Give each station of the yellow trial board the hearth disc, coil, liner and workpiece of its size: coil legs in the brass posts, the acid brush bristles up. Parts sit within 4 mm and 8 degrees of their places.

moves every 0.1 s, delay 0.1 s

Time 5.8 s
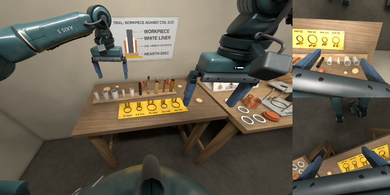C540 R540545300499600500400499505110e610503275 L459553354500600500400500503110e406515304 E502540

hold
B501498502
B505494509
B510489518
B515483527
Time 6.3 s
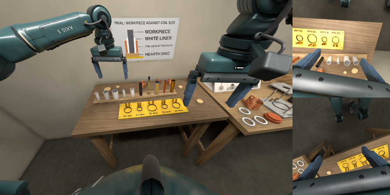C540 R540545300499600500400500505110e610503274 L459552354500600500400500503110e406515304 E502540

B519478535
B522474541
B525471546
B528469551
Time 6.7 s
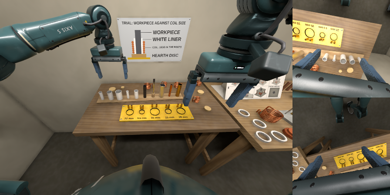C540 R540545300499600500400499505110e610503275 L459552354500600500400500503110e406515304 E502540

B530467554
B530466554
B530467553
B529468552
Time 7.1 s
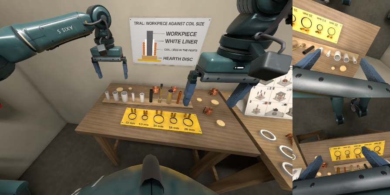C540 R540545300499600500400499505110e609503271 L459553354500600500400500503110e406515304 E502540

B527470549
B524473543
B520477537
B516482530
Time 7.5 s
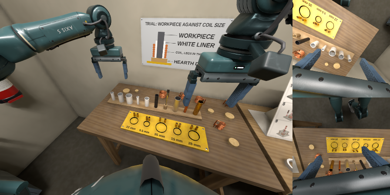C540 R540545300499600499400499505110e610503275 L459553354500600500400500503110e406515303 E502540

B512486522
B507492513
B502497505
hold
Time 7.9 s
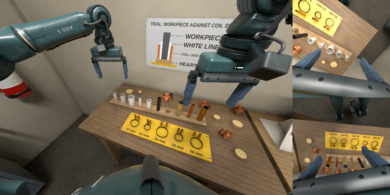C540 R540545300499600499400499505110e610503275 L459553354500600500400500503110e406515303 E502540

hold
hold
hold
hold
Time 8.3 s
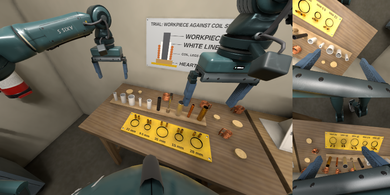C540 R540545300499600500400499505110e610503275 L459553354500600500400500503110e406515303 E502540

R501501501500500500497 L499500499
R506505504 L493499495
R513510509500500500493 L485497490
R523518515500501500500 L475495482
R531524521500501500493 L466494475
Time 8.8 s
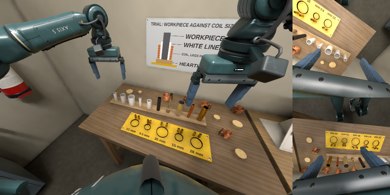C540 R542546301499600500400499505103e612505274 L457552353500600500400500503110e403515302 E502540

R534527524 L460495472
R536529525500501500493 L458497472
R537529526e513518488 L459501475
R537529526500501499492e511515489 L463505479499501500500
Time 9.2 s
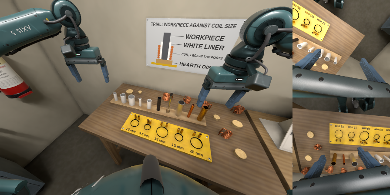C540 R556557310499600499400499506089e619516270 L441550342500600501400500503110e387517290 E502540

R536529526e508516493 L472506484
R536529526501501500493e507514493 L481505490
R537529526 L491503496
R537528526501501500492
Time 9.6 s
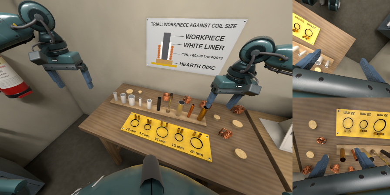C540 R574572323499600499400499508070e623522266 L426552333501600500400500504110e378521280 E502540

R536529526
R535529525500501500495
R531528522
R525529518
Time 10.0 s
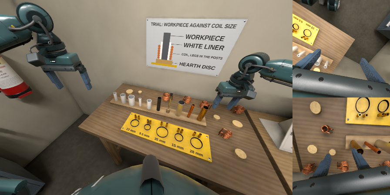C540 R589584332499600499400499509058e624527267 L425553333500600500400500504110e377521280 E502540

R520532515501501499500
R516534513
R511528509
R507520505
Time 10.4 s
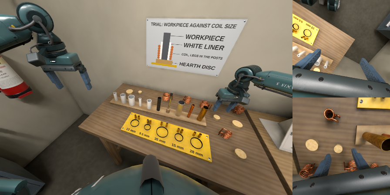C540 R601599340500600499400500510057e622532270 L426553333500600500400500504110e377521280 E502540

R503510503
Re499497501
hold
hold
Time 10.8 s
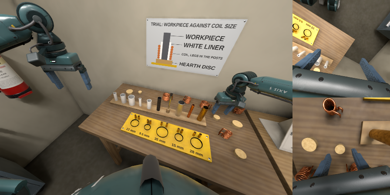C540 R603605342500600500400500510057e622533271 L426553333500600500400500504110e377521280 E502540

hold
R501506500
R502512500499500501494
R503517500
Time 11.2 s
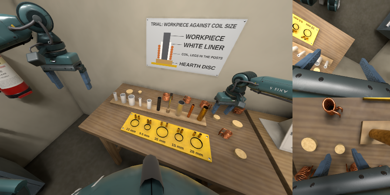C540 R603605342500600500400500510057e622533272 L426553333500600500400500504110e377521280 E502540

R502519500500501500494
R501517500
R500513500
R500507500
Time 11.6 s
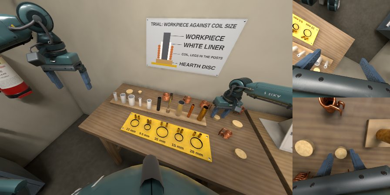C540 R604612342499600499401500511046e621536273 L426553333500600500400500504110e377521280 E502540

hold
hold
R500500500500500500480
hold
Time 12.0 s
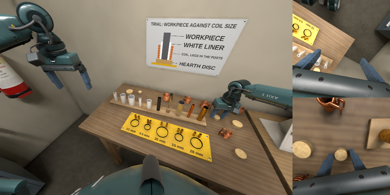C540 R604615342500600499401500511046e621537273 L426553333500600500400500504110e377521280 E502540

hold
hold
hold
hold
R500491500
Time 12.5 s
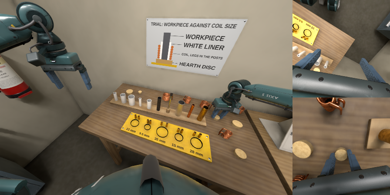C540 R604615342500600499401500511033e621537273 L426553333500600500400500504110e377521280 E502540

R500481500
R500471500
R500464500
R500461500
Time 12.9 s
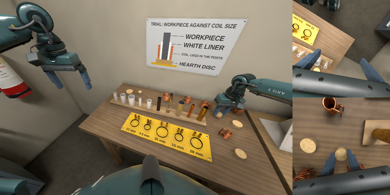C540 R604605342500600499401500511033e622534272 L426553333500600500400500504110e377521280 E502540

R500461499
R500461499e500484497
R500461500
R500461500
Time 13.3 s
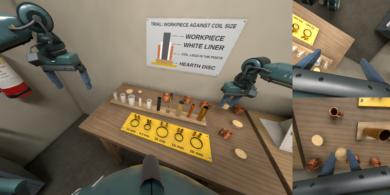C540 R604588342499600499401499511033e622529270 L426553333500600500400500504110e377521280 E502540

R500461500
R495463497
R487469493
R474487488
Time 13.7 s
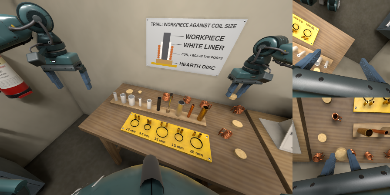C540 R602571341499600499401499511033e622523269 L426553333500600500400500504110e377521280 E502540

R463506483
R459518480
R458522480
R458523480e498501504
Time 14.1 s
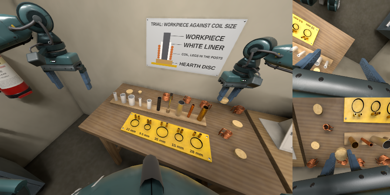C540 R586574333500600499401500511033e622523268 L426553333500600500400500504110e377521280 E502540

R458524480
R458523480
R458523480
R457523480
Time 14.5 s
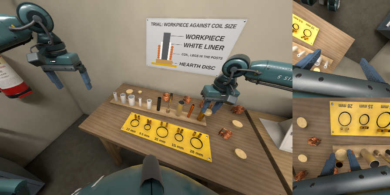C540 R567584325500600499401500511033e621525272 L426553333500600500400500504110e377521280 E502540

R458523480e486501520
R460524481
R463526482
R468529485
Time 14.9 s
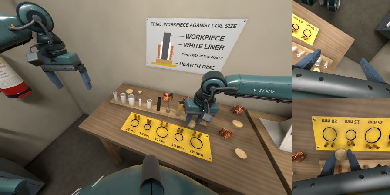C540 R549595316500600499401500511033e615526280 L426552333500600500400500504110e377521280 E502540

R475529488
R484525492
R491518496
R496509498
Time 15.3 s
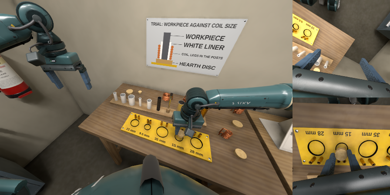C540 R539607311500600499401500511033e608531289 L426552333500600500400500504110e377521280 E502540

hold
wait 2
R500501500
R500503500501499500500
R501505499
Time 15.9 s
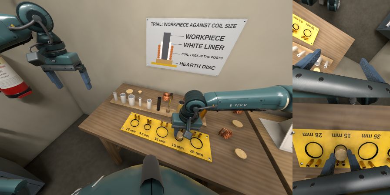C540 R538608311499600499401499511033e607532289 L426552333500600500400500504110e377521280 E502540

R501505499
R501505499
R500506500
R500505500
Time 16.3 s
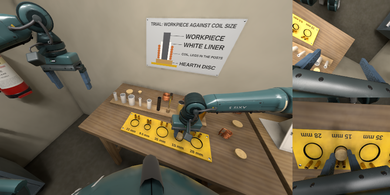C540 R539610311499600500400499510033e607533289 L426552333500600500400500504110e377521280 E502540

hold
hold
R500501500500500500510
hold
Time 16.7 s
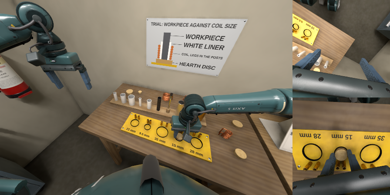C540 R539612311499600500400500510033e607534290 L426552333500600500400500504110e377521280 E502540

hold
hold
R500496500
R501488500
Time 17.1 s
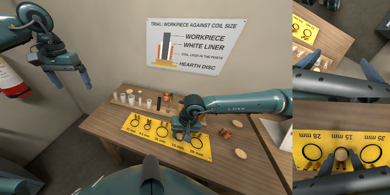C540 R539612311500600500400500510043e607534290 L426552333500600500400500504110e377521280 E502540

R506480502e505487494
R517474504500501499500
R529475506500502499507
R541486509500504500500
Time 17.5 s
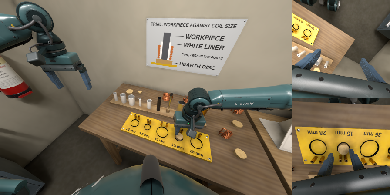C540 R542604312500600500401500511043e610529286 L426553333500600500400500504110e377521280 E502540

R549496512500505500511
R553500512499505500500
R553500512500505500504
R552501512500505500500e515503472
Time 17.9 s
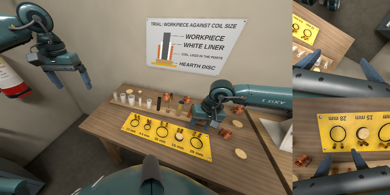C540 R563600316499600499401499517055e621530272 L426553333500600500400500504110e377521280 E502540

R552501512500505499505e512501475
R552501512500505499500e509502479
R552501512500505499505
R552501512500505500500
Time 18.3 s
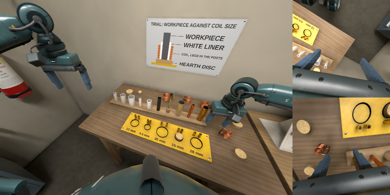C540 R583601320499600500403499524064e627531260 L426553333500600500400500504110e377521280 E502540

R551502512500505500500
R547503511500504499500
R544504510500503499500
R542506510500503500500
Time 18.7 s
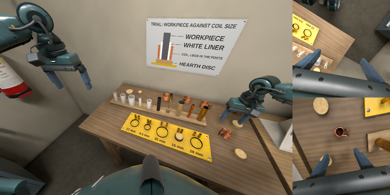C540 R608602326499600499405500532069e629533255 L426553333500600500400500504110e377521280 E502540

R537507509
R528505507501501499500
R518503504501501499500
R508501502
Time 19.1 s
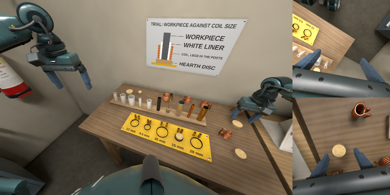C540 R623604329499600499406499534069e628534256 L426553333500600500400500504110e377521280 E502540

hold
hold
hold
hold
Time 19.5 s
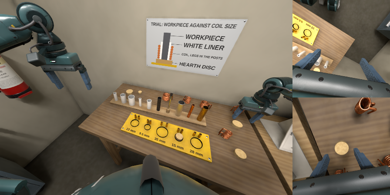C540 R627605330500600500406500535069e628534257 L426553333500600500400500504110e377521280 E502540

R499506500
R499513500500501500496e498498504
R499518501e498499506
R499519501500500500492e499505505
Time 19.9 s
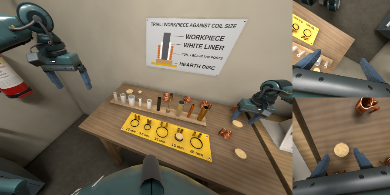C540 R626607330500600500406500535067e628534257 L426553333500600500400500504110e377521280 E502540

R499518500e498504504
R500513500e499502504
R500506500e500502501
hold
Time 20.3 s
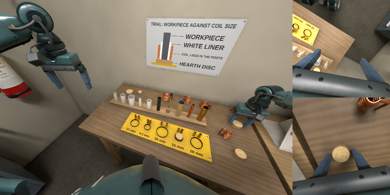C540 R626615330500600499406500535059e627535259 L426553333500600500400500504110e377521280 E502540

hold
R500500500500500500480
hold
hold
hold
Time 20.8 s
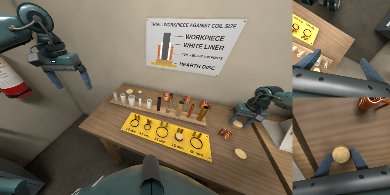C540 R626615330500600500406500535049e628536259 L426553333500600500400500504110e377521280 E502540

hold
hold
hold
R500500500500500500504
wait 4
R500492500
R499483500
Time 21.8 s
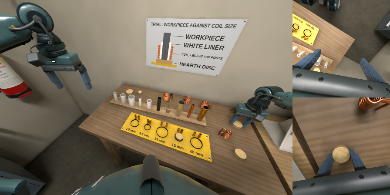C540 R626615330500600500406500535047e627536259 L426553333500600500400500504110e377521280 E502540

R496473498
R491468496
R481472492
R471481488
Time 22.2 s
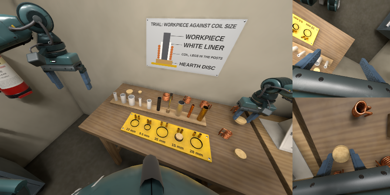C540 R623603329500600500407500536047e628534256 L426553333500600500400500504110e377521280 E502540

R461490485
R456496483
R454499482
R453499481
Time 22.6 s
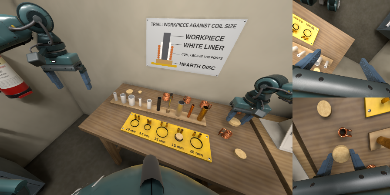C540 R605599322500600500407500535047e630533252 L426553333500600500400500504110e377521280 E502540

R453499481e498496505
R454499482e497494509
R454499482
R453500481
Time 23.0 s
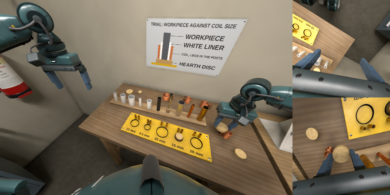C540 R585598314500600500407500536047e629532254 L426553333500600500400500504110e377521280 E502540

R454502482
R457506484
R464514486
R471521488e490500522
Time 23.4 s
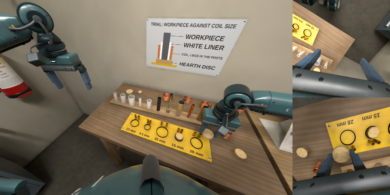C540 R565600307500600500406500535047e626531263 L426553333500600500400500504110e377521280 E502540

R481520493e490502518
R490515497
R496509498
hold
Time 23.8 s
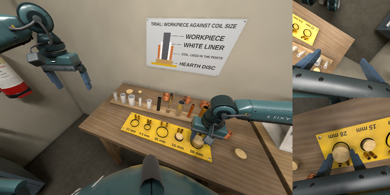C540 R558608304500600499407500535047e622532271 L426553333500600500400500504110e377521280 E502540

hold
hold
R501501501
R501503500
R500505499
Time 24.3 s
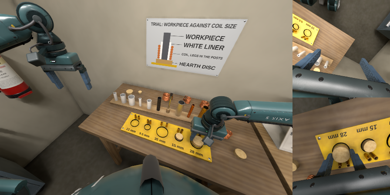C540 R558609304500600499407500535047e622533271 L426553333500600500400500504110e377521280 E502540

R500505499
R500505500
R500506500
R500504500
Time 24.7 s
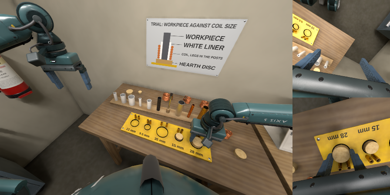C540 R558611303500600499406500535047e622533271 L426553333500600500400500504110e377521280 E502540

hold
hold
R500500500500500500510
hold
hold
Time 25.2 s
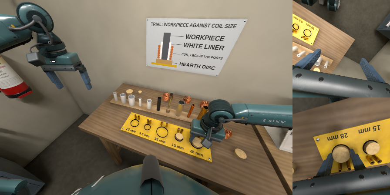C540 R558612303500600499406500535048e622534272 L426553333500600500400500504110e377521280 E502540

hold
R500499500
R500492500
R503484500
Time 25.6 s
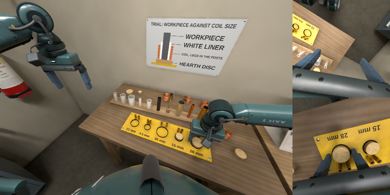C540 R558611303500600499406500535057e622534272 L426553333500600500400500504110e377521280 E502540

R510477497
R518475495500500500503
R530482492
R540492489500500500503
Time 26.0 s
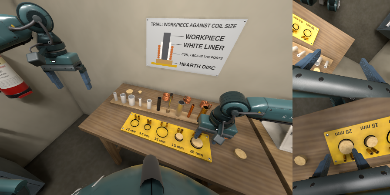C540 R562603302500600500407500536060e625531265 L426553333500600500400500504110e377521280 E502540

R545498489
R545501489
R543504489
R541505490
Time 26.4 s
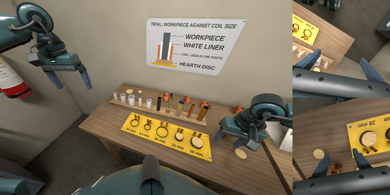C540 R583601297499600500406499535063e632535243 L426553333500600500400500504110e377521280 E502540

R538506491
R533507492
R525506494
R516504496500500499500
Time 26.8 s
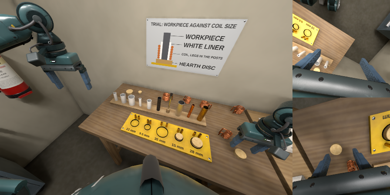C540 R599604293499600500407499535063e632539227 L426553333500600500400500504110e377521280 E502540

R507502498
R502500500
hold
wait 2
R500501500
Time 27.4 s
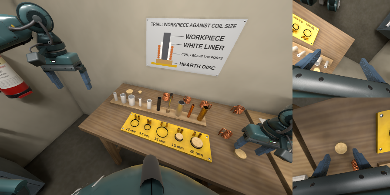C540 R602604292500600500406500535063e632539224 L426553333500600500400500504110e377521280 E502540

R500506500
R500512499499500500496
R500517499
R500520500500500500493
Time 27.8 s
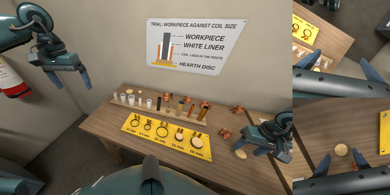C540 R602608292500600499406500535059e632539225 L426553333500600500400500504110e377521280 E502540

R500517500
R500513500
R500507500
hold
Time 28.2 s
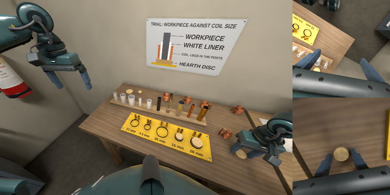C540 R602614292500600499406500535053e632539227 L426553333500600500400500504110e377521280 E502540

hold
R500500500500500500480
hold
hold
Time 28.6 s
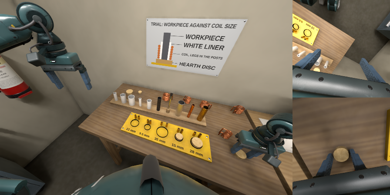C540 R602615292500600499406500535043e632539227 L426553333500600500400500504110e377521280 E502540

hold
hold
hold
R500491500500500500504
R499481500e498503494
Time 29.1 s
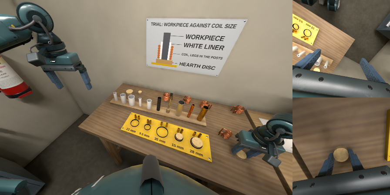C540 R602615292500600499406500535040e632539227 L426553333500600500400500504110e377521280 E502540

R495472502e499504496
R489468504
R477474507
R465483511
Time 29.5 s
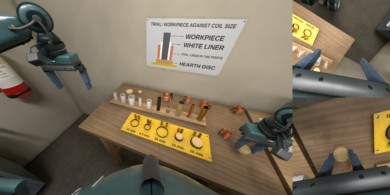C540 R598602293500600499407500536041e632540226 L426552333500600500400500504110e377521280 E502540

R456492514
R452498516
R450499517
R449499517e484485557
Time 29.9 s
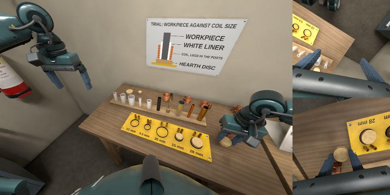C540 R579599300500600499406501535041e631535245 L426553333500600500400500504110e377521280 E502540

R449499517e478485557
R450499516e474488554
R450499516e470491551
R449500516e466493548
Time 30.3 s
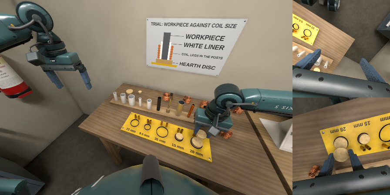C540 R556599307500600499407501536041e622529270 L426552333500600500400500504110e377521280 E502540

R449499516
R450499517
R450499517
R450499516
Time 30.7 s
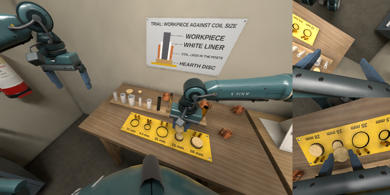C540 R534598315501600499407501536041e605526290 L426552333500600500400500504110e377521280 E502540

R450499516
R450499516e454498523
R450499516
R450499517
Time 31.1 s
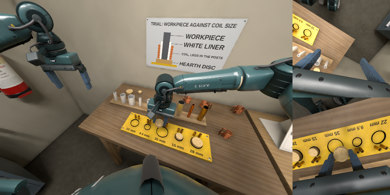C540 R512598322501600499407501536041e585526303 L426552333500600500400500504110e377521280 E502540

R451501516
R453505515
R460514513
R468521511
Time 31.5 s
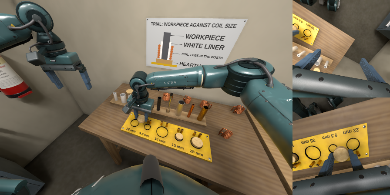C540 R490600329501600499407501536041e563529309 L426552333500600500400500504110e378521280 E502540

R480521508 L500500500
R490517505
R497510502
hold
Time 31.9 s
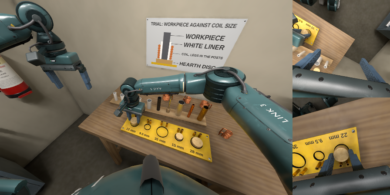C540 R482608332500600499406501535041e551535310 L425552333500600500400500504110e377521280 E502540

hold
R500500500
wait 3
R500502501
R501504502
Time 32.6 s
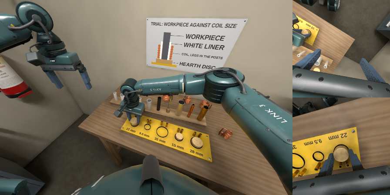C540 R482608332500600500406500535041e551535310 L425552333500600500400500504110e377521280 E502540

R501505502
R500505501
R500505500
R500505500
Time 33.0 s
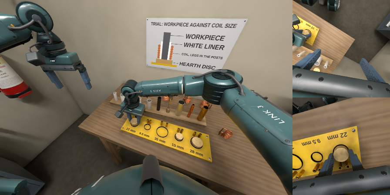C540 R482610333500600500406500535041e551536310 L425552333500600500400500504110e377521280 E502540

hold
R500501500
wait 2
R500500500500500500510
hold
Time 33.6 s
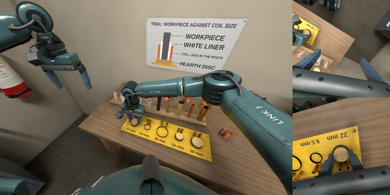C540 R482612333500600500406500535041e551537310 L425552333500600500400500504110e377521280 E502540

hold
hold
R500495500
R500487500
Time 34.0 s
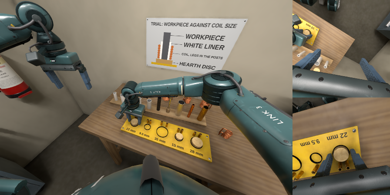C540 R482612333500600500406500535051e551537310 L425552333500600500400500504110e377521280 E502540

R500476500
R500465500
R500459500
R501457500
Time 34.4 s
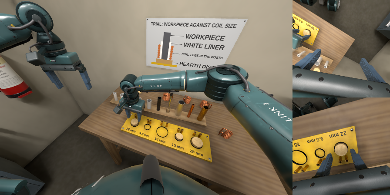C540 R482601333500600500406500535051e552532310 L425552333500600500400500504110e377521280 E502540

R501457500
R502457500
R509461504
R521467511e516481496
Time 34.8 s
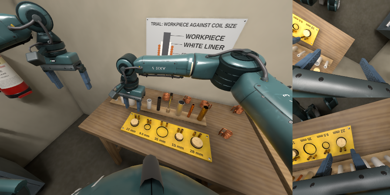C540 R483582333500600500407500536051e553522309 L425552333500600500400500504110e377521280 E502540

R533478517501501500500
R542490521502502499500
R546498524
R547500525501501499500
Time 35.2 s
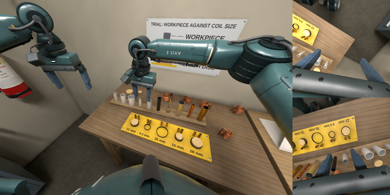C540 R496572340501600501407500537051e564517307 L425553333500600500400500504110e377521280 E502540

R547500525502502499500
R547500524502502499500
R547500524501501499503
R547500524501501499500
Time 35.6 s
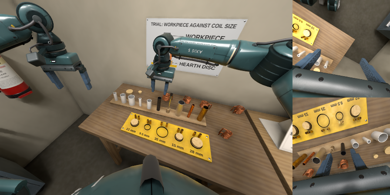C540 R515572349501600503408500539051e577518305 L425553333500600500400500504110e377521280 E502540

R546499524502502499500
R546499524502502499500
R547500524502501499500
R547500524502501499500
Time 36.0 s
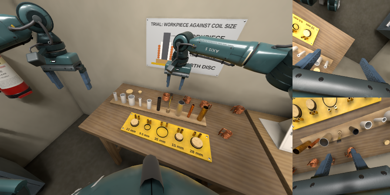C540 R538572361503600505409500541054e586520302 L425553333500600500400500504110e377521280 E502540

R547499525502502499500e508500496
R546500525e504500497
R543505523501501499500
R538516519501501499500
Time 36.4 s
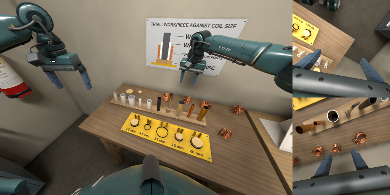C540 R557572370504600507410500543054e590521300 L425553333500600500400500504110e377521280 E502540

R527527514502501499500
R514537508
R505542503
R501542501500500500500
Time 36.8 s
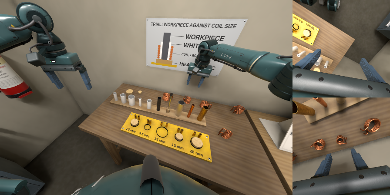C540 R572583378505599509410501544054e590527301 L425553333500600500400500504110e377521280 E502540

R500536501
R500526500
R500515500
R500506500
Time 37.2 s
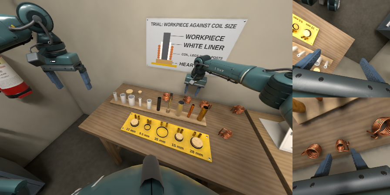C540 R572599378505599509410501544054e590535301 L425553333500600500400500504110e377521280 E502540

hold
hold
hold
R499499501500502500509
R498499501500504500517
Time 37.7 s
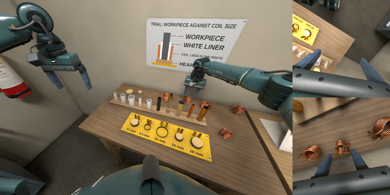C540 R572600378505599509410501544054e590535301 L425553333500600500400500504110e377521280 E502540

R498499501500505500500
R498499502500506500508
R498499502500506500500
R498500501500504500500
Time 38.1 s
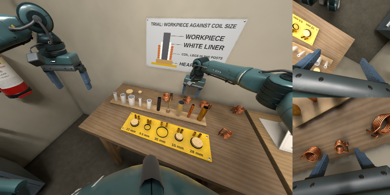C540 R572600378506599509413501549072e589535302 L425553333500600500400500504110e377521280 E502540

R498500501500502500500
hold
hold
hold
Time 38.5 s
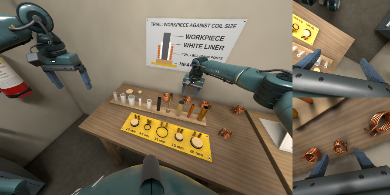C540 R571600379506599509416501554072e588535303 L425553333500600500400500504110e377521280 E502540

R501507500
R501515500500500500494
R500522500
R499525500500500500495
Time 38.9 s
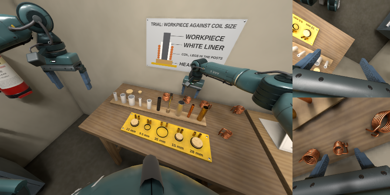C540 R571603379506599508416501554068e587537303 L425553333500600500400500504110e377521280 E502540

R500522500
R500516501
R500508500
hold
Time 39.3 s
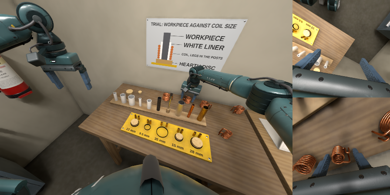C540 R571612379506599508416501554063e586542303 L425553333500600500400500504110e377521280 E502540

hold
R500500500500500500480
hold
hold
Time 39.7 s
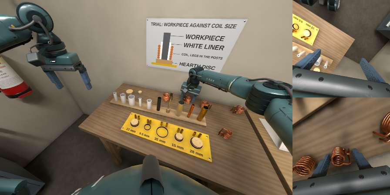C540 R571613379506599508416501554063e586542303 L425553333500600500400500504110e377521280 E502540

hold
hold
hold
R500491500
R500481500
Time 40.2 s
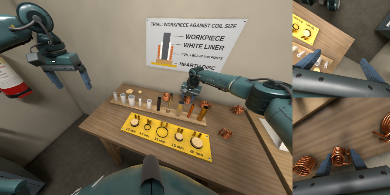C540 R571613379506599508416501554050e586542303 L425553333500600500400500504110e377521280 E502540

R500471500
R500464500
R500461500
R500461500
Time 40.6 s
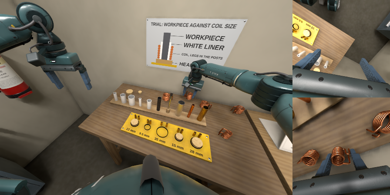C540 R571601379506599509416501554050e588536303 L425553333500600500400500504110e377521280 E502540

R500461500
R500461499
R498461496
R497464492500501500500
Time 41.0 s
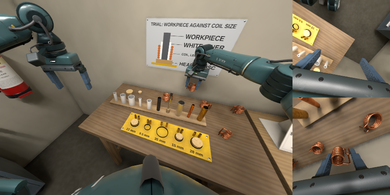C540 R571586379506599509416501554050e588528302 L425553333500600500400500504110e377521280 E502540

R493474483500507500500e511482491
R488485473500515500500
R483497463500520500500
R480506456500522500500
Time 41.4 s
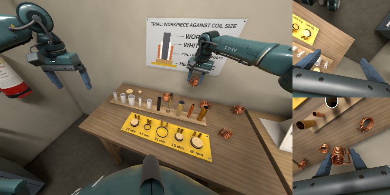C540 R567572372507599508423500563050e593521298 L425553333500600500400500504110e377521280 E502540

R479510454499522500500
R479510454499522501500
R478510453500523501500
R478510453500523500500
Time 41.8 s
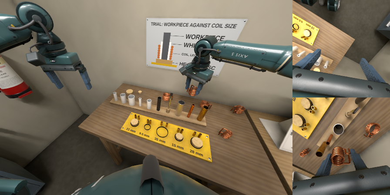C540 R559574354509599506444500583050e602520292 L425552333500600500400500504110e377521280 E502540

R478510453499522500500e506496494
R478510454499522501500e503496496
R479511456499524501500e500498499
R481513459499524500500
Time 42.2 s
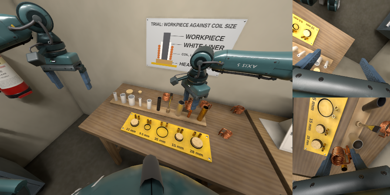C540 R549579334511599503475500597050e605519289 L425553333500600500400500504110e377521280 E502540

R483517466500518500500
R487524474500511501500
R492532484
R496536491500502500500
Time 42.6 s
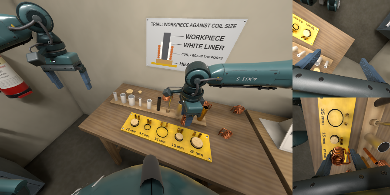C540 R541585317511599500505500600050e604520290 L425553333500600500400500504110e377521280 E502540

R497530495
R498520497500501500500
R499510499
hold
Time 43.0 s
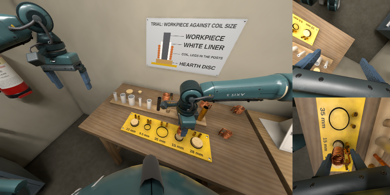C540 R539599313511599499508500600050e603526292 L425553333500600500400500504110e377521280 E502540

hold
hold
R501500500
R501503500
R500505500
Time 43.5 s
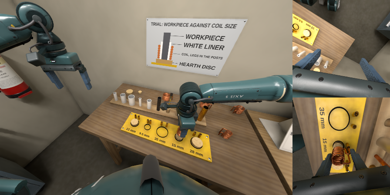C540 R540601313511599499509500600050e603527293 L425553333500600500400500504110e377521280 E502540

R500505501
R500505501
R500506500
R500506500500500501500
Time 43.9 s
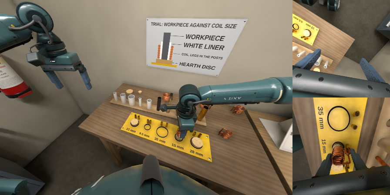C540 R540603313511599499509500600050e603528293 L425553333500600500400500504110e377521280 E502540

R500505500
R500504500
R500503500
hold
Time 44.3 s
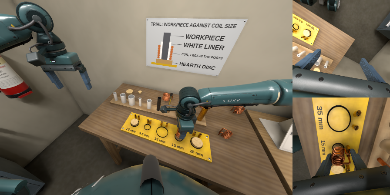C540 R540606313510599499509500600050e603530293 L425553333500600500400500504110e377521280 E502540

hold
R500501500500500500510
hold
hold
hold
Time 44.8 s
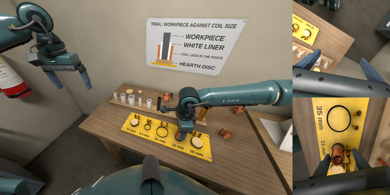C540 R540606313510599499509500600060e603530293 L425553333500600500400500504110e377521280 E502540

R500497500e499495500
R500489500
R500479500
R500468500
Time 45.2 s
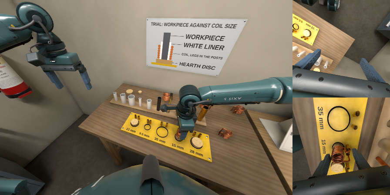C540 R540603313510599499509500600060e603528293 L425553333500600500400500504110e377521280 E502540

R501459500
R503456500
R508459502500498499500
R521469508500494498500e511485485
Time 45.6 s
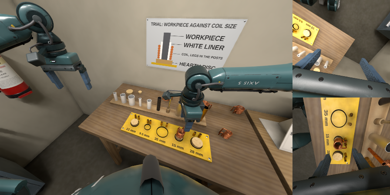C540 R540585313510600499508500600060e605521290 L425553333500600500400500504110e377521280 E502540

R534482513501491497500
R544495517501489496500
R549504520501487496500
R550508520501487496500
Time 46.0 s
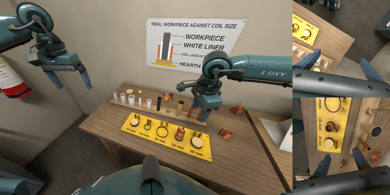C540 R556578319514599502494499600060e612518282 L425553333500600500400500504110e377521280 E502540

R550508520502487496500
R550508520502486496500
R550508520502486496500e513506480
R550508520502487495500
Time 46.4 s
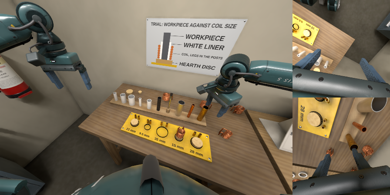C540 R576582327518598507476497597060e620523272 L425552333500600500400500504110e377521280 E502540

R549507520502487496500
R549507520501487496500
R550507520501486496500
R549507520502486496500
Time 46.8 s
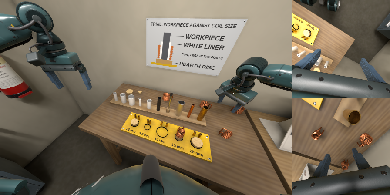C540 R601586337522597514454498589060e625526264 L425552333500600500400500504110e377521280 E502540

R549508520502487496500
R549508520502487496500
R548508520502486496500e501501498
R544509519502486496500
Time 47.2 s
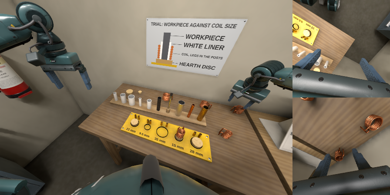C540 R621589344523595520439499579060e626529261 L425552333500600500400500504110e377521280 E502540

R540511518502487496500
R536517516502490497500
R530519514502494498500
R521516510501496499500
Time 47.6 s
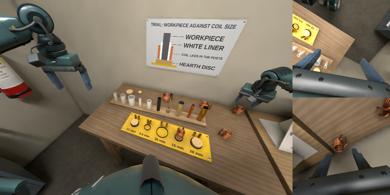C540 R641596352524593527425501566060e626532263 L425553333500600500400500504110e377521280 E502540

R513511507
R505506504501499500500
R501502501
hold
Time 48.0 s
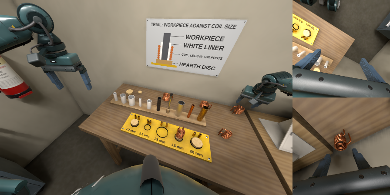C540 R646600354524593528423500564060e625534266 L425553333500600500400500504110e377521280 E502540

hold
R499499500499497500505
R498499501498493501514
R497499502498488502500
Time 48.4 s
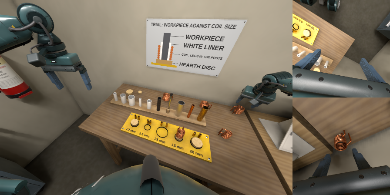C540 R646600354523593528421501561064e625534266 L425553333500600500400500504110e377521280 E502540

R496500502497484502510
R496499502497483502500
R496499502497484501500
R497500502497488501500
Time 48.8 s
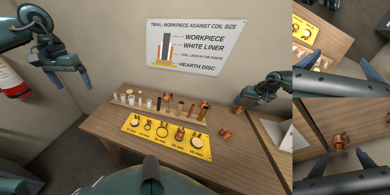C540 R645600355513595529409500541079e624534267 L425553333500600500400500504110e377521280 E502540

R498501501498492501500
R499501500499496500500
R500500500
hold
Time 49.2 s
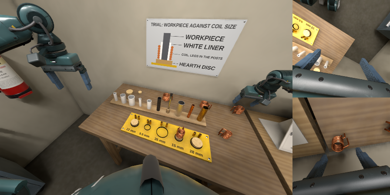C540 R644600356509596527405501531079e623535268 L425553333500600500400500504110e377521280 E502540

hold
R500507500
R500514501500500500494
R501522501
R500525500500500500492
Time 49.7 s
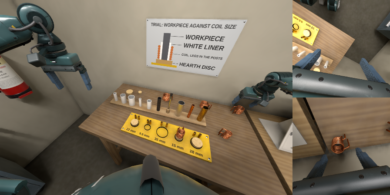C540 R644603356510596527405501531078e623536269 L425553333500600500400500504110e377521280 E502540

R500522500
R500516500
R500508500
hold
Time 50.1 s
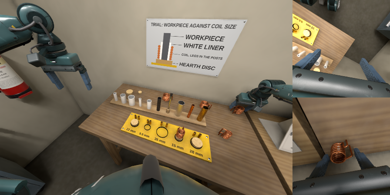C540 R644612356510596527405501531070e622539271 L425553333500600500400500504110e377521280 E502540

hold
R500500500500500500481
hold
hold
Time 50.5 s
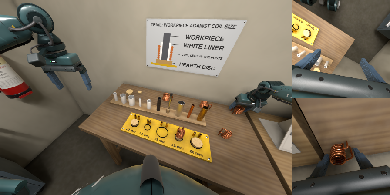C540 R644613356510596527405501531068e622540271 L425553333500600500400500504110e377521280 E502540

hold
hold
R500500500500500500492
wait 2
R500491500
R500480500
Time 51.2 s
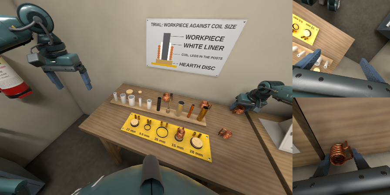C540 R644612356510596527405501531058e622540271 L425553333500600500400500504110e377521280 E502540

R500469500
R500463499e502484494
R500460499
R500460500
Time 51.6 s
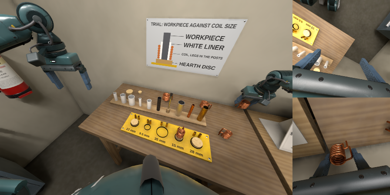C540 R644598356510596527405501531058e623534269 L425552333500600500400500504110e377521280 E502540

R500460500
R500460500
R496461499
R490464499500501500500
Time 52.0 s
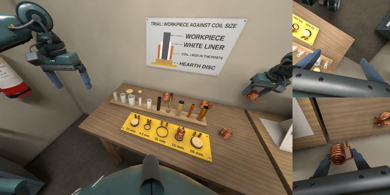C540 R644582356509596527405500531058e623529267 L425552333500600500400500504110e377521280 E502540

R481471498500506500500
R471480496500511500500
R461489494500515500500
R453496493500518500500e499492499
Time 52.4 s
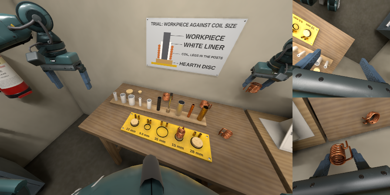C540 R633569355513596526409501542058e624524266 L425552333500600500400500504110e377521280 E502540

R449499493500519500500e496490505
R448499492500519501500
R449499492500518501500
R449498493500518501500
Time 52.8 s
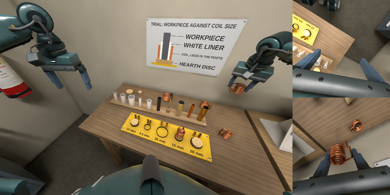C540 R611568351520596522425501566058e622521267 L425553333500600500400500504110e377521280 E502540

R448498493500518501500
R448499492500519500500
R448499492500519500500e479488524
R448499492500518501500e476487524
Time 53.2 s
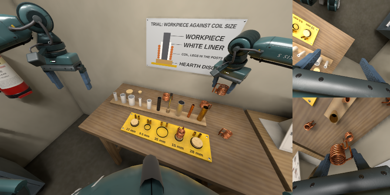C540 R591568349525595517443500582058e616518276 L425553333500600500400500504110e377521280 E502540

R448498492500518501500
R449498492500518501500
R448499493500518500500
R448499493500519500500
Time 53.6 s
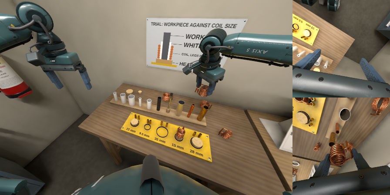C540 R565567345528596509471500596058e605513287 L425552333500600500400500504110e377521280 E502540

R448498492500519501500
R448498491500518501500e461492520
R448499492500518500500
R448499492500518500500
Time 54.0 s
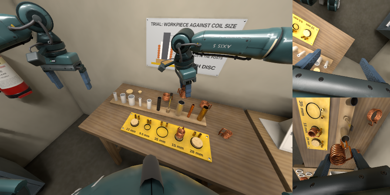C540 R541566342530596500499500600058e588510297 L425552333500600500400500504110e377521280 E502540

R448499492500518501500
R447498492501518501500
R447498492501518500500
R448499492500518500500
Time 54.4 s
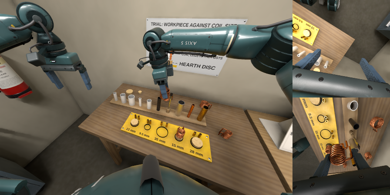C540 R518565339528596492527500596058e569509304 L425553333500600500400500504110e377521280 E502540

R448499492500518501500
R448500492500518500500
R454505493500518500500
R462512494500516500500
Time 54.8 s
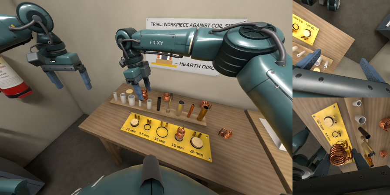C540 R495565335525595484552500585058e548511306 L425553333500600500400500504110e377521280 E502540

R475525497500509501500
R485536499
R493542500501500500500
R498543500
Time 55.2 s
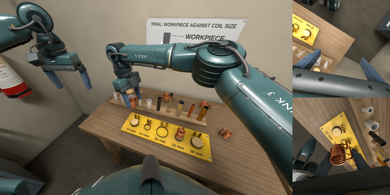C540 R485578334523596482562500579058e537518306 L425553333500600500400500504110e377521280 E502540

R500543499e499518503
R500540500
R500531500
R500521500
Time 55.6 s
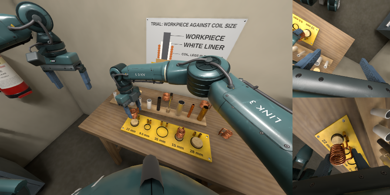C540 R485594334524596482562499579058e535527307 L425552333500600500400500504110e377521280 E502540

R500510500
hold
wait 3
R500501500
R500504500
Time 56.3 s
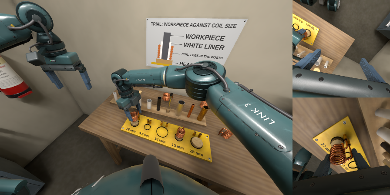C540 R485600334523596483562499579058e535530307 L425552333500600500400500504110e377521280 E502540

R501505500
R501505500499501500500
R500506500
R500506500
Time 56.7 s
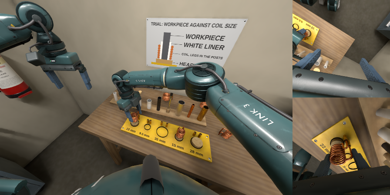C540 R485602334523596482562500578058e535531307 L425552333500600500400500504110e377521280 E502540

R500505500
R500505500
R500504500
hold
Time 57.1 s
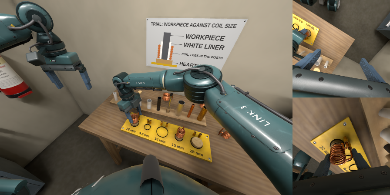C540 R485604334523595482562500578058e535533307 L425552333500600500400500504110e377521280 E502540

hold
hold
R500500500500500500510
hold
hold
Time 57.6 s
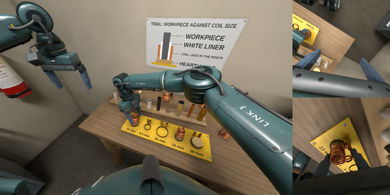C540 R485605334523596482562500578063e535533307 L425552333500600500400500504110e377521280 E502540

hold
R500496500
R500488500
R500476500
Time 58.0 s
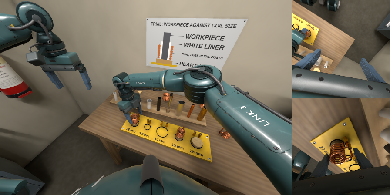C540 R485604334523595482562500578068e535533307 L425552333500600500400500504110e377521280 E502540

R500466500
R501460500
R501458500
R500458500
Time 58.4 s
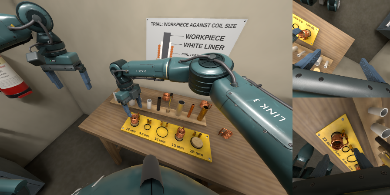C540 R485588334523596482562500578068e536525307 L425552333500600500400500504110e377521280 E502540

R500458500
R505460501
R512463503500499500500
R523473506500493501500
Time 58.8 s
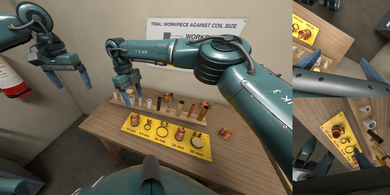C540 R487570334523596482562500578068e537516305 L425552333500600500400500504110e377521280 E502540

R533487510499484503500
R540499513499479504503
R545505514499478504500
R548507514499479504505e546499499
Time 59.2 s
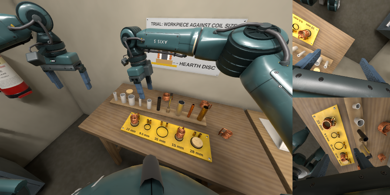C540 R499565338522596486545503589068e550512306 L425552333500600500400500504110e377521280 E502540

R548507514499479504500
R548507514499479504500
R548507514499479504500
R549506515500480504503
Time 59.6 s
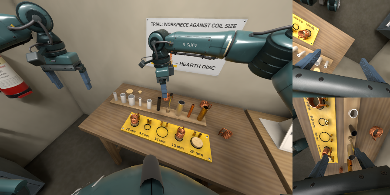C540 R523568345519598492510506599073e570513305 L425552333500600500400500504110e377521280 E502540

R548507515500480503500
R548507514499479503500
R548507514499479504500
R548506514499479504504
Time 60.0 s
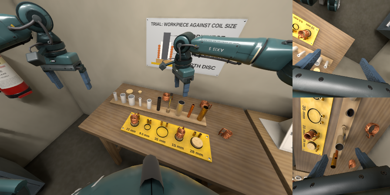C540 R542571350516599496482506598076e587516300 L425552333500600500400500504110e377521280 E502540

R548507514499479504500
R547507514499479504500e522506487
R548507514499479503500
R548506514500479503503
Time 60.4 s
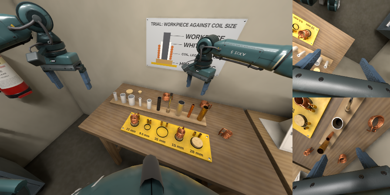C540 R564574356510600499451506587080e599520294 L425552333500600500400500504110e377521280 E502540

R547507513500479504500
R543508512499478504500
R537509511499477504500
R530515509499482503500
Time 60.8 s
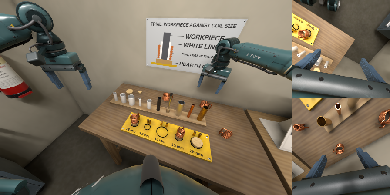C540 R586578362503600500423502564083e605524290 L425552333500600500400500504110e377521280 E502540

R526525507500491501500
R519534505500497500503
R511538503500499500500
R504535502
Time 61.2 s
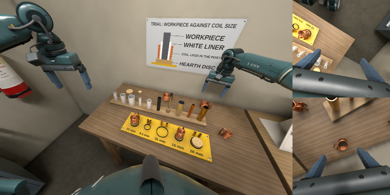C540 R597590365500600499415501553086e606530291 L425552333500600500400500504110e377521280 E502540

R502526501
R501514500
R500505500
hold
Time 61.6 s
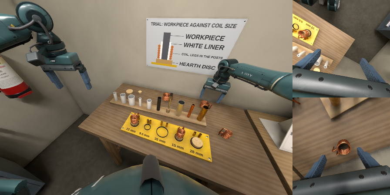C540 R598599365500600500415501553086e605535291 L425552333500600500400500504110e377521280 E502540

R500500500500499500500
hold
hold
R500507500
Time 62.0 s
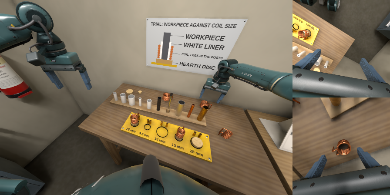C540 R598600365500600500415500552086e605535291 L425552333500600500400500504110e377521280 E502540

R500515500500500500493
R500522500
R500525500500500500490
R500522500
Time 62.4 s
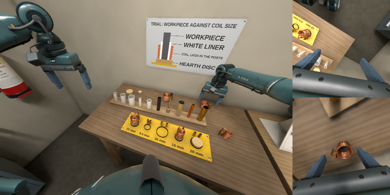C540 R598606365500600500415500552086e605538292 L425552333500600500400500504110e377521280 E502540

R499516501
R500508500
hold
hold
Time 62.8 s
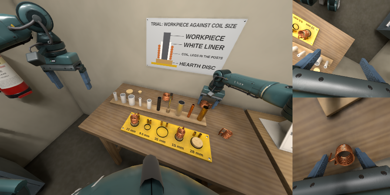C540 R598613365501600500415501552076e604542292 L425552333500600500400500504110e377521280 E502540

R500500500500500500481
hold
hold
hold
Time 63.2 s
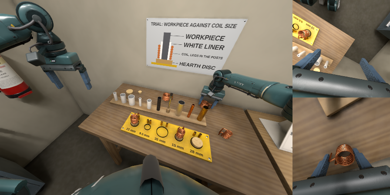C540 R598613365501600500415501552065e604542292 L425552333500600500400500504110e377521280 E502540

hold
R500499500500500500492
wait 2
R500500500
R500499500
R500491500
R500481500
R500471500e503484499
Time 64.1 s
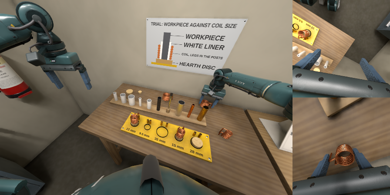C540 R598611365501600500415501552064e604541292 L425552333500600500400500504110e377521280 E502540

R499463500e502480499
R500460500
R500460500
R500460500
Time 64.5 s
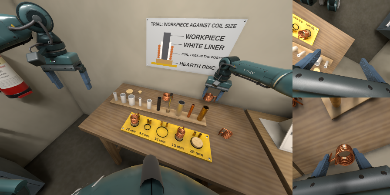C540 R598594365501600500415501552064e605533291 L425552333500600500400500504110e377521280 E502540

R500460499
R498461496
R494464491500498500500
R490475484500491500500
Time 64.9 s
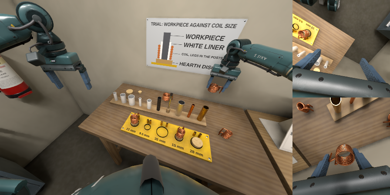C540 R597577364500600500414500552064e606526290 L425552333500600500400500504110e377521280 E502540

R486487477500482500500
R481499468500475500500
R476506461499471500500
R473509457499469500500e519502477
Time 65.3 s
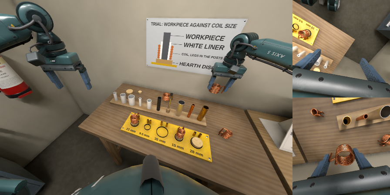C540 R591572354501600500404500529064e612524283 L425552333500600500400500504110e377521280 E502540

R472510456499469500500e516502479
R472510455499470501500e515504479
R472511455499470501500
R472510456500469500500
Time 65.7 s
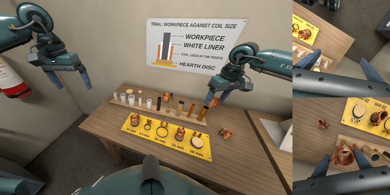C540 R577577333500600500403500478064e620525273 L425553333500600500400500504110e377521280 E502540

R472511457500469500500
R474511461499469500500
R478512466499471500500
R482517473499479501500
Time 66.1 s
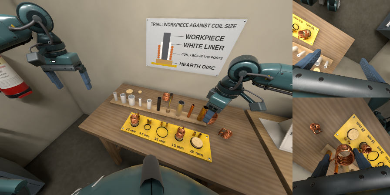C540 R566581317501600500420501440064e623528268 L425553333500600500400500504110e377521280 E502540

R486522479499488501500
R491531485499494500500e501507501
R494536491500497500500e499508503
R496531495
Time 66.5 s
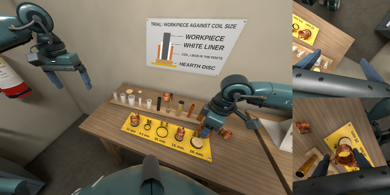C540 R560591307500600499435500424064e624531268 L425553333500600500400500504110e377521280 E502540

R498521497500499500500
R500510499
hold
hold
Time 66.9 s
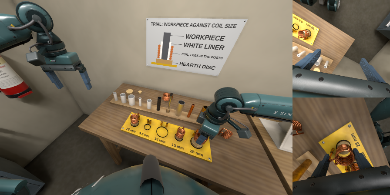C540 R559601305500600500437500422064e623534269 L425552333500600500400500504110e377521280 E502540

hold
R500501501
R500503501500499500500
R499505501
R500505501
R500505500
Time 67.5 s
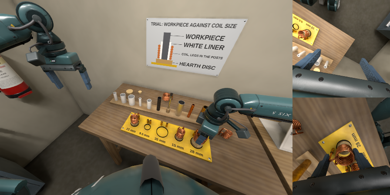C540 R559602306500600500438500422064e623534269 L425552333500600500400500504110e377521280 E502540

R500505500
R500506500
R500506500
R500504500
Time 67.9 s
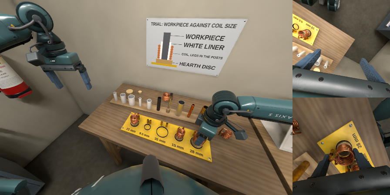C540 R559605306500600500438500422064e623535270 L425552333500600500400500504110e377521280 E502540

hold
hold
R500500500500500500510
R500500500500500500509
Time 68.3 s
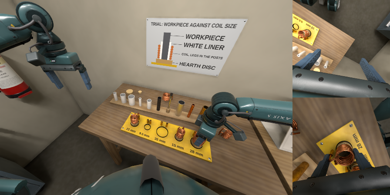C540 R559606306500600500438500422064e623535270 L425552333500600500400500504110e377521280 E502540

hold
hold
R500499500
R500491500
R500481500
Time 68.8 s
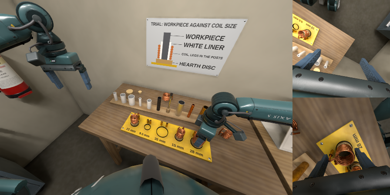C540 R559606306500600500438500422073e623535270 L425552333500600500400500504110e377521280 E502540

R497470503
R494463506500501500497
R487465513500506500500
R479472521500512500500e483483525
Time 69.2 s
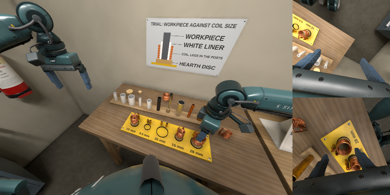C540 R558593307500600500437500422073e622531270 L425552333500600500400500504110e377521280 E502540

R471479529500515500496e474483534
R466483534500517500491
R464485536500518501500
R464485537500518501496
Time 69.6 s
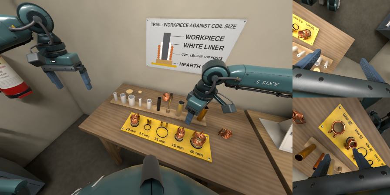C540 R548584317500600500424500435062e612525284 L425553333500600500400500504110e377521280 E502540

R464485536500518500500
R463485536501518500496
R463485536501518500500
R464485537501518500495e454490520
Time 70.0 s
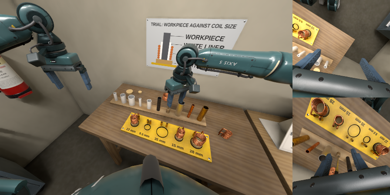C540 R530577336500600499407500462053e594521298 L425553333500600500400500504110e377521280 E502540

R465486537501518500500e452491517
R465487536500518501496e450494514
R467491534500518501500
R471499531501517500500
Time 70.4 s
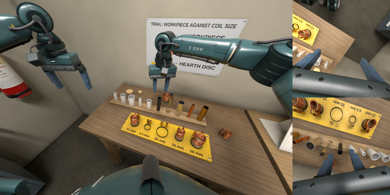C540 R514570352500600499401500489044e572518306 L425552333500600500400500504110e377521280 E502540

R479517523501511500500
R487534515501504500500
R495542509501501500500
R498542503
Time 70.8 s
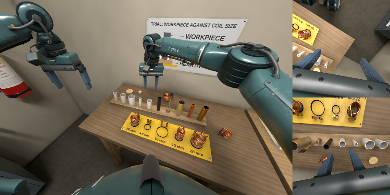C540 R504576362500600499400500507044e556522309 L425552333500600500400500504110e377521280 E502540

R499533501
R500522501
R500511500
hold
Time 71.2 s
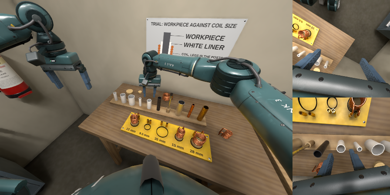C540 R504591363500600500400500507044e556530310 L425552333500600500400500504110e377521280 E502540

hold
hold
R500505500
R500511499500500500497
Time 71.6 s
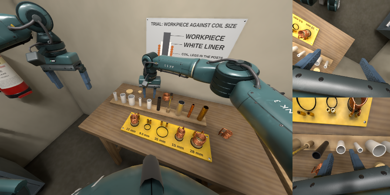C540 R503592363500600500400500507044e556530310 L425552333500600500400500504110e377521280 E502540

R501517499
R501520499500500500497
R500518500
R500512500
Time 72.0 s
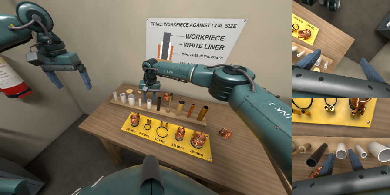C540 R504598363500600500400500507040e556534310 L425552333500600500400500504110e377521280 E502540

R500506500
hold
hold
R500499500500500500481
hold
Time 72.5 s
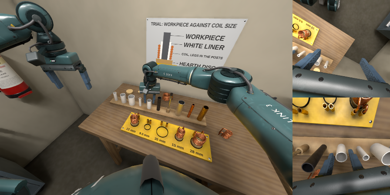C540 R504602363500600500400500507040e556535310 L425552333500600500400500504110e377521280 E502540

hold
hold
hold
hold
R499492500
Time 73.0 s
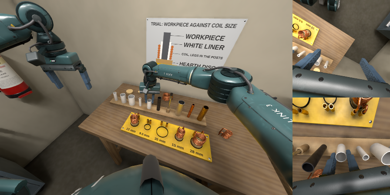C540 R504602363500600500400500507028e556535310 L425552333500600500400500504110e377521280 E502540

R499482499500500500504
R496473494
R492468487
R485471478500501500500
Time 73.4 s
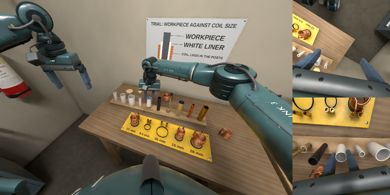C540 R503595361500600500400500507028e557531310 L425552333500600500400500504110e377521280 E502540

R479476469500502500500
R474481463
R472485461500501500500
R474495462499501500500
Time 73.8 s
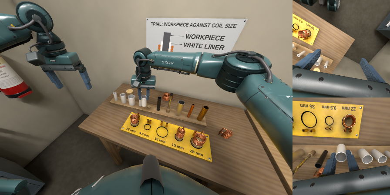C540 R494583349500600501400500508028e557524309 L425552333500600500400500504110e377521280 E502540

R477503466499501500500e490494499
R483508475
R489509485500501500500
R495506493
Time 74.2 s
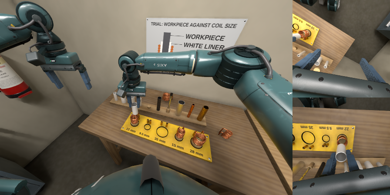C540 R484583335500600500400500510028e553522309 L425552333500600500400500504110e377521280 E502540

hold
hold
hold
R500501501
R500504501
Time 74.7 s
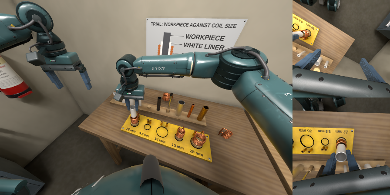C540 R482585333500600500401500511028e553522309 L425552333500600500400500504110e377521280 E502540

R500505500
R500505500
R500506500
hold
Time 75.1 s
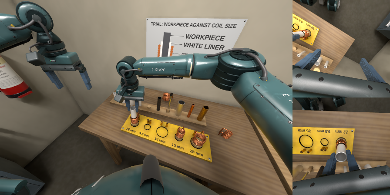C540 R482587333500600500401500511028e553523309 L425552333500600500400500504110e377521280 E502540

R500502500
R500500500
hold
hold
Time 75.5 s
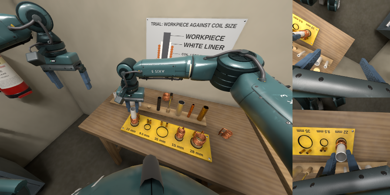C540 R482588333500600500401500511028e553524309 L425552333500600500400500504110e377521280 E502540

R500504500
R500512500
R500518500
R500520500
R500517500
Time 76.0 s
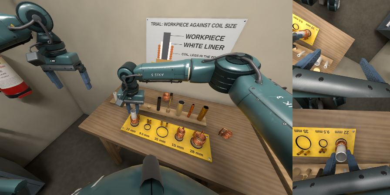C540 R482592333500600500401500510028e552526309 L425552333500600500400500504110e377521280 E502540

R500511501
R500505500
R500501500
R500500500
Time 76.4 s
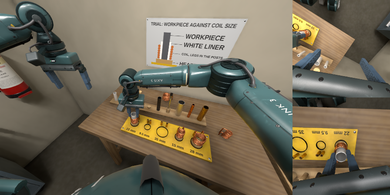C540 R482598333500600500401500510028e552529310 L425552333500600500400500504110e377521280 E502540

hold
R500500500500500500510
R500500500500500500509
hold
R500496500
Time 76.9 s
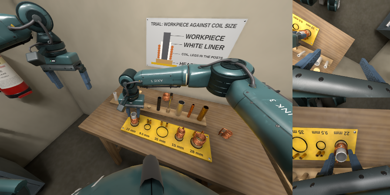C540 R482598333500600500401500510038e552529310 L425552333500600500400500504110e377521280 E502540

R500489500500500500503
R500478500
R501467499500500500507
R502460499
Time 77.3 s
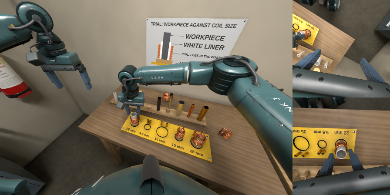C540 R482593333500600500401500511040e552526309 L425552333500600500400500504110e377521280 E502540

R502456499499500500504
R502457499
R502460499
R501469500
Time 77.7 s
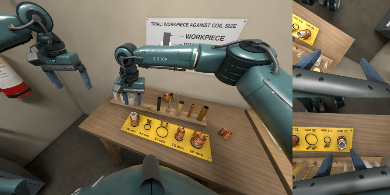C540 R483574333500600500401500510048e554518308 L425552333500600500400500504110e377521280 E502540

R498480501
R497490502
hold
hold
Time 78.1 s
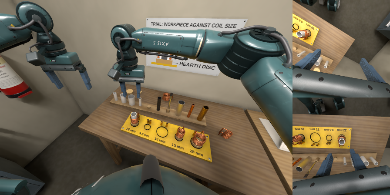C540 R483564333500600500401500511048e552513306 L425552333500600500400500504110e377521280 E502540

hold
E490501
E464505
E431510
E406514
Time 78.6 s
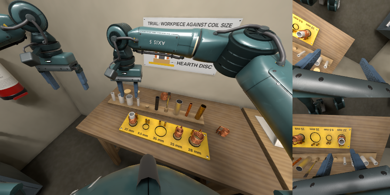C540 R480564333500600500400500508048e551513308 L423552331500600500400500502110e376521277 E501541

E397515
E410513
E441508
hold
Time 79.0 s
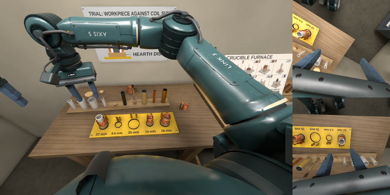C544 R443563320500600500405500470048e517512323 L390551297500600500407500464110e367520229 E479544

hold
hold
hold
hold
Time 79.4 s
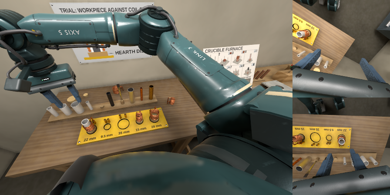C545 R430563311500600500410500456048e503512325 L381551280500600500413500450110e369519210 E470545

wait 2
B500502499
B501505498
B502509496
B503512494
B504516493
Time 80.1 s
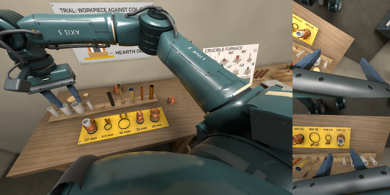C545 R430563311500600500410500456048e503512325 L381551280500600500413500450110e369519210 E470545

B505519492
B506522490
B507525489
B508527488
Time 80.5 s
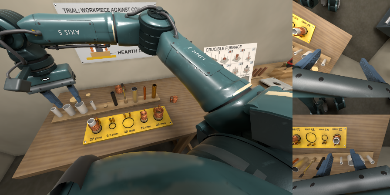C545 R430563311500600500410500456048e502512325 L381551280500600500413500450110e368519210 E470545

B508530487
B508532485
B509534484
B510535484
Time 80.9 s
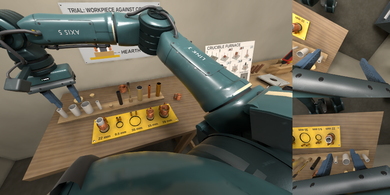C545 R430563311500600500410500456048e503512325 L381551280500600500413500450110e369519210 E470545

B510536484
B510537484
B510538483
B510538483
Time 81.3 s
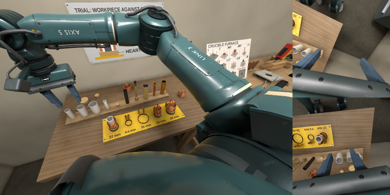C545 R430563311500600500410500456048e503512325 L381551280500600500413500450110e369519210 E470545

B510537483
B510537483
B510536484
B510534485
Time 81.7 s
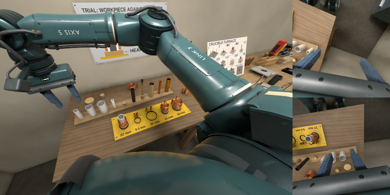C545 R430563311500600500410500456048e503512325 L381551280500600500413500450110e369519210 E470545

B509532485
B508531486
B508529487
B507526488
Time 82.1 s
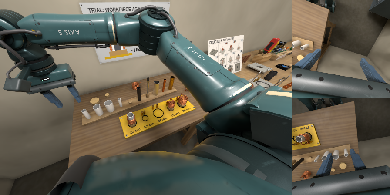C545 R430563311500600500410500456048e502512325 L381551280500600500413500450110e367519210 E470545

B506523490
B505520491
B505517492
R500500500 B504514494
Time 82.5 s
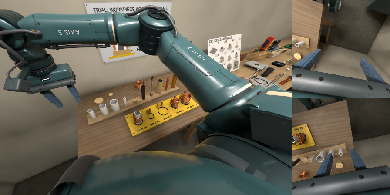C545 R430563311500600500410500456048e502512325 L381551280500600500413500450110e368519210 E470545

B503510496
B501506497
hold
hold
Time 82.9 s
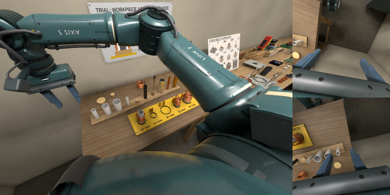C545 R430563311500600500410500456048e503512325 L382551280500600500413500450110e369519210 E470545

hold
hold
R501504507
R502508515501500501500
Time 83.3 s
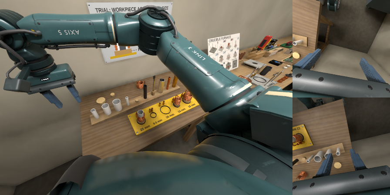C545 R430563311500600500410500456048e503512325 L381551280500600500413500450110e369519210 E470545

R504514525503500501500
R505518533504500501500
R506521539503500502500
R506522542503499502503
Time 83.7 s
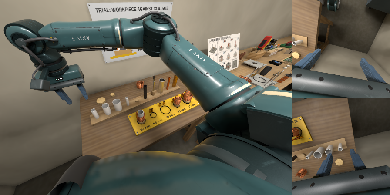C545 R432568321499600503410501456048e506515328 L381551280500600500413500450110e369519210 E470545

R506523543504499502500
R506523542505500502500
R506523543505500502500
R506523542504500503500
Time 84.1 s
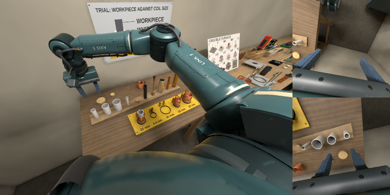C545 R435579340496600509410501455051e511521333 L381551280500600500413500450110e369519210 E470545

R506523540504500502500
R506523537504499502500
R505523535503500502500
R505523533502500501500
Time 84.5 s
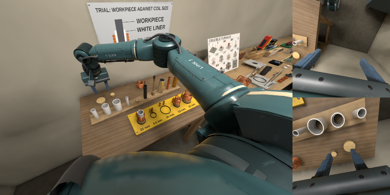C545 R437588355494599514411501455051e514527335 L381551280500600500413500450110e369519210 E470545

R504523530502500501500
R504522528503500501500
R503517522502500501500
R502511514
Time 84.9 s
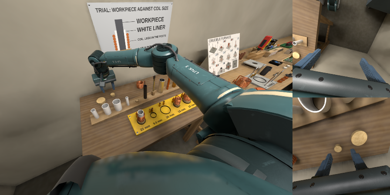C545 R440599371492598518411501455051e514534335 L381551280500600500413500450110e369519210 E470545

R501505507
hold
hold
R500506500
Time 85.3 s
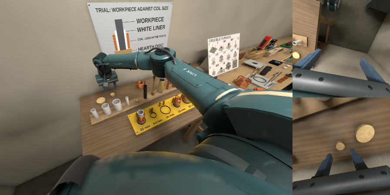C545 R440602375491598518411500455051e513536335 L381551280500600500413500450110e369519210 E470545

R500512501501500500495
R500518501
R500519501500500500493
R501518500
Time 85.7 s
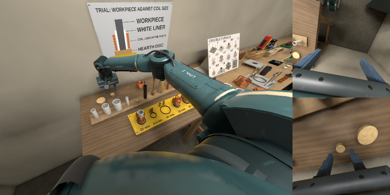C545 R440607375491598519411501455046e512538334 L381551280500600500413500450110e369519210 E470545

R500513500
R500507500
hold
hold
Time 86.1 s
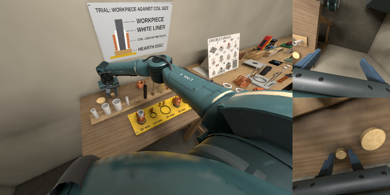C545 R441613375491598519411501455040e511542334 L381551280500600500413500450110e369519210 E470545

R500499501500500500481
hold
R500500500
hold
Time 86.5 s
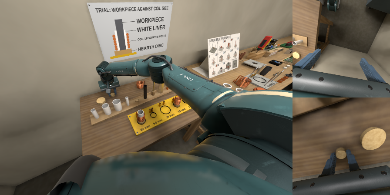C545 R441613376491598519411501455030e511542334 L381551280500600500413500450110e369519210 E470545

hold
hold
R500492500
R500483500
R500473500
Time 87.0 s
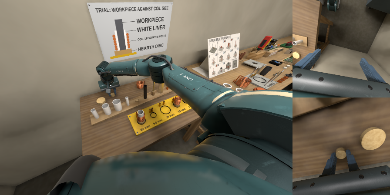C545 R441612376491598519411501455028e512541334 L381551280500600500413500450110e369519210 E470545

R501466499
R502463498
R505464496
R514470491
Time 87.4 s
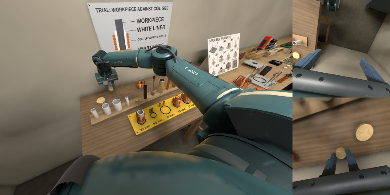C545 R441598375491598519411501455028e514534335 L381551280500600500413500450110e369519210 E470545

R523477486
R533486480500500500500e541483510
R539494475e547484508
R542499473e546491506
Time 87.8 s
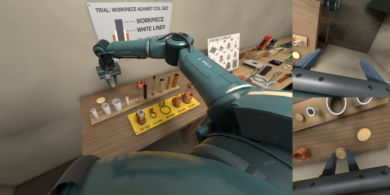C545 R448588370491598519411501455028e527525339 L381551280500600500413500450110e369519210 E470545

R542500473e545495503
R542500473e544496500
R543500473e543496497
R543500473
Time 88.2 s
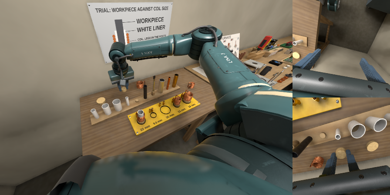C545 R469587357491598519411500455028e548522340 L381551280500600500413500450110e369520210 E470545

R542500473
R542500473
R542501473
R542502474
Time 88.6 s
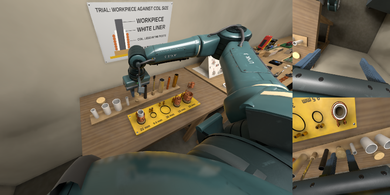C545 R487586345491598519411500455028e567522337 L381551280500600500413500450110e369519210 E470545

R540506475
R533517479
R524528485
R513535492e510511496
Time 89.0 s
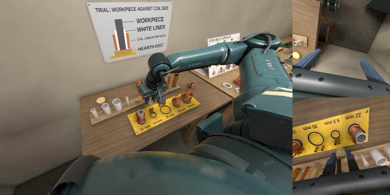C545 R504589334490598519411500455028e583526330 L381551280500600500413500450110e369519210 E470545

R506536496e500509501
R502528499
R501519499
R500510500
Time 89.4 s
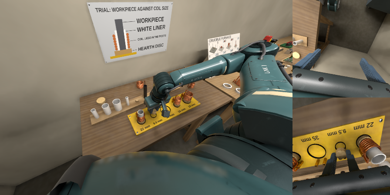C545 R508602331491598518411500455028e585531330 L381550280500600500413500450110e369519210 E470545

hold
R500500500
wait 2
R500500500
R500502500
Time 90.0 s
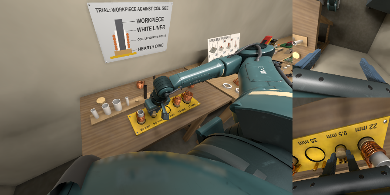C545 R508606331491598518411500455028e585532330 L381551280500600500413500450110e369519210 E470545

R500504500
R500506500
R500506500
R500506500
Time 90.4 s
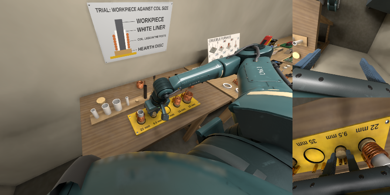C545 R508608331491598518411500455028e584532330 L381551280500600500413500450110e369519210 E470545

hold
R500502500
hold
hold
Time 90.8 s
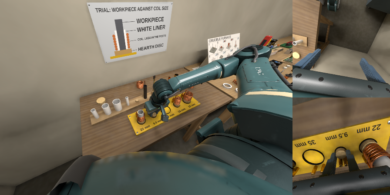C545 R508610331491598518411500455028e584533331 L381551280500600500413500450110e369519210 E470545

R500500500499500500510
hold
hold
hold
hold
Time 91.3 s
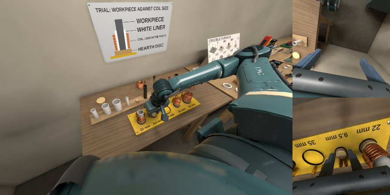C545 R508610331491598517411500455038e584533331 L381551280500600500413500450110e369519210 E470545

R500494500
R500485500
R500474500
R500464500501500500503
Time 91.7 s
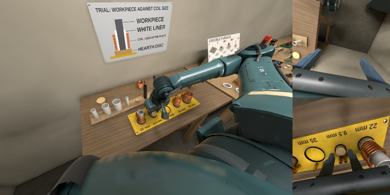C545 R508605331491598518411500455038e585532330 L381551280500600500413500450110e369519210 E470545

R492462502501499500500
R481466506500498500509
R467478512499497499500e468482515
R456492515500496499506
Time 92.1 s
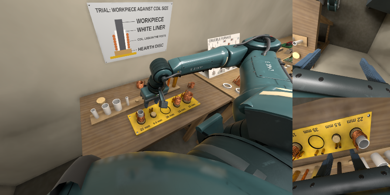C545 R502590333490598518412500453047e583526331 L381551280500600500413500450110e369519210 E470545

R450500517500495500500
R449504517500495501506
R450505518500495501500
R450505518500495500505
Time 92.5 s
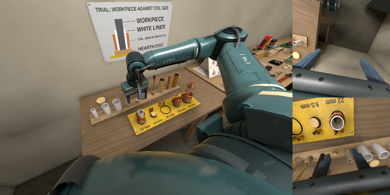C545 R481590341490598517415500447059e562522338 L381550280500600500413500450110e369519210 E470545

R449504518501496500500
R449504518501496501506
R450505518500495501500
R450505518500495501507
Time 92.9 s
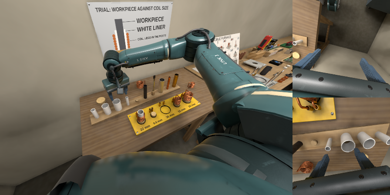C545 R458591349489598516419500441070e541524341 L381550280500600500413500450110e369519210 E470545

R451506517501495501500
R453508517501495500500
R457513516501496500500
R462519514501497501500
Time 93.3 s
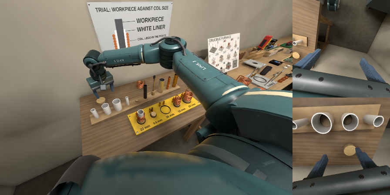C545 R439593356488598516423500436077e520529337 L381550280500600500413500450110e369519210 E470545

R471519511501498501500
R481516508
R490511505
R497505503
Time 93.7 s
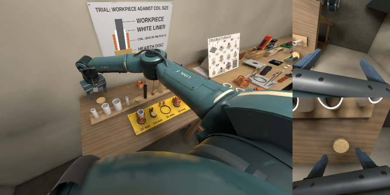C545 R426601360486598516425500433077e505536330 L381550280500600500413500450110e369519210 E470545

R500501501500499500500
hold
hold
R500506501
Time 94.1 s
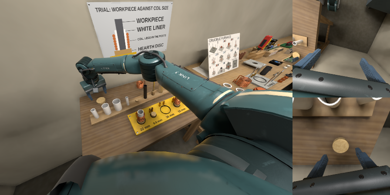C545 R425602361486598516426500433077e503537330 L381550280500600500413500450110e369519210 E470545

R500513501500501500494
R499518500
R499520500500500500492
R500517500
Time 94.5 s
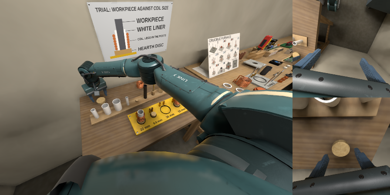C545 R425608361487598516426500433067e502539329 L381550280500600500413500450110e369519210 E470545

R500513500
R500507500
hold
hold
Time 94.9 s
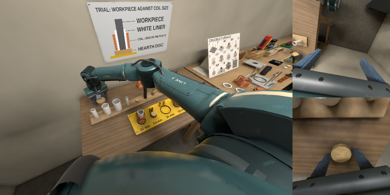C545 R425613361486598516426501433066e502543328 L381550280500600500413500450110e369519210 E470545

R500500500500500500480
hold
hold
hold
hold
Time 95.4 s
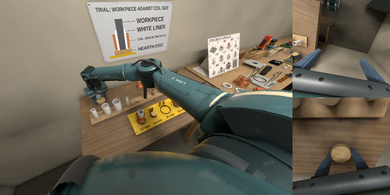C545 R425613361486598516426501433054e502543328 L381550280500600500413500450110e369519210 E470545

hold
hold
R500500500500500500504
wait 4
R500490500
R500480500
R500469500
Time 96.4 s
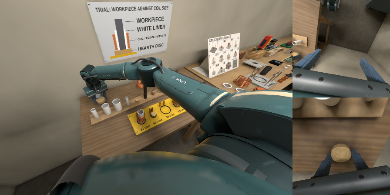C545 R425610361486598516426501433053e502542328 L381550280500600500413500450110e369519210 E470545

R500463500
R501459500
R502459499
R507462498
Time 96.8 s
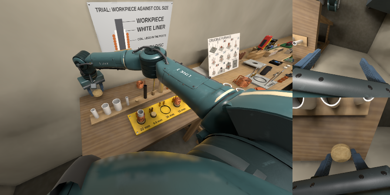C545 R425593361486598516426500433053e504534330 L381550280500600500413500450110e369519210 E470545

R516467497e518477509
R530479495e535480515
R542492493
R550502491500500500500
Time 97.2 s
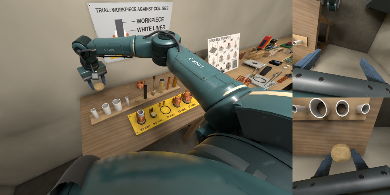C545 R432582360486598516426500433053e513524334 L381551280500600500413500450110e369519210 E470545

R552506490
R553507490
R553508490
R553509490
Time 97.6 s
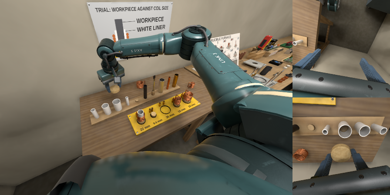C545 R455583355486598516426500433053e537522340 L381551280500600500413500450110e369519210 E470545

R553508490
R553508490
R553508490
R553508490e552503485
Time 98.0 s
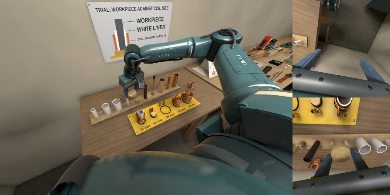C545 R481587350486598516426500433053e560524339 L381551280500600500413500450110e369519210 E470545

R553508490
R553508490
R553509490
R551511491
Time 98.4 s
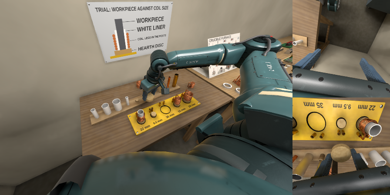C545 R505590345486598516426500433053e584527330 L381550280500600500413500450110e369519210 E470545

R546515491
R537523493
R528529495
R517527497
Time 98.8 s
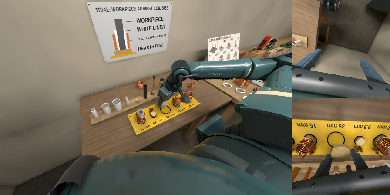C545 R521597341486598515426500433053e602533316 L381550280500600500413500450110e369519210 E470545

R508520499
R503510500
hold
hold
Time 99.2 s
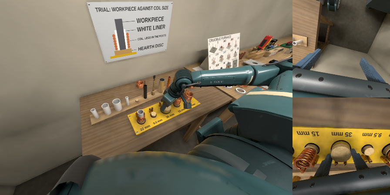C545 R527606340486598515426500433053e605535313 L381550280500600500413500450110e369519210 E470545

hold
R499501500
R499504500
R500505500
R500505500
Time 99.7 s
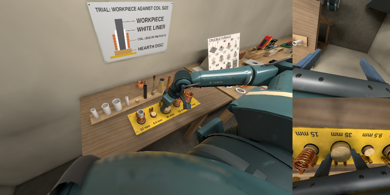C545 R526607340486598515426500433053e604536313 L381550280500600500413500450110e369519210 E470545

R500505500
R500506500
hold
R500501500
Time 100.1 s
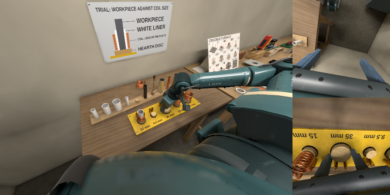C545 R526610340486598515426500433053e604536313 L381550280500600500413500450110e369519210 E470545

hold
hold
R500500500500500500510
hold
hold
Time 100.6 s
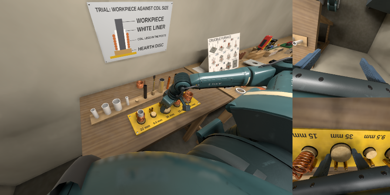C545 R526610340486598515426500433062e604536313 L381550280500600500413500450110e369519210 E470545

hold
R500498500
R500490500
R500480500
R500468500
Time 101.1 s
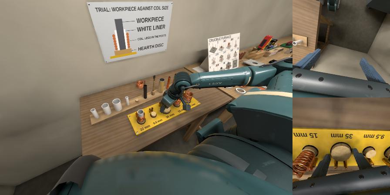C545 R526608340486598515426500433063e604536313 L381550280500600500413500450110e369519210 E470545

R500460500
R500458500
R499459502
R495461508500501499500e493489508
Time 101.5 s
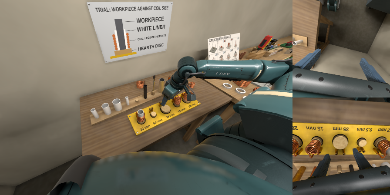C545 R526591340486598515426500433063e606534311 L381550280500600500413500450110e369519210 E470545

R488465516500505499503e485484517
R481474527500513500500
R477482535500519500500
R473486540500521500500
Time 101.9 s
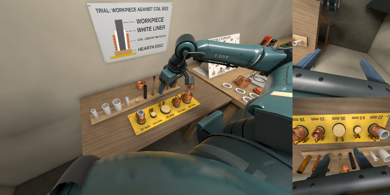C545 R522577348488598517420500441066e600529318 L381551280500600500413500450110e369520210 E470545

R472488542500520500503e461484527
R472489542500520500500e461484523
R472489542501520501500e460486520
R471489542501519501500
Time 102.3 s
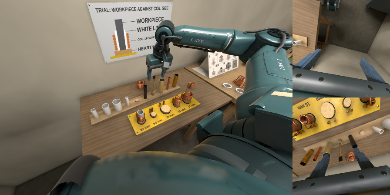C545 R510571366494598519405500469069e583522330 L381551280500600500413500450110e369519210 E470545

R471489542501519500504
R472489542501520500500
R473492541501520500500
R475499538501519500500
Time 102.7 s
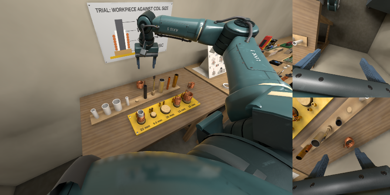C545 R499567382499598520400501494073e562517337 L381551280500600500413500450110e369519210 E470545

R480510532501516500500
R487525522501509500500
R494538512
R498544505
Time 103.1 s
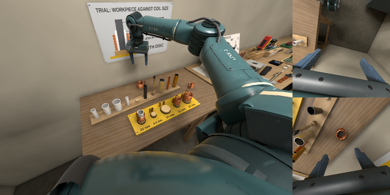C545 R489568397505598520402501520073e544520340 L381551280500600500413500450110e369519210 E470545

R500544502
R500543500
R500539500500500500500
R500530500
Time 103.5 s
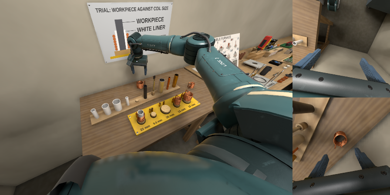C545 R488589399505598521402501521073e543528341 L381551280500600500413500450110e369519210 E470545

R500519500e498504500
R500508500
hold
hold
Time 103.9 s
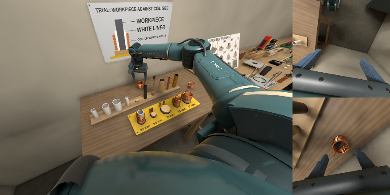C545 R488598399505598520402501521073e542531341 L381551280500600500413500450110e369519210 E470545

R501507501
R500515501500499501495
R500522500
R500525500500500500494
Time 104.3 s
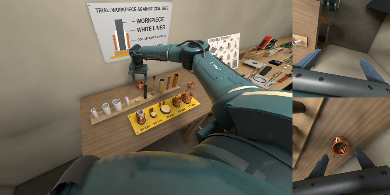C545 R488600399505598521402501521073e542533341 L381551280500600500413500450110e369519210 E470545

R500522500
R499516500
R499508500
R500502500
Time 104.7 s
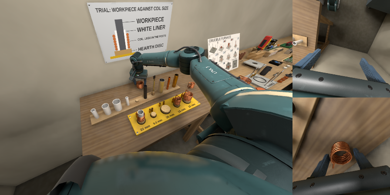C545 R488611399505598520402501520066e540538341 L381551280500600500413500450110e369519210 E470545

hold
R500500500500500500480
hold
hold
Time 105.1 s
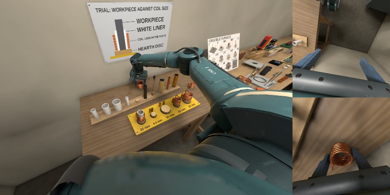C545 R488611399505598521402500520058e540538341 L381551280500600500413500450110e369519210 E470545

hold
hold
hold
R500491500
R500482499
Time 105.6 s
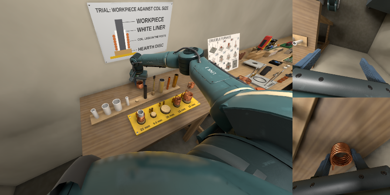C545 R488611399505598520402501520054e540538341 L381551280500600500413500450110e369519210 E470545

R500471500
R501464500
R500461500
R500461500
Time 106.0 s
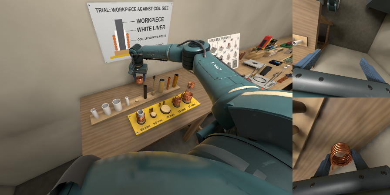C545 R488600399505598521402500520054e542532341 L381551280500600500413500450110e369519210 E470545

R500461500
R500461500
R500462500
R500462499
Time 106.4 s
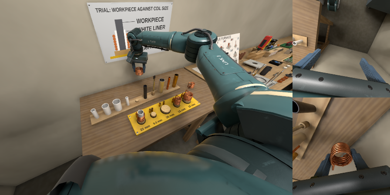C545 R488580399504598520402500520054e543525341 L381551280500600500413500450110e369519210 E470545

R500462500
R500461500
R500461500
R500462499
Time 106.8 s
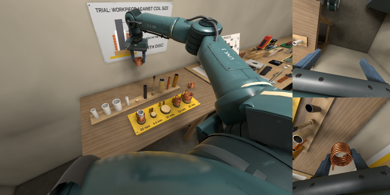C545 R488565399505598520402500521054e542518339 L381551280500600500413500450110e369519210 E470545

R502463497
R506466493500498500500
R512479483500490500500
R519495473500483500500
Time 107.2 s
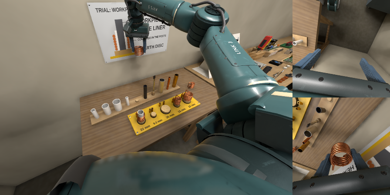C545 R489549398504598520402500519054e541511337 L381551280500600500413500450110e369519210 E470545

R524509466500479500500e554503496
R525518462500478500500e555508493
R526522461499479500500
R526522461499479500500
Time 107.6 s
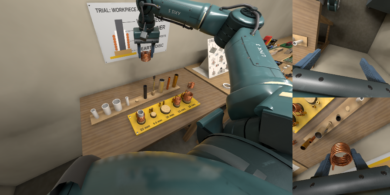C545 R499553381497598521401500486054e563512335 L381551280500600500413500450110e369520210 E470545

R526522461499478500500
R526521460499478500500
R527521460499478499500
R527522461500478499500
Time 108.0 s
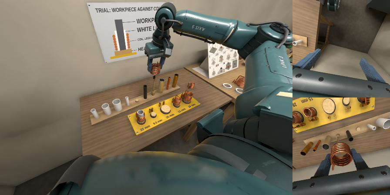C545 R511562364490598519411500455054e583520329 L381551280500600500413500450110e369520210 E470545

R526523461500478500500
R525523462499478500500
R520525468499482500500
R515528476499486500500
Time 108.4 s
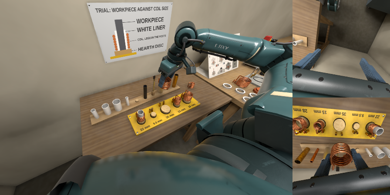C545 R521570349485598515428500430054e599528318 L381551280500600500413500450110e369520210 E470545

R510534485499492499500
R506539492
R503541496500500500500
R502539498
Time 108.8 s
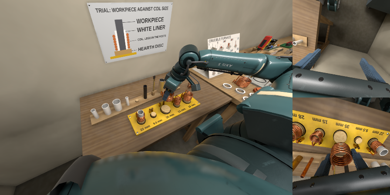C545 R526587341484598512438500422054e605533312 L381551280500600500413500450110e369520210 E470545

R501530499
R500519499
R500509499
hold
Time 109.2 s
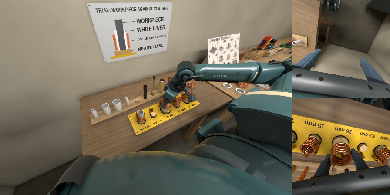C545 R526599341484598512438500422054e606535311 L381551280500600500413500450110e369520210 E470545

hold
hold
R500501500500499500500
R500503500
R500505500
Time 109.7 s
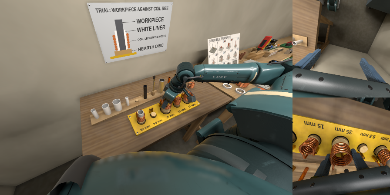C545 R526600340484598512438500421054e606535311 L381551280500600500413500450110e369520210 E470545

R499505500
R499505500
R500505500
R500506500
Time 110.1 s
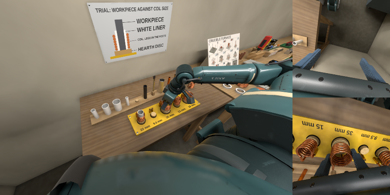C545 R526602340484598512439500421054e605536312 L381551280500600500413500450110e369520210 E470545

R500506500
R500504500
hold
R500500500
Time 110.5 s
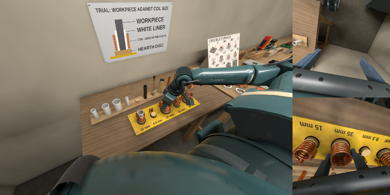C545 R526604341484598512439500421054e605536312 L381551280500600500413500450110e369520210 E470545

hold
hold
R500500500500500501510
R500500500500500501509
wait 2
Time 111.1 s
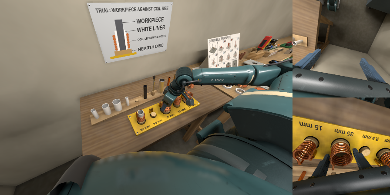C545 R526604341483598512439499421063e605536312 L381551280500600500413500450110e369520210 E470545

R500497500
R500488500
R501478501
R504468503
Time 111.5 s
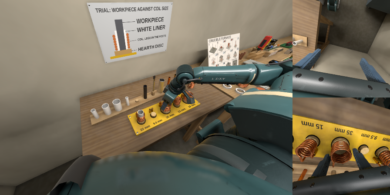C545 R526601341483598512439499421063e606536312 L381551280500600500413500450110e369520210 E470545

R510466509499502499500
R518476517498509498500
R526488526497516498500
R533499533497519498500
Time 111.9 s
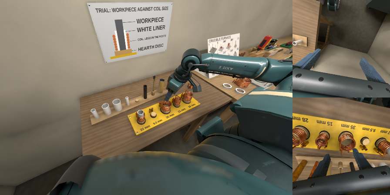C545 R532589346486598512431499427063e608535309 L381551280500600500413500450110e369520210 E470545

R537506536496520498500
R538507537496520498500
R538507538497520497503
R537507538497520497500
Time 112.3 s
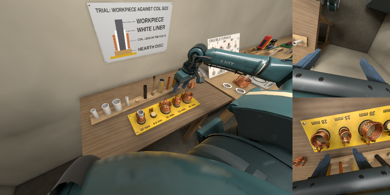C545 R548591362492599509413497451063e609535307 L381551280500600500413500450110e369520210 E470545

R537507537496520497500
R537507536496521497500e491496512 Le501500500
R535507534497521498500e489495514
R532506533498517498500e488495514
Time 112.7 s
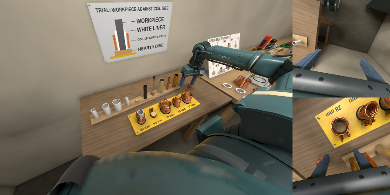C545 R565594378498600504402499481066e606534311 L381551280500600500413500450110e369519210 E470545

R530508530498513499500
R528508529498511499500
R526507527498509499500
R519506520499507500500
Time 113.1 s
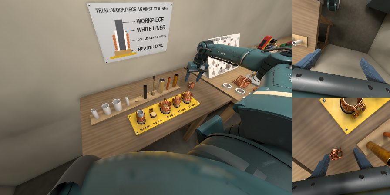C545 R579597391500600501400500502066e600533318 L381551280500600500413500450110e369519210 E470545

R512504513500505500500
hold
hold
R500500500
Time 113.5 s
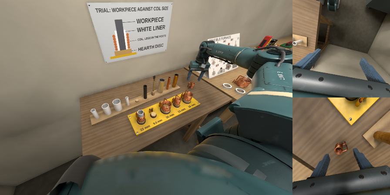C545 R583598396500600500400500508066e595533323 L381551280500600500413500450110e369519210 E470545

hold
hold
R500506501500503500500
R501513502499506500494
R500521501
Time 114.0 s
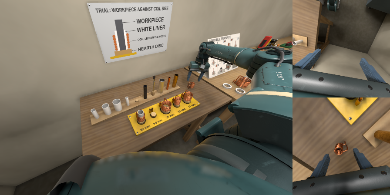C545 R583600396500600500401500511066e595533323 L381551280500600500413500450110e369519210 E470545

R500526500500502500496
R500523500
R500517500
hold
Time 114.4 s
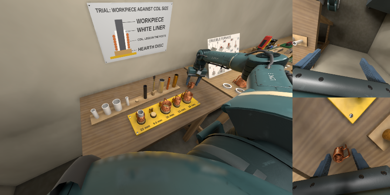C545 R583610396500600499401500514057e593536324 L381551280500600500413500450110e369519210 E470545

R500502500
hold
R500500500500500500480
hold
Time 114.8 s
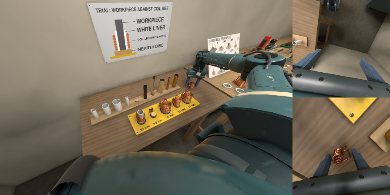C545 R583611396500600500401500514056e593537325 L381551280500600500413500450110e369519210 E470545

R500500500
hold
hold
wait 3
R500491500
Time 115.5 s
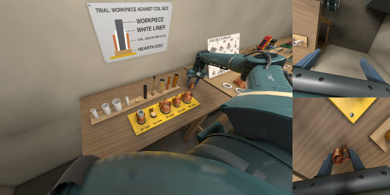C545 R583611396500600500401500514045e593537325 L381551280500600500413500450110e369519210 E470545

R500481500
R500470500
R499463499
R495462494
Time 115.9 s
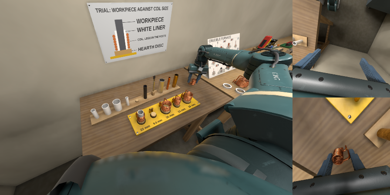C545 R583601396500600500401500514045e594535324 L381551280500600500413500450110e369519210 E470545

R489466489500501499500
R480476483500508499500
R473486477500517500500
R466494471500520501500
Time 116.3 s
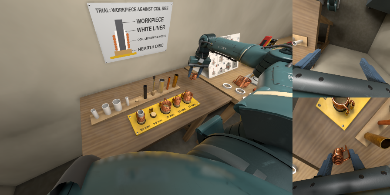C545 R578589392501600500402501519045e598532320 L381551280500600500413500450110e369519210 E470545

R461498467499519501500
R460499465499519500500
R460499465499520500500e503498495
R459499465500520501500e500497499
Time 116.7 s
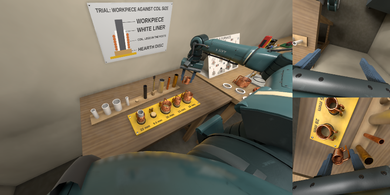C545 R560588376501600500414501550045e602533315 L381551280500600500413500450110e369519210 E470545

R458499465500520501500e498497502
R459500465499519501500e495497505
R459500466499519501500
R459499466499520501500
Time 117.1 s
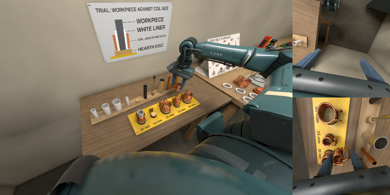C545 R543587363501600500429500571045e602531316 L381551280500600500413500450110e369519210 E470545

R459499465500520500500
R459499465500519500500
R460500466499519501500e479490517
R466503471499520501500
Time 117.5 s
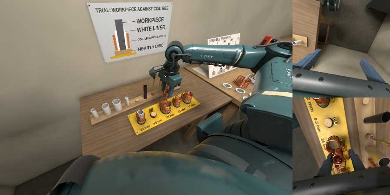C545 R523587346501600500456500590045e595529322 L381551280500600500413500450110e369519210 E470545

R472507476500519500500
R476518479500513501500
R480527483500506501500
R487526489
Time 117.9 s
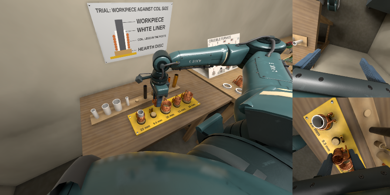C545 R511592335500600500478500598045e586527329 L381551280500600500413500450110e369519210 E470545

R493519495500501500500
R498510498
hold
hold
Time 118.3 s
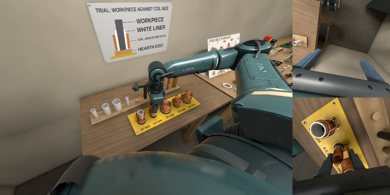C545 R508599333500600500479500598045e581529332 L381551280500600500413500450110e369519210 E470545

hold
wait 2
R500502500
R500505500
R500506500
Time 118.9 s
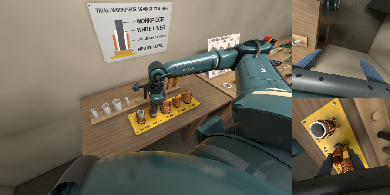C545 R508600333500600500479500598045e581530332 L381551280500600500413500450110e369519210 E470545

R500505501
R500505500
R500506500
R500506500
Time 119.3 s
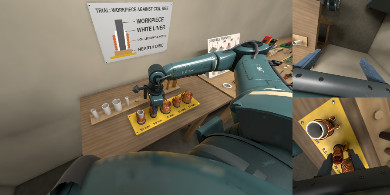C545 R508603333500600500479500598045e581531332 L381551280500600500413500450110e369519210 E470545

R500505500
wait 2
R500500500
hold
R500500500500500500510
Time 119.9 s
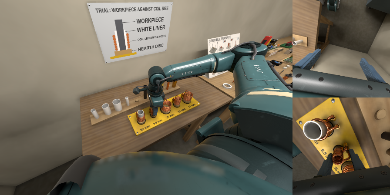C545 R508604333500600500479500598045e581531332 L381551280500600500413500450110e369519210 E470545

hold
hold
hold
R500499500
R500492500
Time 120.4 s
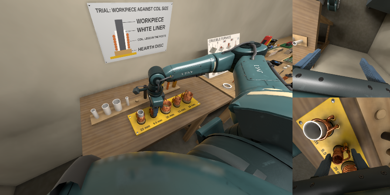C545 R508604333500600500479500598055e581531332 L381551280500600500413500450110e369519210 E470545

R500482500e501490498
R496471500
R491465499500499499496
R479470498500494499500
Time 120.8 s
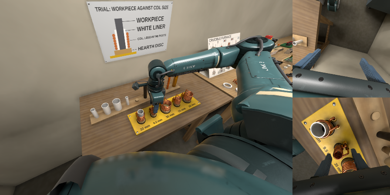C545 R508598333500600500479500598055e581527332 L381550280500600500413500450110e369519210 E470545

R467480498500488500497
R457490498500485500500
R451497497500484500497
R449500497500484500500
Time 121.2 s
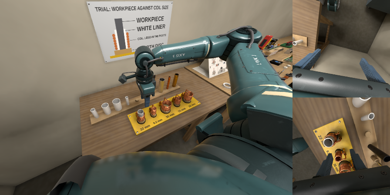C545 R497586333501600500467500594048e568522337 L381550280500600500413500450110e369519210 E470545

R448500497500484501497e448496507
R448500497500484501500e449496503
R449500497500483501496
R449500497500482500500
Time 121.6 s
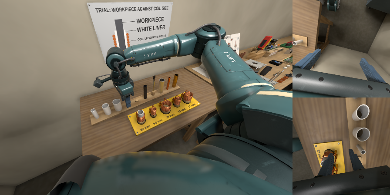C545 R471587331501600500442500582042e544521340 L381551280500600500413500450110e369519210 E470545

R449500497500482500500
R453502497500485501500
R457504498500489501500
R459505499500491501500
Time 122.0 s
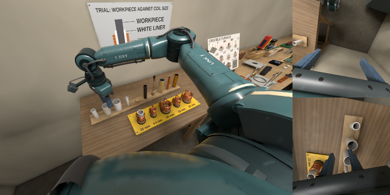C545 R449587330501600500423501564038e522523337 L381551280500600500413500450110e369519210 E470545

R461507499500491501500
R470506499501493501500
R481504500501496500500
R491502501500498500500
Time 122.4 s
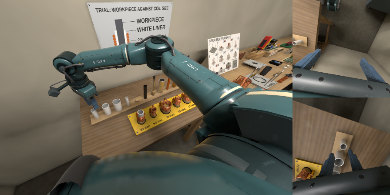C545 R434589329501600499416501554038e507527331 L381551280500600500413500450110e369519210 E470545

hold
hold
hold
hold
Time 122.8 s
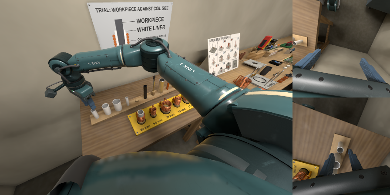C545 R430590329501600500414501552038e504528330 L381551280500600500413500450110e369519210 E470545

R501505499
R501511498501500500497
R501517499
R501520499
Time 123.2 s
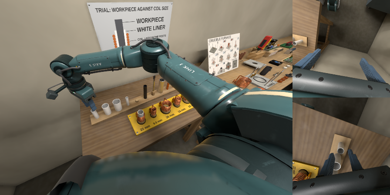C545 R430592329501600500415500552035e504529330 L381551280500600500413500450110e369519210 E470545

R501517500
R500512500
R500506500
hold
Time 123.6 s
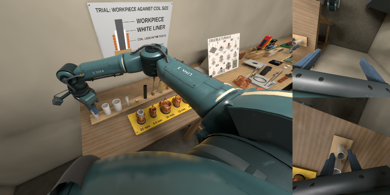C545 R431599329501600500415500552035e504532330 L381551280500600500413500450110e369519210 E470545

R500500500
R500500500500500500479
hold
hold
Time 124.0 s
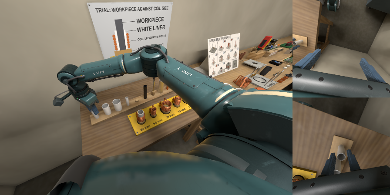C545 R431600329501600501414500552027e504532330 L381551280500600500413500450110e369519210 E470545

hold
hold
hold
R500491500
R500481500500500500504
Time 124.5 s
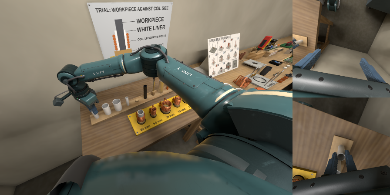C545 R431600329501600500414500552021e504532330 L381551280500600500413500450110e369519210 E470545

R500471500
R501465500
R507463502
R515467503500499500500
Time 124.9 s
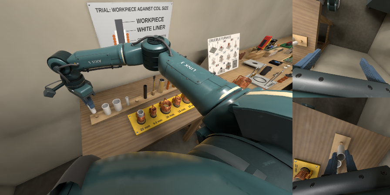C545 R431586329500600501414500552021e505527330 L381551280500600500413500450110e369519210 E470545

R527476505500495500500
R538486507500491500500e538489515
R546494509499490500500e545494516
R550499510499490499500e549497514
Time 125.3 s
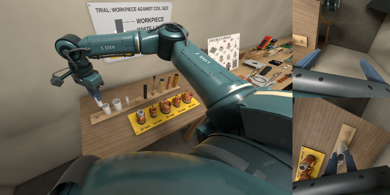C545 R445577331500600501410499544021e517520335 L381551280500600500413500450110e369519210 E470545

R551501511500490499500
R551501510500490500500
R551501510500490500500
R551501510500491499500
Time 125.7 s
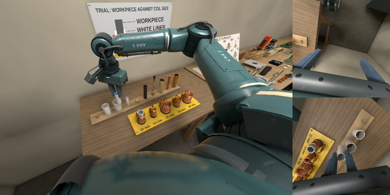C545 R467577335499600500404499530021e539520340 L381551280500600500413500450110e369519210 E470545

R551501510500491499500
R551501510500490499500
R551501511500490499500e550505489
R551501510500490500500e549503484
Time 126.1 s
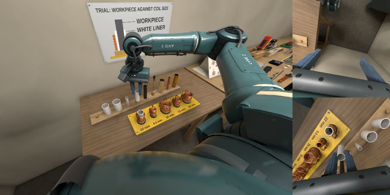C545 R490578340500600500401500515021e562523338 L381551280500600500413500450110e369519210 E470545

R551500510499490500500
R551500510499491499500
R551500510500491499500
R550501510500490499500
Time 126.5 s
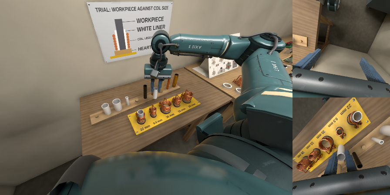C545 R513577344499600499400499500021e584525330 L381550280500600500413500450110e369519210 E470545

R549502510500489499500
R547503509500489499500
R543507508500491500500
R538511508500495500500
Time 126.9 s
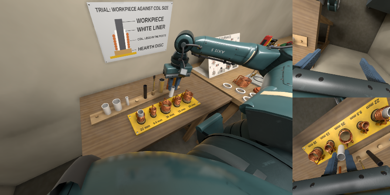C545 R532578347500600499401499486021e600530318 L381550280500600500413500450110e369519210 E470545

R528512506500497499500
R518509503500498499500
R508505502
hold
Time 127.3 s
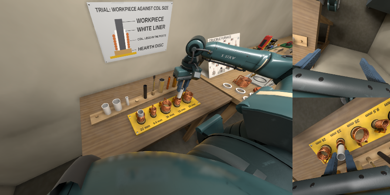C545 R545583350500600499402500480021e607534309 L381550280500600500413500450110e369519210 E470545

R500500500
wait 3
R500501500
R500503500501500500500
R500505500
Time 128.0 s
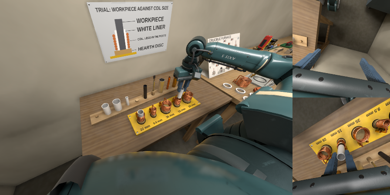C545 R545583350500600499402500480021e608534309 L381550280500600500413500450110e369519210 E470545

R500506500
R500506500
R500504500
hold
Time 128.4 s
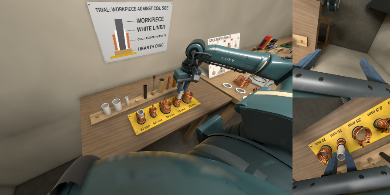C545 R545586350500600500402500480021e608534309 L381550280500600500413500450110e369519210 E470545

hold
R500507500
R499515500
R500520500
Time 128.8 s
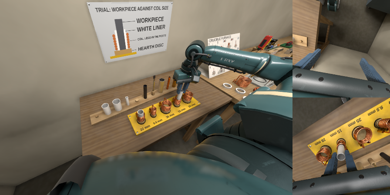C545 R545587350500600500402500480021e608534309 L381550280500600500413500450110e369519210 E470545

R500520500
R500515500
R500508500
hold
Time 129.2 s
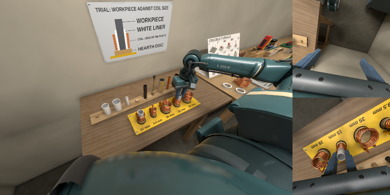C545 R545595350500600500402500480021e608535309 L381550280500600500413500450110e369519210 E470545

R500500500
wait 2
R500500500500499500510
R500500500500499500509
hold
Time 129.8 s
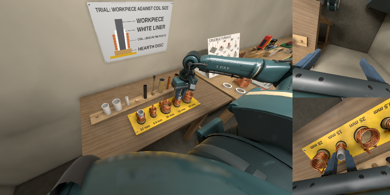C545 R545596350500600500402500479022e608535309 L381550280500600500413500450110e369519210 E470545

hold
R500495500
R500487500
R494477500
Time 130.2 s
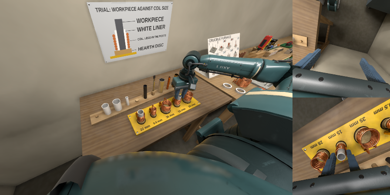C545 R545595350500600500402500479030e608535309 L381550280500600500413500450110e369519210 E470545

R486470500
R473474500e484490518
R459487500e474487529
R451497500e467487533
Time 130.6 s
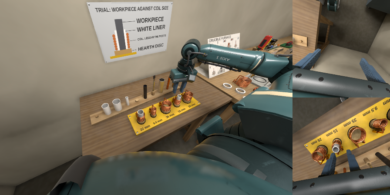C545 R539585350500600500402500479030e604533313 L381551280500600500413500450110e369519210 E470545

R448502500500499500500
R447503500
R447504500
R447504500500499501500
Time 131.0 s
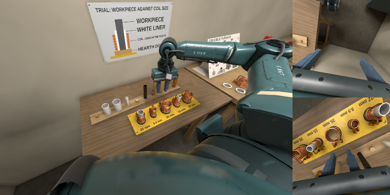C545 R516584350501600500402501478030e587528328 L381551280500600500413500450110e369519210 E470545

R447504500
R449504500
R452505500500499500500e454497513
R455506500e458498509
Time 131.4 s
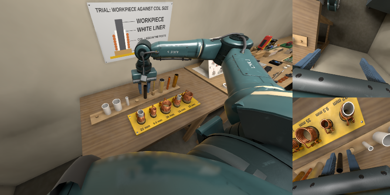C545 R493586350500600500403500477030e566527338 L381551280500600500413500450110e369519210 E470545

R458507500e460500506
R464507500
R473505500
R485503500
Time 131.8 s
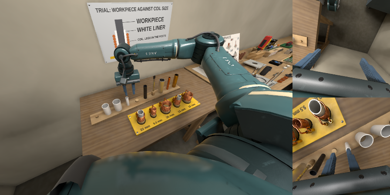C545 R475589351501600500403501476030e548527341 L381551280500600500413500450110e369519210 E470545

R495501500
hold
hold
R500500500
R500501500
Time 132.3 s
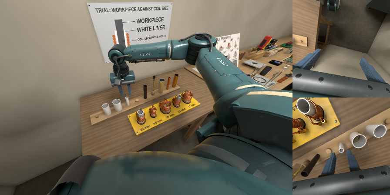C545 R471590351500600500403501476030e544527341 L381551280500600500413500450110e369519210 E470545

R500505501
R500511501
R500517500
R500520500500500501497
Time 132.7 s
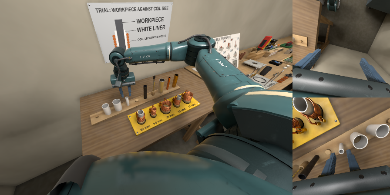C545 R471594351501600500403501476030e544529341 L381551280500600500413500450110e369519210 E470545

R500517500
R500511500
R500506500
hold
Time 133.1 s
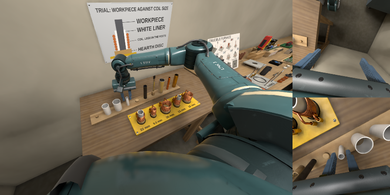C545 R471600351500600500403500476027e544532341 L381551280500600500413500450110e369519210 E470545

hold
R500500500500500500482
hold
hold
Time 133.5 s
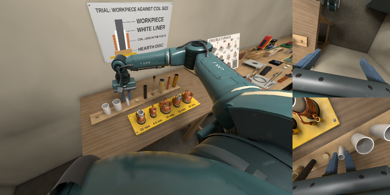C545 R471600351500600500403500476019e544532341 L381551280500600500413500450110e369519210 E470545

hold
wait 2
R500492500500500500504
R501483500
R505475497
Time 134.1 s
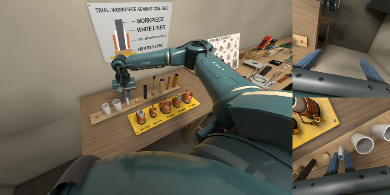C545 R471599351500600500403500476016e544532341 L381551280500600500413500450110e369519210 E470545

R511471494
R521472490
R529477486
R536483482499501499500
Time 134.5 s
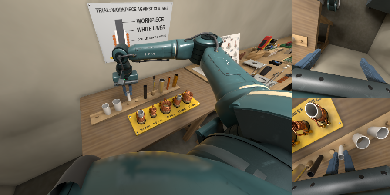C545 R476587348500600501403500476016e550527341 L381551280500600500413500450110e369519210 E470545

R540487479e538493492
R541490479499502500500e541495489
R541493479e541500487
R538500481e537502486
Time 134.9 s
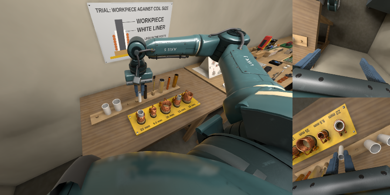C545 R492581339499600500402499478016e567524337 L381551280500600500413500450110e369519210 E470545

R533506484500501499500
R524509488
R515508492
R507505496
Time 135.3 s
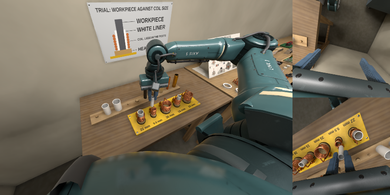C545 R506582332500600500402500480016e581525331 L381551280500600500413500450110e369519210 E470545

hold
hold
hold
R500501500
R500503500
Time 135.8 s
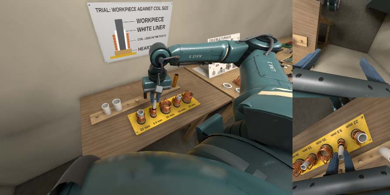C545 R508583331500600499402500480016e583526330 L381551280500600500413500450110e369519210 E470545

R500505500
R500506500501500500500
R500506500
R500505500
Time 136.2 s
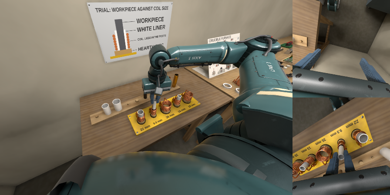C545 R508585331500600500402500479016e583527331 L381551280500600500413500450110e369519210 E470545

hold
hold
hold
R499507500
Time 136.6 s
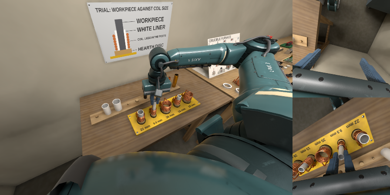C545 R508587331500600500402500479016e583527331 L381551280500600500413500450110e369519210 E470545

R499515500
R500519500
R500520500
R500515500
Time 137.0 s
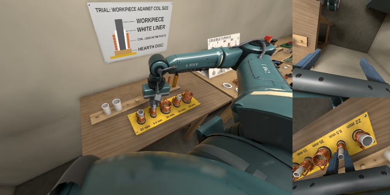C545 R508592331500600500402500479016e583529331 L381551280500600500413500450110e369519210 E470545

R500508500
R500503500
hold
hold
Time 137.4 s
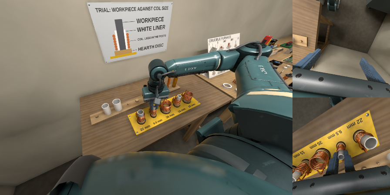C545 R508596331500600500402500479016e582531331 L381551280500600500413500450110e369519210 E470545

R500500500500500500510
R500500500500500500509
hold
hold
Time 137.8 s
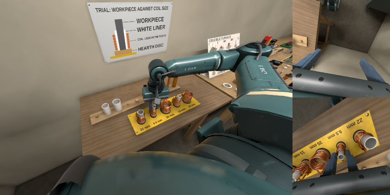C545 R508597331500600500402500479025e582531331 L381551280500600500413500450110e369519210 E470545

R500499500
R500492500
R499484500
R494476501
R487471503500500500509
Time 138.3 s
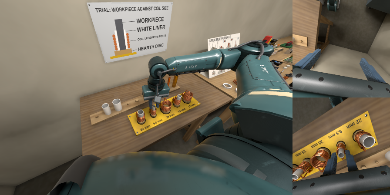C545 R508594331500600500402500480025e582530331 L381551280500600500413500450110e369519210 E470545

R479478505499502500500e478488509
R471489507499505500519e471490512
R462499509500507500500e462493514
R456504510500507500512
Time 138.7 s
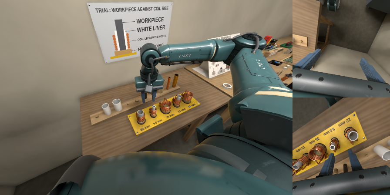C545 R499584333500600500401500483042e574526335 L381551280500600500413500450110e369519210 E470545

R453505510500506500500
R454505511500506501505
R457506510500506501500
R459507509501505500500
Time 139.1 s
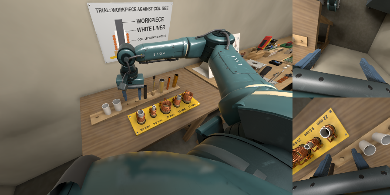C545 R479586338501600499400500493057e554525340 L381551280500600500413500450110e369519210 E470545

R461508509501504500500
R464508509500504501500
R473506507500503501500
R482504504
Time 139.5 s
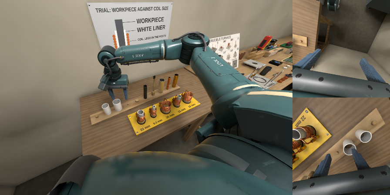C545 R462589342501600500400501500057e536527341 L381551280500600500413500450110e369519210 E470545

R491501502
R498500501
hold
hold
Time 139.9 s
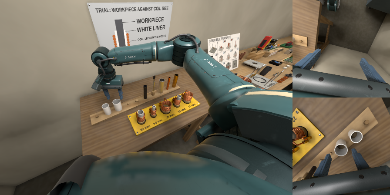C545 R457590344500600500400500501057e531528340 L381551280500600500413500450110e369519210 E470545

R500500500
hold
R500501500500501500500
R500505500
R500511500500500500497
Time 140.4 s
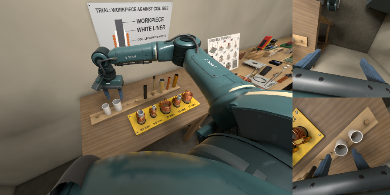C545 R457590344500600500400500502057e531528340 L381551280500600500413500450110e369519210 E470545

R500517500
R500520500
R500517500
R500512500
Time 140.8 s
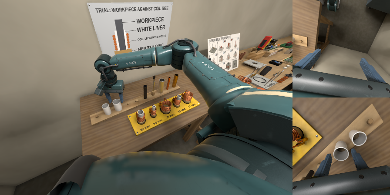C545 R457597344500600500400500502054e531531340 L381551280500600500413500450110e369519210 E470545

R500506500
R500502500
hold
R500500500500500500480
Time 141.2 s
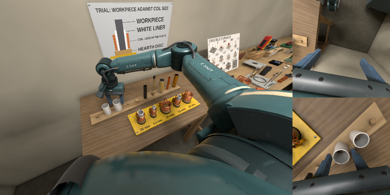C545 R457600344500600500400500502054e531533340 L381551280500600500413500450110e369519210 E470545

hold
hold
hold
hold
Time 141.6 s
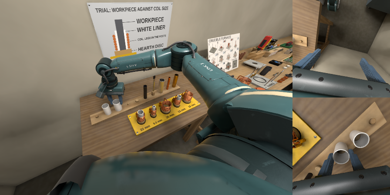C545 R457600344500600500400500502041e531533340 L381551280500600500413500450110e369519210 E470545

hold
R500491500500500500504
R502481500e504488500
R508472500e510481500
R517469499e518482501
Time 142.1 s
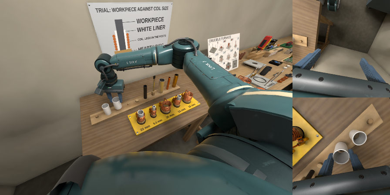C545 R458596344500600500400500502041e532531340 L381551280500600500413500450110e369519210 E470545

R529473499500498500500
R540480499500495500500
R548485499499494499500
R550487498499495499500
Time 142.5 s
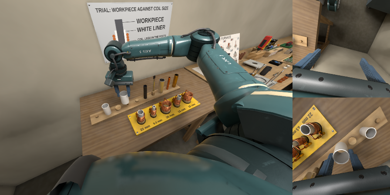C545 R472584343500600500400500497041e544524341 L381551280500600500413500450110e369519210 E470545

R551489498500495500500
R552489498500495500500
R553489498500495499500
R552489498500495499500
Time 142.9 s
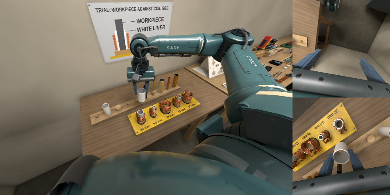C545 R495579342499600500401499490041e567524337 L381551280500600500413500450110e369519210 E470545

R552491499500494499500
R551494499499494499500e546505474
R544505498499496500500
R536516499500498500500
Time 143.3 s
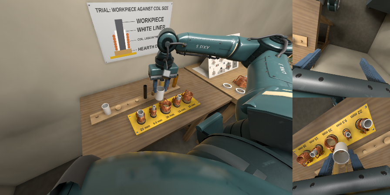C545 R515575341500600500402500482041e588526327 L381551280500600500413500450110e369519210 E470545

R524520500500499499500
R513517500500499499500
R505509500
R501502500
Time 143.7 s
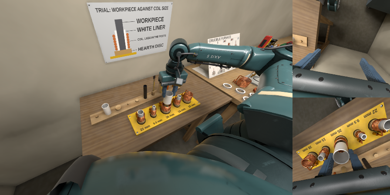C545 R527583340500600499402500479041e598530320 L381551280500600500413500450110e369519210 E470545

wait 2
R499501500
R499503500
R500505500
R500506500
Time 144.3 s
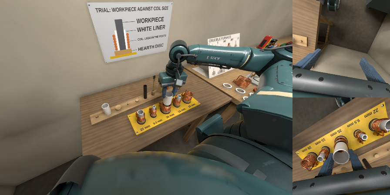C545 R526584340500600500402500479041e598531320 L381551280500600500413500450110e369519210 E470545

R500506500
R500504500
hold
hold
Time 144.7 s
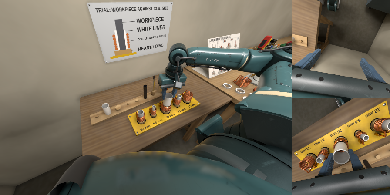C545 R526586340500600500402500479041e598531320 L381551280500600500413500450110e369519210 E470545

R500500500
hold
R500504500
R500511500
R500517500
R500520500
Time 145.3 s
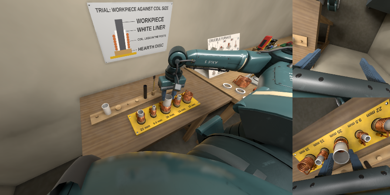C545 R527590340500600500402500479041e598532320 L381551280500600500413500450110e369519210 E470545

R500518500
R500511500
R500505500
hold
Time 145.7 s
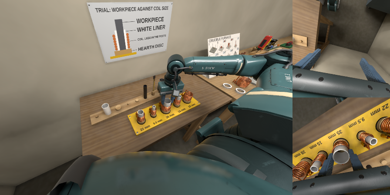C545 R527596340500600500402500479041e598533320 L381551280500600500413500450110e369519210 E470545

hold
hold
R500500500500500500510
R500500500500500500509
hold
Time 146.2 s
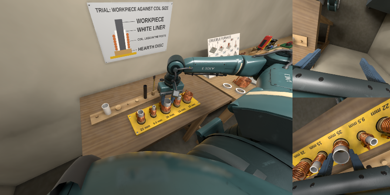C545 R527597340500600500402500479048e598534320 L381551280500600500413500450110e369519210 E470545

hold
R500495500
R500487500
R495478499
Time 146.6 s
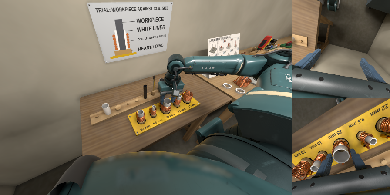C545 R527596340500600500402500479050e598533320 L381551280500600500413500450110e369519210 E470545

R488471499
R475474499501500501500e481486515
R462485498503499501500
R453495497504499500500
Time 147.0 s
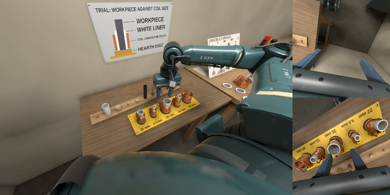C545 R521585340499600500402499480050e594530323 L381551280500600500413500450110e369519210 E470545

R449500497503500501500
R449502497503500501500
R449503497503499501500
R448503497503499501500
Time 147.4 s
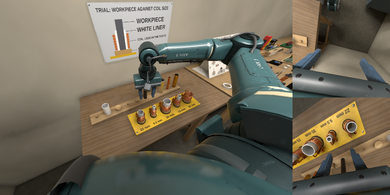C545 R496584339499600506402501479050e574526335 L381551280500600500413500450110e369519210 E470545

R449503497503499501500e449494511
R449503497504499502500
R449503497504499502500
R451504497503499501500
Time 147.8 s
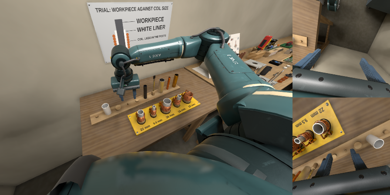C545 R476585338498599511403500477050e551524340 L381551280500600500413500450110e369519210 E470545

R455504498503500501500
R458505498502500501500
R459507497502499501500
R465506498
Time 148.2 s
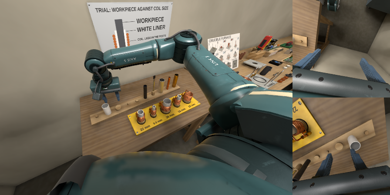C545 R456587337497599515403501477050e531525340 L381551280500600500413500450110e369519210 E470545

R475505499501500501500
R486503499501500501500
R495501499
R499500500
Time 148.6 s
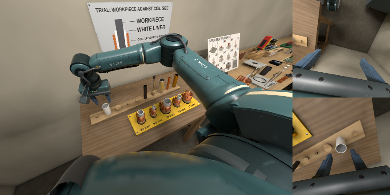C545 R444590336496599517403501476050e520527337 L381551280500600500413500450110e369519210 E470545

hold
hold
R500505501
R500511501500500500497
R500517500
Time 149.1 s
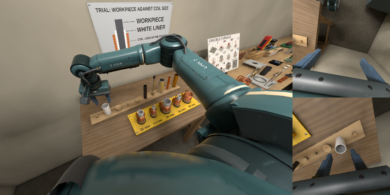C545 R444591337496598517403500476050e519527337 L381551280500600500413500450110e369519210 E470545

R500519500500500500497
R500517500
R500512500
R500506500
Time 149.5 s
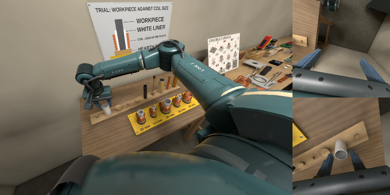C545 R444598337496599517403500476046e519531337 L381551280500600500413500450110e369519210 E470545

hold
R500500500
R500500500500500500481
hold
hold
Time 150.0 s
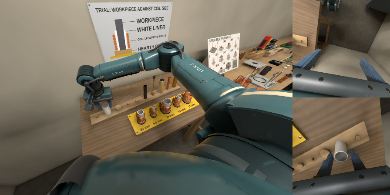C545 R444600337496599517403500476043e519532337 L381551280500600500413500450110e369519210 E470545

hold
hold
hold
R500500500500500500504
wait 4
R501491500
R502482500
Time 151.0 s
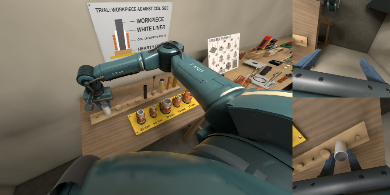C545 R444600337496599517403500476034e519532337 L381551280500600500413500450110e369519210 E470545

R508474501
R516470503
R527475506
R537483508e538488507
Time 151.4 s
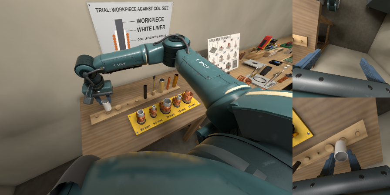C545 R446591337496598517403500476034e523526338 L381551280500600500413500450110e369519210 E470545

R545489510e544491506
R549492510e549495504
R550493510e549496500
R550493510500501499500
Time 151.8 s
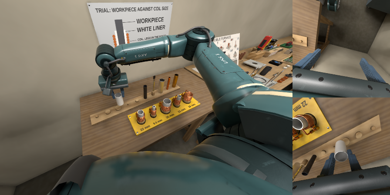C545 R466584341496598517403500476034e543523340 L381551280500600500413500450110e369519210 E470545

R550493510
R550493511
R550492511
R550492510
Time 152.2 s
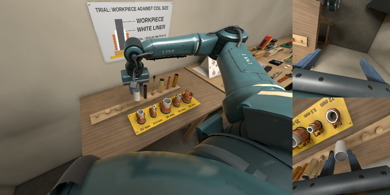C545 R486580345496599517403500477034e565523337 L381550280500600500413500450110e369519210 E470545

R550493510500501500500
R550493510
R550493511
R550493510
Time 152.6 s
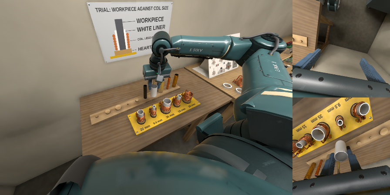C545 R511577349496599517403499478034e587526328 L381551280500600500413500450110e369519210 E470545

R550493510500501499500
R550492510
R550492510
R550493510
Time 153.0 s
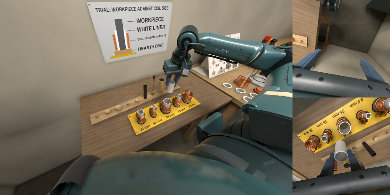C545 R533573354496599517402500478034e603531315 L381551280500600500413500450110e369519210 E470545

R549497510
R545502510
R536514508
R527525506
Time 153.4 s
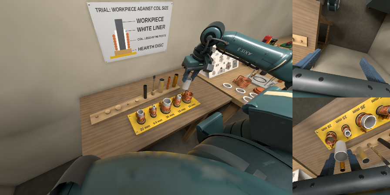C545 R555572358496599516402499478034e612535302 L381550280500600500413500450110e369519210 E470545

R516525503e506507488 Le500499500
R508518502
R502509501
hold
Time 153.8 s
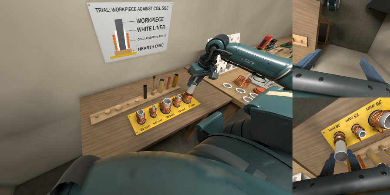C545 R563581359496599516402500478034e615538296 L381551280500600500413500450110e369519210 E470545

R500500500500501500500
hold
hold
hold
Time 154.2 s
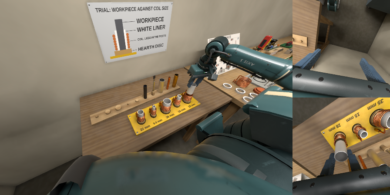C545 R563583360496599517402500479034e615538296 L381551280500600500413500450110e369519210 E470545

R500501500
R500503500
R501505500
R501505500
R500505500
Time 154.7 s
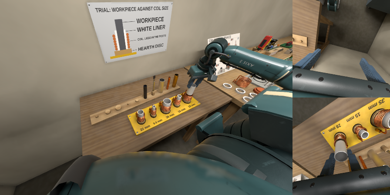C545 R563584360496599517402500479034e615538295 L381551280500600500413500450110e369519210 E470545

R500505500
hold
hold
R500501500
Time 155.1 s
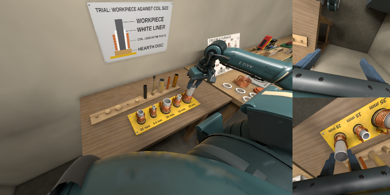C545 R563586360496599517402500479034e615538295 L381551280500600500413500450110e369519210 E470545

R500507500
R500515500
R500519500
R500520500
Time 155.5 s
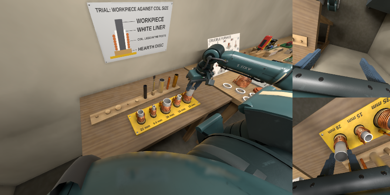C545 R563591360496599517402500479034e615538295 L381551280500600500413500450110e369519210 E470545

R500515500
R500508500
hold
hold
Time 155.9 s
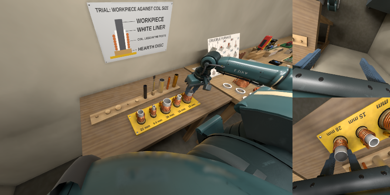C545 R563596360496599517402500479034e615538295 L381551280500600500413500450110e369519210 E470545

hold
R500500500500500500510
R500500500500500500509
hold
hold
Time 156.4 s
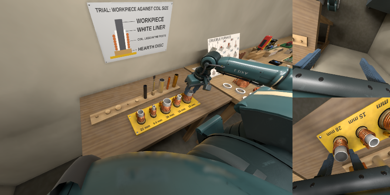C545 R563596360496599517402500479043e615538295 L381551280500600500413500450110e369519210 E470545

R500495500
R500487500
R497477503
R492468509499500500500
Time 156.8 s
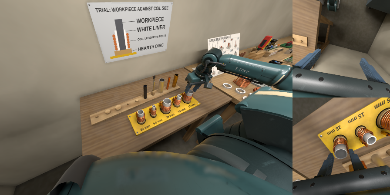C545 R563593359496599517402500479043e615538295 L381551280500600500413500450110e369519210 E470545

R483469517497500500493
R473478527494499499500
R468487533492498498488
R466493535492498497500e460482547
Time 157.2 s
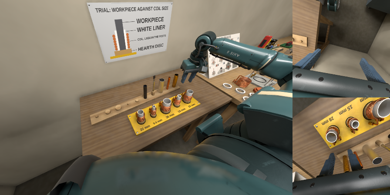C545 R556581367497599512402499479036e609534307 L381551280500600500413500450110e369519210 E470545

R467498534494499498500e459483541
R469502532496499499500e461488533
R475506526497499499500e467493524
R483506519
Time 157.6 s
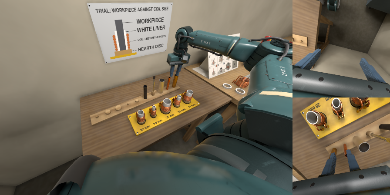C545 R542580382500600501403500476030e591528325 L381551280500600500413500450110e369519210 E470545

R490504511500500500500
R496502505
hold
hold
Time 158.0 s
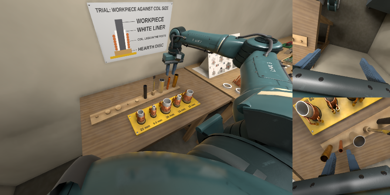C545 R537582388500600500403500476030e584527330 L381551280500600500413500450110e369519210 E470545

hold
R501507499
R501514499500500500497
R501521500
R500524500
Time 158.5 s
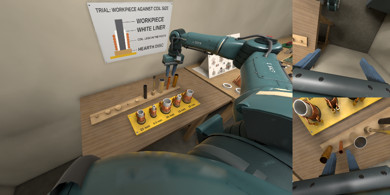C545 R537585388500600500403500476027e584528330 L381551280500600500413500450110e369519210 E470545

R500521500
R500515500
R500508500
hold
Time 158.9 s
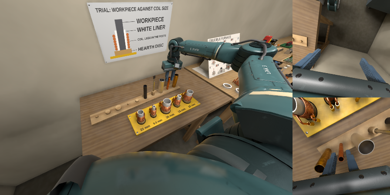C545 R537594388500600500403500476027e584531330 L381551280500600500413500450110e369519210 E470545

hold
R500499500500500500482
hold
R500500500
hold
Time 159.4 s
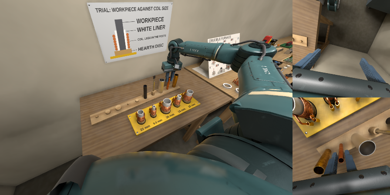C545 R537594388500600500403500476021e584531330 L381551280500600500413500450110e369519210 E470545

hold
hold
R500500500500500500494
R500500500500500500504
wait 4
R500493500
R501484499
R501475496
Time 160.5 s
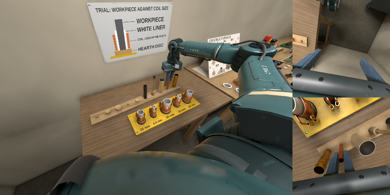C545 R537594388500600500403500476014e584531330 L381551280500600500413500450110e369519210 E470545

R502471490
R504470482
R507473474499501500500
R508477466
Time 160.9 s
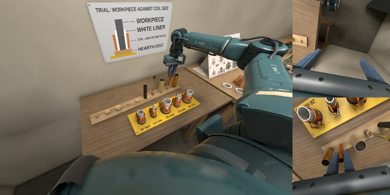C545 R538583385500600500403500476014e588528327 L381551280500600500413500450110e369519210 E470545

R509480460500501500500
R510483457500502500500
R510487457
R509495461499501500500
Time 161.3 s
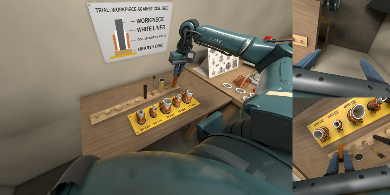C545 R542572367500600501402500478014e599529319 L381551280500600500413500450110e369519210 E470545

R507503466
R505508475
R504508484
R502505492
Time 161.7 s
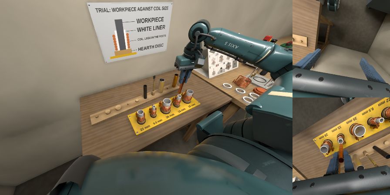C545 R545571353500600500402500479014e606532311 L381551280500600500413500450110e369519210 E470545

R500501498
hold
hold
R500500500
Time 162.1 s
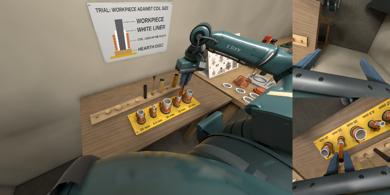C545 R545573350500600500402500479014e607533310 L381551280500600500413500450110e369519210 E470545

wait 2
R500502500
R500505500
R500506500
R500506500
R500505501
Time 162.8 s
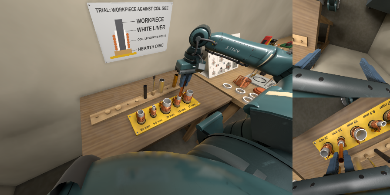C545 R545575350500600500402500479014e607533310 L381551280500600500413500450110e369519210 E470545

hold
hold
hold
R499506500
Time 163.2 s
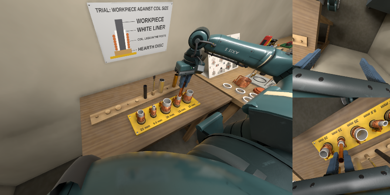C545 R545576350500600500402500479014e607533310 L381551280500600500413500450110e369519210 E470545

R499514500
R500521500
R501524500
R500523500
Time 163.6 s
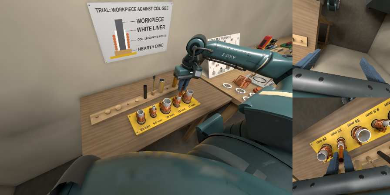C545 R545583350500600500402500479014e607534309 L381551280500600500413500450110e369519210 E470545

R500518500
R499512500
R500507500
hold
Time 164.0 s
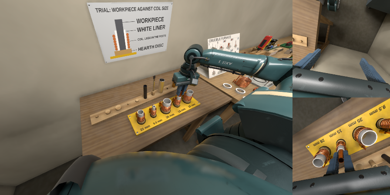C545 R545590350500600500402500479014e608535309 L381551280500600500413500450110e369519210 E470545

hold
R500501500500501500510
R500501500500501500509
hold
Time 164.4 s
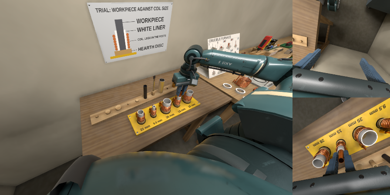C545 R545591350500600500402500480017e608535309 L381551280500600500413500450110e369519210 E470545

hold
R500495500
R500487500
R500477501
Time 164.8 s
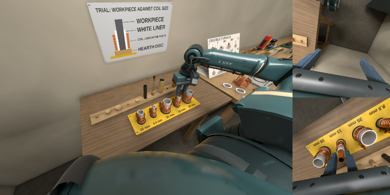C545 R545589350500600500402500480023e608535309 L381551280500600500413500450110e369519210 E470545

R501468504
R502468515501499500507
R503478531503499501500
R504490544505499501512e489492512
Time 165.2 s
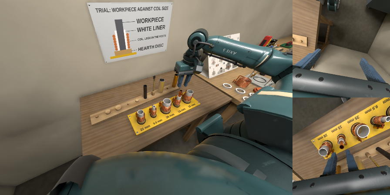C545 R546577355499600501402500479030e607533310 L381551280500600500413500450110e369519210 E470545

R504501549506499501500e488491512
R504507550507499501505
R505508550507499501500
R505509546506499501500
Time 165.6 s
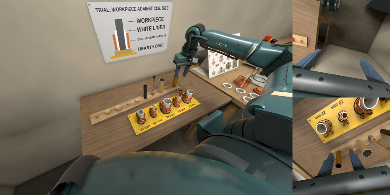C545 R548577376497599510403500478043e602530316 L381551280500600500413500450110e369519210 E470545

R505510543504499501500
R504509535503499500500
R502507525503500500500
R501505515
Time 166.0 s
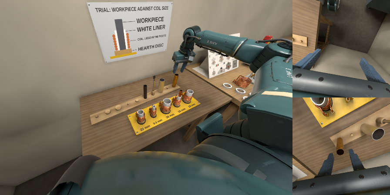C545 R550580393497599515403500476043e595529322 L381551280500600500413500450110e369519210 E470545

hold
hold
R500500500
hold
hold
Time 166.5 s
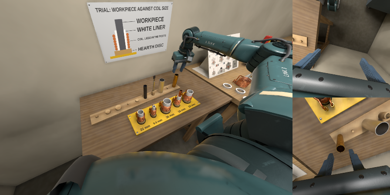C545 R550581396496599516403500477043e593529324 L381551280500600500413500450110e369519210 E470545

R500507500
R500514500500499500497
R501521500
R500524500
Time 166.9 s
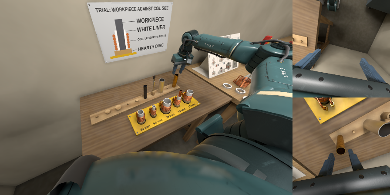C545 R550585396496599516403500476040e593530324 L381551280500600500413500450110e369519210 E470545

R500521500
R500515500
R500508500
hold
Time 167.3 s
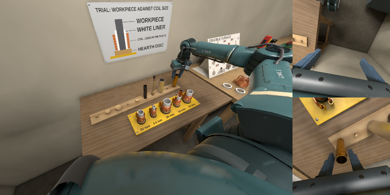C545 R551594396496599516403500476040e593532324 L381551280500600500413500450110e369519210 E470545

hold
R500499500500500500481
hold
hold
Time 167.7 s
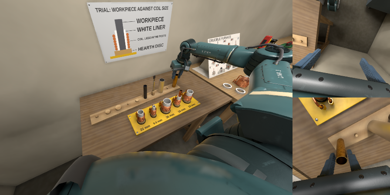C545 R551594396496599516403500476029e593532324 L381551280500600500413500450110e369519210 E470545

hold
hold
R500500500500500500493
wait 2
R500493500
R500484499
R501475495
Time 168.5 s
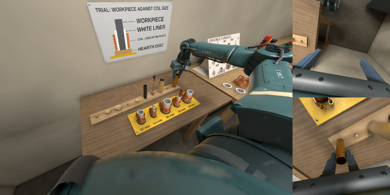C545 R551593396496599516403500476028e593532324 L381551280500600500413500450110e369519210 E470545

R503470490
R507470483500501500500
R510472476
R513476468500501500500
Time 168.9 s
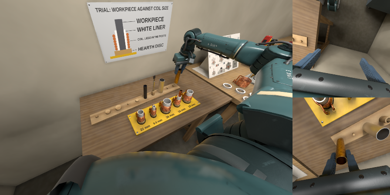C545 R551582393496599516403500476028e597530321 L381551280500600500413500450110e369519210 E470545

R514480462500501500500
R515483459500501500500
R514486460499501500500
R513495463499501500500
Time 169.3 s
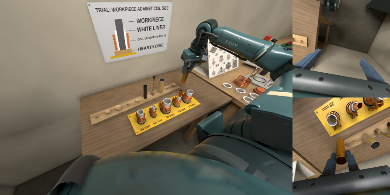C545 R558571376496598517403500478028e607532310 L381551280500600500413500450110e369519210 E470545

R512503467
R509508476
R505508485
R502505493
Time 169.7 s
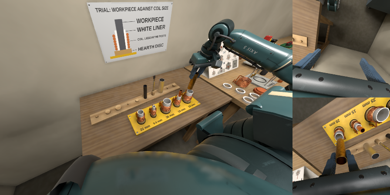C545 R562571362497598517402500479028e613537299 L381551280500600500413500450110e369519210 E470545

hold
hold
hold
R500501500
R501503500500501500500
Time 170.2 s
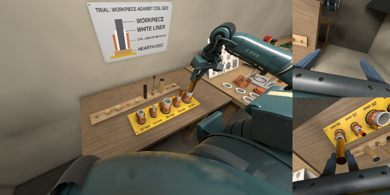C545 R563573360496599516402500478028e614537298 L381551280500600500413500450110e369519210 E470545

R501505500
R500505500
R500505500e499503500
R500505500e499503500
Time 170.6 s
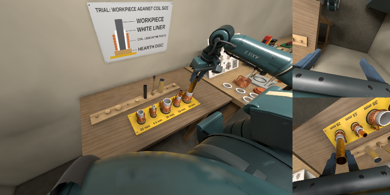C545 R563574360497599517402500479028e614537297 L381551280500600500413500450110e369519210 E470545

Re500503499
hold
R500500500
hold
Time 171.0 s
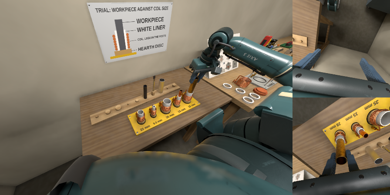C545 R563576360497599517402500479028e614539297 L381551280500600500413500450110e369519210 E470545

R500501500
R500507500
R500514500
R500520500
R500523500
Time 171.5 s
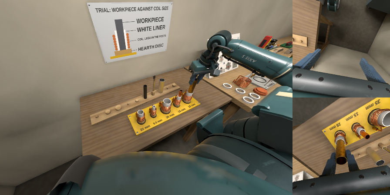C545 R563579360497599516402500479028e615539296 L381551280500600500413500450110e369519210 E470545

R500522500
R500518500
R500512500
R500506500
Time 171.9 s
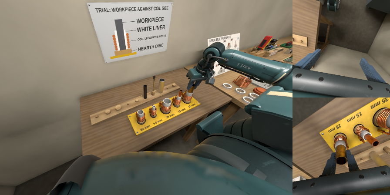C545 R563588360497599516402500479028e615539295 L381551280500600500413500450110e369519210 E470545

hold
R500501500
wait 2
R500501500499500500510
R500501500499500500509
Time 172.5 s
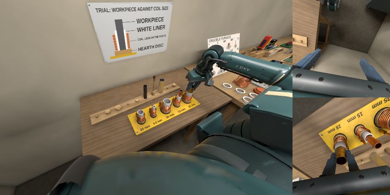C545 R563590360497599517402500479028e615539295 L381551280500600500413500450110e369519210 E470545

hold
hold
R500498500
R500490500
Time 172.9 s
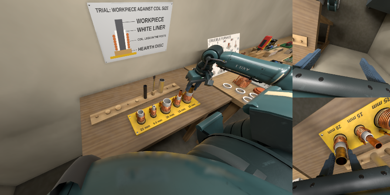C545 R563591360497599516402500479037e615539296 L381551280500600500413500450110e369519210 E470545

R499481500
R496471501
R491466505500502500504
R480474511498508500500
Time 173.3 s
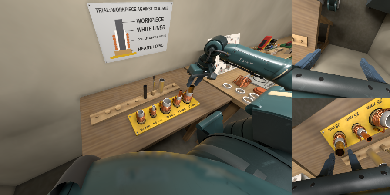C545 R562581360497599516402500480037e615538297 L381551280500600500413500450110e369519210 E470545

R468486516495514500506
R460498520494516500500
R457506522494517500504
R457510522494517500500e462482538
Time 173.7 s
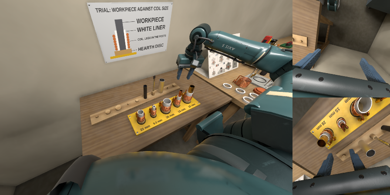C545 R548576368500600509400499500049e605532312 L381551280500600500413500450110e369519210 E470545

R459510521495516500500e462485533
R462508519496513500500
R466509517497509501500
R474507513498506501500
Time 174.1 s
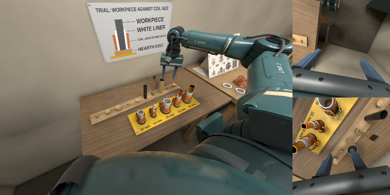C545 R530580377501600501403501522050e588526327 L381551280500600500413500450110e369519210 E470545

R483505508499504501500
R492502504500502501500
hold
hold
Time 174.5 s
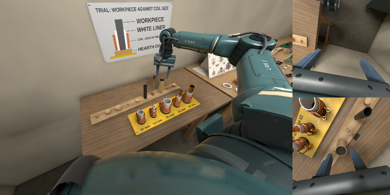C545 R524582380500600499404500528050e580526332 L381551280500600500413500450110e369519210 E470545

hold
hold
R501507500
R501514500500500500497
R500521500
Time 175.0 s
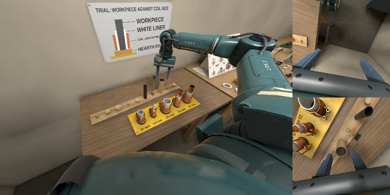C545 R524584380500600500404500528050e581526332 L381551280500600500413500450110e369519210 E470545

R500524500
R500521500
R500515500
R500508500
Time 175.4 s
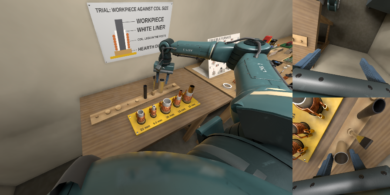C545 R524593380500600500404500528047e581529332 L381551280500600500413500450110e369519210 E470545

hold
hold
R500499500500501500481
hold
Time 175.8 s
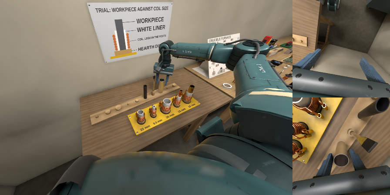C545 R524594380500600500404500528047e580530332 L381551280500600500413500450110e369519210 E470545

R500500500500500500500
hold
hold
hold
R500500500500500500493
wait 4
R500493500
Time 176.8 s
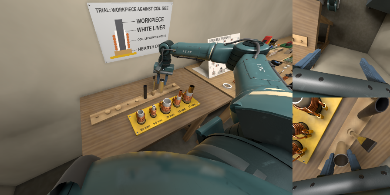C545 R524594380500600500404500528035e580530332 L381551280500600500413500450110e369519210 E470545

R500484499
R500474494
R501469488500499500500
R502470480500493500500e512490492
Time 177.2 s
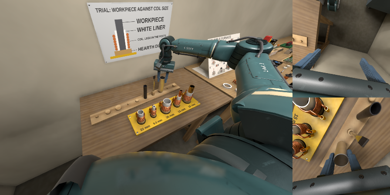C545 R524588379500600500404500528035e581528332 L381551280500600500413500450110e369519210 E470545

R503474472500487500500e515492490
R503478464500484499500e516495489
R503480458499483499500e518496487
R503483456499482500500
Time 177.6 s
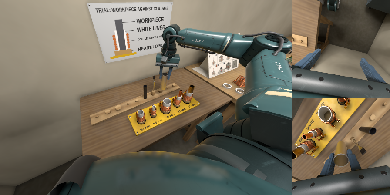C545 R525576367500600500401500512035e588525327 L381551280500600500413500450110e369519210 E470545

R504487457499482500500
R504495460499485500500
R503503465499490500500
R501508474499494500500
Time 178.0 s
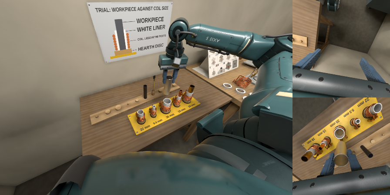C545 R526570349500600500401500486035e595525322 L381551280500600500413500450110e369519210 E470545

R501508483500496500500
R501505492
hold
hold
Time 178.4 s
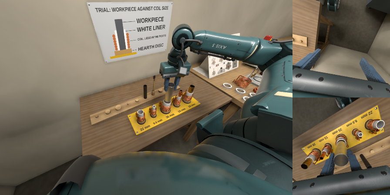C545 R527573340500600500402500479035e598527319 L381551280500600500413500450110e369519210 E470545

hold
R499501500
R499503500
R500505500499500500500
R500506500
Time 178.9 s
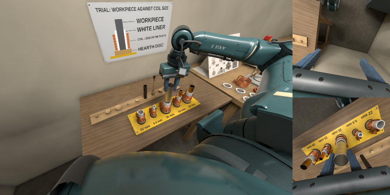C545 R526574340500600499402500480035e598527320 L381551280500600500413500450110e369519210 E470545

R500506500
R500504500
R500502500
hold
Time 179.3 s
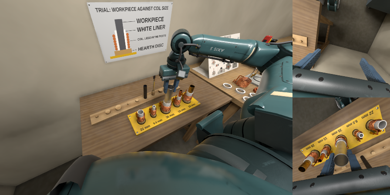C545 R526576340500600499402500480035e598528320 L381551280500600500413500450110e369519210 E470545

hold
R500506500
R500513500
R500520500
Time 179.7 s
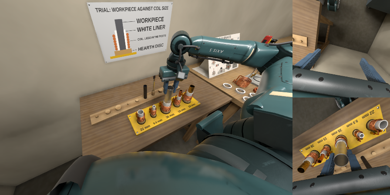C545 R526578340500600499402500480035e598528320 L381551280500600500413500450110e369519210 E470545

R500524500
R500523500
R500519500
R500512500
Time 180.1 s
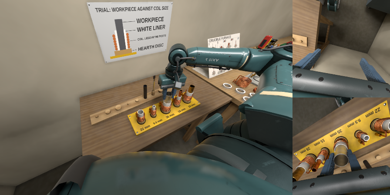C545 R527588340500600499402500480035e598530320 L381551280500600500413500450110e369519210 E470545

R499506500
R499503500
R500501500
hold
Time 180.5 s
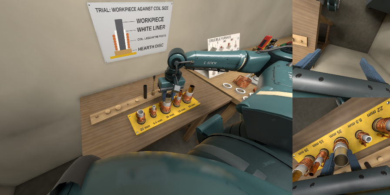C545 R526590340500600499402500480035e598531320 L381551280500600500413500450110e369519210 E470545

hold
R500501500500500500510
R500501500500500500509
hold
hold
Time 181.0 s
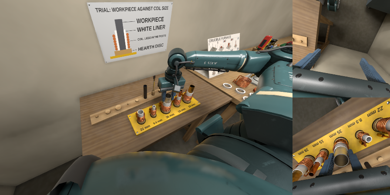C545 R526591340500600499402500480039e598531320 L381551280500600500413500450110e369519210 E470545

R500495500
R500486500
R498475502
R495465505e494487504
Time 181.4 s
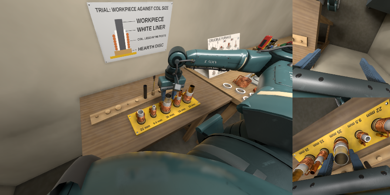C545 R526588340500600499402500480044e598531320 L381551280500600500413500450110e369519210 E470545

R486468512502499500497
R472481523505499501500
R463496532508499502497
R460505535509498502500
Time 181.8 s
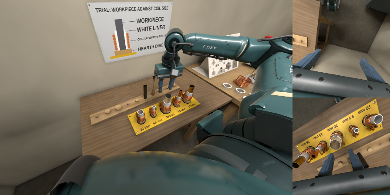C545 R520576346499600503402500479041e592525325 L381550280500600500413500450110e369519210 E470545

R461509533508498502500
R464511531506499502500
R471510525504500501500e471497513
R479508518503499501500
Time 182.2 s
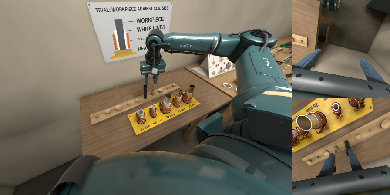C545 R505578359497599513403500477037e577524333 L381551280500600500413500450110e369519210 E470545

R488505511
R496503504
hold
R500500500
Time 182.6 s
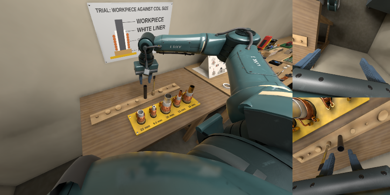C545 R497581366496599516403500476037e571523336 L381551280500600500413500450110e369519210 E470545

hold
hold
R500507500
R500514499500501500497
R500521499
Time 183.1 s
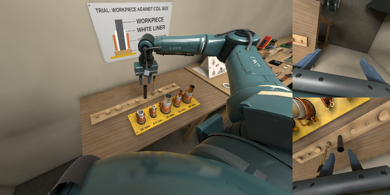C545 R497583366496599516403500476037e571524336 L381551280500600500413500450110e369519210 E470545

R500525500
R500522500
R500515500
R500507500
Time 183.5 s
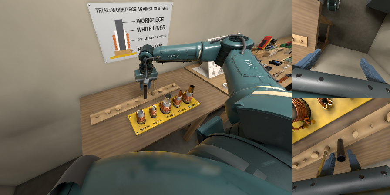C545 R497593366496599516403500477034e570528337 L381551280500600500413500450110e369519210 E470545

hold
hold
R500500500500500500480
hold
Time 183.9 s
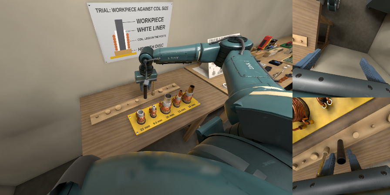C545 R497594366496599516403500477034e570528337 L381551280500600500413500450110e369519210 E470545

hold
hold
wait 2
R500492500
R500483499
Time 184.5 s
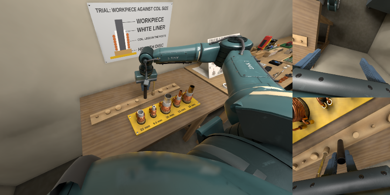C545 R497594366496599516403500477022e570528337 L381551280500600500413500450110e369519210 E470545

R499474494
R499468488
R498469477e501485497
R496473468e501485497
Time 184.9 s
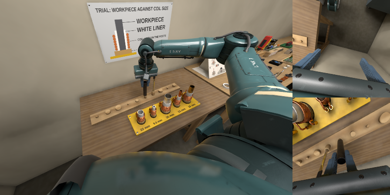C545 R497584363496599516403500477022e571525336 L381551280500600500413500450110e369519210 E470545

R495478460500501500500e499489498
R495481456e497488498
R495484454500501499500
R494487454500502500500
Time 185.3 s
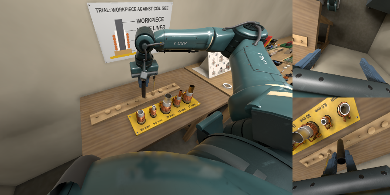C545 R494573347496599517403500478022e571519335 L381551280500600500413500450110e369519210 E470545

R495495457
R496504462
R496508473
R497508483
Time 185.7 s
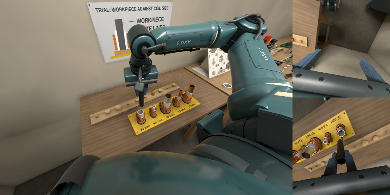C545 R492570330496598517402500479022e567515335 L381551280500600500413500450110e369519210 E470545

R499505491
hold
hold
hold
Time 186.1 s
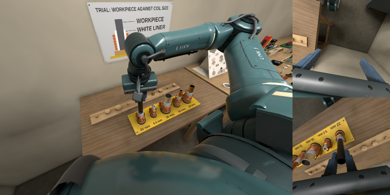C545 R491573323496599517402500479022e565515336 L381551280500600500413500450110e369519210 E470545

R500501500
R499503500
R499505499
R499505499
R500505500
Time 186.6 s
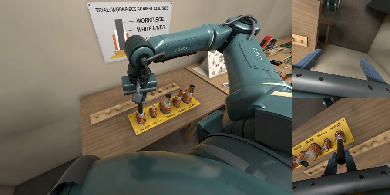C545 R491574323496599517402500479022e564516336 L381551280500600500413500450110e369519210 E470545

R500504500
hold
R500500500
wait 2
R500506500
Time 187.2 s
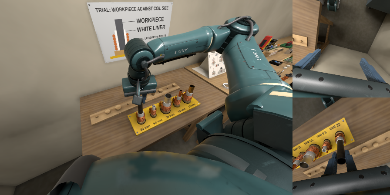C545 R491576323496599517402500479022e564517337 L381551280500600500413500450110e369519210 E470545

R500513500
R500520500
R500524500e496508502
R500523500
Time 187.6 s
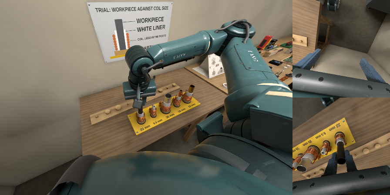C545 R491580323496599517402500480022e564519337 L381551280500600500413500450110e369519210 E470545

R500519500
R500512500
R500506500
hold
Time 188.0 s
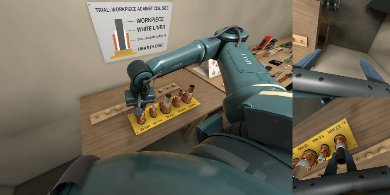C545 R491589323496599517402500479022e563522338 L381551280500600500413500450110e369519210 E470545

hold
R500500500
hold
R500500500499500500510
R500500500499500500509
hold
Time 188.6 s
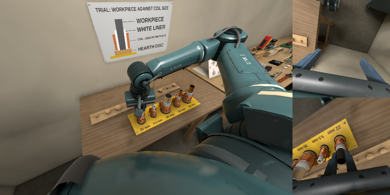C545 R491590323497599516402500479022e563523338 L381551280500600500413500450110e369519210 E470545

hold
R500499500
R500492500
R500483500
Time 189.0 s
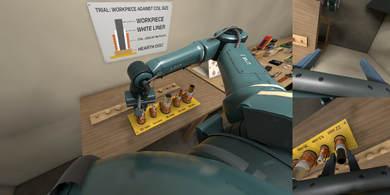C545 R491590323497599516402500479031e563523338 L381551280500600500413500450110e369519210 E470545

R501472502
R502466506501501500500
R506467517502505500500
R511473529503510499500e515489493
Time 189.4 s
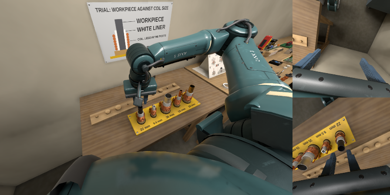C545 R492579324496599517402500480031e565518337 L381551280500600500413500450110e369519210 E470545

R515482539504512499500e517494493
R516489546505514500500e517499494
R517493548506515500500
R518494548506515500497
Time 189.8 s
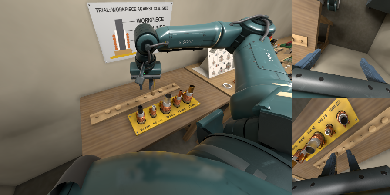C545 R498570343501597523400501500031e572516334 L381551280500600500413500450110e369519210 E470545

R517497545506514500497
R516500542505512500500
R515503539504509499500
R513505536503507499500
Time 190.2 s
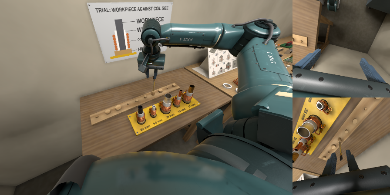C545 R506569363507595530402500520028e576518333 L381551280500600500413500450110e369519210 E470545

R510505527502506500500
R507504518502504500500
R503502509
hold
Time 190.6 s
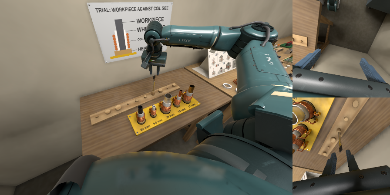C545 R510571373510594532404501528028e576520333 L381551280500600500413500450110e369519210 E470545

hold
hold
R500509499
R500519499500501500496
R500527500
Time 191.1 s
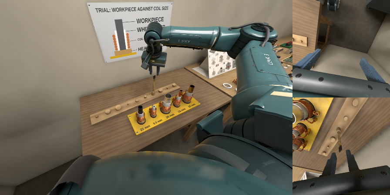C545 R510572373510594532404500527028e576520333 L381551280500600500413500450110e369519210 E470545

R500531500e499508502
R500533500500500500497e499508502
R500532500e499510502
R499527500e498509502
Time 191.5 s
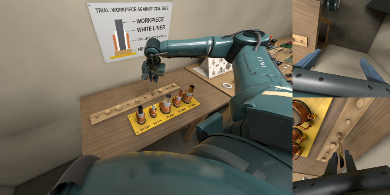C545 R511586373510594532404501529021e576524334 L381551280500600500413500450110e369519210 E470545

R499520500e497506502
R500510500
hold
R500500500500500500497
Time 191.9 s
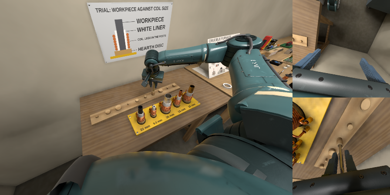C545 R510595373510594532404501528021e575527335 L381551280500600500413500450110e369519210 E470545

hold
R500500500500500500497
hold
R500500500500500500497
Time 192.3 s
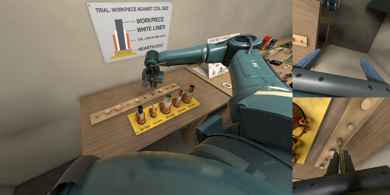C545 R510595373510594532404501528015e575527335 L381551280500600500413500450110e369519210 E470545

hold
R500500500500500500497
hold
hold
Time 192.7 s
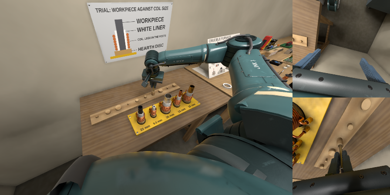C545 R510595373510594532404501528009e575527335 L381551280500600500413500450110e369519210 E470545

hold
R500500500500500500497
hold
hold
R500491500
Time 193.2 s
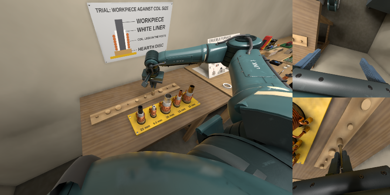C545 R510595373510594532404501528009e575527335 L381551280500600500413500450110e369519210 E470545

R500481500
R500471498
R500465495
R500466485
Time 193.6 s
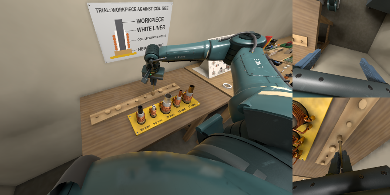C545 R510587373510594532404501528009e576525334 L381551280500600500413500450110e369519210 E470545

R499470475
R499477464500501500500
R498483454e503489496
R498488450500502500500
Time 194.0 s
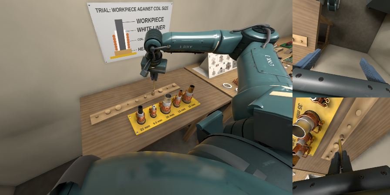C545 R510574362510594532404500529009e578520332 L381551280500600500413500450110e369519210 E470545

R498492450
R498500453
R498506459499501499500
R499509470
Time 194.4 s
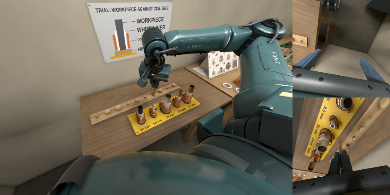C545 R509570343510594533405500530009e577517332 L381551280500600500413500450110e369519210 E470545

R499509480
R500506490
hold
hold
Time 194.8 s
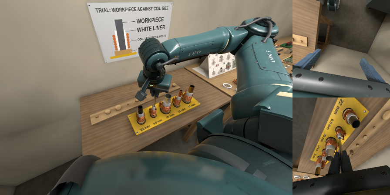C545 R508573331511594532405501531009e574517333 L381551280500600500413500450110e369519210 E470545

hold
R499502500
R499504499500500501500
R499505499
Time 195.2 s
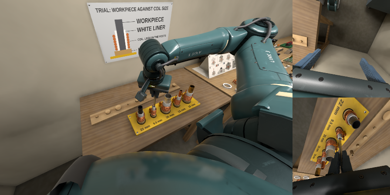C545 R508574331511594532405501531009e574517333 L381551280500600500413500450110e369519210 E470545

R500505500
R500506500
R500505500
hold
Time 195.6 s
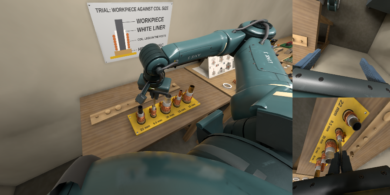C545 R508576331511594532405500531009e574518333 L381551280500600500413500450110e369519210 E470545

hold
R500506500e499499500
R500514500
R500520500
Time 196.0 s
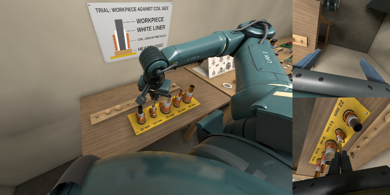C545 R508579331511594532405500531009e574518334 L381551280500600500413500450110e369519210 E470545

R500524500
R499523500
R500519500
R500512500
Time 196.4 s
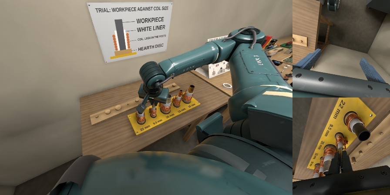C545 R508588331511594532405500531009e573522335 L381551280500600500413500450110e369519210 E470545

R500507500
hold
hold
R500501500499500500515
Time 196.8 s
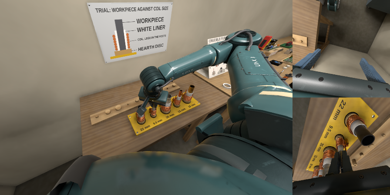C545 R508591331511594532405500531009e572524335 L381551280500600500413500450110e369519210 E470545

hold
R500500500
hold
R500498500
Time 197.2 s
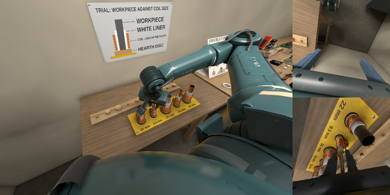C545 R508591331511594531405501531024e572524335 L381551280500600500413500450110e369519210 E470545

R500492500
R500484500
R500474500
R500466500e505483495
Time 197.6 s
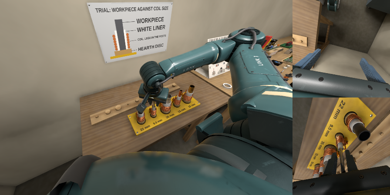C545 R508586331511594531405501531024e573523335 L381551280500600500413500450110e369519210 E470545

R501462500e504479493
R501460499500500500504e503481493
R500461496
R500463492500500499514
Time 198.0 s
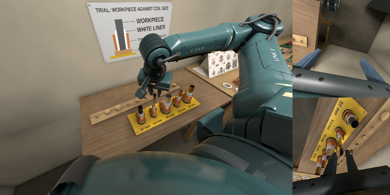C545 R508571331510594531405500531024e575515332 L381551280500600500413500450110e369519210 E470545

R499468487
R499475482500500500520
R499482484
R500488488
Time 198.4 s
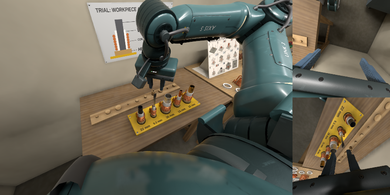C545 R508557325511594531405500531030e573508331 L381551280500600500413500450110e369519210 E470545

R500495494
R500499498
hold
hold
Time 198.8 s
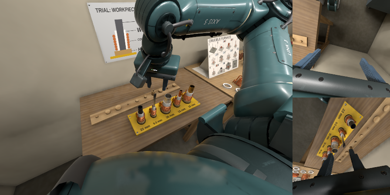C545 R508554322510594531405500531044e572506330 L381551280500600500413500450110e369519210 E470545

hold
hold
hold
hold
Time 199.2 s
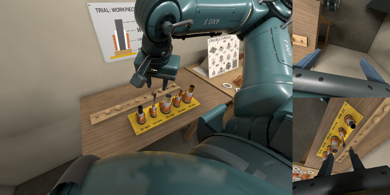C545 R508554322511594531405500531044e572506330 L381551280500600500413500450110e369519210 E470545

hold
hold
hold
hold
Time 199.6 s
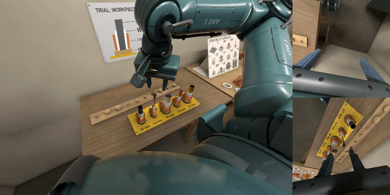C545 R508554322511594531405500531044e572506330 L381551280500600500413500450110e369519210 E470545

done
